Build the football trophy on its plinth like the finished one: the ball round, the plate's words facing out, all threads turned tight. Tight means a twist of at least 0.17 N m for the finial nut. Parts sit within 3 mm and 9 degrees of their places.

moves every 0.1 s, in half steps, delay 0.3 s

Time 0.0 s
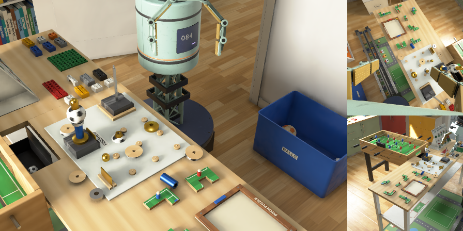C539 R511668520500592462400496492176e506491618

hold
B501500500
B505500499
B511500499
B517500498
B522500498
B527500497
B532500497
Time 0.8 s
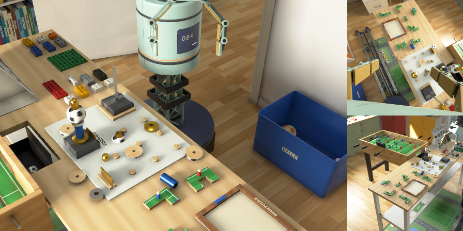C539 R512668519500592462400496492176e507491616

B537500496
B542501495
B546501495
B550501495
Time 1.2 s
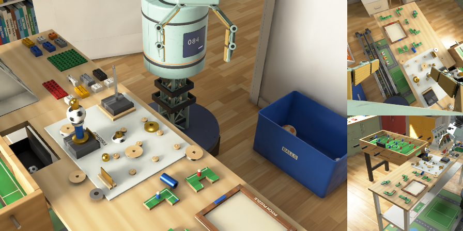C539 R518668510499592462400496493176e513491608

B554501494
B557501494
B561502494
B564502493
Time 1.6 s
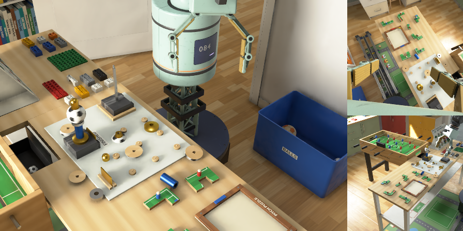C539 R527668495499592462400496494176e525491593

B566502493
B567503493
B570504492
B571504492
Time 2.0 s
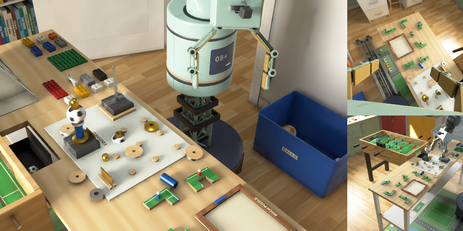C539 R541668475498592462400496496176e540491573

B572504492
B572505493
B573505492
B573505492
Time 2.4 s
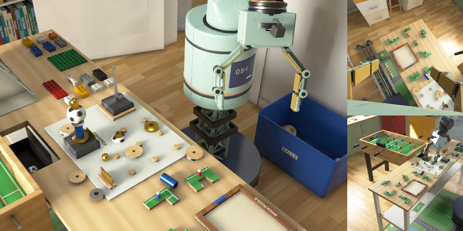C539 R556668453497592462400496498176e557491550

B571506492
B569507493
B568506493
B566506493
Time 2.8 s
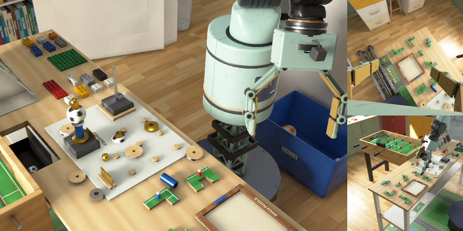C539 R571668429496592462400496501176e575491526

B564507493
B561507493
B557507494
B553506494
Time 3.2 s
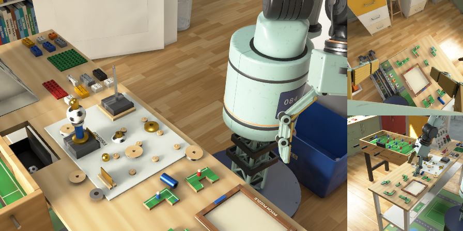C539 R587668406496592462400496503176e592491504

B550506495
B546506495
B542506495
B536505496
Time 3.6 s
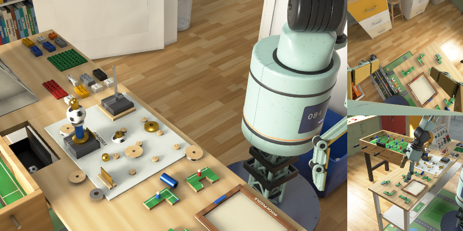C539 R600668388495592462400496505176e607491485

B532504496
B527504497
B522504498
B516502499
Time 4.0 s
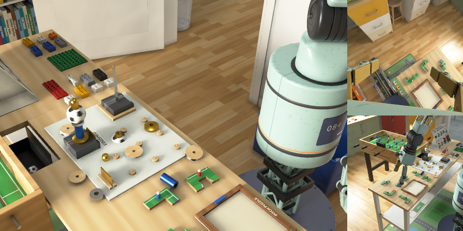C539 R609668374494592462400496506176e618491471

B511501499
hold
hold
hold
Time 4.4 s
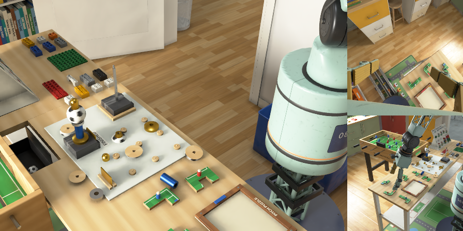C539 R614668367494592462400496507176e623491463

hold
hold
hold
hold
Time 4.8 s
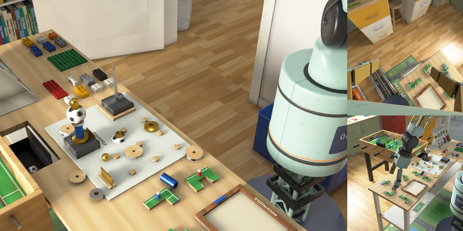C539 R614668365494592462400496507176e624491462

R489502506500504500500
R476504515503508500495
R455506529504516499500
R435510539506524498489
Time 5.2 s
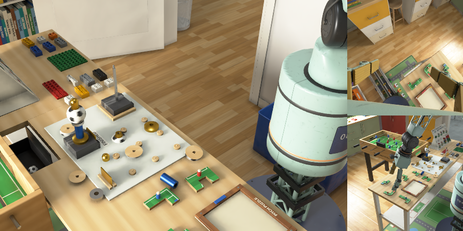C539 R615668365494592462400496507176e624491462

R419512552507530500500
R409514559510534500493
R403514564510538503500
R403514564510538503495
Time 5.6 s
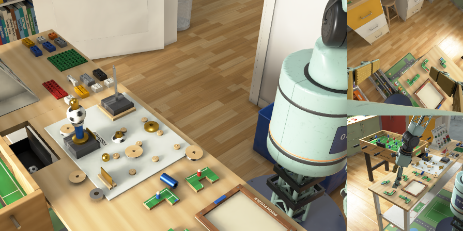C539 R606669371491593465402497518166e621491463

R407514566511538504500
R408516570510538507495
R409518572510538507500
R412518572510540507494
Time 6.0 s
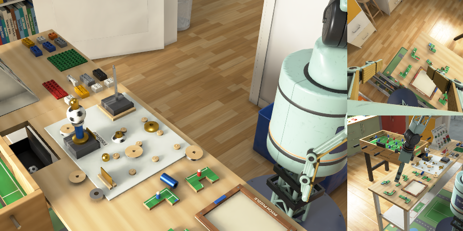C539 R587673384485595473409497542154e614491465

R413518574509538508500
R417522576510538510495
R416522578510538510500
R419522579510538510494
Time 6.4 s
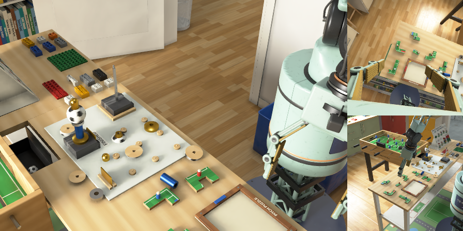C539 R567677399478596484424493565144e606492465

R422524582510538513500
R423526581510536513495
R424526582508536514500
R428526584507536512494
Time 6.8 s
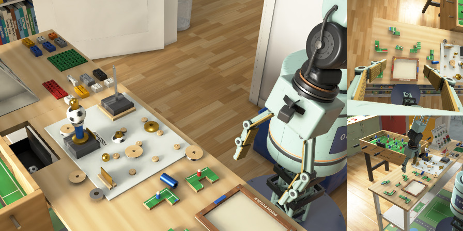C539 R552682413472596494441488580136e597494463

R431528588507536512500
R431530588508536514495
R433530591508536514500
R436530588505534514495
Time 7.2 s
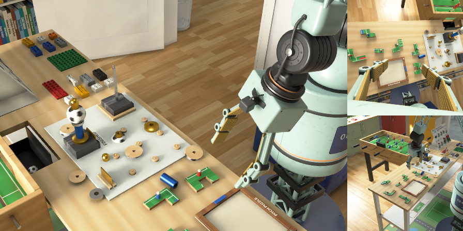C539 R535688433466594508468481593122e586498461

R437532593505534514500
R440532593504534515494
R443534593504534515500
R446534594504534515495
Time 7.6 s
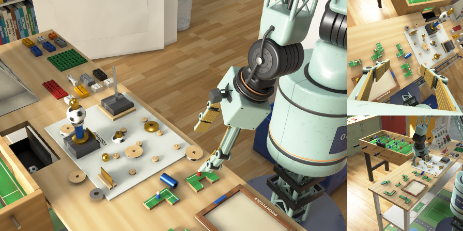C539 R520694451464591519494477597112e572504459

R447534593502534516500
R450536596502534516494
R452536599499534516500
R452538596498534517495
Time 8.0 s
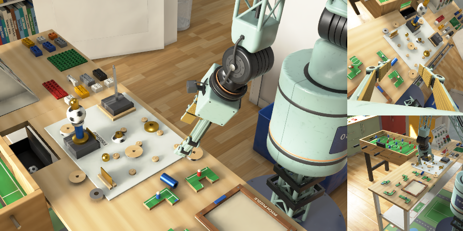C539 R508702471463588529520477595101e556511460

R455538599498534517500
R456540598496532515495
R458538600495532516500
R459538599493534518496
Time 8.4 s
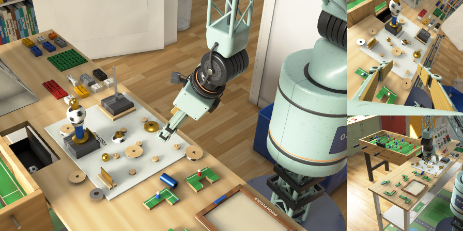C539 R498709492463585537546482587090e538519466

R465542587495530516500
R473544571496524515500
R481544547497516512500
R489542528498510507500
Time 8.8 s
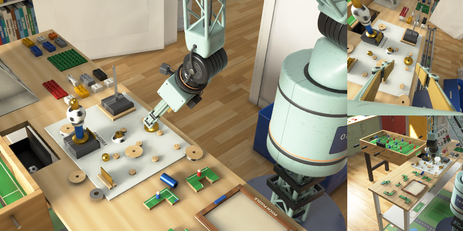C539 R489718513464583542567492574081e520529478

R496532511
R498522501
R500510500
hold
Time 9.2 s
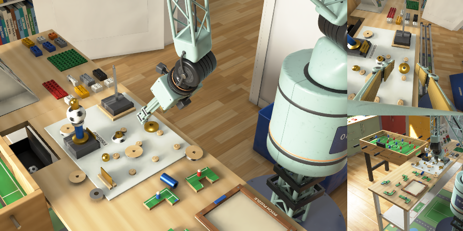C539 R485727524464582544577500564081e508539485

hold
hold
hold
hold
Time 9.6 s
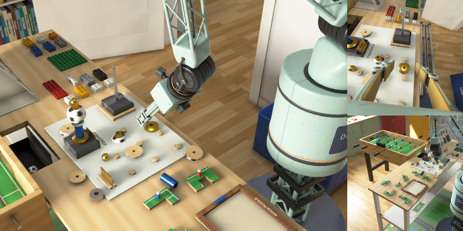C539 R485730525464582544577500564081e506543484

hold
R497506502500500500497
R495512504500500500487
R492522509
R492528509
R492532506
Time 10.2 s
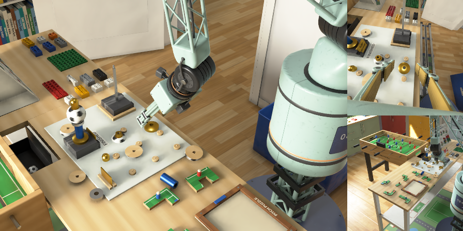C539 R485730525464582544577500564081e505543484

R495528504
R498518501
R500510500
hold
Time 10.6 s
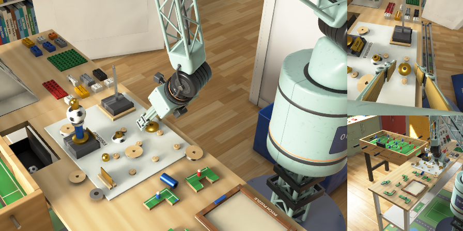C539 R483736526464582544577499564068e501549485

hold
hold
R500500500500500500460
R500500500500500500460
R500500500500500500460
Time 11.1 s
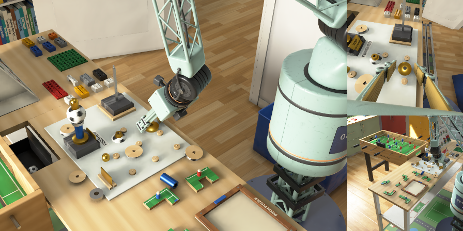C539 R483738526464582544577500564068e499552485

R500500500500500500460
R500500500500500500460
R500500500500500500490
R500500500500500500490
R500500500500500500490
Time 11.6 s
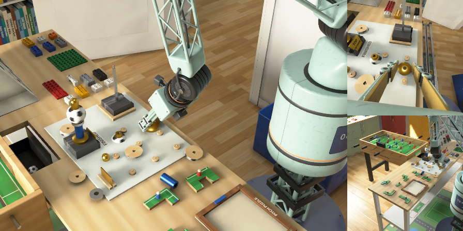C539 R483738526464582544577500564051e499552485

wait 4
R500496500
R498486501
R494466505500504500500
R486448508500510500500
R474430515500520500500
R460420520500526500500
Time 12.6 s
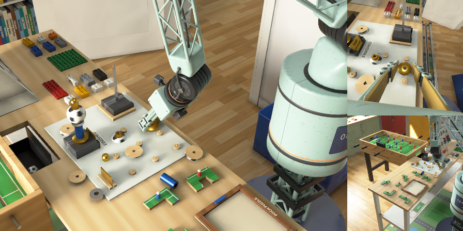C539 R483737526464582544577500564051e499550485

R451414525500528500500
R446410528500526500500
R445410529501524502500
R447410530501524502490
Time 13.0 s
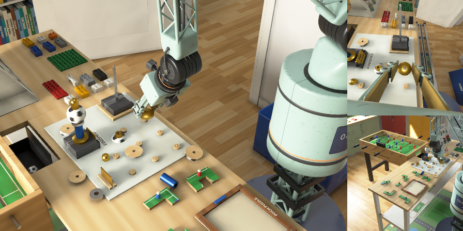C539 R478723529469582548584500554051e509536491

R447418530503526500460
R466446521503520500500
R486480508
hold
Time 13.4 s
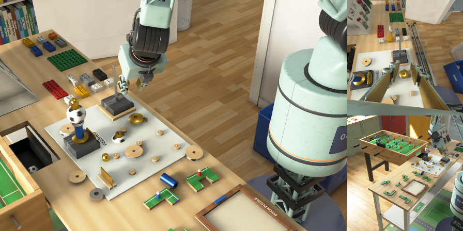C539 R466704535479583552593500537040e521522500

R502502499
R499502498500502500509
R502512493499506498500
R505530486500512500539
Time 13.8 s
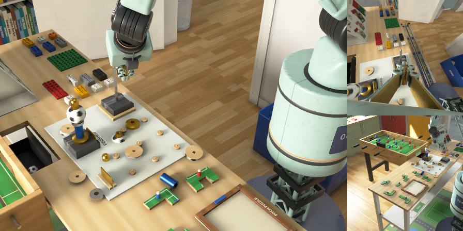C539 R462697538484583554596500529000e523520502

R508560474504522502500
R512582466506532501540
R513596460506540501539
R513594465506544501534
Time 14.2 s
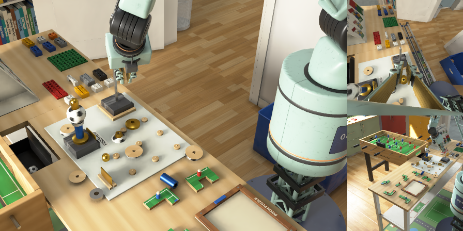C539 R462700536487583554597499525017e521522501

R509582473503536500500
R506566481500524500500
R504544492
R500526497498502501500
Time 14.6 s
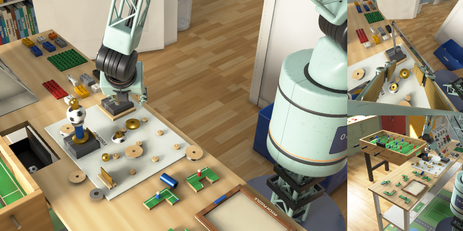C539 R465718529502580560600500497074e505541490

R500510500
hold
hold
hold
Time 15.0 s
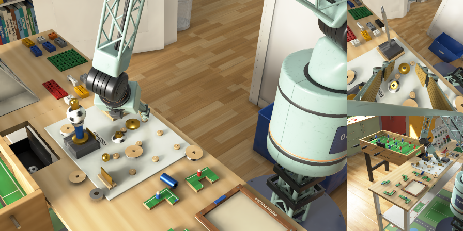C539 R465729526509579560599500485080e498551487

hold
hold
hold
R501506504500500500497
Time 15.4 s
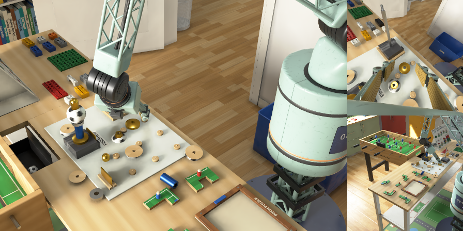C539 R465729526509580560599500486080e498551487

R502514509
R502524513500500500489
R502530513
R503532510
R499528506
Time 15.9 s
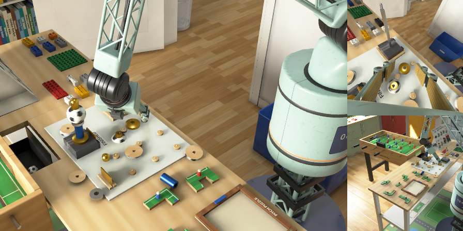C539 R465731527509580559599500486077e497552488

R498518501
R500510500
hold
hold
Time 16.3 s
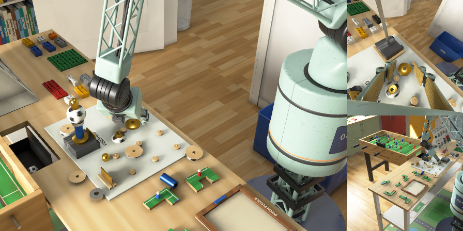C539 R466737530509580560599500485067e494557488

R500500500
R500500500500500500460
R500500500500500500460
R500500500500500500460
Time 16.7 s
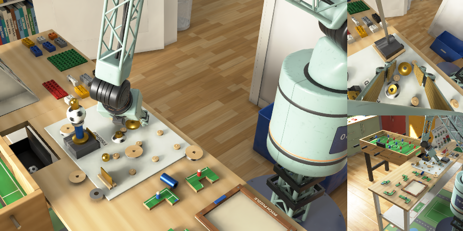C539 R466738530509580559599500486067e493558488

R500500500500500500460
R500500500500500500490
R500500500500500500490
R500500500500500500490
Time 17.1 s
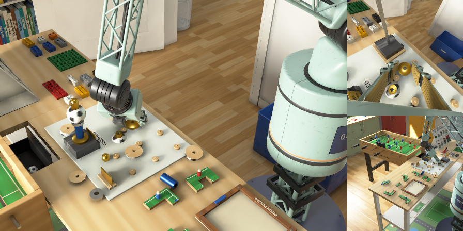C539 R466738530509580559599500486050e493558488

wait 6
R500494500
R500484500
R497462502500496500500
R493440508500492500500
R487414512500488500500
R482400519500482500500
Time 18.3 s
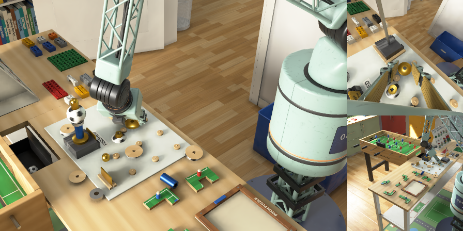C539 R466737530509580560599500486050e494557488

R477392523500478497500
R475394524502478499500
R472394526502478499500
R472400526503480500500
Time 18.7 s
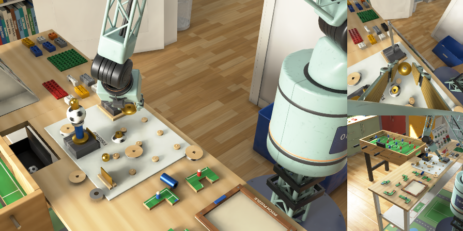C539 R463720532502581559600500496050e503542492

R471422527503484500500
R471446527503490500500
R474470525
R483486518503498500500
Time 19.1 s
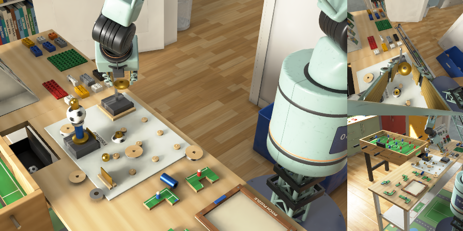C539 R457698537493581558599500512050e518525500

R489496508
R497498502
hold
hold
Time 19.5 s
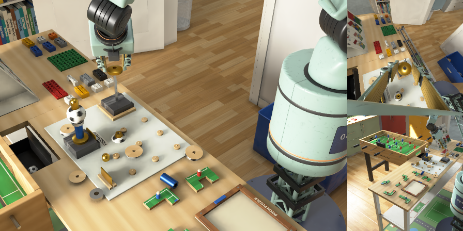C539 R452690542491581558599499517050e521521504

hold
hold
hold
R499500506
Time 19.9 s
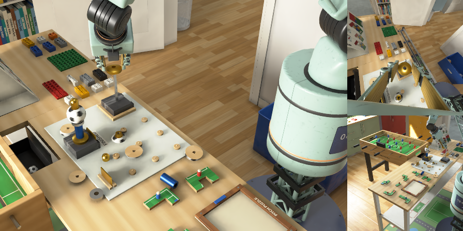C539 R452690543490580559599500517050e521521504

R497500512
R495500524
R496500531
R497502535
R495502534501500502500
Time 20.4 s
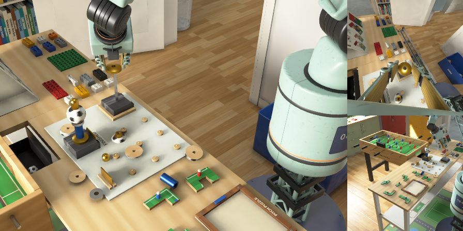C539 R452690544490580559599500517050e521521505

R495506529
R497510520
R499516508
R500518503
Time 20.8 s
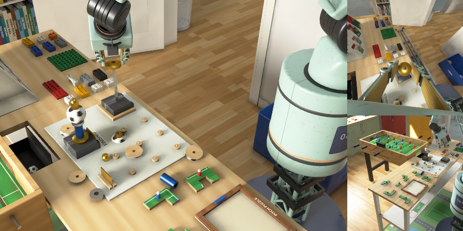C539 R451690552490581558599500517050e520521509

R500516500
R500514500
R499510498
R499506498
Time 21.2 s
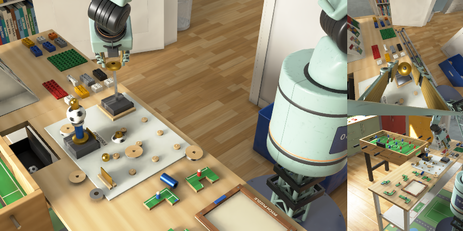C539 R450694553490580559599500517050e518523511

R500502500
hold
hold
hold
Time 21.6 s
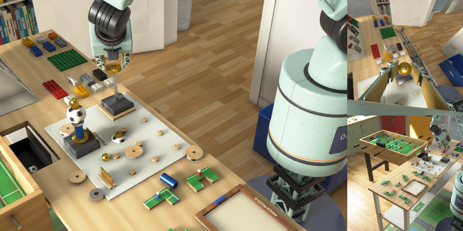C539 R450695553490580559599500517050e516525510

R500508500
R500522500
R500540500
R500554500
R500562500
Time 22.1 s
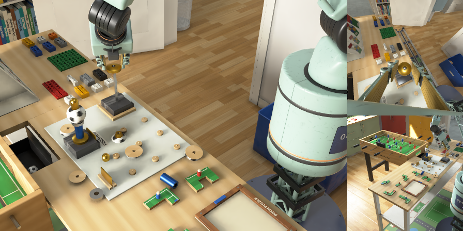C539 R450696553490580559599500517050e516525510

R502564499
R499564498
R499566498
R500566500
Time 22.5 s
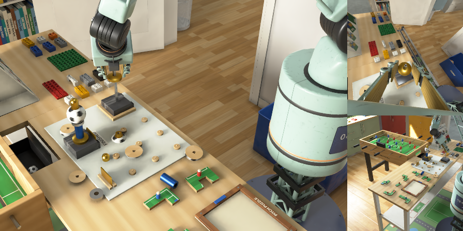C539 R450707553490580559599500516050e509532509

R500562500
R502550499
R502538499
R500522500
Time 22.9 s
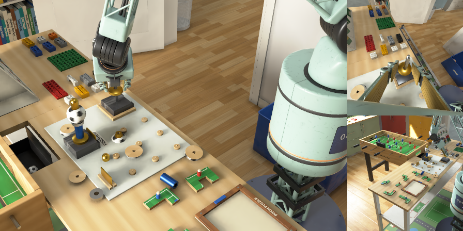C539 R450721553490580559599500517050e500543508

R500512500500500500516
hold
hold
R500502500
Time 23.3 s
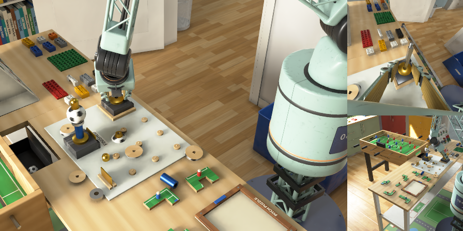C539 R450729553490580559599500517050e495550508

hold
hold
R501496492
R504488482
R509476466500498500500
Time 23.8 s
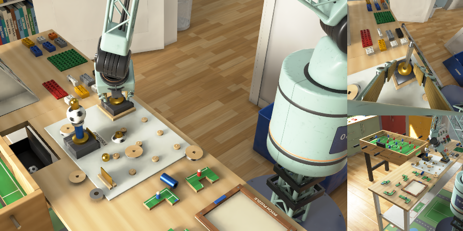C539 R450730553490580559599500517066e495550507

R515472451500496500500
R528478434502490499500
R540486420503486500497
R549496413503482500500
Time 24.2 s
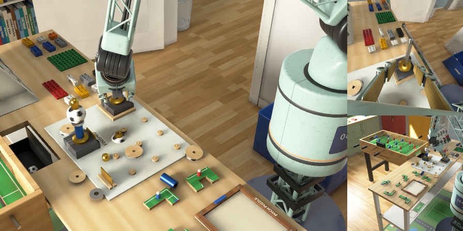C539 R452727548489580559598500518066e497548505

R554500409504480499495
R556504408504478499500
R554504406504478499500
R555502411503478500500
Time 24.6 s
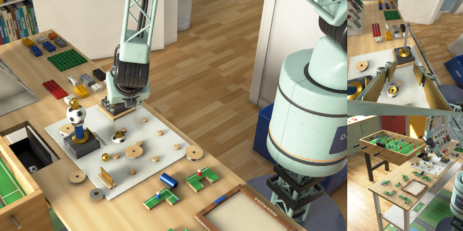C539 R460724531481579559596501529062e503543491

R556502408503478500500
R556504408503480500500
R556504408504480499496
R556504408503478500500
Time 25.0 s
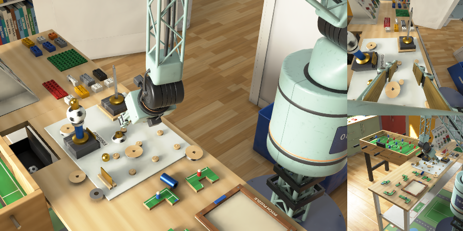C539 R472724511470576558589501545061e510543471

R554504406503478500494
R553504407503478500500
R556504408503480500500
R555506411503480500500
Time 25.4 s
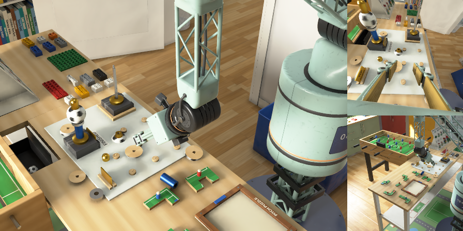C539 R484725491459574554581501559058e520545451

R549508415503482500500
R540514427501486502500
R532518443500490500500
R519520463
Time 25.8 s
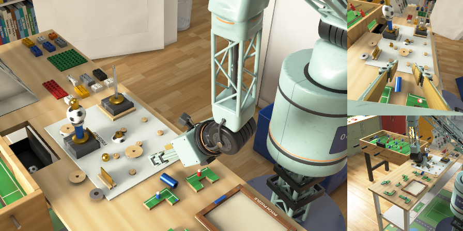C539 R495726472450571550570500571055e534547431

R510514480
R502508493
hold
hold
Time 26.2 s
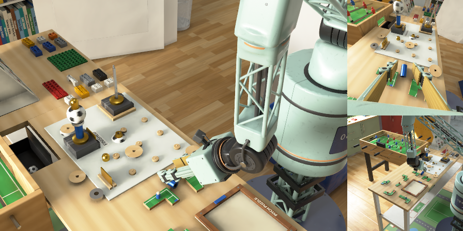C539 R502729461446570547566500575055e543552418

hold
hold
hold
hold
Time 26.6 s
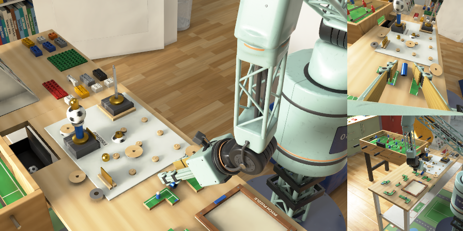C539 R502730461447571547566500575055e544552417

R498506504500500500496
R495512506500500500487
R492522509
R492528509
R492532506
R497528502
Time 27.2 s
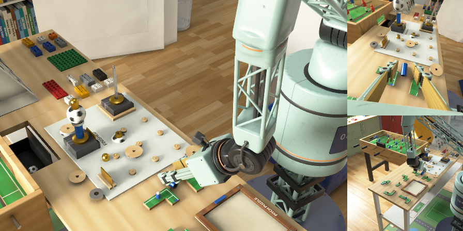C539 R501731461447571547566500575048e542553418

R498518501
R500510500
hold
hold
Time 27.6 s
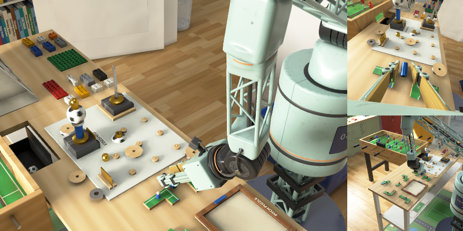C539 R500737463447571547566500575042e538560416

hold
R500500500500500500460
R500500500500500500460
R500500500500500500460
R500500500500500500463
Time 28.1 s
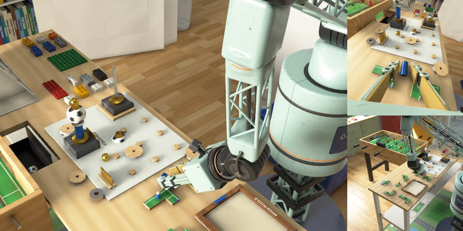C539 R500738463447571547566500575042e538561415

hold
hold
hold
hold
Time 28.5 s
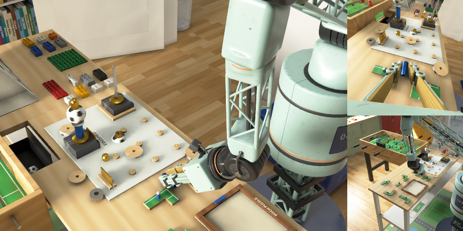C539 R500738463447571547566500575025e538561415

R500494500
R498486501
R494472509495504496500
R487460522490512490500
R479454541485520484500
R471456552479526478500
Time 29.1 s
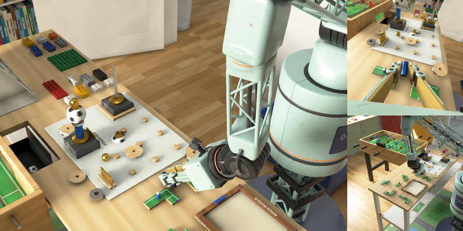C539 R500737463447571547566500575025e538560416

R466460558476528478500
R465464557474528479500
R468466554474528482500
R470468553474526485500
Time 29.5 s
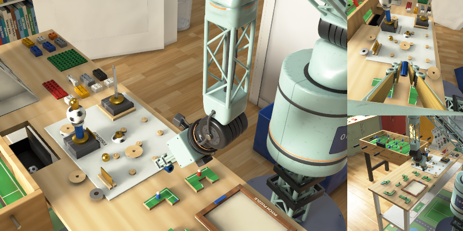C539 R495728472463582544577500564025e533543436

R472470549475524487500
R474474545479522488500
R474474542480520490500
R476476541481518492500
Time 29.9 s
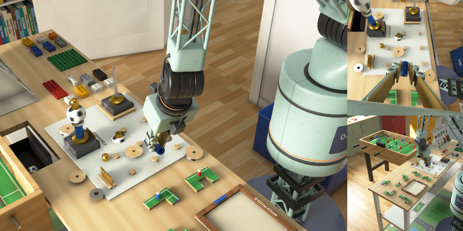C539 R488721483482593533588500548025e527528465

R476476541481518494500
R476476541481518494500
R475474544481518494500
R475474547481518494500
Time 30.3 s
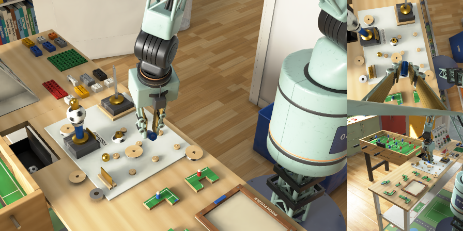C539 R483715492493598520594500535025e526522485

R473474548482520496500
R472472549479520496500
R469470551478520497500
R468472554476522498500
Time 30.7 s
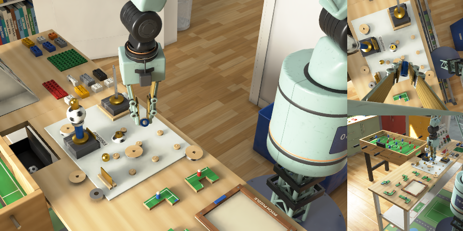C539 R477710502498600507598500521025e525518502

R467470560472526499500
R465466564468528501500
R464466565465530504500
R465468564464532505500
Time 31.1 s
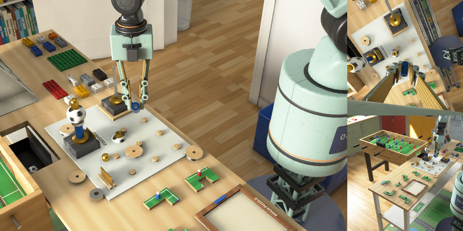C539 R471704513501600491600500505025e526515519

R467472565462534506500
R466470568460536510500
R465470569460538513500
R463468573458538517500
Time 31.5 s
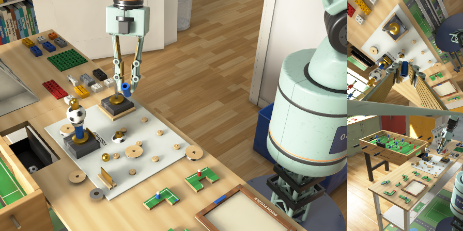C539 R463696527494594467598500483025e528515540

R463470573462536519500
R465476569471528515500
R471486555481520512500
R479496538492510506500
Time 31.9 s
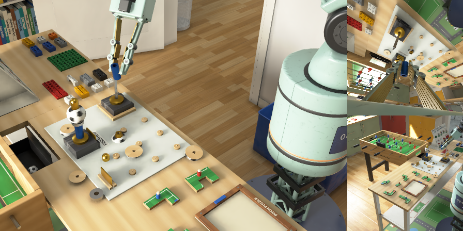C539 R456690542474580446590500457025e530518563

R490500520
R496500508
hold
hold
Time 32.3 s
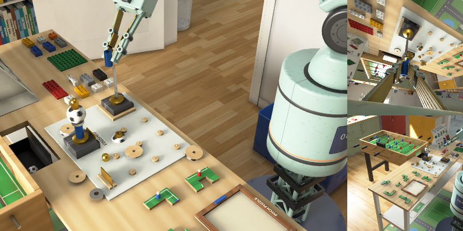C539 R450687552462571440585500447025e531523576

hold
hold
hold
hold
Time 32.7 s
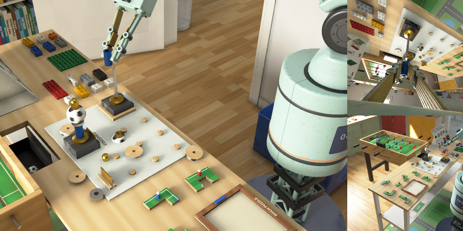C539 R450687553462571441584500446025e531523577

R502502503
R504504509
R510508517
R515512524
R514516522
R509518516501500502500
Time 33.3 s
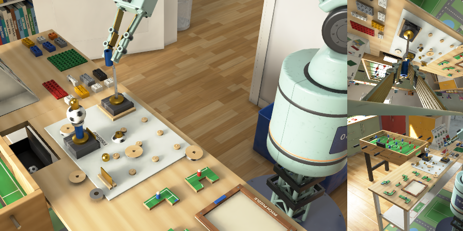C539 R450688554462571441584500447025e531523577

R505520506
R501518502
R500518500
R500516500
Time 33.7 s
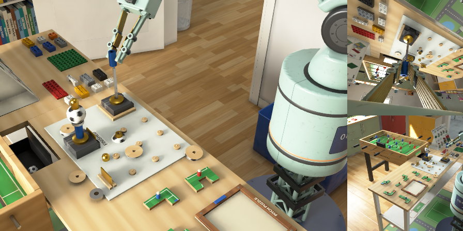C539 R453691558461571441585501447025e531525581

R500510500
R500506500
hold
hold
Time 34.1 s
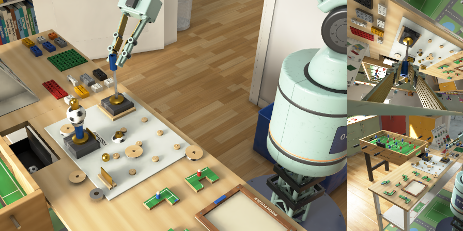C539 R453695558462571441585501447025e529528583

hold
R500508500
R500518500
R500534500
R500548500
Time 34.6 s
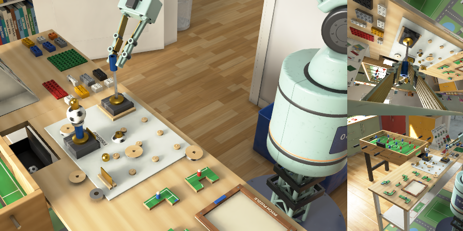C539 R453695558461571441584501447025e528528583

R500558500
R500560500
R501560502
R500560500
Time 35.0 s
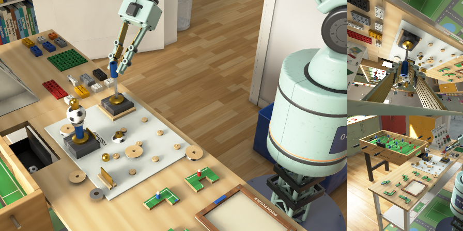C539 R453703558462571441585501447025e524533585

R500558500
R500556500
R501546502
R500534500
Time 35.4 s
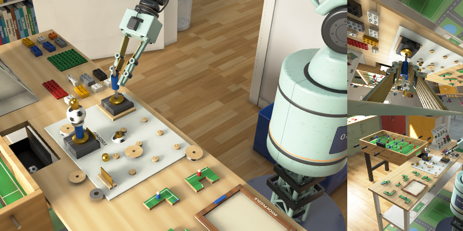C539 R453716558462570440585501447025e517543590

R500520500
R500510500500500500515
hold
hold
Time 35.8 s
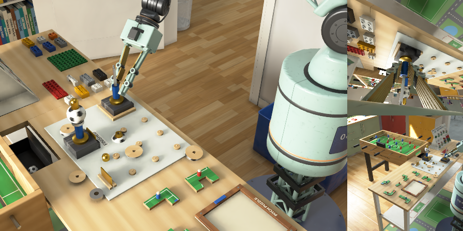C539 R453726558462571440585501447025e512551593

hold
hold
hold
R505494506
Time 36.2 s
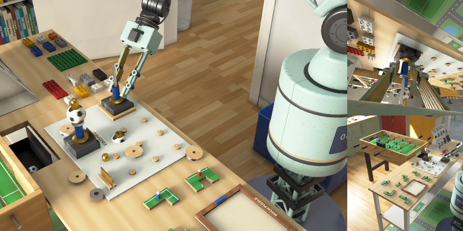C539 R453726558462570440585501447040e511553593

R509486516502502499500
R515472524503506498500
R518458524508512494503
R514446512514524489503
R508440497520534483504
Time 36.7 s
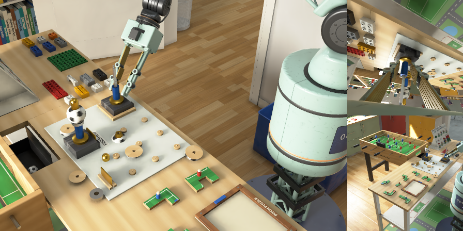C539 R454725560461571441584501446040e513551594

R505436484523542477500
R504432479525546473500
R503440478521540474500
R500454483516532478500
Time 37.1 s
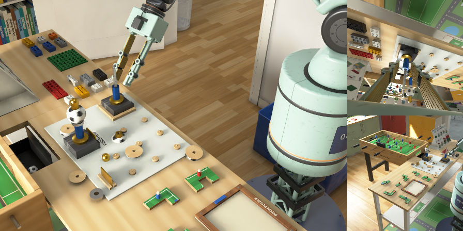C539 R457714563458578454574501433044e522535585

R499466488511526482500
R499470488509520486500
R501474492508516487503
R500478493504514489500
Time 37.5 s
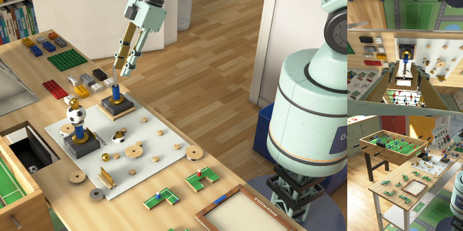C539 R457702559462589477552500415044e531517562

R501482494506514491500
R501484494504514492500
R500482493503514490500
R500482493503514490500
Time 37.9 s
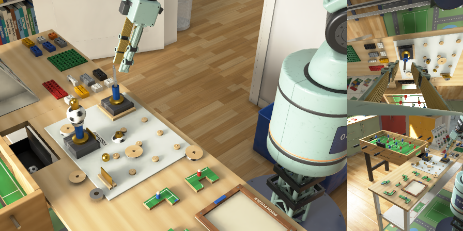C539 R457696557468594486540501408047e535512553

R501484492503514490500
R503484490503514490500
R502484489503516490503
R500484480503520488500
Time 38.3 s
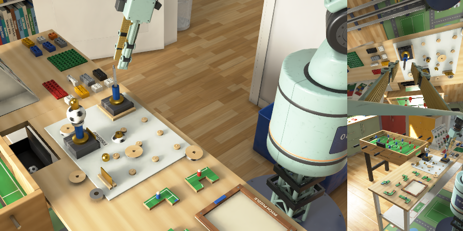C539 R457692556473596492531501405047e537509548

R502488476503524488500
R500492467503528488500
R500496457502530486500
R501502442501536484500
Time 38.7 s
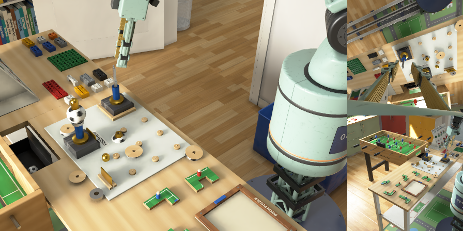C539 R458689553479598496519500402048e539507543

R501508429500542483500
R503510415498550484504
R502512406495556484500
R504514402495558486506
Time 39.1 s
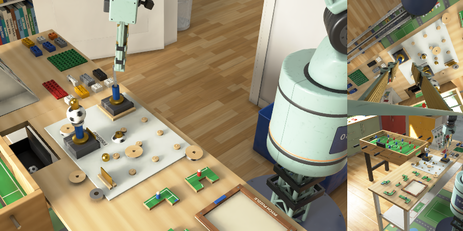C539 R458688544488599502497501400050e536508535

R501514399493558490500
R503516398492558493500
R500520400490558490500
R492532403483558488504
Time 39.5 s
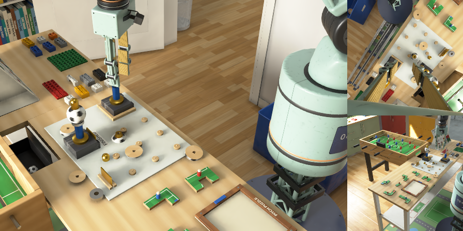C539 R458690525501600503459503409056e530512523

R484546406478558487500
R481556409472556486500
R478562408466556485500
R478562414462554489504
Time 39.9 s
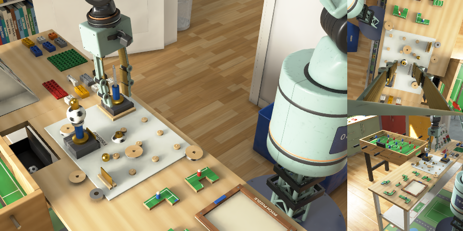C539 R458695504508600497425504434060e524517514

R477558420460552493500
R477552427462548496500
R477548437466544501500
R481544442470542503503
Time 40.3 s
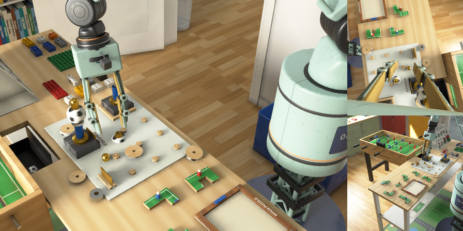C539 R454707485513596475405504468064e511529513

R482540446472540503500
R482540446476536505500
R483540450482532506500
R484542449486528505500
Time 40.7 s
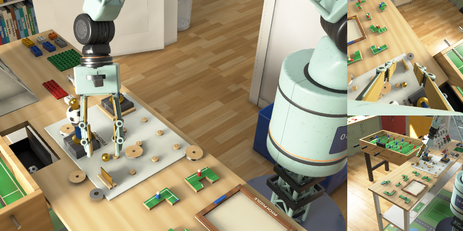C539 R450718470503588452400503499067e502539514

R489538458491518504500
R494526472494510505500
R497512490497504502500
R497506500
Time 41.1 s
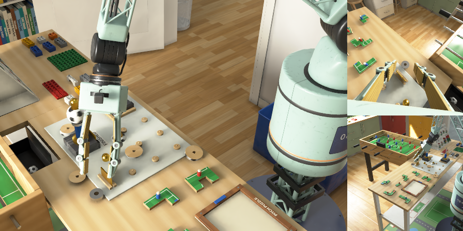C539 R447726458490581442402503521067e497547511

hold
hold
hold
hold
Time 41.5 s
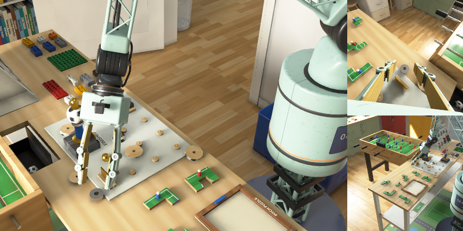C539 R446730453487579441403502525067e494551508

hold
hold
R500504497500504500497
R500512493500508500488
R498522491500512500500
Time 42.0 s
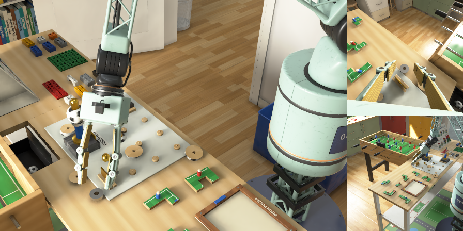C539 R446730454486579440403502525067e494551508

R497530490501514502500
R498530491501510502500
R501528494500506500500
R500518500
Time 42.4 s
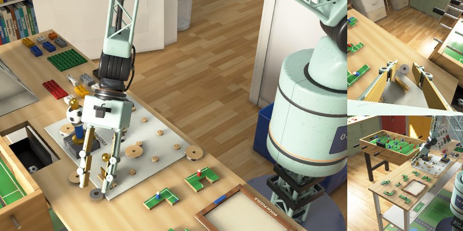C539 R446733452483579441405502531055e494552506

R500508500
R500502500
R500502500501500502460
R500502500500500500460
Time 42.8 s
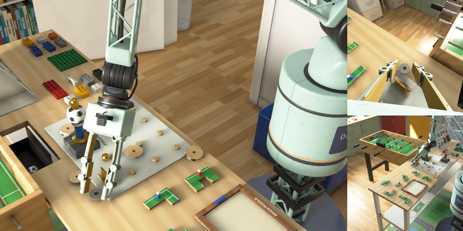C539 R446738451480579442406502535055e491556504

R500500500500500500460
hold
R500500500500500500460
R500500500500500500490
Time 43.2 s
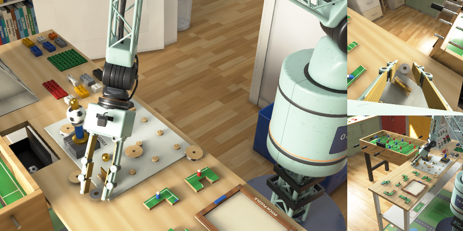C539 R446738451480579442406502535051e491557504

R500500500500500500490
R500500500500500500490
R500500500
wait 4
R500494500
R501486502
R503470510500502500500
R507458522500504500500
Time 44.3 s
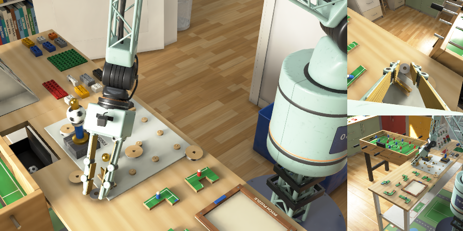C539 R446738451480579442406502534038e491557504

R513446543500506500500
R517440562500508500500
R524436577500510500500
R526438583499512498500
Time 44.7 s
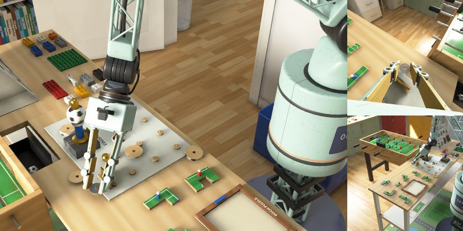C539 R447733454479579443407501536038e494552506

R526442583500512497500
R525440586502512499500
R525442586502512499500
R524442587500514500500
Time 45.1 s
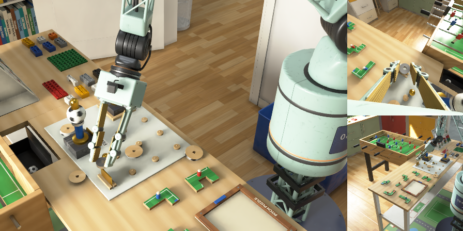C539 R451720469473579444410500544038e503539517

R522442586499514498500
R522442589502516499500
R519444588502516499500
R518448590502516499500
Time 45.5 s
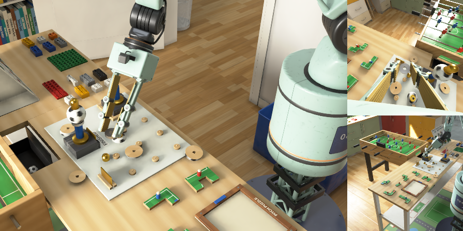C539 R456707487467578447415500553038e514526530

R511456594502514499500
R505466599502514499500
R497478605500514500500
R491484607500512500500
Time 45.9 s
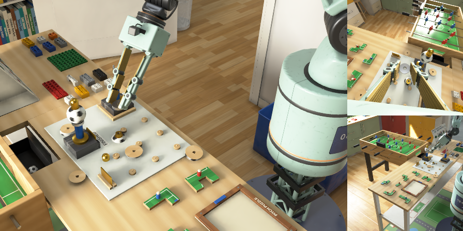C539 R461695506461578451422500562038e527516541

R489488608502512499500
R491486607502512499500
R490488606503512500500
R492490602503512500500
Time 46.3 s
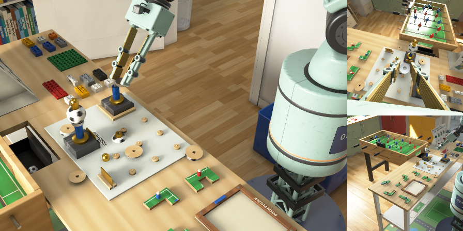C539 R461689527457578454428501569038e535512554

R494498588503510500500
R498506570
R497512545501504502500
R499510526
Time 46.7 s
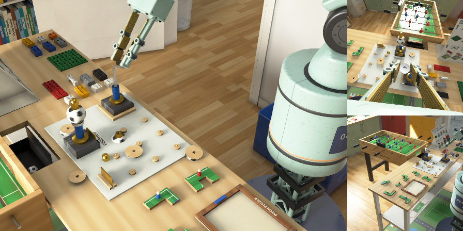C539 R459686550454578458434501575038e540512566

R500506510
hold
hold
hold
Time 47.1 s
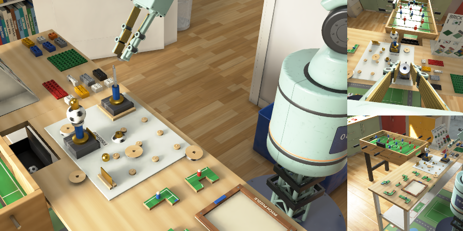C539 R459688560452577459436501577038e540514572

hold
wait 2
R496500498
R491500494
R483500488502500499500
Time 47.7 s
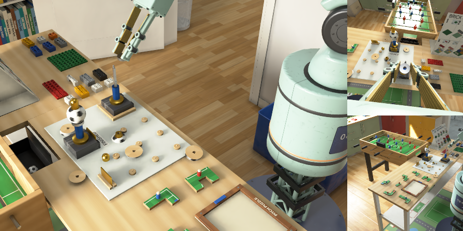C539 R459688561452578460436500577038e540514572

R478500481
R473502478
R473502481
R481508484
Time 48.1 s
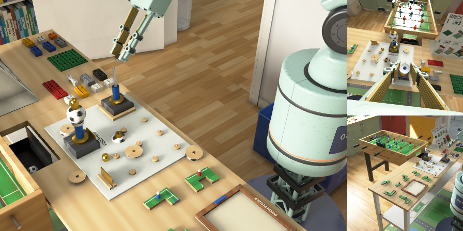C539 R456688559452578460436500577038e539514571

R488512491
R495516496
R499518498500500500500
R500516500
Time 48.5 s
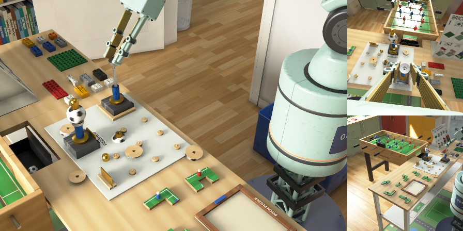C539 R452690555453579460436500577038e536515568

R500512500
R500508500
R500506500
hold
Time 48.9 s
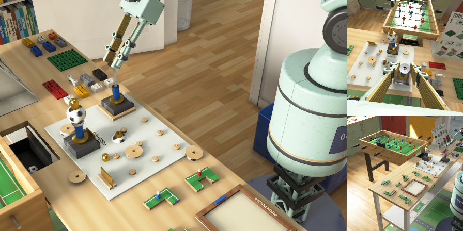C539 R451693555452578460436500577038e533518569

hold
hold
R500510500
R500520500
R500536500
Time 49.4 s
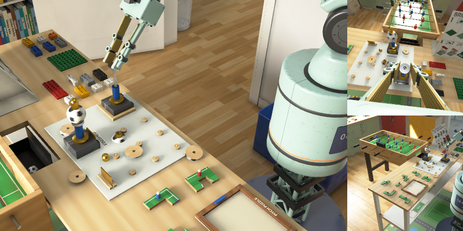C539 R451694555452578460436500577038e532519569

R502546499
R500554500
R500556500
R500546500
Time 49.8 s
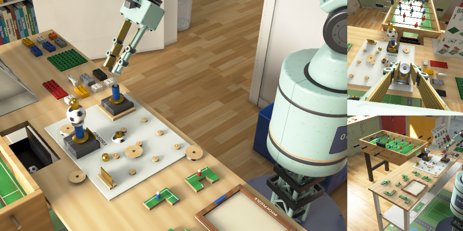C539 R451699555452578460436500577038e529521570

R500534500
R500520500
R500510500502500499516
hold
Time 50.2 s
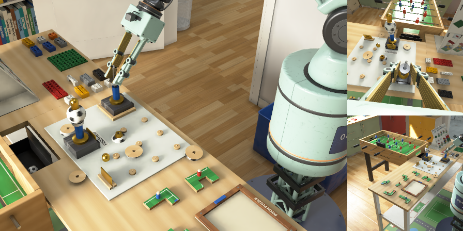C539 R451710555452578460436500577038e522530574

hold
hold
hold
hold
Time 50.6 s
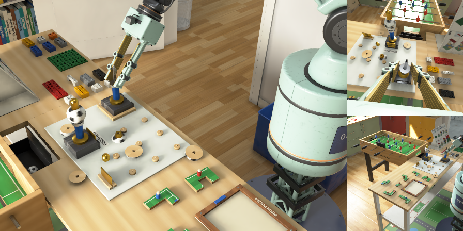C539 R451712555453579460436500577051e520532575

R500490500
R500476500
R500456500
R500440500
R499430498
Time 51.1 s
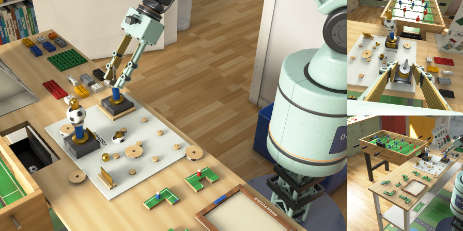C539 R451711555453579460436500577054e520531574

R498428494
R493438475500494497500
R490450450502488496504
R484466422505482494500
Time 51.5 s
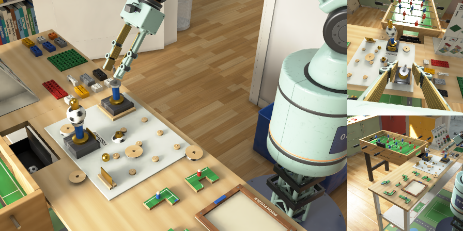C539 R451702555453579461436500577054e528522570

R479474403508478491506
R478480391512472489500
R478480391513468490503
R480480397514464489500
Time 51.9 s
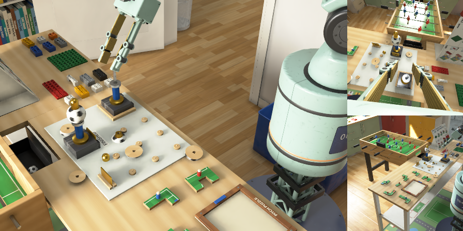C539 R449689545458581459430500572055e534515560

R481482399516462491500
R480484397517458490500
R480482394518456491505
R477492397520456493500
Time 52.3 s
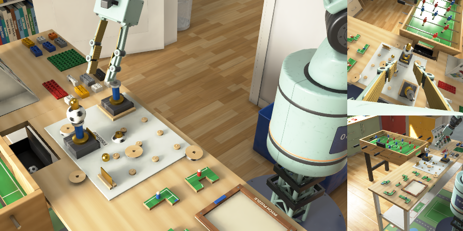C539 R445684522474588460416500554063e532512543

R478504401519458496500
R479532416519460498500
R480562430517464500505
R478584441516468501500
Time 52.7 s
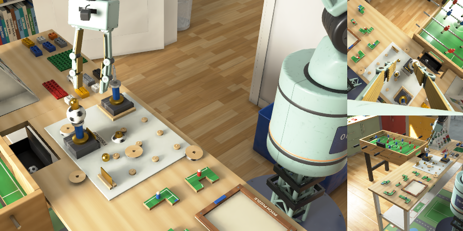C539 R440681500492595469403500526068e527514525

R477594447517468502500
R479598448516468505500
R479598448515470506505
R480598450515470506500
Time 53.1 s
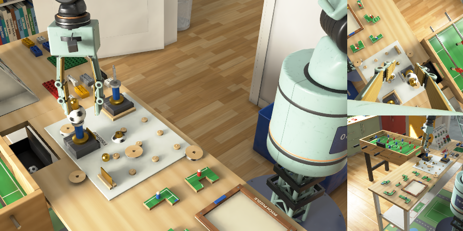C539 R435692484502598482400501498073e516525510

R481596452513472508500
R485588461510478507500
R489576476506484505500
R495554486502492506500
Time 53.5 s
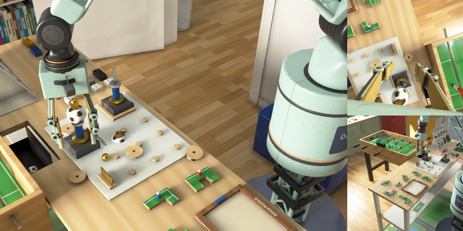C539 R431713474503600494403502475078e504540496

R498534497
R501512502
R500504503498500501500
hold
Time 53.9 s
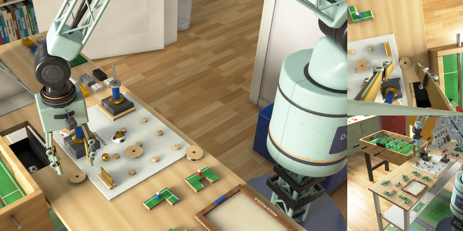C539 R428729467501600501407502463078e498552487

hold
hold
hold
hold
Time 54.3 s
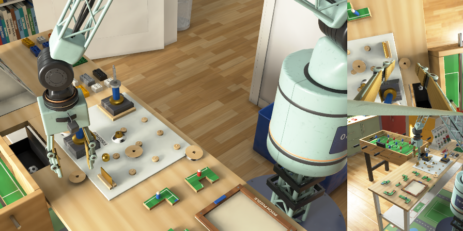C539 R428731467500600500407500463078e497552487

R500506500500496500500
R501514502500492500489
R501524502500488500500
R501530502500486500500
R500532503500490500500
R500526503500494500500
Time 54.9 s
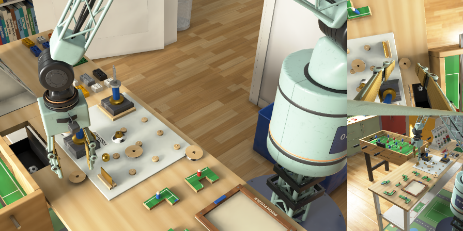C539 R428732467500600500408500460077e497553487

R500516500
R500510500
R500504500
hold
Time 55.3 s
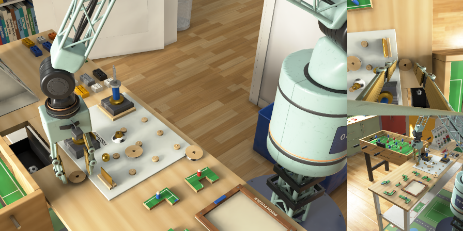C539 R429738468501600500411501454067e494557486

R500500500500500500460
R500500500500500500460
R500500500500500500460
R500500500500500500460
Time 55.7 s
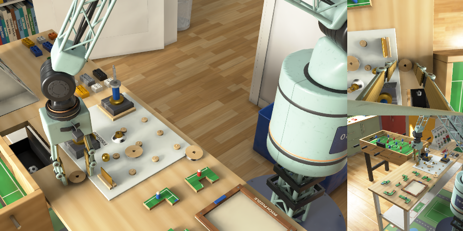C539 R428739468500600500412500453067e494558486

R500500500500500500460
R500500500500500500490
R500500500500500500490
R500500500500500500490
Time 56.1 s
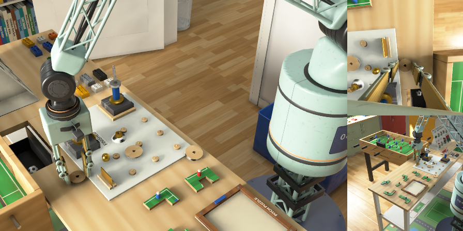C539 R429739468500600500412500453049e494558486

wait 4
R500494500
R501486502
R509472508500504500500
R519458518500510500500
R538448537500518500500
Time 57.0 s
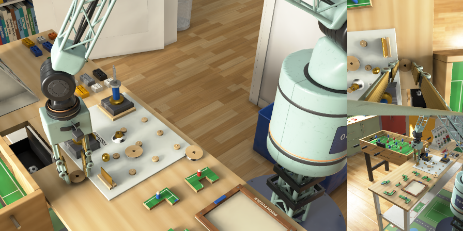C539 R429739468500600500412500453048e494558486

R553444553500524500500
R564446565500528497500
R569446568499530496500
R569450568501530494500
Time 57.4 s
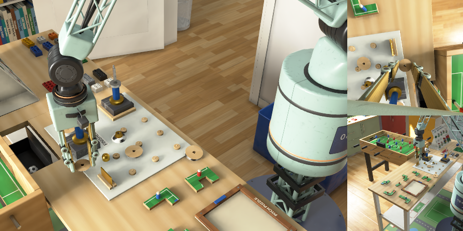C539 R434730474499600500408499462048e499550489

R569448568502530496500
R566448568502530496500
R559448571502528496500
R535450576502530493500
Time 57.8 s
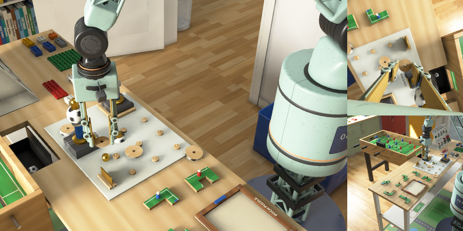C539 R449718488498600498401498483048e508534499

R509452581502534493500
R480454586501538494500
R462454592500542497500
R454454592502542499500
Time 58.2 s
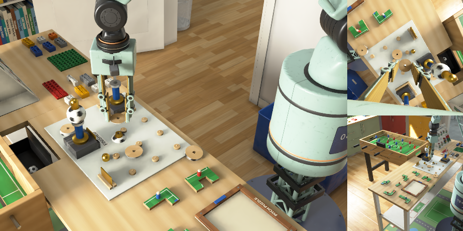C539 R459707503499600498400499505048e519522510

R454454592503540500500
R456456591504538502500
R459460589504536502500
R472470579503528500500
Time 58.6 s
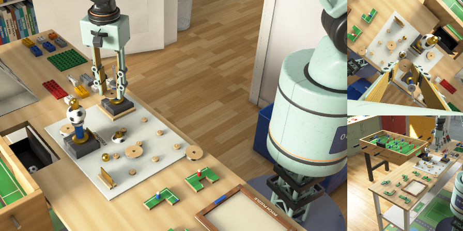C539 R451697522500600497406501535048e522519523

R485482566503518500500
R495492546
R501498527
R501500512503500500500
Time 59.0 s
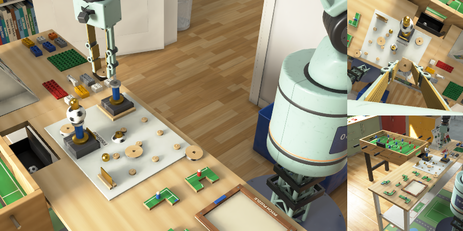C539 R444690540500600498417501555048e523518533

hold
hold
hold
hold
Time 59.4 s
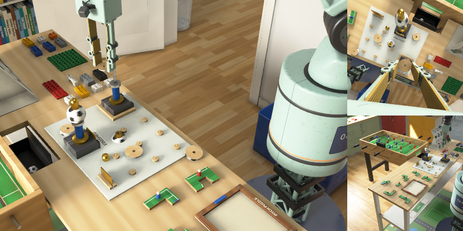C539 R444689545499600499418500557048e524518537

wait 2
R504500505
R507500510
R513500518
R518500527502500499500
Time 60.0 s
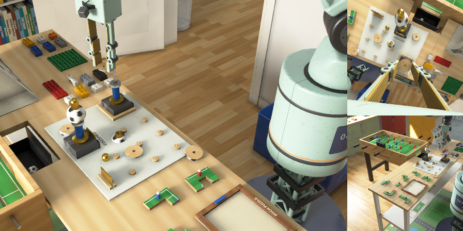C539 R444689545499600499418500557048e524518536

R520500533
R520502530
R517508522500500497500
R512514516
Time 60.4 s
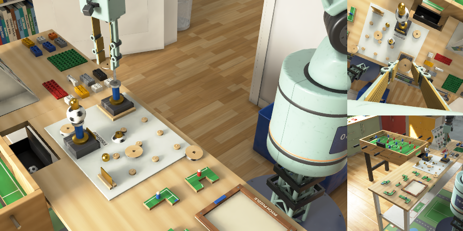C539 R447689549499600499418500557048e525517538

R504518509
R502518503
R500516500
R500514500
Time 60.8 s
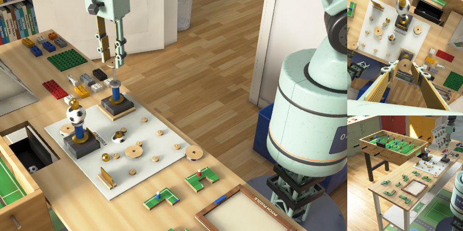C539 R450691554501600499418501557048e526517541

R500510500
R500506500
hold
hold
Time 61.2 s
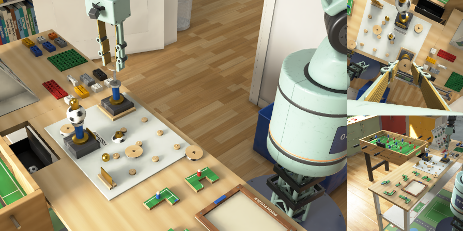C539 R450694554501600499418501557048e524519542

R500510500
R500524500
R500542500
R500552500
R500552500
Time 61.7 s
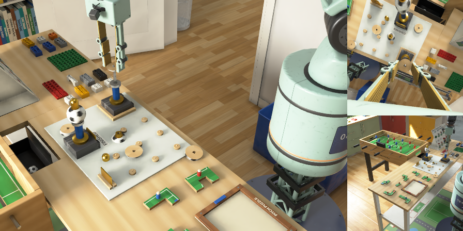C539 R450696554501600499418501557048e523519542

R500544500
R500526500
R502512499501498502517
hold
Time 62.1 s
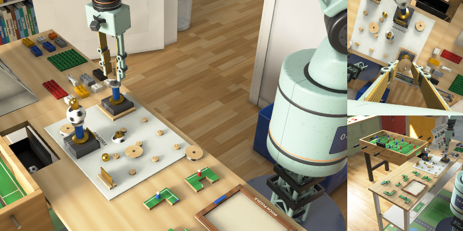C539 R450706554501600499418501557048e517525543

hold
hold
R500500500
hold
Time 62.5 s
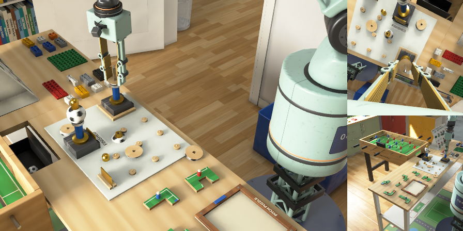C539 R450709554500600500417500556049e515527543

hold
hold
R498494497497500502500
R495488486494500505503
R490490467486496508500
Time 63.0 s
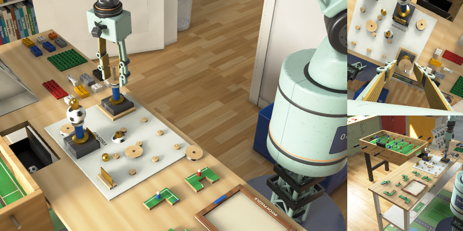C539 R450709554500600500417500556065e515527543

R483500448478494514505
R484508442475494517500
R492514443476494515500
R498518441478494514504
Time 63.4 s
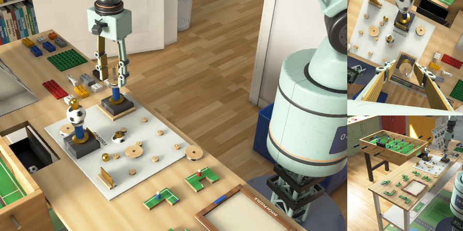C539 R449708549496600493416501555070e516525543

R512524436478496511500
R524526432480496510504
R537528429483496510500
R547528429486496508503
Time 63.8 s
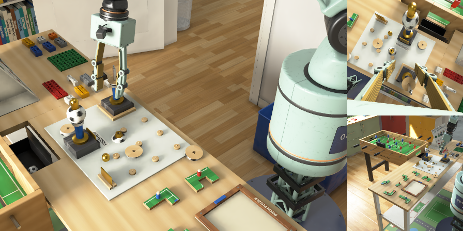C539 R447711537487597478414500552074e516526544

R548528434485496506500
R544526439483496508500
R544526439479496508504
R547528437477494510500
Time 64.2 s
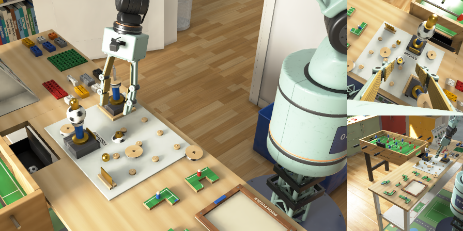C539 R456717522482593469413499550081e514528542

R546532435474492512500
R543532437476494511500
R535534443479496508500
R525528456
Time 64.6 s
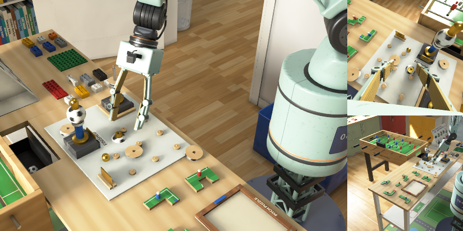C539 R465722509476587457412499547085e509532542

R513520475
R508510487497498500500
hold
hold
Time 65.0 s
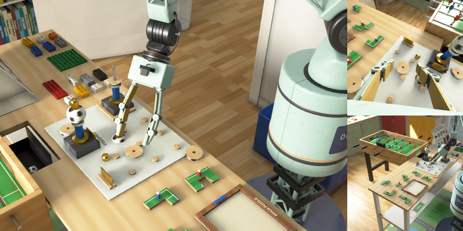C539 R471728499473580447411499545085e501542543

hold
hold
hold
hold
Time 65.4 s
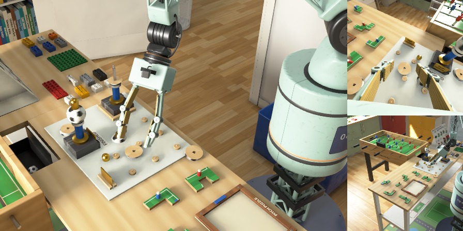C539 R471729498473580446410500545085e500544542

R498504497
R498512494500500500489
R496522491
R494530489
R496532491
R498526494
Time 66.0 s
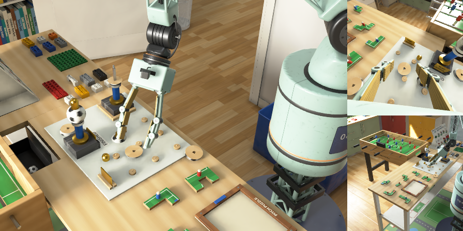C539 R471730497473580446410500544085e499545542

R499518498
R500510500
hold
R500500500
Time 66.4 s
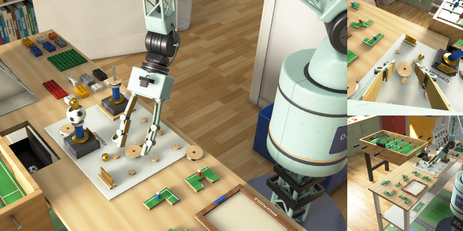C539 R470736495473580446410500544074e494551541

hold
R500500500500500500460
R500500500500500500460
R500500500500500500460
R500500500500500500460
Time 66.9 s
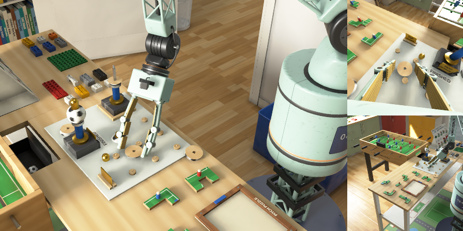C539 R470738495473580446410500544074e494552541

R500500500500500500460
R500500500500500500490
R500500500500500500490
R500500500500500500490
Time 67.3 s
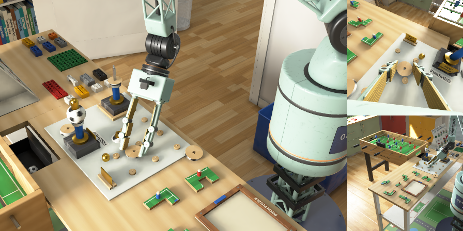C539 R470738495473580446410500544056e494552541

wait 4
R500494500
R498486501
R497470510500504500500
R497456522500510500500
R495444544500520500500
R493436563500530500500
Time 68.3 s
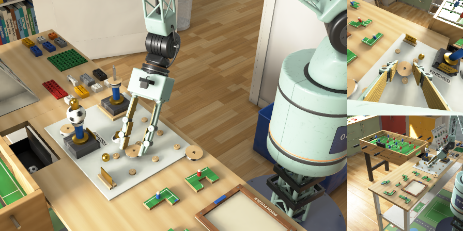C539 R470736496473580446410500545055e494551541

R492432576500534500500
R492432582502534499500
R488434584502528499500
R488434584502524499500
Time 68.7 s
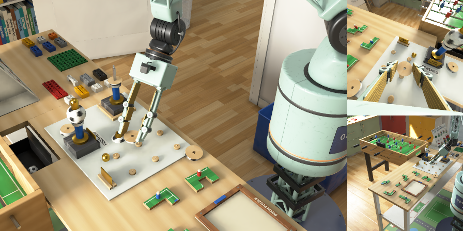C539 R469725504466580450418500557055e503540545

R487434585502520499500
R487434582502518499500
R487432585503526500500
R488434584503534500500
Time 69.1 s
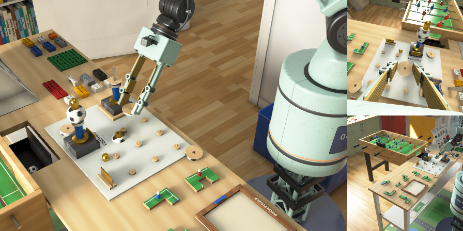C539 R467711522456580458431500573055e518526553

R490438583503540500500
R489444578503540500500
R489462571503534500500
R490480560503524500500
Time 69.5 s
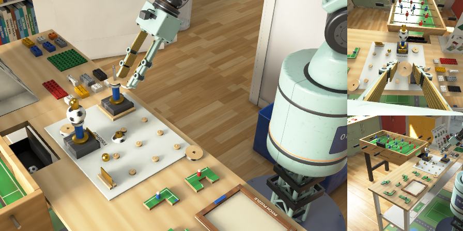C539 R465697540450580467446501584055e533514558

R491498542
R495506524
R498506511
R500502503500502500500
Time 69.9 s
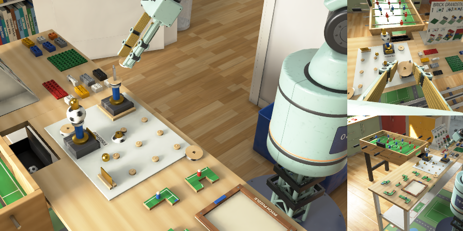C539 R463688555444580480467501594055e543508558

hold
hold
hold
hold
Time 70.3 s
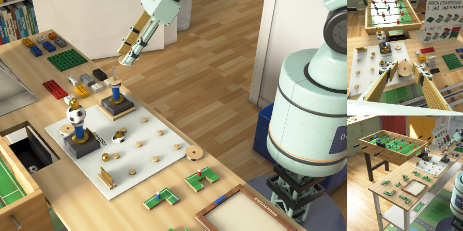C539 R462689558443580481468500595055e543509560

hold
R493502498
R486500495
R477500493
R470500490
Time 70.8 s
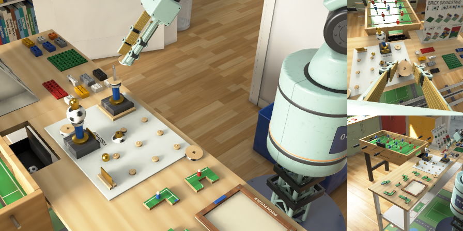C539 R462689558443580481469500595055e543508560

R464502489
R463502488
R470504490
R478510494
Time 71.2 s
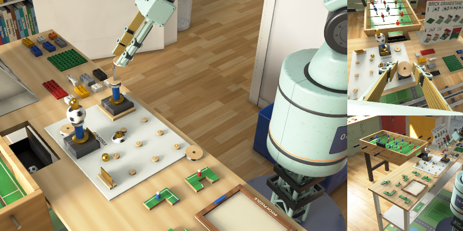C539 R457689556444581481469500595055e541509558

R488514497
R496516498
R500518500
R500516500
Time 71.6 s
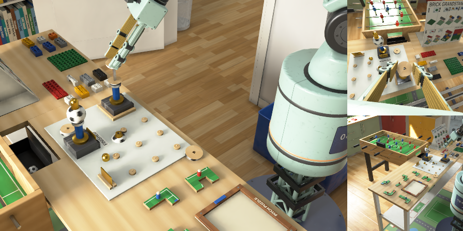C539 R451691554444581481469500595055e537511556

R500512500
hold
R500502500
hold
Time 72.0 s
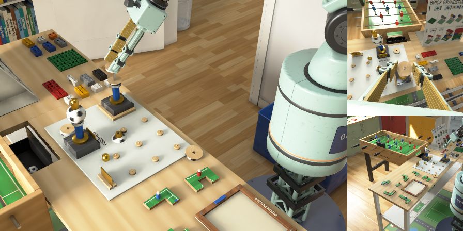C539 R451694554443580481469500595055e533514557

hold
R500510500
R500520500
R500534500
R500542500
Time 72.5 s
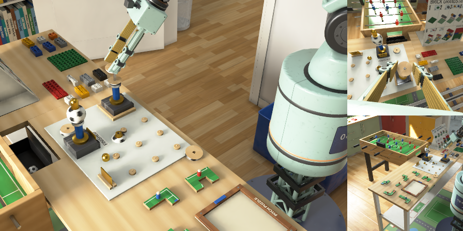C539 R451695554443580481469500595055e533515558

R500542500
R502534499
R502520499
R500512500500500500516
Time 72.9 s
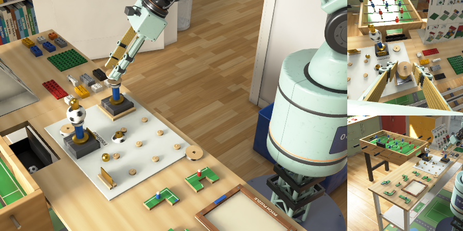C539 R451701554443580481469500595055e528519560

hold
hold
hold
hold
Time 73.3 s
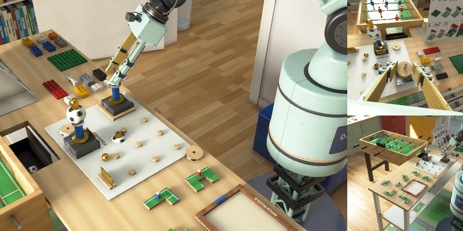C539 R451706554443580481469500595055e523523561

hold
hold
hold
hold
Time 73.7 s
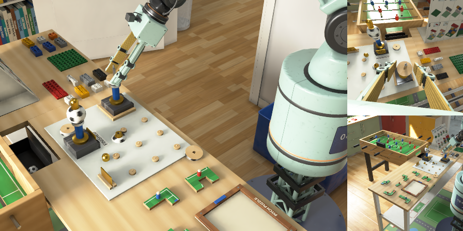C539 R451707554443580481469500595071e523524561

hold
R510496503
R520492507
R538484511
R550480510
R554484492500496500500
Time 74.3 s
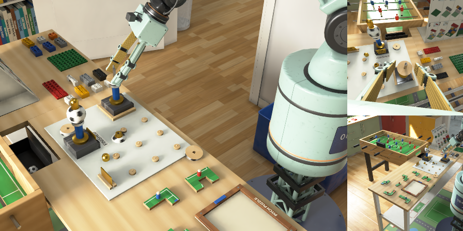C539 R452706554443580481469500595072e524523561

R549494465500492500503
R542508433499490498500
R538514408499488498504
R529520395499484498500
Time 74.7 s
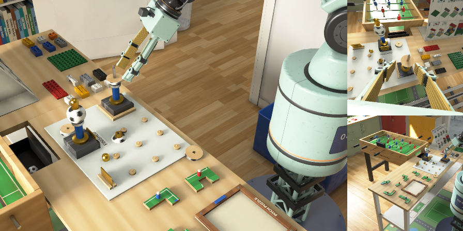C539 R461702555443580481468500595072e529519563

R516520395498484501500
R500522394497484500500
R484522392497484500503
R476522395497484500500
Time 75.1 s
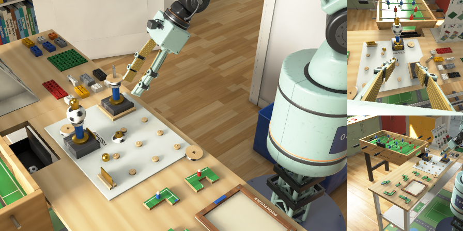C539 R470705535445580476459499591076e526520555

R470522395498484501500
R468520394497484502500
R470520395497486502503
R470520397497488502500
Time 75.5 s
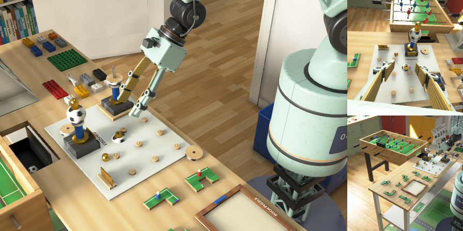C539 R466710513448580470450499586079e517524539

R470522395498488501500
R470522397498488501500
R472522401497488502500
R479524416497490502500
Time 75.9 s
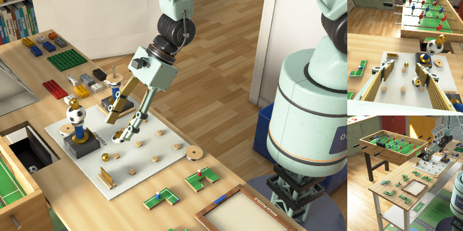C539 R460715490450580465442499581082e511529522

R486524435
R493522458
R497514477
hold
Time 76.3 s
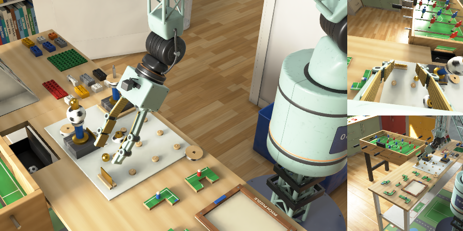C539 R455720471453579462436499577082e507534507

R499502498
hold
hold
hold
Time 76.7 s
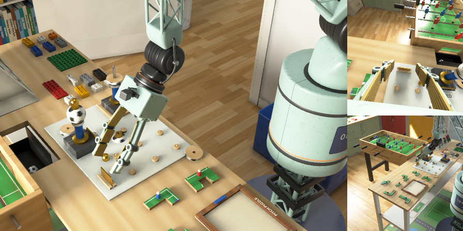C539 R455722466452579461436499577082e505538501

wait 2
R499506498
R495514496500500500490
R491524492
R491530492
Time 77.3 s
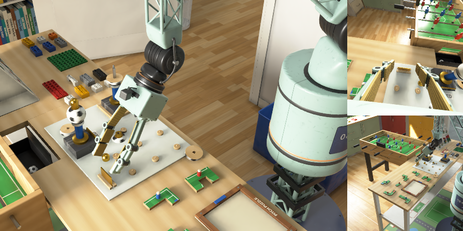C539 R454722467452579461436500577082e505538502

R494532495
R495528496
R499518498
R500510500
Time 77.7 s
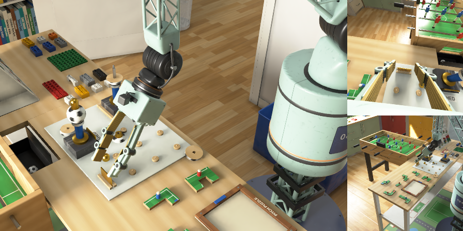C539 R453727465453579461436500577072e502542500

R500504500
hold
R500500500500500500460
R500498500500500500460
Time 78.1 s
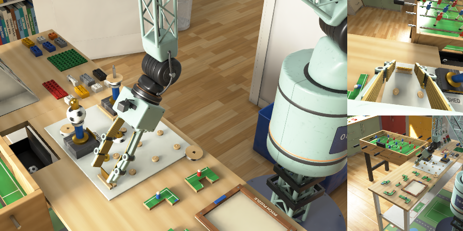C539 R452731465452579461436500577072e499547499

R500500500500500500460
R500500500500500500460
R500500500500500500460
R500500500500500500490
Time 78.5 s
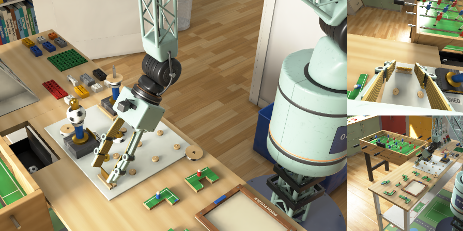C539 R452731465452579461436500577069e498547499

R500500500500500500490
R500500500500500500490
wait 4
R500494500
R501486502
R502470506
R504458512
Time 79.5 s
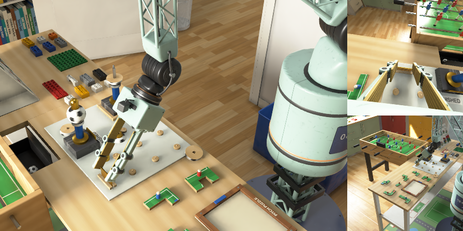C539 R452731465452579461436500577055e498547499

R512458536
R520466563
R526478588
R530488600499500498500
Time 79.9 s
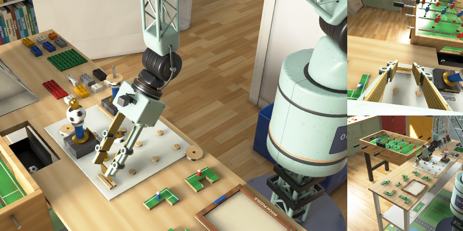C539 R453726466452579461436499577055e502541501

R531492607
R532492606
R534492607
R534492607
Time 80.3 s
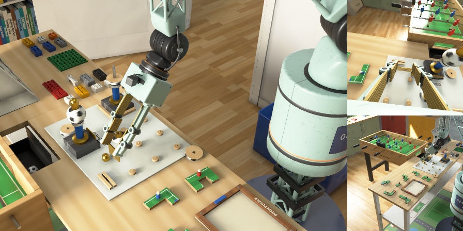C539 R458720483452578461436499577055e505536516

R531492607
R531492607
R534494607
R534494607
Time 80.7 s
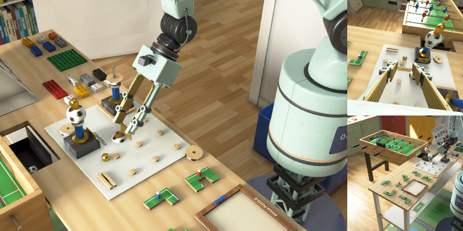C539 R465718505452578460436500577055e507534539

R531494607
R526492608
R508494604
R489496598
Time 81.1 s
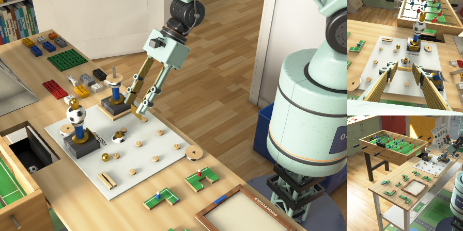C539 R472717528452578460436500577055e514532561

R461502587
R441502575
R435506549
R441506525
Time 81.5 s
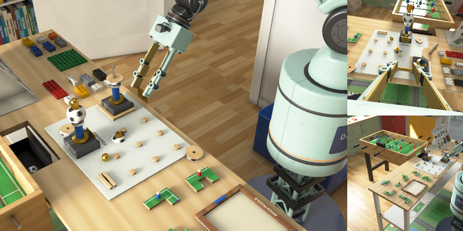C539 R475715550453578459436501577055e523531580

R455506507
R472504499
R486500498
hold
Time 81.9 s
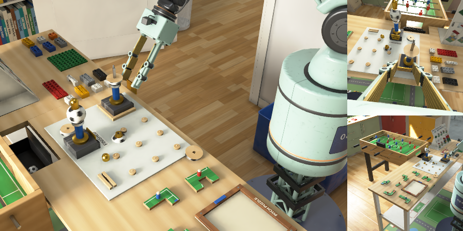C539 R463716561454579459435501576055e523534584

hold
hold
hold
hold
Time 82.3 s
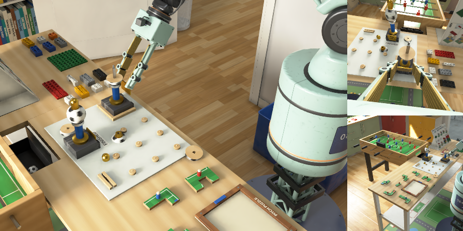C539 R459717561453579461436500577055e521535582

hold
R497508500496500498500
R497514502491500494500
R495522504488498491500
R496524505488498491500
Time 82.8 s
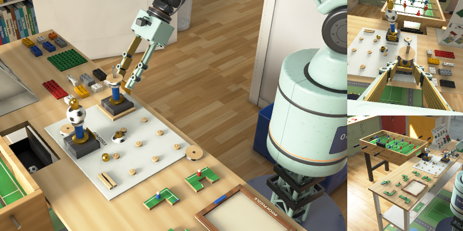C539 R459717561453579461436500577055e521535583

R497522502494500495500
R498514501
R499508498
R496506498
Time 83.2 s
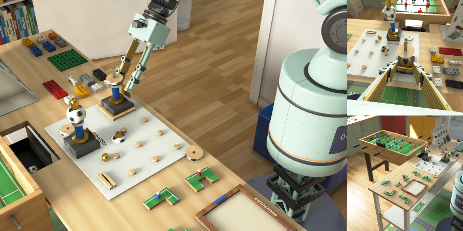C539 R458722562458578454436510576055e518540586

R498506497
R499508498
R498508501
hold
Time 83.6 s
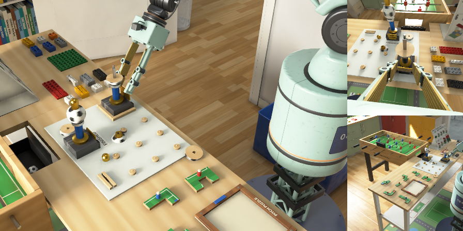C539 R458724562458578454436510576055e517542587

R500502500502500503500
R502502499506500505500
R502502496508500507500
R504502495510500507500
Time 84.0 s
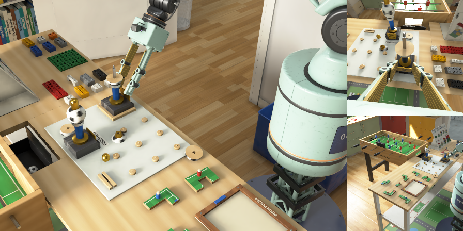C539 R457725562458578454436510576055e516543588

R503502498509500506500
R503504498
hold
R502502499500500500500
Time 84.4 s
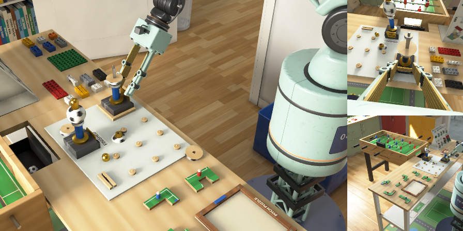C539 R458725561453578459436501577055e515543586

hold
hold
R500506500
R500512500
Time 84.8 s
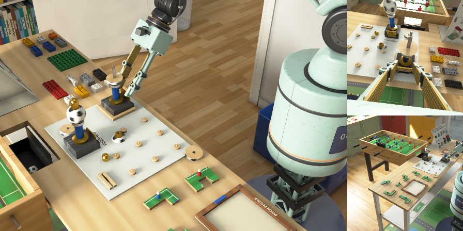C539 R458726561453579460436500577055e515543585

R500516500
R502518499
R502514499
R500510500500500500515
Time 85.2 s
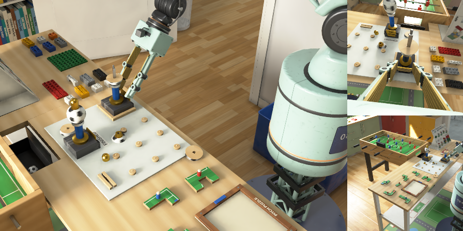C539 R458727561453579460436500577055e514544586

hold
hold
hold
hold
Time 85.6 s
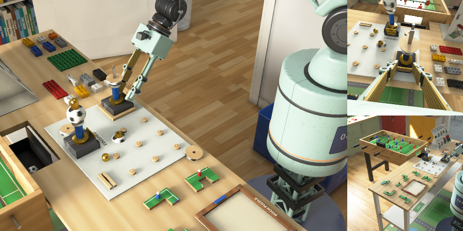C539 R458730561452578460436500577055e513546587

hold
hold
hold
hold
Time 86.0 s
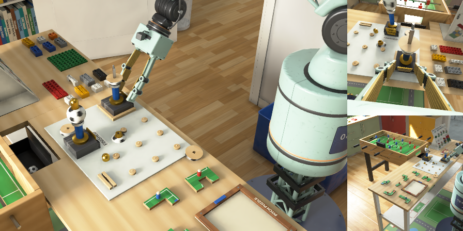C539 R458730561453579460436500577070e513547587

hold
hold
hold
hold
hold
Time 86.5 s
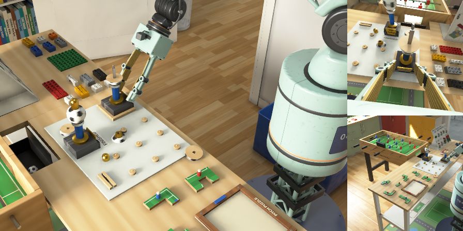C539 R458730561453579460436500577070e513546587

hold
R506494505
R514486509
R527476512500496500500
R539474505500490500503
R551480481503476500500
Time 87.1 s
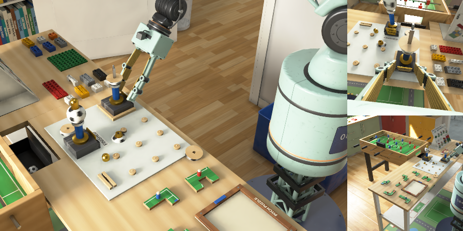C539 R459729561453579460436500577070e513546587

R557490452506464501505
R561500429506454501500
R567504416507446500500
R568506411506444498500
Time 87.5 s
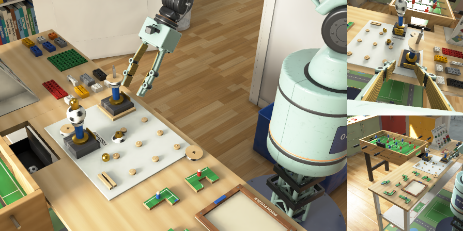C539 R468724560457579456427498569075e518541589

R570508410508444497504
R569506412508446497500
R568506411508446497503
R568506411508446497500
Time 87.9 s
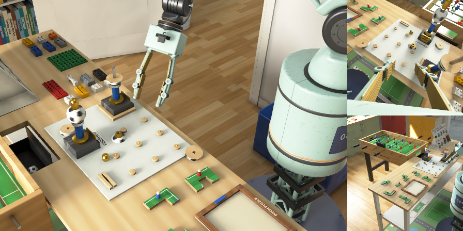C539 R482725543474581448407494537078e517539582

R568506411508446497500
R568506411508446497500
R569506412510448497505
R566504415510452497500
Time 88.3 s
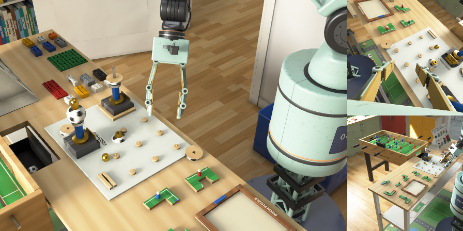C539 R496726524494585448400493500082e512537567

R561504419508458497500
R550508434505470496500
R540512447503482498500
R527514467
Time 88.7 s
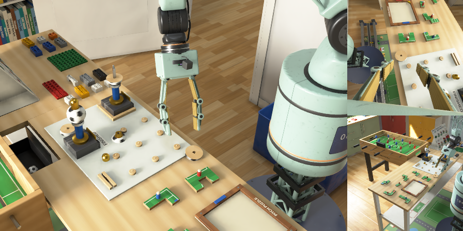C539 R510727506512589456407495464087e508534545

R517512482499498498500
R506508495
hold
hold
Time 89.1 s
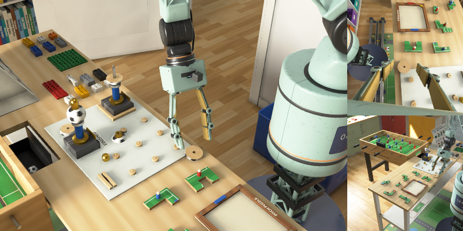C539 R518729497518590460411497454087e506535530

hold
hold
hold
hold
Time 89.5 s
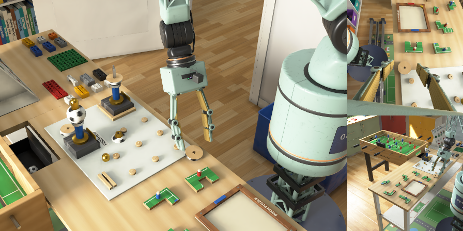C539 R518730496518590460411497454087e505536530

R502506496500496500497
R502514493499492498488
R503524490499488498500
R502532493500486497500
R501532494502490499500
R499530498500494500500
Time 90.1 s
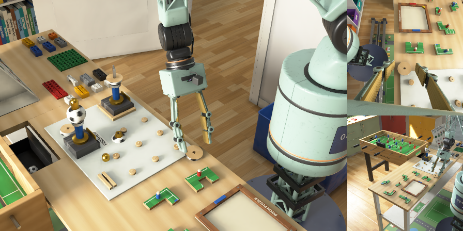C539 R519732495520589460413498450075e503538529

R500520500
R498510501
hold
hold
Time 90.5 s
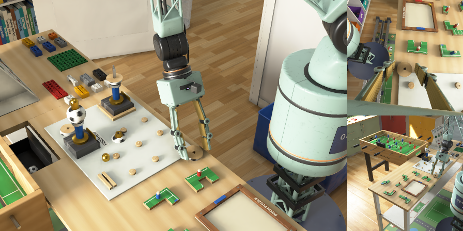C539 R519739494524589461417498444075e498544527

hold
R500500500500500500460
R500500500500500500460
R500500500500500500460
R500500500500500500460
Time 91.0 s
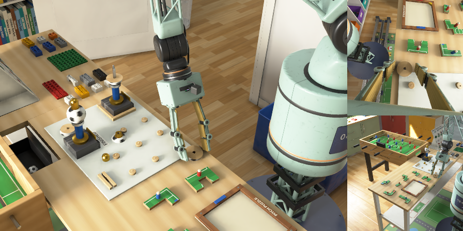C539 R519739495524589461417498444075e497546527

R500500500500500500460
R500502500500500500490
R500502500500500500490
R500502500500500500490
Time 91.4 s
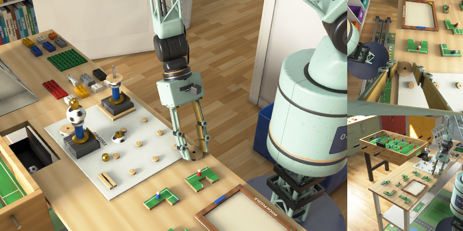C539 R519739495524589461417498444058e497546527

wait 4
R500496500
R500486500
R496470501502492499500
R488458501503484498500
R480454503507474500500
R474458505511466502500
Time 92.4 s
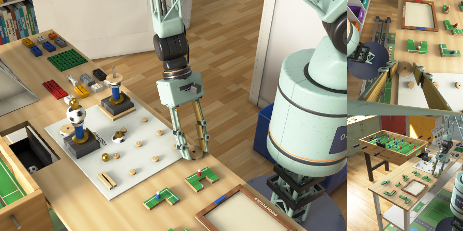C539 R519738495524589461417498444057e498544527

R466458508515460506500
R463458511520454513500
R460456510523450520500
R457456510523448527500
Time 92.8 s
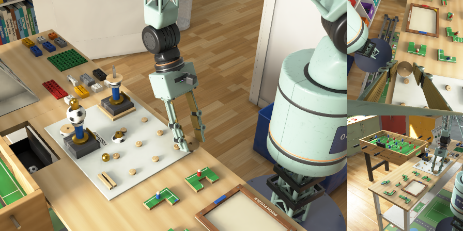C539 R515729495529591470428500431057e506535521

R457456510522448529500
R459458509517450530500
R459458509512452529500
R460458510508450527500
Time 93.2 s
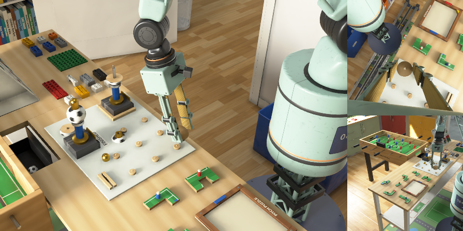C539 R507720498524597492455504411057e517524509

R455456514505444524500
R454462519505442516500
R461470527502446506500
R464478532502452496500
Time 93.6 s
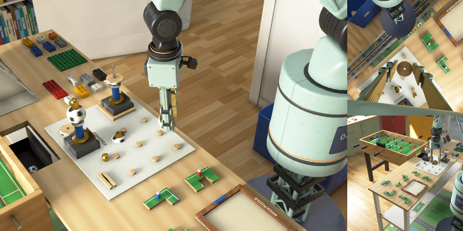C539 R498711500504600505489505401057e530514503

R467484535505454484500
R467486535510452477500
R465486537519450468500
R465482539525448463500
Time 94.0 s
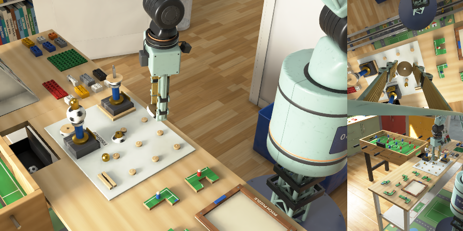C539 R489704505496600506529507404057e535509507

R463484541531450464500
R464484542536448468500
R464484542539446473500
R461484542537442477500
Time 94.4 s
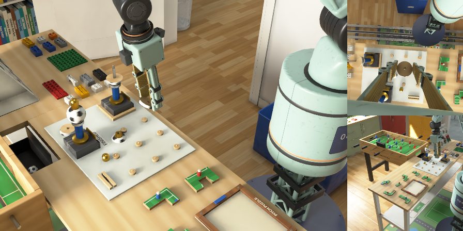C539 R482700513514598517563505422057e528515508

R458482544529440485500
R457482545521438494500
R459482546512436499500
R459482541504436499500
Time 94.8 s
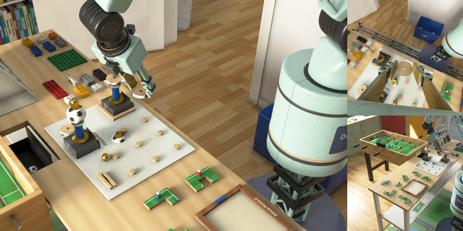C539 R475697522522586545588502453057e518524498

R457482543500438500500
R457484543498444501500
R457488540498456501500
R463492533498472501500
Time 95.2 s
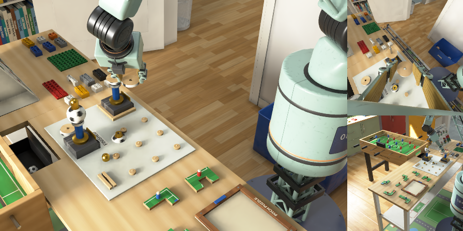C539 R466694531505581558600500491057e521522497

R470496523501486502500
R481498514
R492498506
R497500502
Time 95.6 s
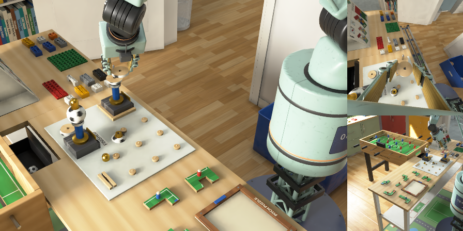C539 R456690540484582555596499528057e525517504

hold
hold
hold
hold
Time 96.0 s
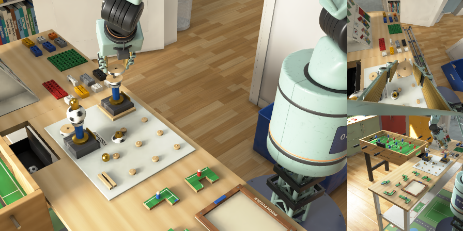C539 R454690542483582555595500530057e525518506

hold
R499500506
R497500512
R493500523
R489500531
R488500537
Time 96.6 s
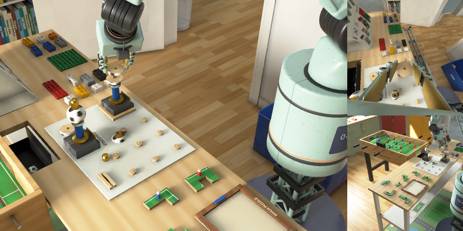C539 R454690542483582555595500530057e525518506

R488502537
R490506530503498500500
R493510520
R497516512
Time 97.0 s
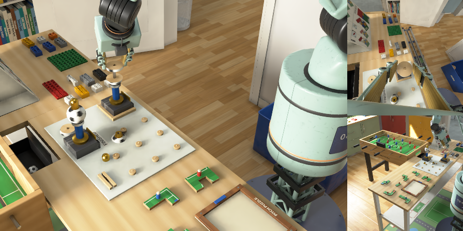C539 R452690549483582555595500530057e524518510

R499518506
R500518500
R500514497
R499510498
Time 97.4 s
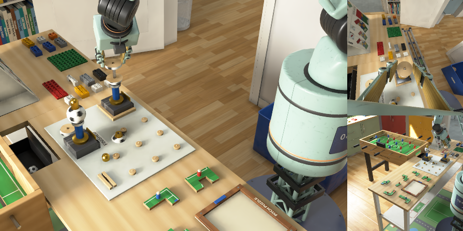C539 R450692554483581555595499531057e521520512

R500508500
hold
hold
hold
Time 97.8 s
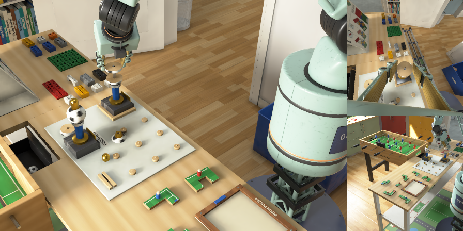C539 R450695553482581556595499531057e519522512

R500506500
R500516500
R500528500
R500534500
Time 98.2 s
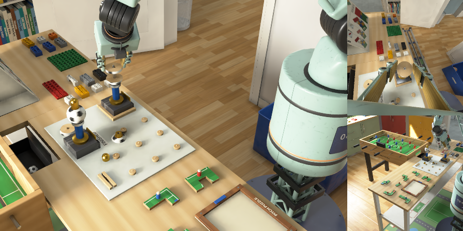C539 R450696553482581556595499531057e519522512

R500532500
R500526500
R500516500
R500506500498500501516
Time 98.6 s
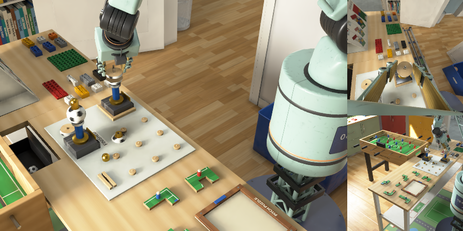C539 R450702554483581556595499531057e515526512

R500502500
hold
hold
hold
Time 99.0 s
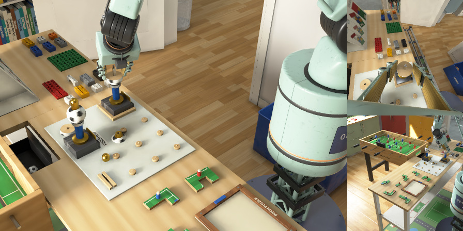C539 R450705554482581556595500531057e513528511

hold
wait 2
R503492490
R506486481499500498500
R504478462496500498500
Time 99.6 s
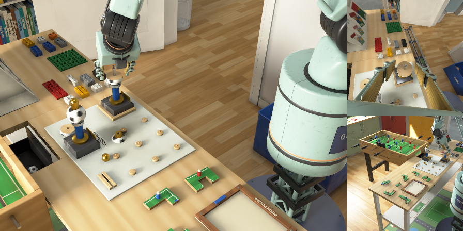C539 R450705554482581555595500531073e513528512

R496480448489500496503
R482496436480498493500
R464518432470498490504
R444536439466496488500
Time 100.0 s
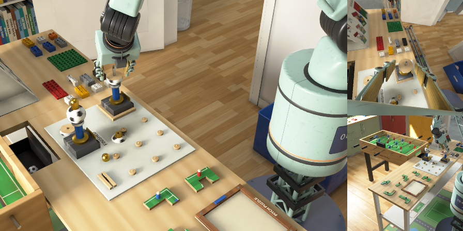C539 R451702548483583554595500531073e515526510

R431548449466496488503
R420558460464496489500
R414564470466496491500
R413564475465496494503
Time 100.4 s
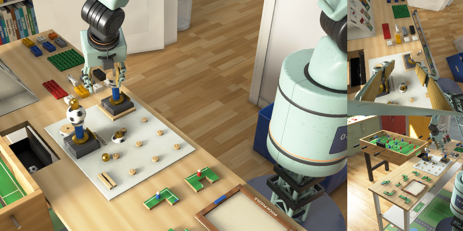C539 R442705535489592537594498533081e515526510

R416566476465496494500
R422562476468496494500
R431558475474496495500
R447548477482498499500
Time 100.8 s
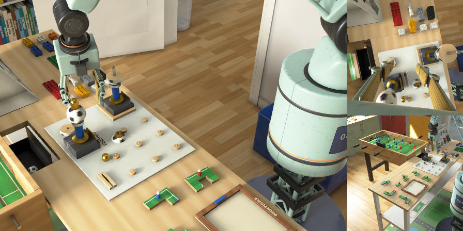C539 R425718528497599516594498535085e502540517

R467532483
R484518489
R494508495
hold
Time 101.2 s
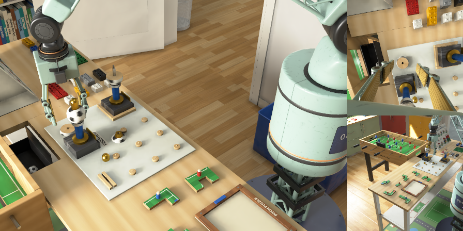C539 R412729523502600502593497537085e490556522

hold
R500500500498500501500
hold
hold
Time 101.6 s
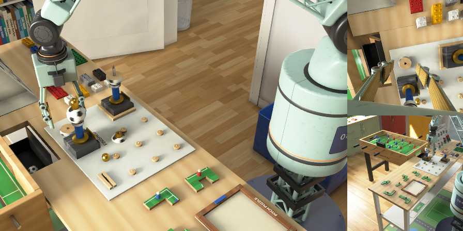C539 R411731522501600501593499537085e489558522

hold
R500506500
R500512500500500500489
R500524500
R501530502
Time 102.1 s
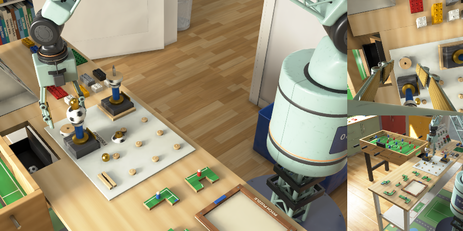C539 R411731522500600500593500537085e489558522

R501532502
R500526500
R499516498
R500510500
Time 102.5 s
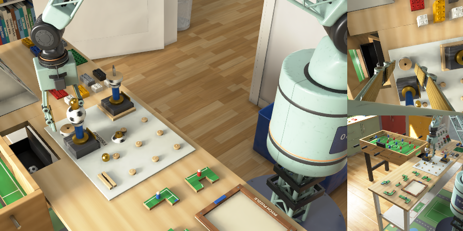C539 R411735522500600500593500537074e487561522

hold
hold
hold
R502500499500500500460
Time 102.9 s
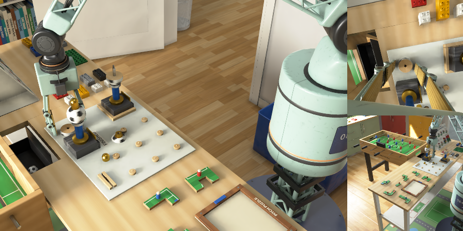C539 R411739522500600500593500537074e486563522

R500500500500500500460
R500500500500500500460
R500500500500500500460
R500500500500500500490
R500500500500500500490
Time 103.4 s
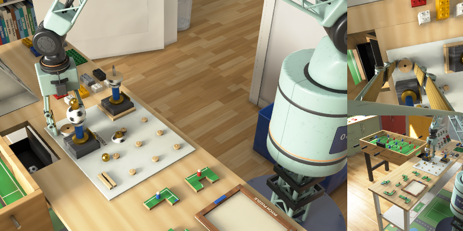C539 R411739522500600500593500537065e486563522

R500500500500500500490
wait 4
R500494500
R500484500
R509464506500506500500
R520444513500516500500
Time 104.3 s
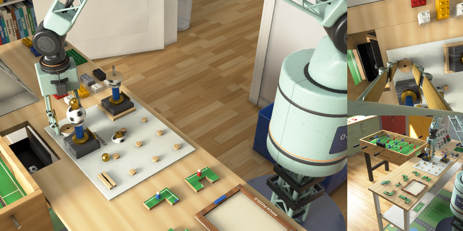C539 R411739522500600500593500537055e486563522

R537426525500528500500
R549416535500540497500
R560412543499546496500
R561412544499548496500
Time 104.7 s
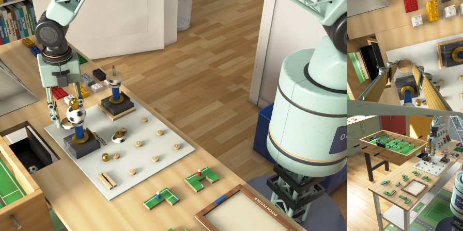C539 R414730524499600500596501529055e489557523

R563414543501550494500
R564414545501550494500
R562416546501550494500
R561420544501546494500
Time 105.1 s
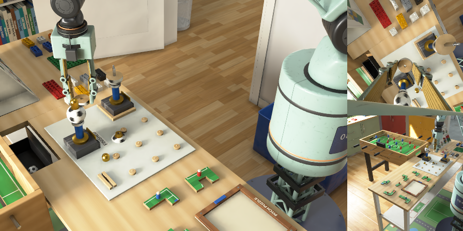C539 R426712532498600499600502496055e502539529

R557438542501536494500
R551460537501524494500
R538482527502512496500
R525494516502504496500
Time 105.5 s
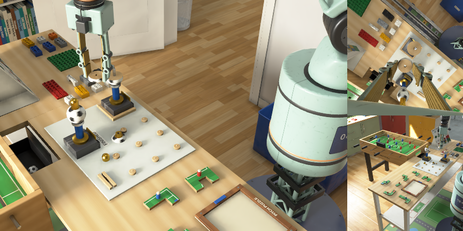C539 R439694542498600500592501462055e517523534

R510500507
hold
R500500500
hold
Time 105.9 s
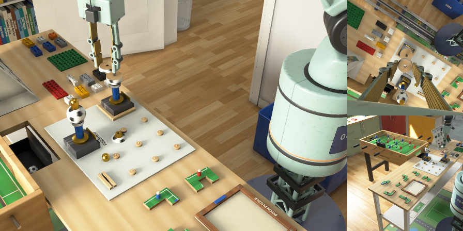C539 R446691547500600500589500454055e524518537

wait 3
R502500506
R505500514
R510500523
R515500529
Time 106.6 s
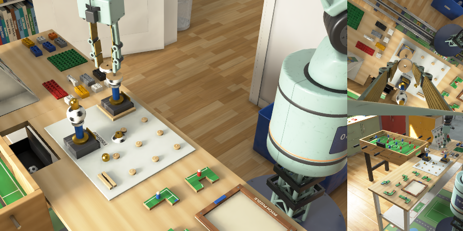C539 R446691547501600500589500455055e524518537

R516504528500502500500
R511510522
R506516511
R501518504
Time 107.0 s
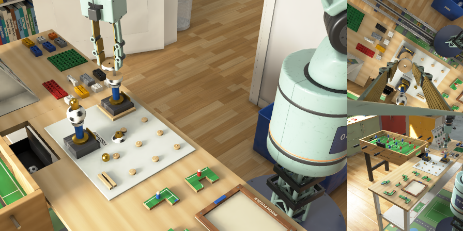C539 R448691551500600500589500455055e525517539

R500518500
R500516500
R500512500
R501508502
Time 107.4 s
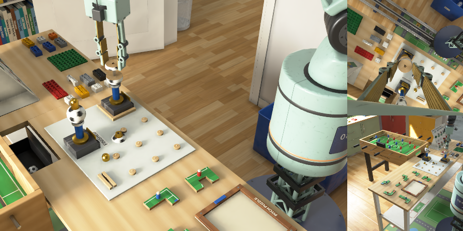C539 R450693554501600500589499454055e524518541

hold
hold
hold
R500508500
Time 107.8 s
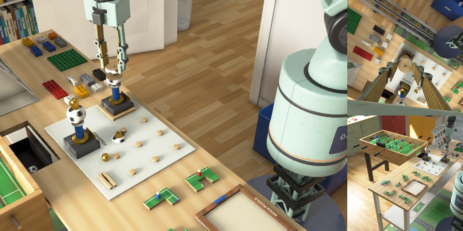C539 R450696554501600500589500454055e522520541

R500518500
R500528500
R500530500
R500522500
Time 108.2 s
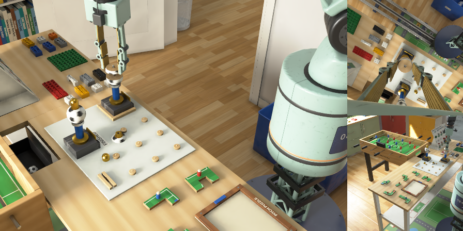C539 R450698554501600500589500454055e522520542

R500514500498500501516
hold
hold
hold
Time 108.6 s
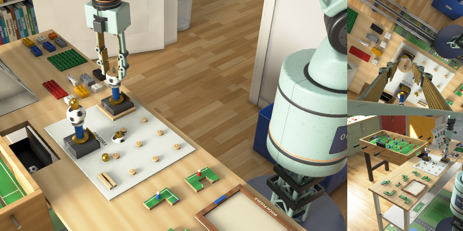C539 R450703554501600500589499454055e519523542

hold
hold
hold
hold
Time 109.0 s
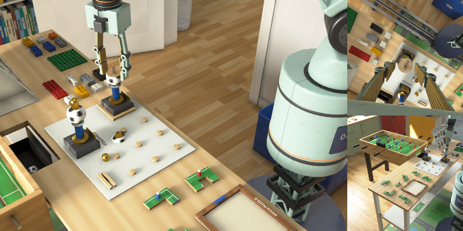C539 R450703554500600499589500454072e518523543

R497494492
R491488482503500500500
R488486461506496498500
R491494444511490494492
R498516431523482490500
R509538426532476486486
R515552424539474485500
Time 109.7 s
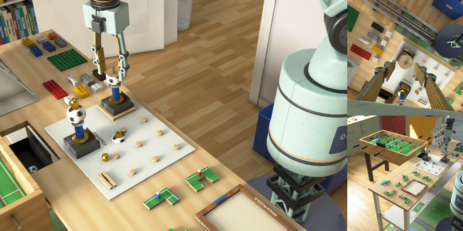C539 R449701550500600501589500455072e519523539

R517554427542472489500
R517554427543472490493
R519554426542472493500
R516554425541474494500
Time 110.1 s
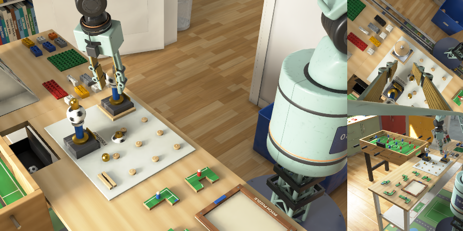C539 R450708535508597522595499469058e511529519

R515552431533478497500
R513546440524484499500
R509534458
R503520475503496500497
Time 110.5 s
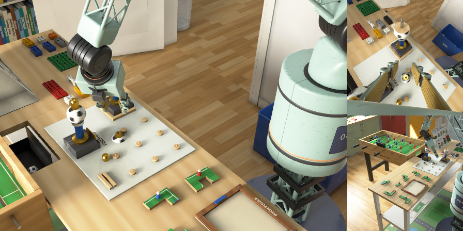C539 R454719520506586551599500488051e503543491

R501508492
hold
hold
hold
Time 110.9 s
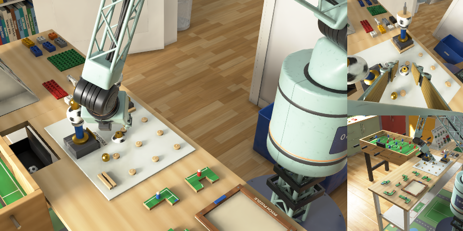C539 R455726510502579561600500496051e501553476

hold
hold
hold
R501506504500496500500
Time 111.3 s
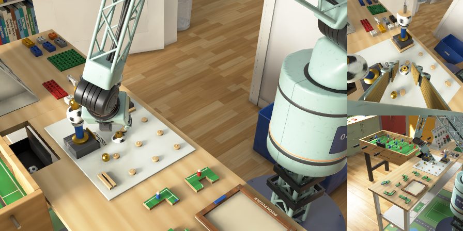C539 R455726510502580561600500496048e501552476

R502512506500492500489
R503522510500488500500
R502530513500488500500
R501532512500490500500
R501528504500494500500
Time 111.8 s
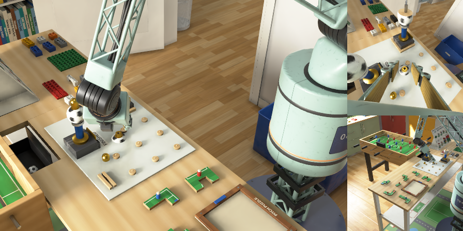C539 R455728510500580560600500499048e501553476

R501518502
R500510500
R500504500
hold
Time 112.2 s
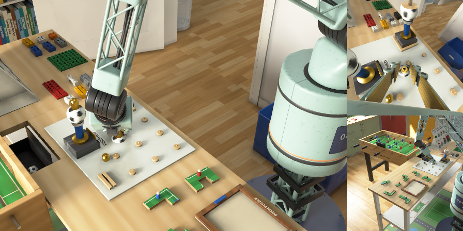C539 R456734513497580561600500506037e498556476

R500500500500500500463
hold
hold
hold
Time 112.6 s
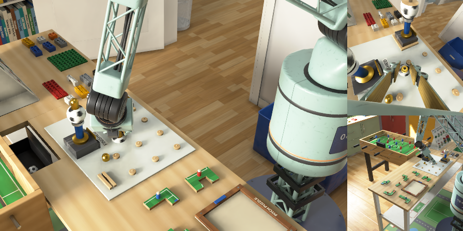C539 R456735513496580560600500506037e498557476

hold
hold
hold
hold
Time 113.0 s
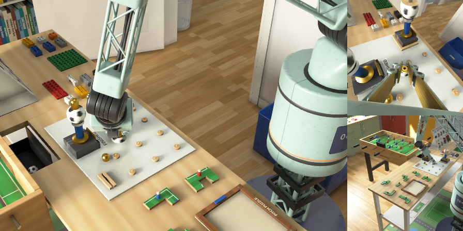C539 R456735513496580561600500506020e498557476

R500494500
R500486500
R501470504500508500500
R500458510500518500500
R500450517499536498500
R500452523499550498500
R501454527494560499500
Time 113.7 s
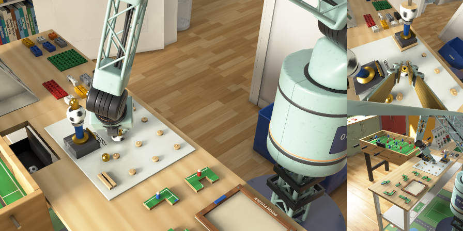C539 R456733513496580561600500506020e499555476

R502456529491564502500
R502456529482564506500
R501456527474562515500
R500456530468562521500
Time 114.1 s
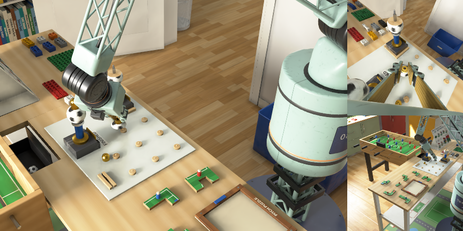C539 R456722517516581557596501472020e499551486

R499458528468560527500
R498460527470558530500
R498458527475558534500
R496458531481560534500
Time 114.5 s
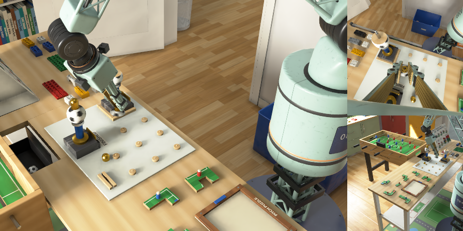C539 R456712523528590533574502433020e502541505

R497458532485562534500
R497456532492562526500
R499456531496562515500
R497458532500562503500
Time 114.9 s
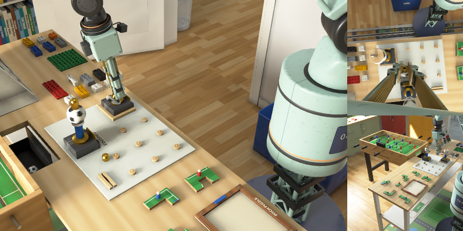C539 R456704528513599507539501408020e514526523

R497458532500562493500
R497460532497562482500
R497464532492560473500
R494476535486560468500
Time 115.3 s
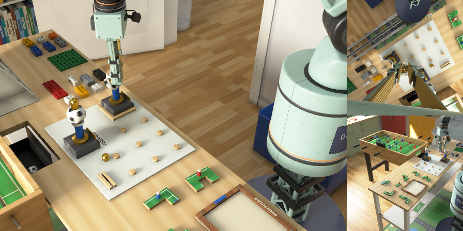C539 R455695535501600500493500400020e525516531

R492484536481558464500
R489490538475556467500
R489494538470556470500
R490496540466558475500
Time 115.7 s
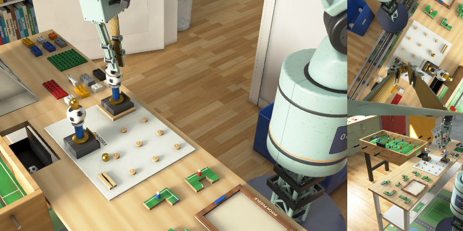C539 R454687542515598491450500414020e523519538

R489496541467560480500
R487494542470562487500
R487496545477560493500
R489504546486548498500
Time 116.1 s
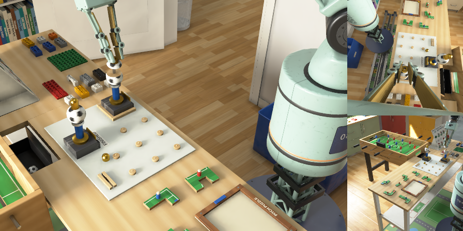C539 R452685550527590464419501442020e514530556

R490512543493532500500
R494512532498516501500
R497510522
R498506511
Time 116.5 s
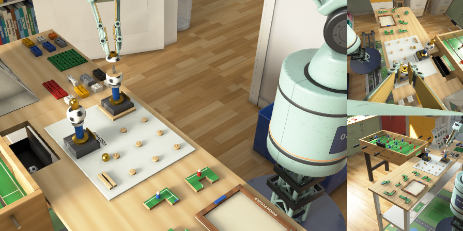C539 R449684560513580442402501479020e516535574

hold
R500500500502500499500
hold
hold
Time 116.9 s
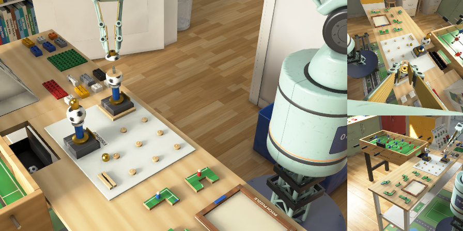C539 R448686565508580440401500486020e517536578

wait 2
R501502494
R502502489
R503500478
R505500471498500501500
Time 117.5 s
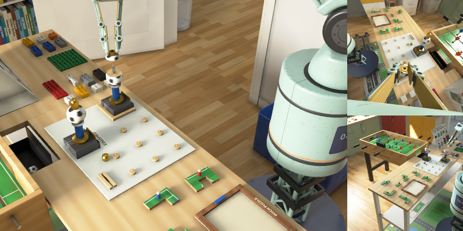C539 R448686565509580441401501486020e517536578

R506502465
R505504466
R502506473
R502512483
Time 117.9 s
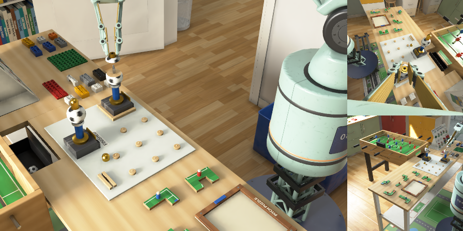C539 R449687561508580440401500486020e517535576

R502516493
R502518499
R501516502
R500514500
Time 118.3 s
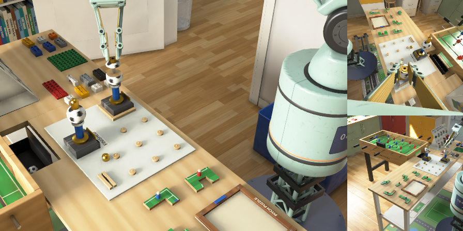C539 R450688555508580440401500486020e517534573

R500510500
R500506500
R500504500
hold
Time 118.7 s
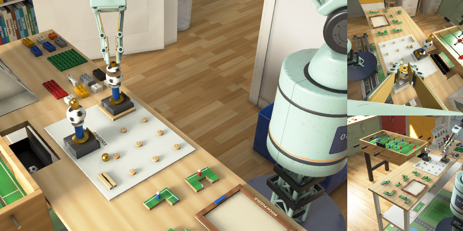C539 R450692555508579440401500486020e515536574

R500500500
hold
R500500500
R500506500
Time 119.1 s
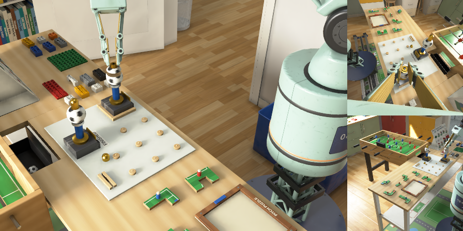C539 R450693555508579440401500486020e515537574

R500512500
R500516500
R500518500
R500514500
R500508500500500500515
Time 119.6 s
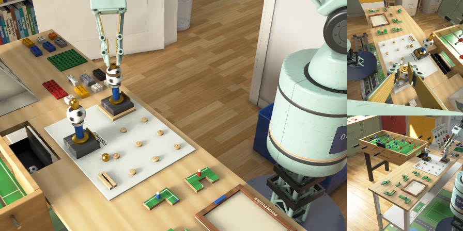C539 R450694555508579440401500486020e514537574

hold
hold
hold
hold
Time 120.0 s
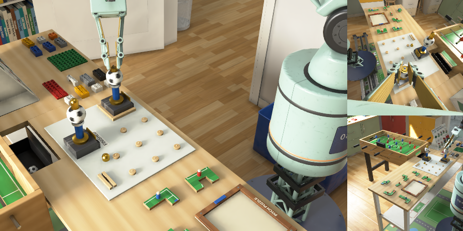C539 R450696555508579440401500486020e513539575

hold
hold
hold
R500490500
R500480497501498502500
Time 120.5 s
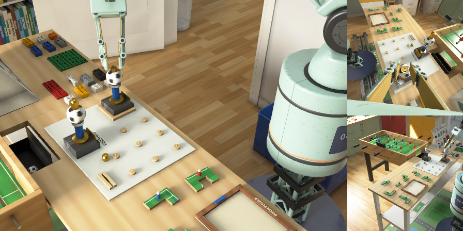C539 R450697555508579440401500486035e513539575

R500476487504490502500
R501484474510478503503
R500502457518460504500
R503518445528448507504
R503530438534442512500
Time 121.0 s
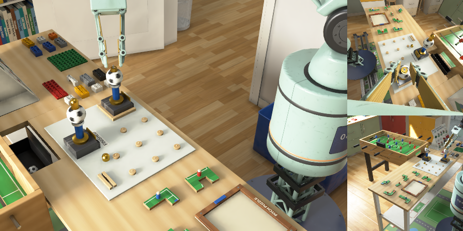C539 R450693554509580441401499484035e514537573

R505530436534442519500
R502530436533440523500
R499532436529440525504
R496532435525440526500
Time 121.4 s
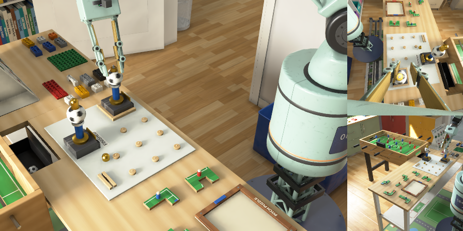C539 R451696543521589460412499452039e511534556

R498532434521442527500
R496532435514442525500
R496532435508440521503
R496530435505442516500
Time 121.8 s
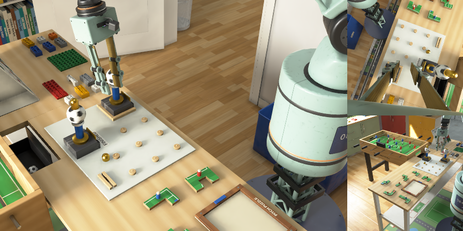C539 R450703530516598488442499419043e512529534

R498532434501442512500
R498534434500442507500
R496534435500442503504
R495534434498442501500
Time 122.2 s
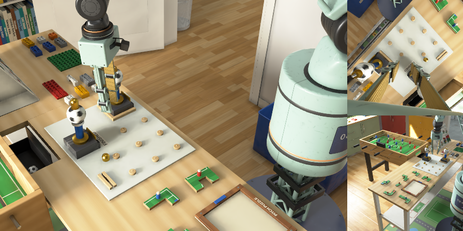C539 R450710516503600500482500402046e513527519

R493534435499442498500
R495532436497444500500
R495536441497448500500
R499540456498460501500
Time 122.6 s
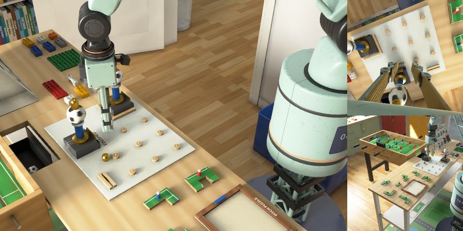C539 R449717502500600501525501403050e510532509

R497542470498472501503
R499534486497486502503
R499522496496496501503
R500512500
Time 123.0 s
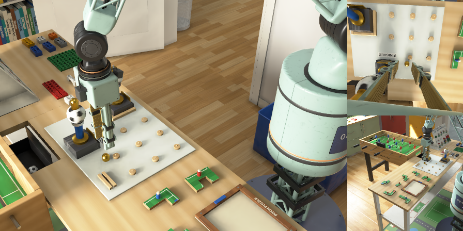C539 R448725490501600502559501419050e505538500

hold
hold
hold
hold
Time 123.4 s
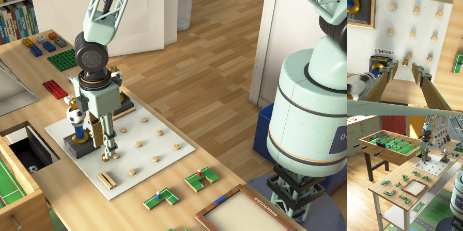C539 R448730488501600500564500423053e502542499

hold
hold
R500506500500500500497
R500514500500500500488
R502524499
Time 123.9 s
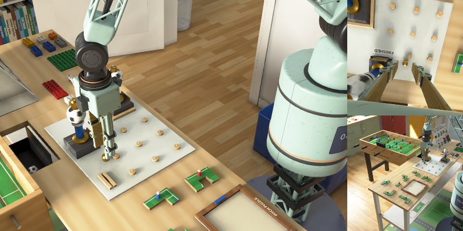C539 R448730488500600500564500423053e502542499

R502530499
R500530500
R500528500
R500518500
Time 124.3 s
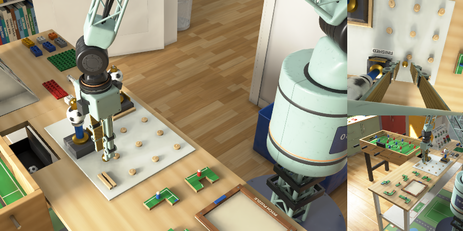C539 R448734488501600500564499423041e501544498

R500510500
hold
hold
hold
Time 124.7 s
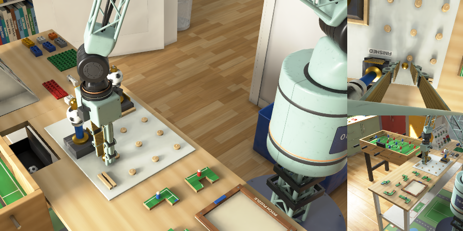C539 R448739488501600500564500423041e498548498

R500500500501500502460
hold
hold
hold
hold
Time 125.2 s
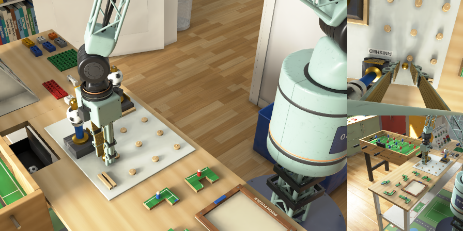C539 R448739488500600500564500423041e498548498

hold
hold
hold
R500494500
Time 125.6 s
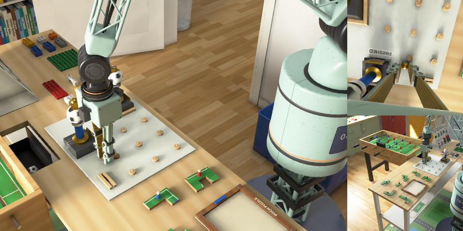C539 R448739488500600500564500423024e498548497

R501486502
R500472507500494500500
R499460516499484498500
R503452530499470498500
R504452545500456497500
R505452556502446499500
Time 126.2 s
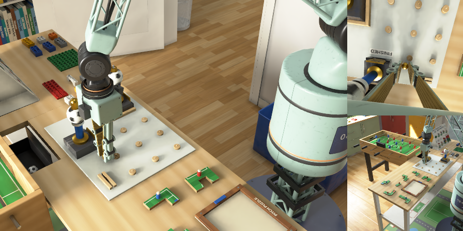C539 R448736488499600500565501424024e500546498

R505454559502442499500
R506454561502442499500
R506454561502440499500
R506456561502440499500
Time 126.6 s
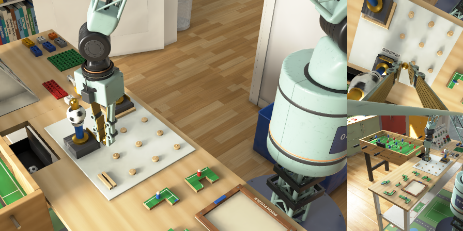C539 R448727495500600500582500443024e505538505

R505456559502440499500
R505454559502440499500
R505454559502440499500
R505454559502442499500
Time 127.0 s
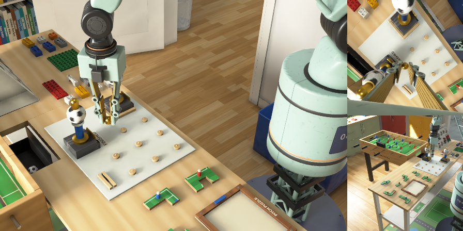C539 R450716510500600499599500489024e510530515

R505456559502442499500
R506454561503440500500
R506454561503440500500
R505456559502442499500
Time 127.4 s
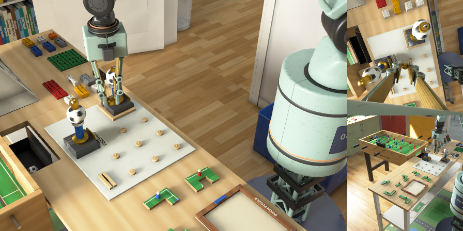C539 R451707522500600499595500532024e516524523

R505456559502442499500
R505458559502442499500
R506462558502446499500
R505478554502460499500
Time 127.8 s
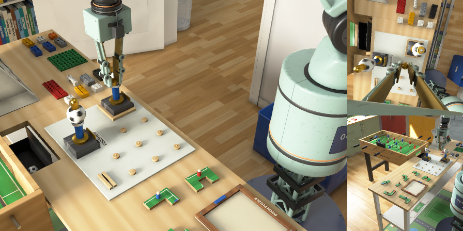C539 R452697535499600499572501570024e523518531

R503494548502474499500
R501502534503486500500
R501508522
hold
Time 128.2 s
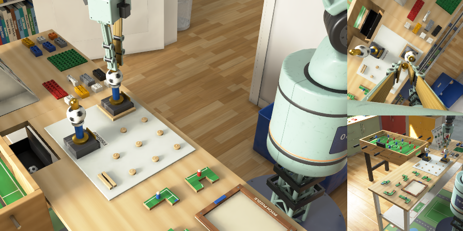C539 R453689548500600499540501591024e528514538

R501502504
hold
hold
hold
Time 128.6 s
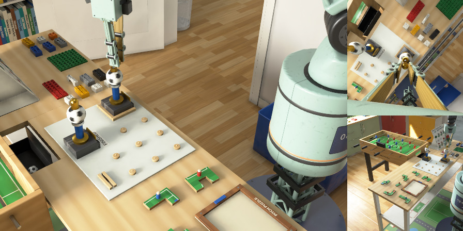C539 R454690553500600500535500594024e528515541

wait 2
R496500501
R491500502
R485502504
R482504503
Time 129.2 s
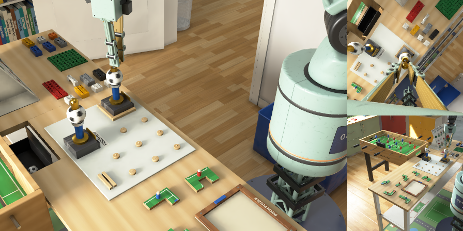C539 R454690553500600500535500594024e528515540

R487510502
R494512502
R498512501
R500512500
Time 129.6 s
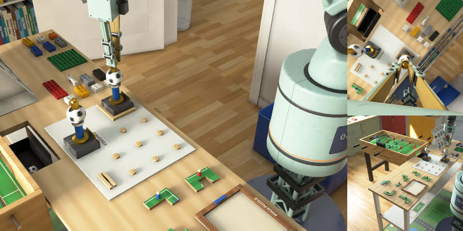C539 R451690554500600500535500594024e526516541

R500510500
R500506500
hold
hold
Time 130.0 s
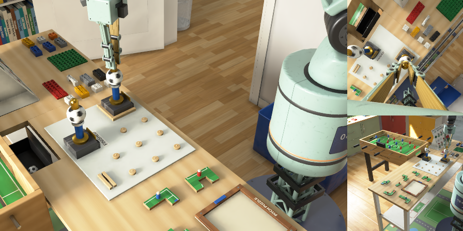C539 R450694554500600500535500594024e524518541

R500502500500516500504
R500504500500536500500
R499504498500558500500
R499504498500574500500
R500504500500582500500
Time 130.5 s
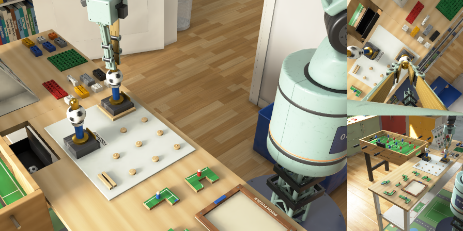C539 R450694554500600500539500592024e524518541

R500504500500582500500
R500504500500584500500
R499504498500584500500
R500504500500582500500
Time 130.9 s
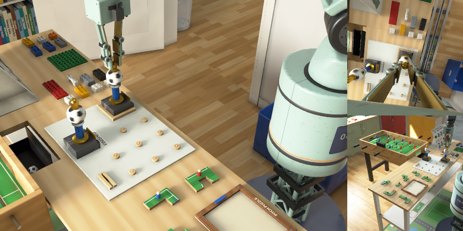C539 R450694554500600500578500563024e524518541

R500504500500582500500
R500504500500584500500
R500504500500584500500
R500504500500582500500
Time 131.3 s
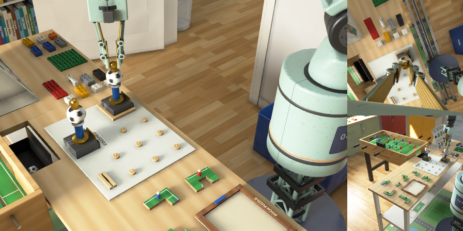C539 R450694554500600500600500507024e524518541

R500504500500584500500
R500504500500584500500
R500504500500582500500
R500504500500582500500
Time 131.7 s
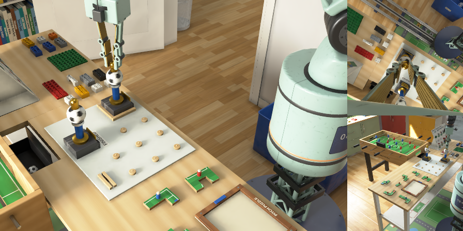C539 R450694554500600500586500448024e524518541

R500504500500584500500
R500504500500584500500
R500504500500584500500
R500504500500582500500
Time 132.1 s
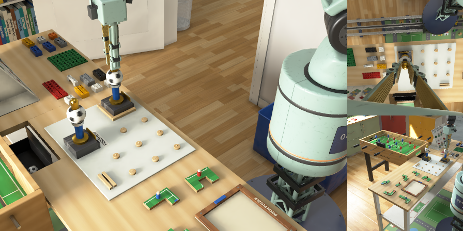C539 R450694554500600500541500409024e524518541

R500504500500582500500
R500502500500584500500
R500502500500584500500
R500502500500584500500
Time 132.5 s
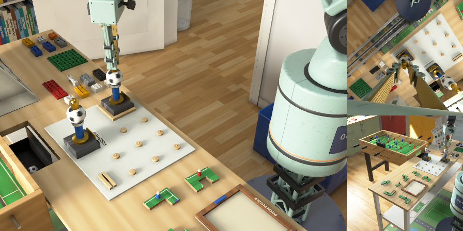C539 R450694554500600500481500402024e524518541

R500502500500582500500
R500502500500582500500
R500502500500582500500
R500502500500582500500
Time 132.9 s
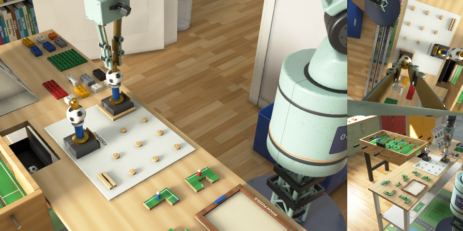C539 R450694554500600500427500431024e524518541

R499502498500582500500
R499502498500582500500
R500502500500582500500
R500502500498582501500
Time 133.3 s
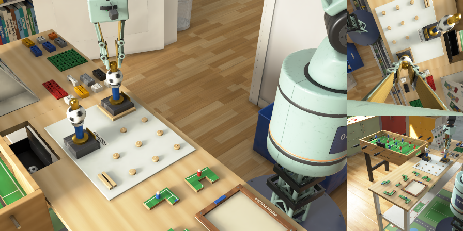C539 R450694554500600500403500477024e524518541

R500502500500582500500
R499502498500582500500
R499502498500582500500
R500502500500582500500
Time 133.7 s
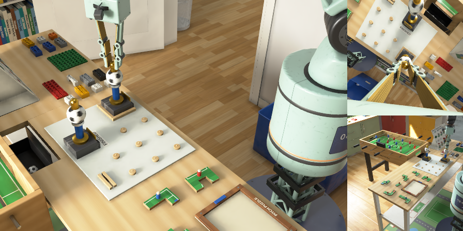C539 R450694554500600500410500545024e524518541

R500502500500582500500
R500502500500570500500
R499502498500554500500
R499502498500534500500
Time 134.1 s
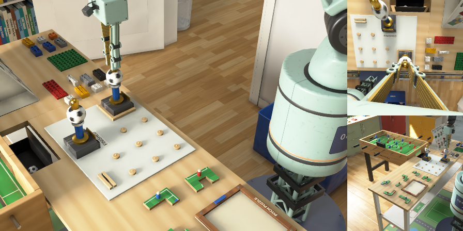C539 R450694554500600500452500588024e524518541

hold
R500502500
hold
R500502500500500500510
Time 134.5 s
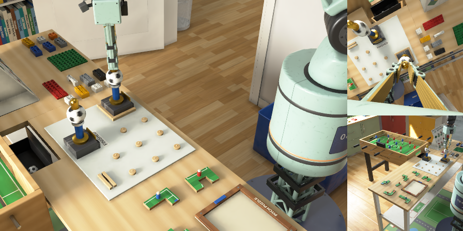C539 R450694554500600500492500600024e524518541

R500502500500500500509
hold
hold
hold
R500500500500488500500
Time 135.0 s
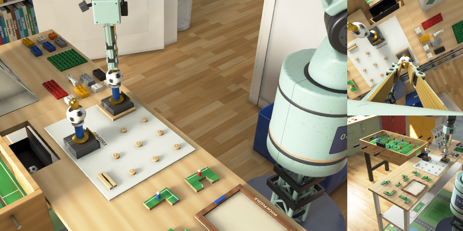C539 R450694554500600500493500600026e524518541

R500500500500474500500
R500500500500452500500
R500500500500432500500
R500500500500422500500
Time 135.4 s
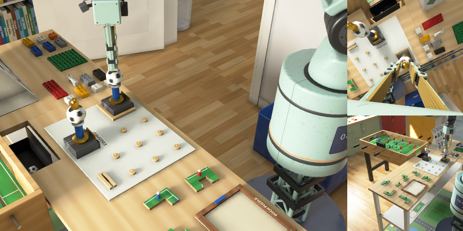C539 R450694554500600500490500599033e524518541

R500500500500420500500
R500500500500418500500
R500500500500420500500
R500500500500420500500
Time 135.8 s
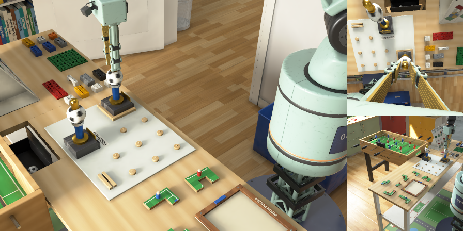C539 R450694554500600500448500585033e524518541

R500500500500418500500
R500500500500418500500
R500500500500418500500
R500500500500420500500
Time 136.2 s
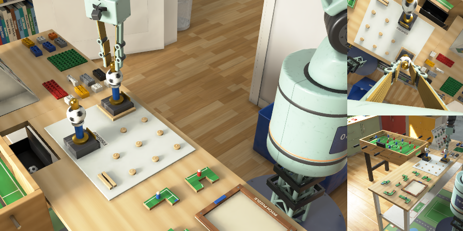C539 R450694554500600500409500540033e524518541

R500500500499420498500
R500500500499418498500
R500500500500418500500
R500500500500418500500
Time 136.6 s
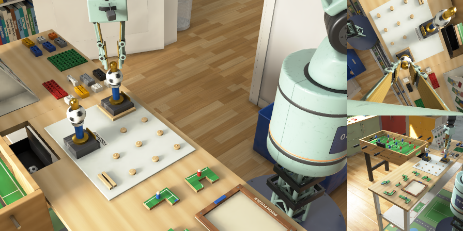C539 R450694554500600500402500481033e524518541

R500500500500416500500
R500500500500416500500
R500500500500416500500
R500500500500416500500
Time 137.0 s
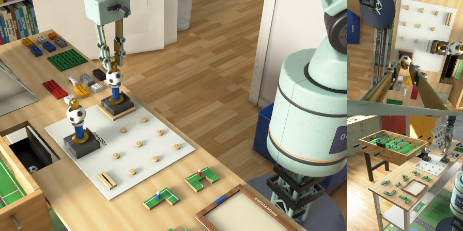C539 R450694554500600500430500428033e524518541

R500500500500416500500
R500500500500416500500
R500500500500416500500
R500500500500418500500
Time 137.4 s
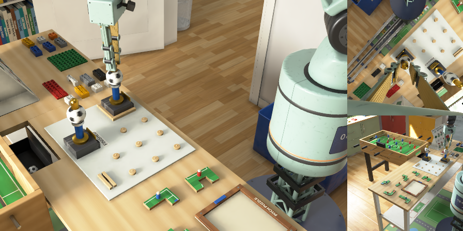C539 R450694554500600500486500401033e524519541

R500500500500420500500
R500500500500420500500
R500500500500420500500
R500500500500418500500
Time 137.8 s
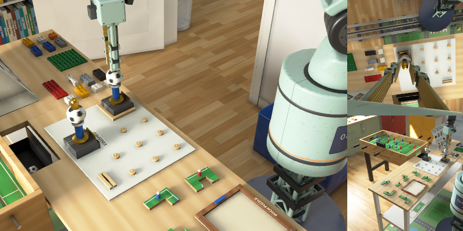C539 R450694554500600500546500411033e524518541

R500500500500418500500
R500500500500420500500
R500500500500420500500
R500500500500418500500
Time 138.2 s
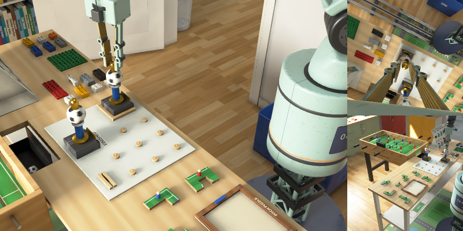C539 R450694554500600500588500453033e524518541

R500500500500418500500
R500500500500418500500
R500500500500420500500
R500500500500420500500
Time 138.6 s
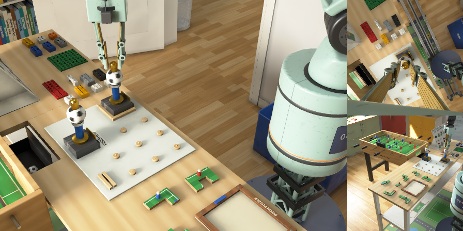C539 R450694554500600500599500511033e524518541

R500500500500420500500
R500500500500428500500
R500500500500444500500
R500500500500466500500
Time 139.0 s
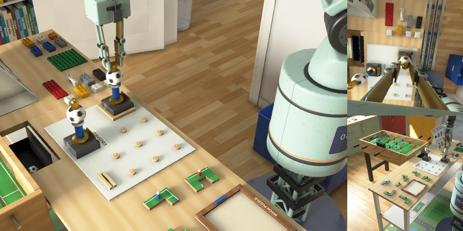C539 R450694554500600500575500566033e524518541

R500500500500486500500
hold
R500500500500500500500
R500500500500500500485
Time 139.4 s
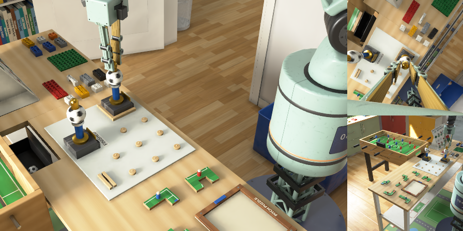C539 R450694554500600500542500591033e524518541

hold
hold
hold
hold
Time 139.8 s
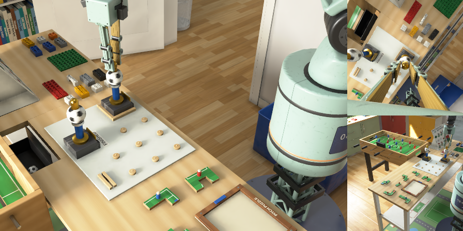C539 R450694554500600500540500592033e524518541

hold
R500500500500508500500
R500502500500524500500
R500502500500546500500
R500502500500566500500
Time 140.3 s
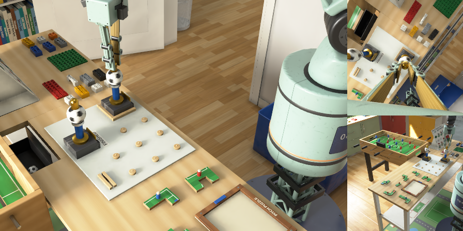C539 R450694554500600500540500591024e524518541

R500502500500578500500
R500502500500580500500
R500502500500582500500
R500502500500582500500
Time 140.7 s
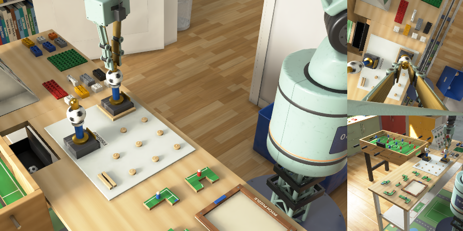C539 R450694554500600500567500575024e524518541

R500502500500582500500
R500502500500582500500
R500502500500582500500
R500502500500580500500
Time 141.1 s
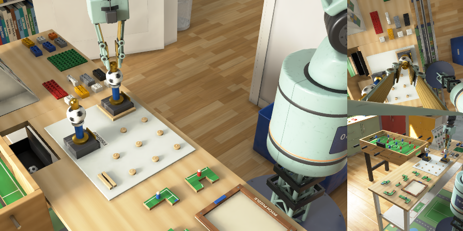C539 R450694554500600500595500531024e524518541

R500502500500580500500
R500502500500580500500
R500502500500582500500
R500502500500582500500
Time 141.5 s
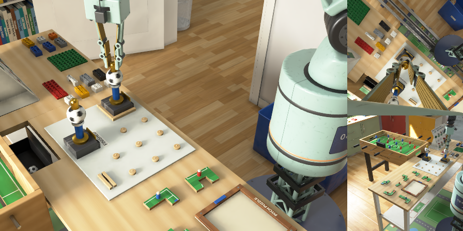C539 R450694554500600500593500464024e524519541

R500502500500582500500
R500502500500582500500
R500502500500582500500
R500502500500584500500
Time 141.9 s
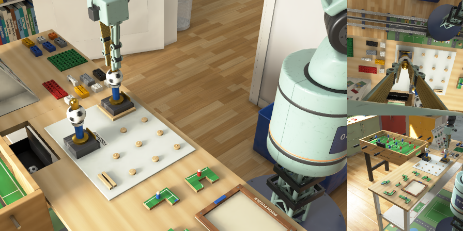C539 R450694554501600500557500418024e524519541

R500502500500584500500
R500502500500584500500
R500502500500584500500
R500502500500584500500
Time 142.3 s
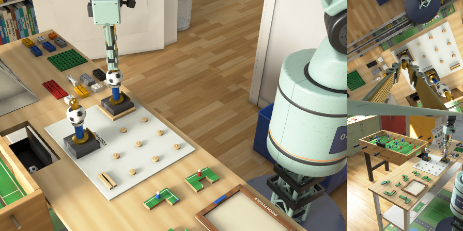C539 R450694554500600500499500400024e524519541

R500502500500584500500
R500502500500584500500
R499502498500582500500
R499502498500582500500
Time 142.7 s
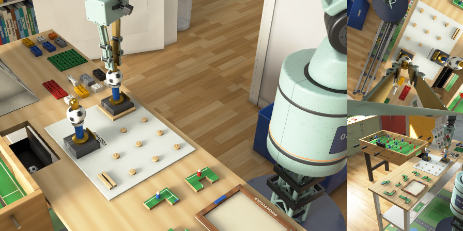C539 R450694554500600500440500420024e524519541

R500502500500582500500
R500502500500582500500
R500500500500582500500
R499500498500582500500
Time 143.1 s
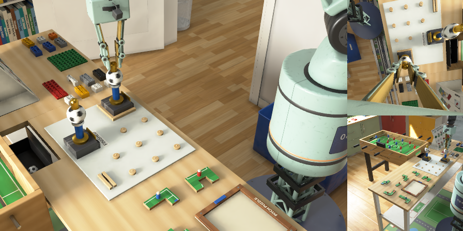C539 R450694554500600500405500469024e524519541

R499500498500580500500
R500500500500580500500
R500500500500582500500
R500500500500582500500
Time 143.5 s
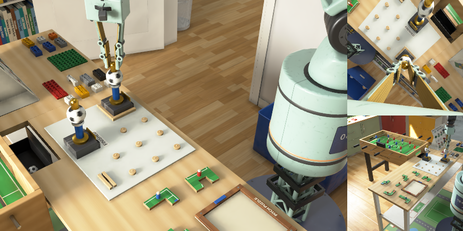C539 R450694554500600500404500529024e524518541

R499500498500580500500
R500500500498580501500
R500500500498574501500
R500500500500558500500
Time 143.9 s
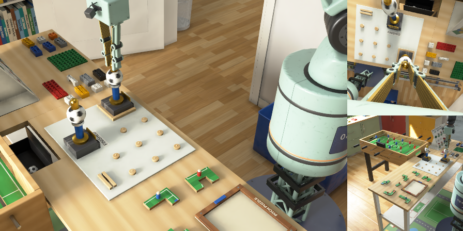C539 R450694554500600500438500578024e524519541

R499500498500538500500
hold
R500500500500504500500
hold
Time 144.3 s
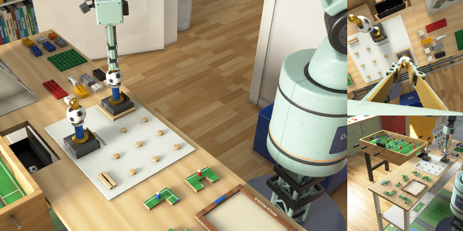C539 R450694554500600500485500599024e524518541

hold
R500500500500500500510
R500500500500500500509
hold
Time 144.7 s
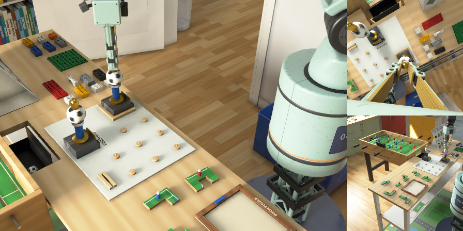C539 R450694554500600500493500600024e524518541

hold
hold
hold
R500500500500492500500
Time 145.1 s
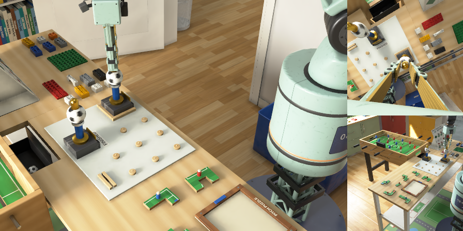C539 R450694554500600500493500600033e524519541

R500500500500476500500
R500500500500456500500
R500500500500436500500
R500500500500424500500
R500500500500420500500
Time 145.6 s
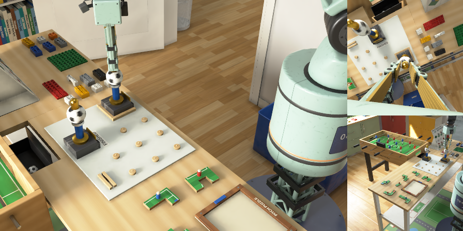C539 R450694554500600500485500599033e524519541

R500500500500418500500
R500500500500420500500
R500500500500420500500
R500500500500418500500
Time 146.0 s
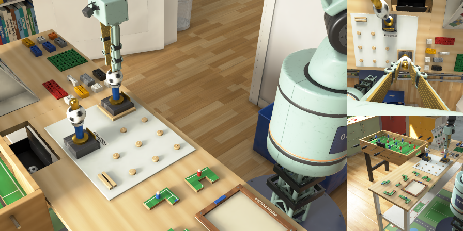C539 R450694554500600500438500578033e524518541

R500500500500418500500
R500500500500420500500
R500500500500420500500
R500500500500420500500
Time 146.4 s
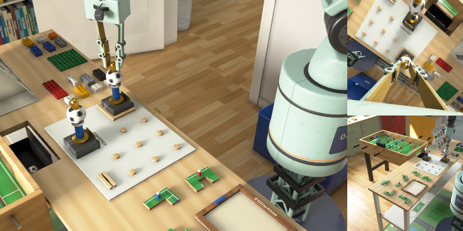C539 R450694554500600500404500529033e524518541

R500500500500418500500
R500500500500418500500
R500500500500418500500
R500500500500416500500
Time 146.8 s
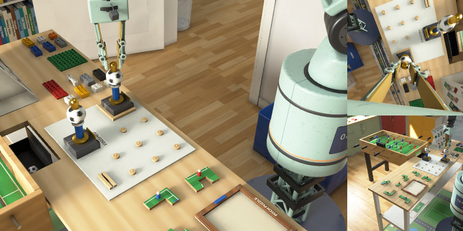C539 R450694554500600500405500469033e524518541

R500500500500416500500
R500500500500416500500
R500500500500416500500
R500500500500414500500
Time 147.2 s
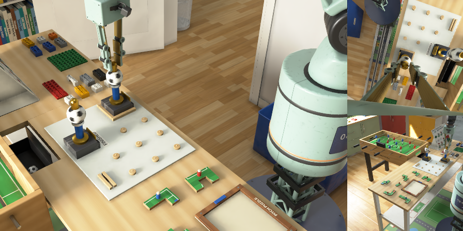C539 R450694554500600500440500420033e524518541

R500500500502416499500
R500500500502418499500
R500500500500418500500
R500500500500418500500
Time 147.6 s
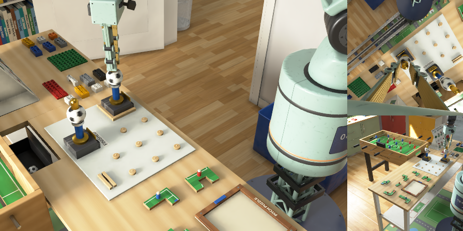C539 R450694554500600500499500400033e524518541

R500500500500420500500
R500500500500420500500
R500500500500420500500
R500500500500418500500
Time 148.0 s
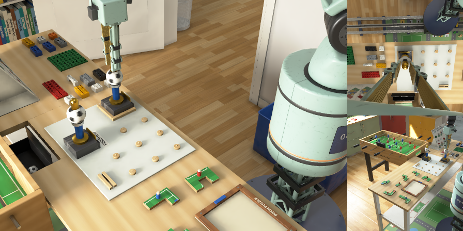C539 R450694554500600500557500418033e524518541

R500500500500418500500
R500500500500420500500
R500500500500420500500
R500500500500420500500
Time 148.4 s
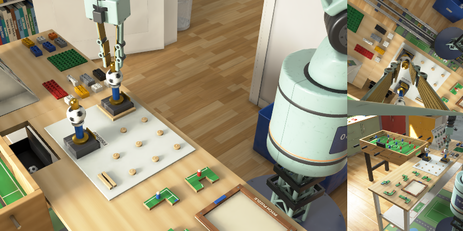C539 R450694554500600500593500464033e524518541

R500500500500418500500
R500500500500418500500
R500500500500420500500
R500500500500420500500
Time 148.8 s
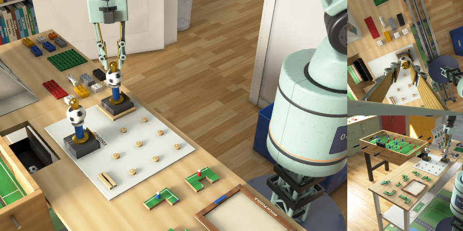C539 R450694554500600500597500523033e524518541

R500500500500424500500
R500500500500440500500
R500500500500462500500
R500500500500482500500
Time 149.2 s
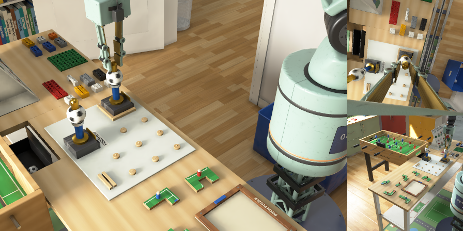C539 R450694554500600500572500569033e524518541

hold
hold
R500500500500502500485
hold
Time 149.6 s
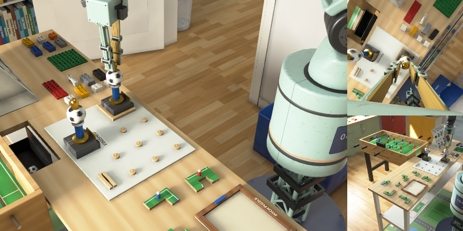C539 R450694554500600500540500592033e524518541

hold
hold
hold
hold
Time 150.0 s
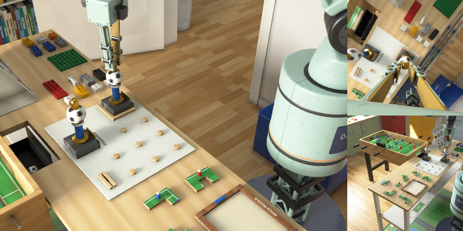C539 R450694554500600500541500591024e524518541

R500500500500506500500
R500502500500520500500
R500502500500540500500
R500502500500562500500
R500502500500576500500
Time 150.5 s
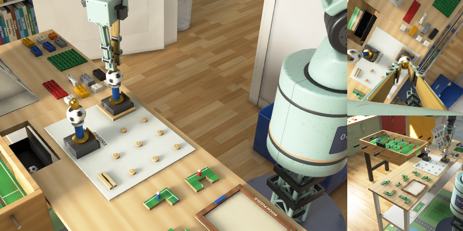C539 R450694554500600500544500590024e524518541

R500502500500582500500
R500502500500582500500
R500502500500582500500
R500502500500580500500
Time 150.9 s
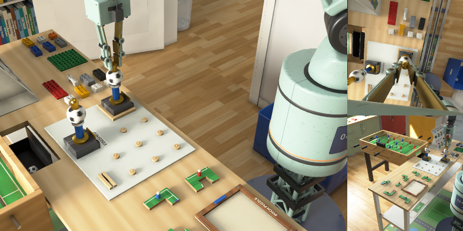C539 R450694554500600500580500560024e524518541

R500502500500580500500
R500502500500582500500
R500502500500582500500
R500502500500582500500
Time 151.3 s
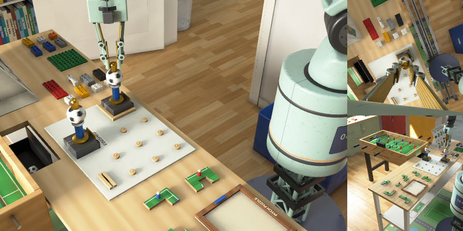C539 R450694554500600500600500505024e524519541

R500502500500582500500
R500502500500580500500
R500502500500580500500
R500502500500582500500
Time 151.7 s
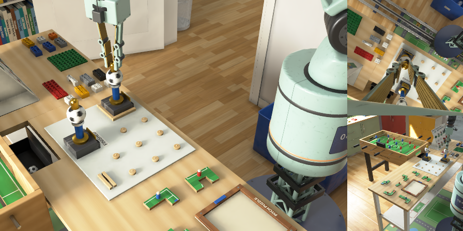C539 R450694554500600500584500446024e524519541

R500502500500582500500
R500502500500582500500
R500502500500584500500
R500502500500584500500
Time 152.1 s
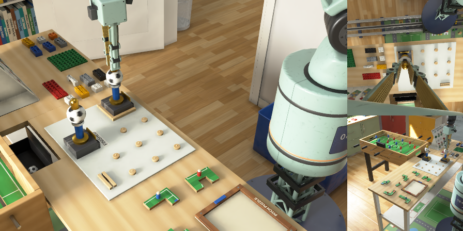C539 R450695554500600500539500408024e524519541

R500502500500584500500
R500502500500584500500
R500502500500586500500
R500502500500586500500
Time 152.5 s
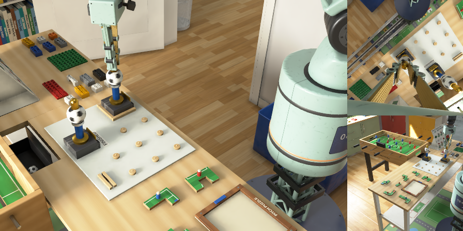C539 R450695554500600500479500402024e524519541

R500502500500584500500
R500502500500582500500
R500502500500582500500
R500502500500582500500
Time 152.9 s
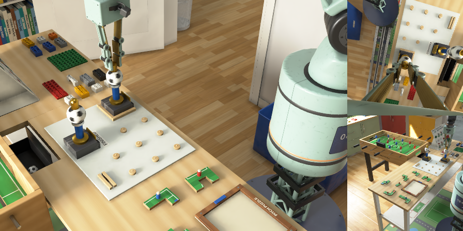C539 R450695554500600500425500434024e524519541

R500502500500582500500
R500502500500582500500
R500502500500580500500
R500502500500580500500
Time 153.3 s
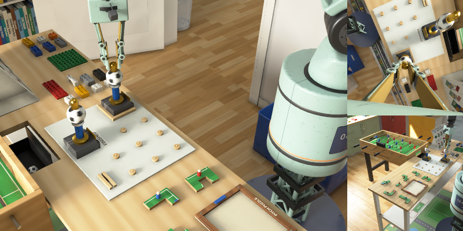C539 R450695554500600500401500488024e524519541

R500500500500580500500
R500500500500582500500
R500500500500582500500
R500500500500580500500
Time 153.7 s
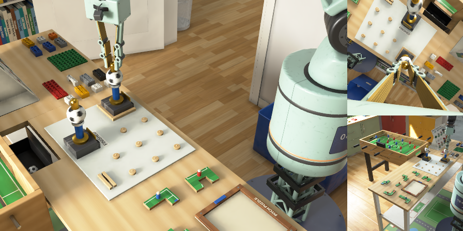C539 R450695554500600500412500547024e524519541

R500500500500580500500
R500500500500576500500
R500500500500562500500
R500500500500542500500
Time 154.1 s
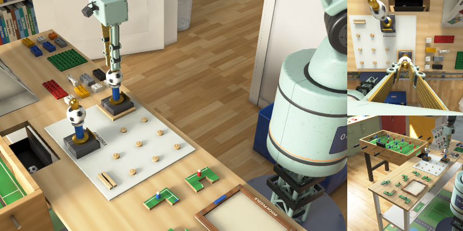C539 R450695554500600500454500589024e524518541

R500500500500520500500
hold
hold
R500500500500500500510
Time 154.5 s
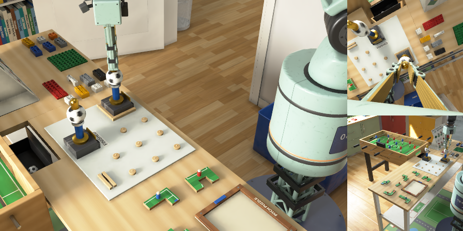C539 R450695554500600500492500600024e524518541

R500500500500500500509
hold
hold
R500500500500494500500
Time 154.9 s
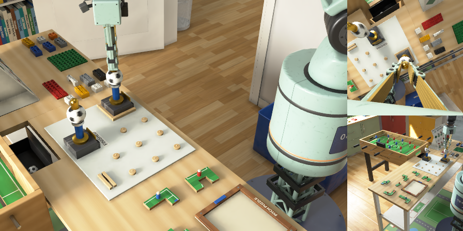C539 R450695554500600500493500600028e524518541

R500500500500480500500
R500500500500462500500
R500500500500440500500
R500500500500424500500
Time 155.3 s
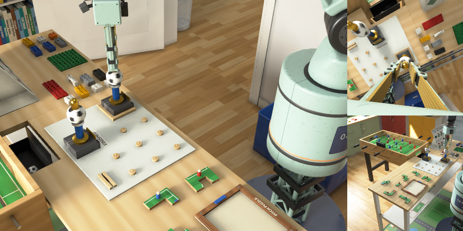C539 R450695554500600500489500599033e524518541

R500500500500420500500
R500500500500420500500
R500500500500420500500
R500500500500418500500
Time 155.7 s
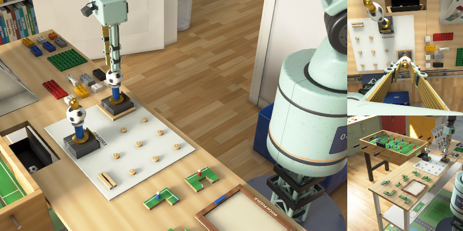C539 R450695554500600500446500584033e524518541

R500500500500418500500
R500500500500418500500
R500500500500418500500
R500500500500416500500
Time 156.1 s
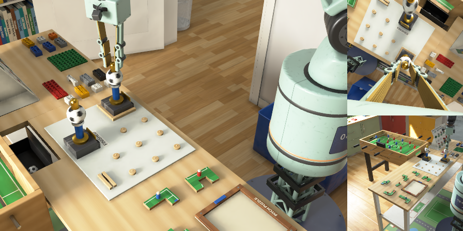C539 R450695554500600500408500539033e524518541

R500500500500416500500
R500500500500416500500
R500500500500416500500
R500500500500416500500
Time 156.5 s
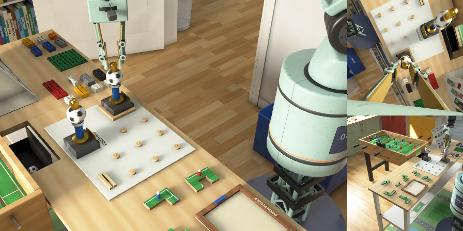C539 R450695554500600500402500478033e524518541

R500500500502416499500
R500502500502416499500
R500502500500416500500
R500500500500416500500
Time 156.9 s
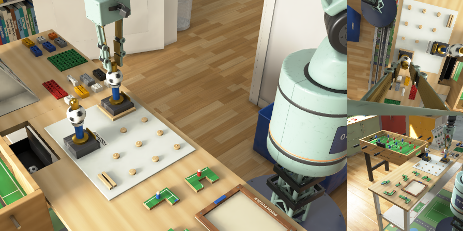C539 R450695554500600500434500425033e524519542

R500498500500416500500
R500500500500416500500
R500500500500416500500
R500500500500416500500
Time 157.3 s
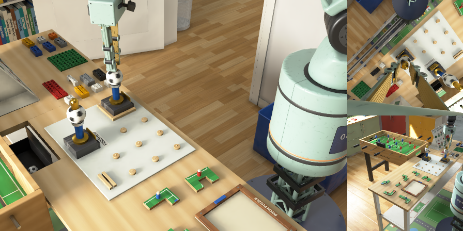C539 R450695554500600500490500401033e523519541

R500500500500416500500
R500500500500418500500
R500500500500418500500
R500500500500418500500
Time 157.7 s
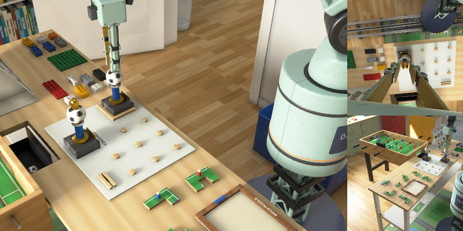C539 R450695554500600500550500414033e524519541

R500500500500418500500
R500500500500420500500
R500500500500420500500
R500500500500420500500
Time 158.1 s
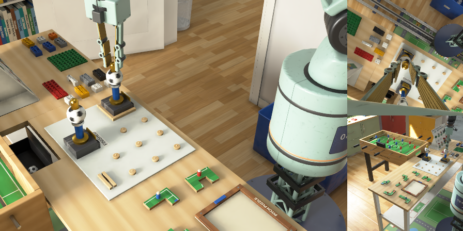C539 R450695554500600500591500458033e524519541

R500500500500418500500
R500500500500418500500
R500500500500418500500
R500500500500420500500
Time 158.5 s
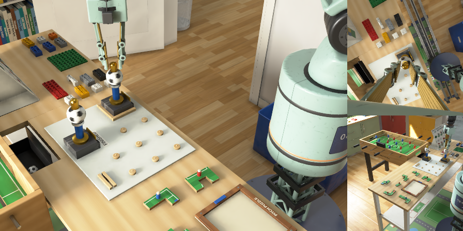C539 R450695554500600500599500517033e524519541

R500500500500432500500
R500500500500448500500
R500500500500470500500
hold
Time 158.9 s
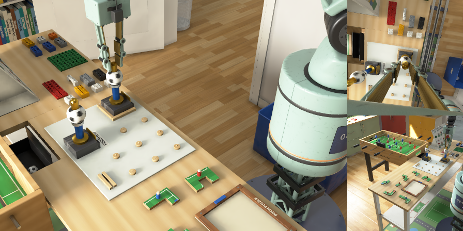C539 R450695554500600500572500569033e524519541

hold
R500500500500500500485
hold
hold
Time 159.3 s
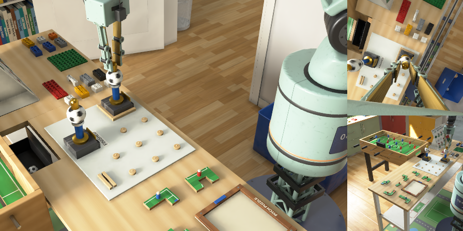C539 R450695554500600500558500582033e524519541

hold
hold
R500500500500512500500
R500502500500528500500
R500502500500550500500
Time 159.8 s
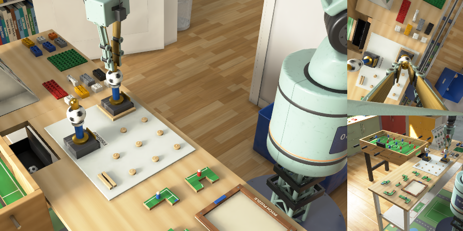C539 R450695554500600500558500582024e524519541

R500502500500570500500
R500502500500580500500
R500502500500582500500
R500502500500580500500
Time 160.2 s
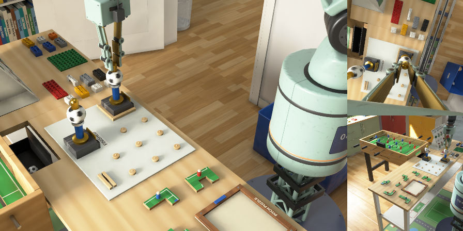C539 R450695554500600500573500569024e524519541

R500502500500580500500
R500502500500582500500
R500502500500580500500
R500502500500580500500
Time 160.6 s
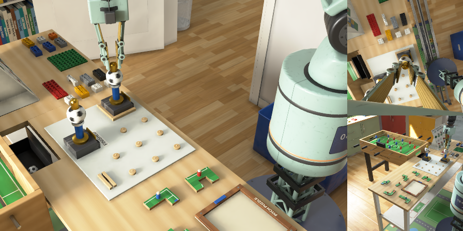C539 R450695554500600500599500516024e523519541

R500502500500582500500
R500502500500582500500
R500502500500582500500
R500502500500582500500
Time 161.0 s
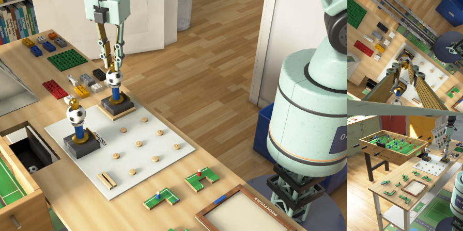C539 R450695554500600500593500464024e523519541

R500502500500584500500
R500502500500584500500
R500502500500584500500
R500502500500584500500
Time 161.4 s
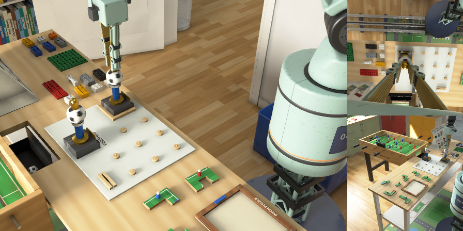C539 R450695554500600500549500413024e523519541

R500502500500586500500
R500502500500586500500
R500502500500584500500
R500500500500584500500
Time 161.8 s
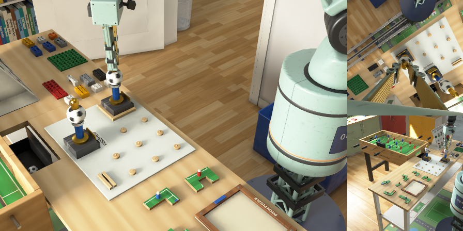C539 R450695554500600500489500401024e523519541

R500500500500584500500
R500500500500584500500
R500500500500584500500
R500500500500584500500
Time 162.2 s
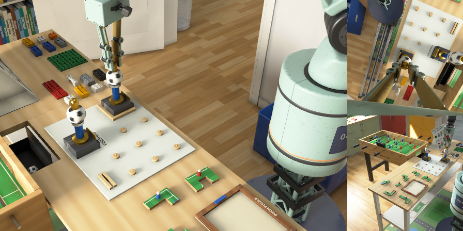C539 R450695554500600500432500426024e523519541

R500500500500584500500
R500500500500584500500
R499500498500582500500
R499500498500582500500
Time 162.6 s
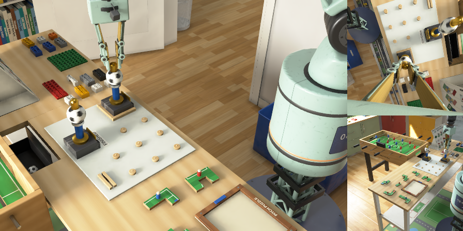C539 R450695554500600500402500480024e523519541

R500500500500582500500
R500500500500582500500
R500500500500580500500
R500500500500580500500
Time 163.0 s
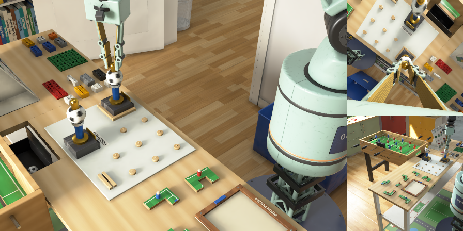C539 R450695554500600500408500540024e523519541

R500500500500582500500
R500500500500576500500
R500500500500560500500
R500500500500542500500
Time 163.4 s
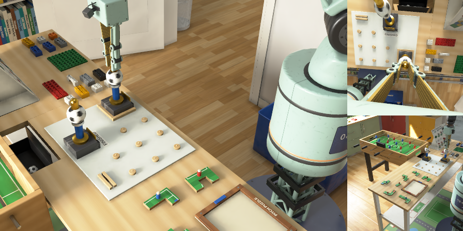C539 R450695554500600500447500585024e523519541

R500500500501520502500
hold
R500500500500500500500
hold
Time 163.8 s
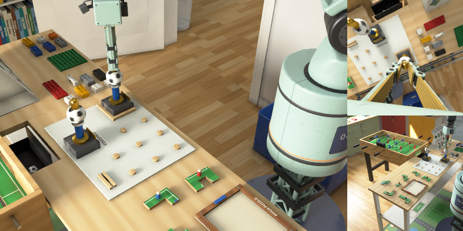C539 R450695554500600500490500600024e523519541

hold
R500500500500500500510
R500500500500500500509
hold
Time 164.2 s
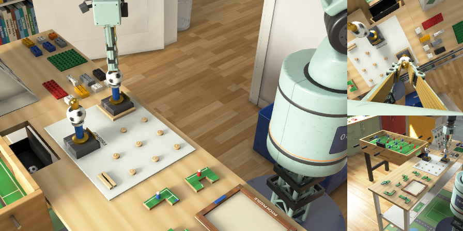C539 R450695554500600500493500600024e523519541

hold
R500500500500494500500
R500500500500480500500
R500500500498462501500
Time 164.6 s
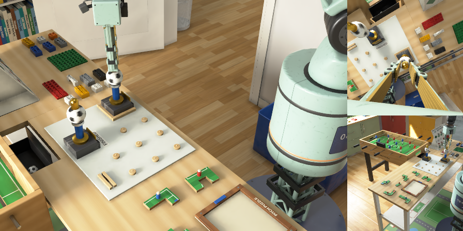C539 R450695554500600500493500600033e523519541

R500500500498440501500
R500500500500426500500
R499500498500420500500
R500500500500418500500
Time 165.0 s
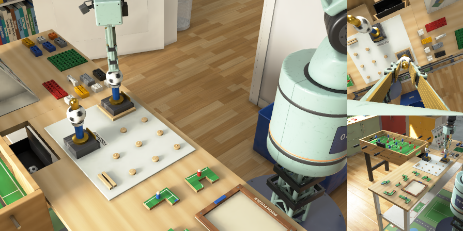C539 R450695554500600500483500599033e523519541

R501500502500418500500
R500500500500418500500
R500500500500420500500
R500500500500420500500
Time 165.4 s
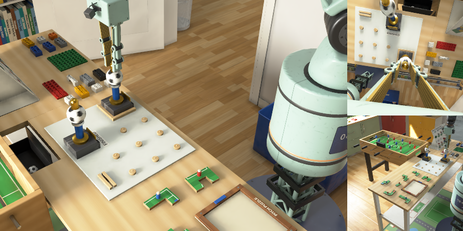C539 R450695554500600500434500575033e523519541

R500500500500418500500
R500500500500418500500
R500500500500420500500
R500500500500420500500
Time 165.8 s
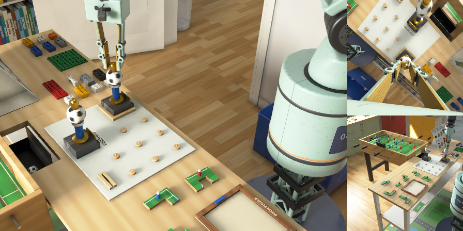C539 R450695554500600500402500517033e523519541

R500500500500418500500
R500500500500418500500
R500500500500418500500
R500500500500416500500
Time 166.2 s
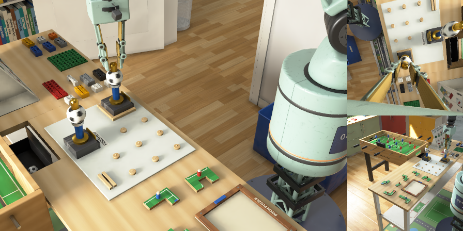C539 R450695554500600500409500458033e523519541

R500500500500416500500
R500500500500416500500
R500500500500424500500
R500500500500442500500
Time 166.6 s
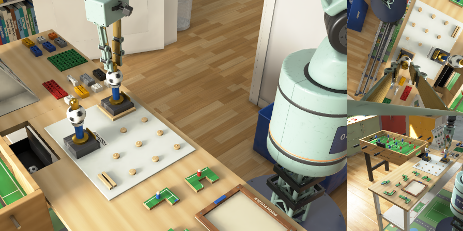C539 R450695554500600500450500413033e523519541

R500500500500466500500
R500500500500486500500
hold
hold
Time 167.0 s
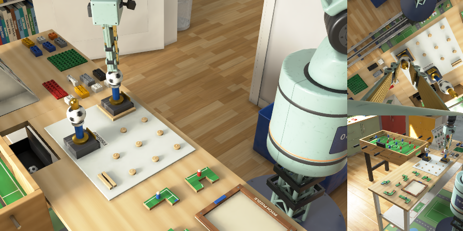C539 R450695554500600500503500400033e523519541

R500500500500502500467
hold
hold
hold
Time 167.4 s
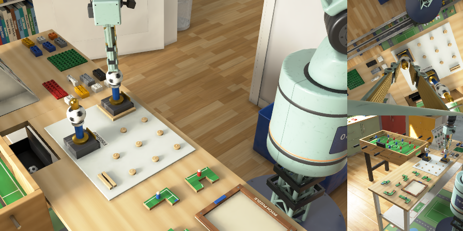C539 R450695554500600500509500400033e523519541

hold
hold
R500500500500508500500
R500502500500524500500
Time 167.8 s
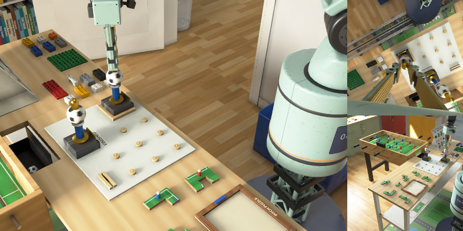C539 R450695554500600500508500400024e523519541

R500502500500546500500
R500502500500568500500
R500502500500580500500
R500502500500584500500
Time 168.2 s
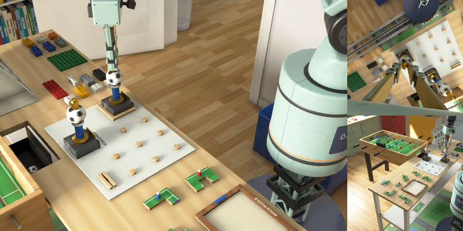C539 R450695554500600500501500400024e523519541

R500502500500584500500
R500502500500584500500
R500502500500584500500
R500500500500584500500
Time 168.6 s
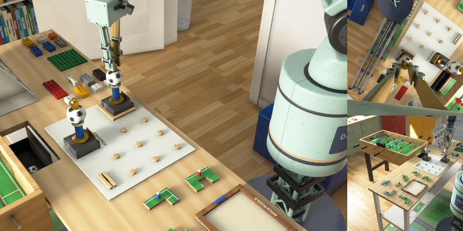C539 R450695554500600500448500414024e523519541

R500500500500584500500
R499500498500584500500
R499500498500582500500
R500500500500570500500
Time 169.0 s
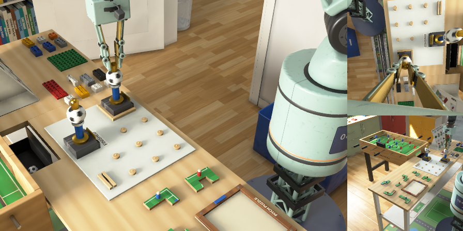C539 R450695554500600500411500454024e523519541

R500500500500560500500
R500500500500554500500
R500500500500552500500
R500500500500552500500
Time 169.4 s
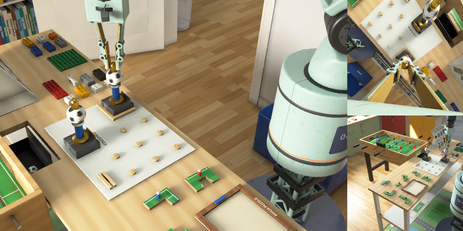C539 R450695554500600500402500518023e523519541

R500500500500554500500
R500500500500554500500
R500500500500554500500
R500500500500554500500
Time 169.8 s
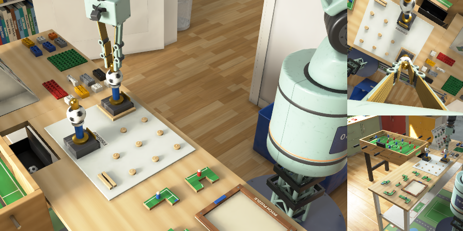C539 R450695554500600500416500554023e523519541

R500500500500554500500
R500500500500554500500
R500500500500552500500
R500500500500552500500
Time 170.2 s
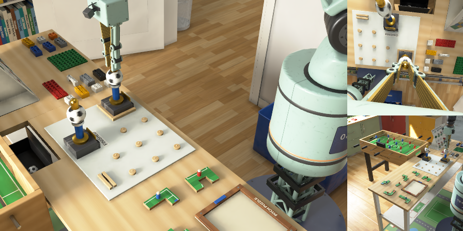C539 R450695554500600500443500582023e523519541

R500500500500548500500
R500500500500530500500
hold
hold
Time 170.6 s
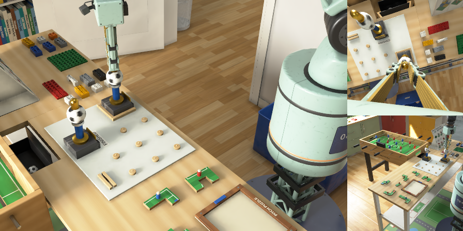C539 R450695554500600500479500598024e523519541

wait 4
R502500499500500500510
hold
hold
hold
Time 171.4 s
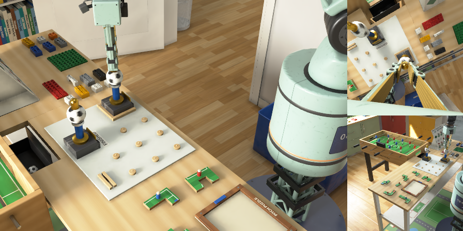C539 R450695554500600500492500600023e523519541

hold
hold
R498500501500496500500
R498500501500482500500
R500500500500464500500
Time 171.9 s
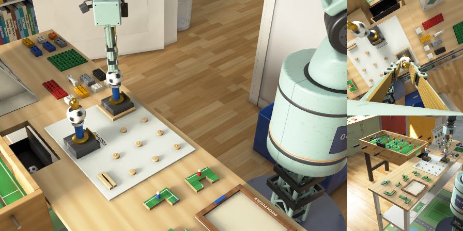C539 R450695554500600500492500600034e523519541

R500500500500442500500
R500500500500424500500
R500500500500416500500
R500500500500416500500
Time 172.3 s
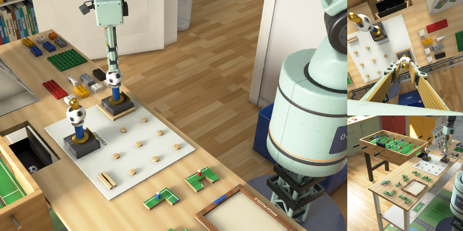C539 R450695554500600500474500596034e523519541

R500500500500424500500
R500500500500440500500
R500500500500460500500
R500500500500482500500
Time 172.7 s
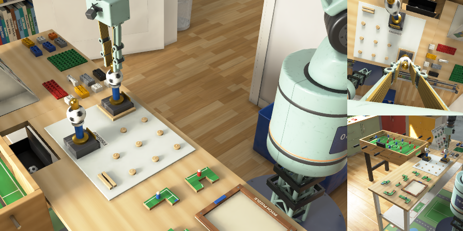C539 R450695554500600500423500564034e523519541

hold
R500500500500500500500
R500500500500500500466
hold
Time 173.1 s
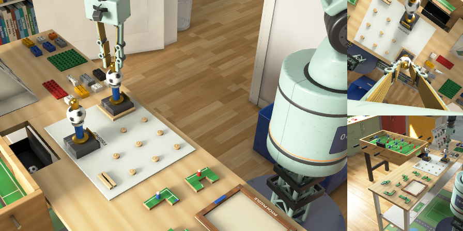C539 R450695554500600500410500543034e523519541

hold
hold
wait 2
R500500500500504500500
R500500500500512500500
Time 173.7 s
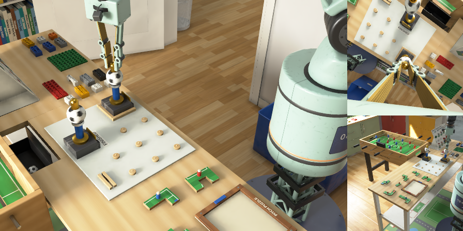C539 R450695554500600500410500543023e523519541

R500500500500520500500
R500500500500526500500
R500500500500526500500
R500500500500526500500
R500500500500522500500
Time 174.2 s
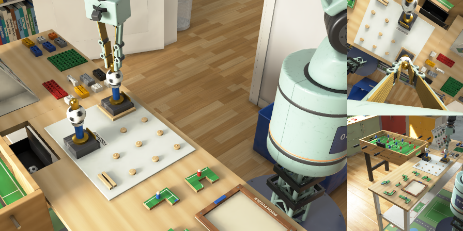C539 R450695554500600500413500550024e523519541

hold
hold
hold
hold
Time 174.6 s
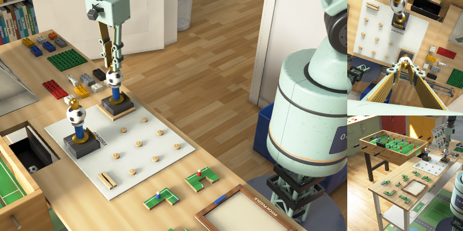C539 R450695554500600500422500563024e523519541

hold
hold
hold
R500500500500500500521
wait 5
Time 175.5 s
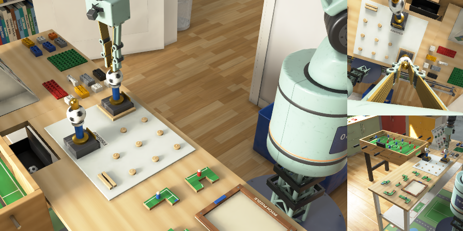C539 R450695554500600500424500565028e523519541

R500496500
R500488500500498500500
R503476500498496501500
R509462498495492504500
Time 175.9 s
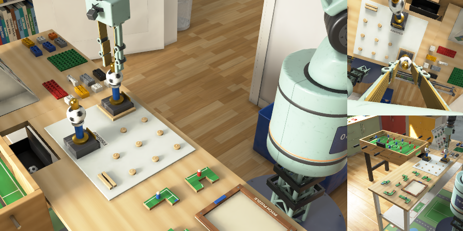C539 R450695554500600500424500565045e523519541

R520452497489492508510
R535454493479496516500
R544464492472500519517
R546472495472502519500
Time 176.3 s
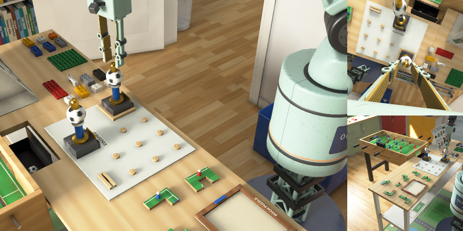C539 R451689553498600498421500562045e527516541

R544478495473504518512
R544478495473504518500
R542480493472504519509
R545480493473504521500
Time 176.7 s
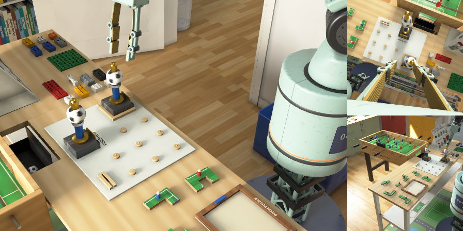C539 R460682552484597481421500562065e541507547

R544480495473502521503
R536482495478502517500
R525488496481502512500
R514494495
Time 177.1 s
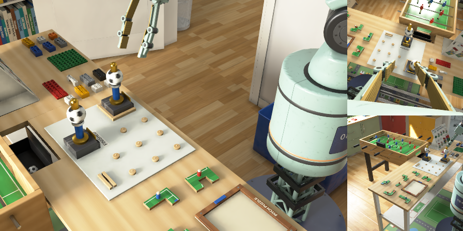C539 R470677551469589465424499564079e551502555

hold
hold
hold
hold
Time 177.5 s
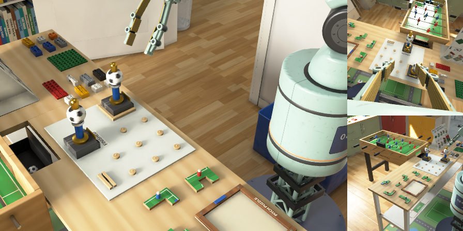C539 R474675550462582457424499566080e556501561

hold
hold
hold
hold
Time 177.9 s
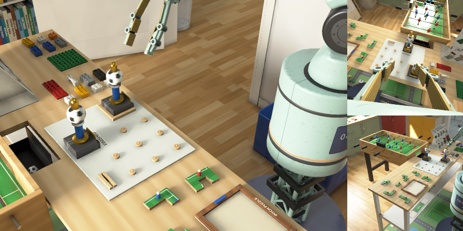C539 R474675550463582456424500565080e555501561

hold
hold
hold
hold
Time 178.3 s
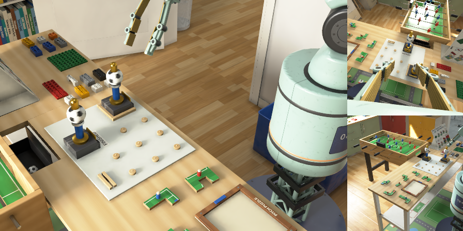C539 R474675550463582456424500565080e555501561

hold
hold
hold
hold
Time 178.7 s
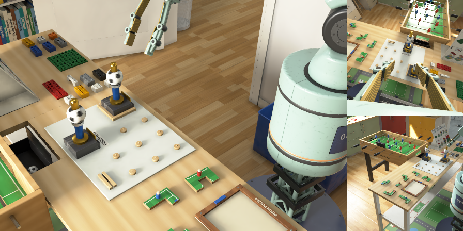C539 R474675550463582456424500565080e555501561

done
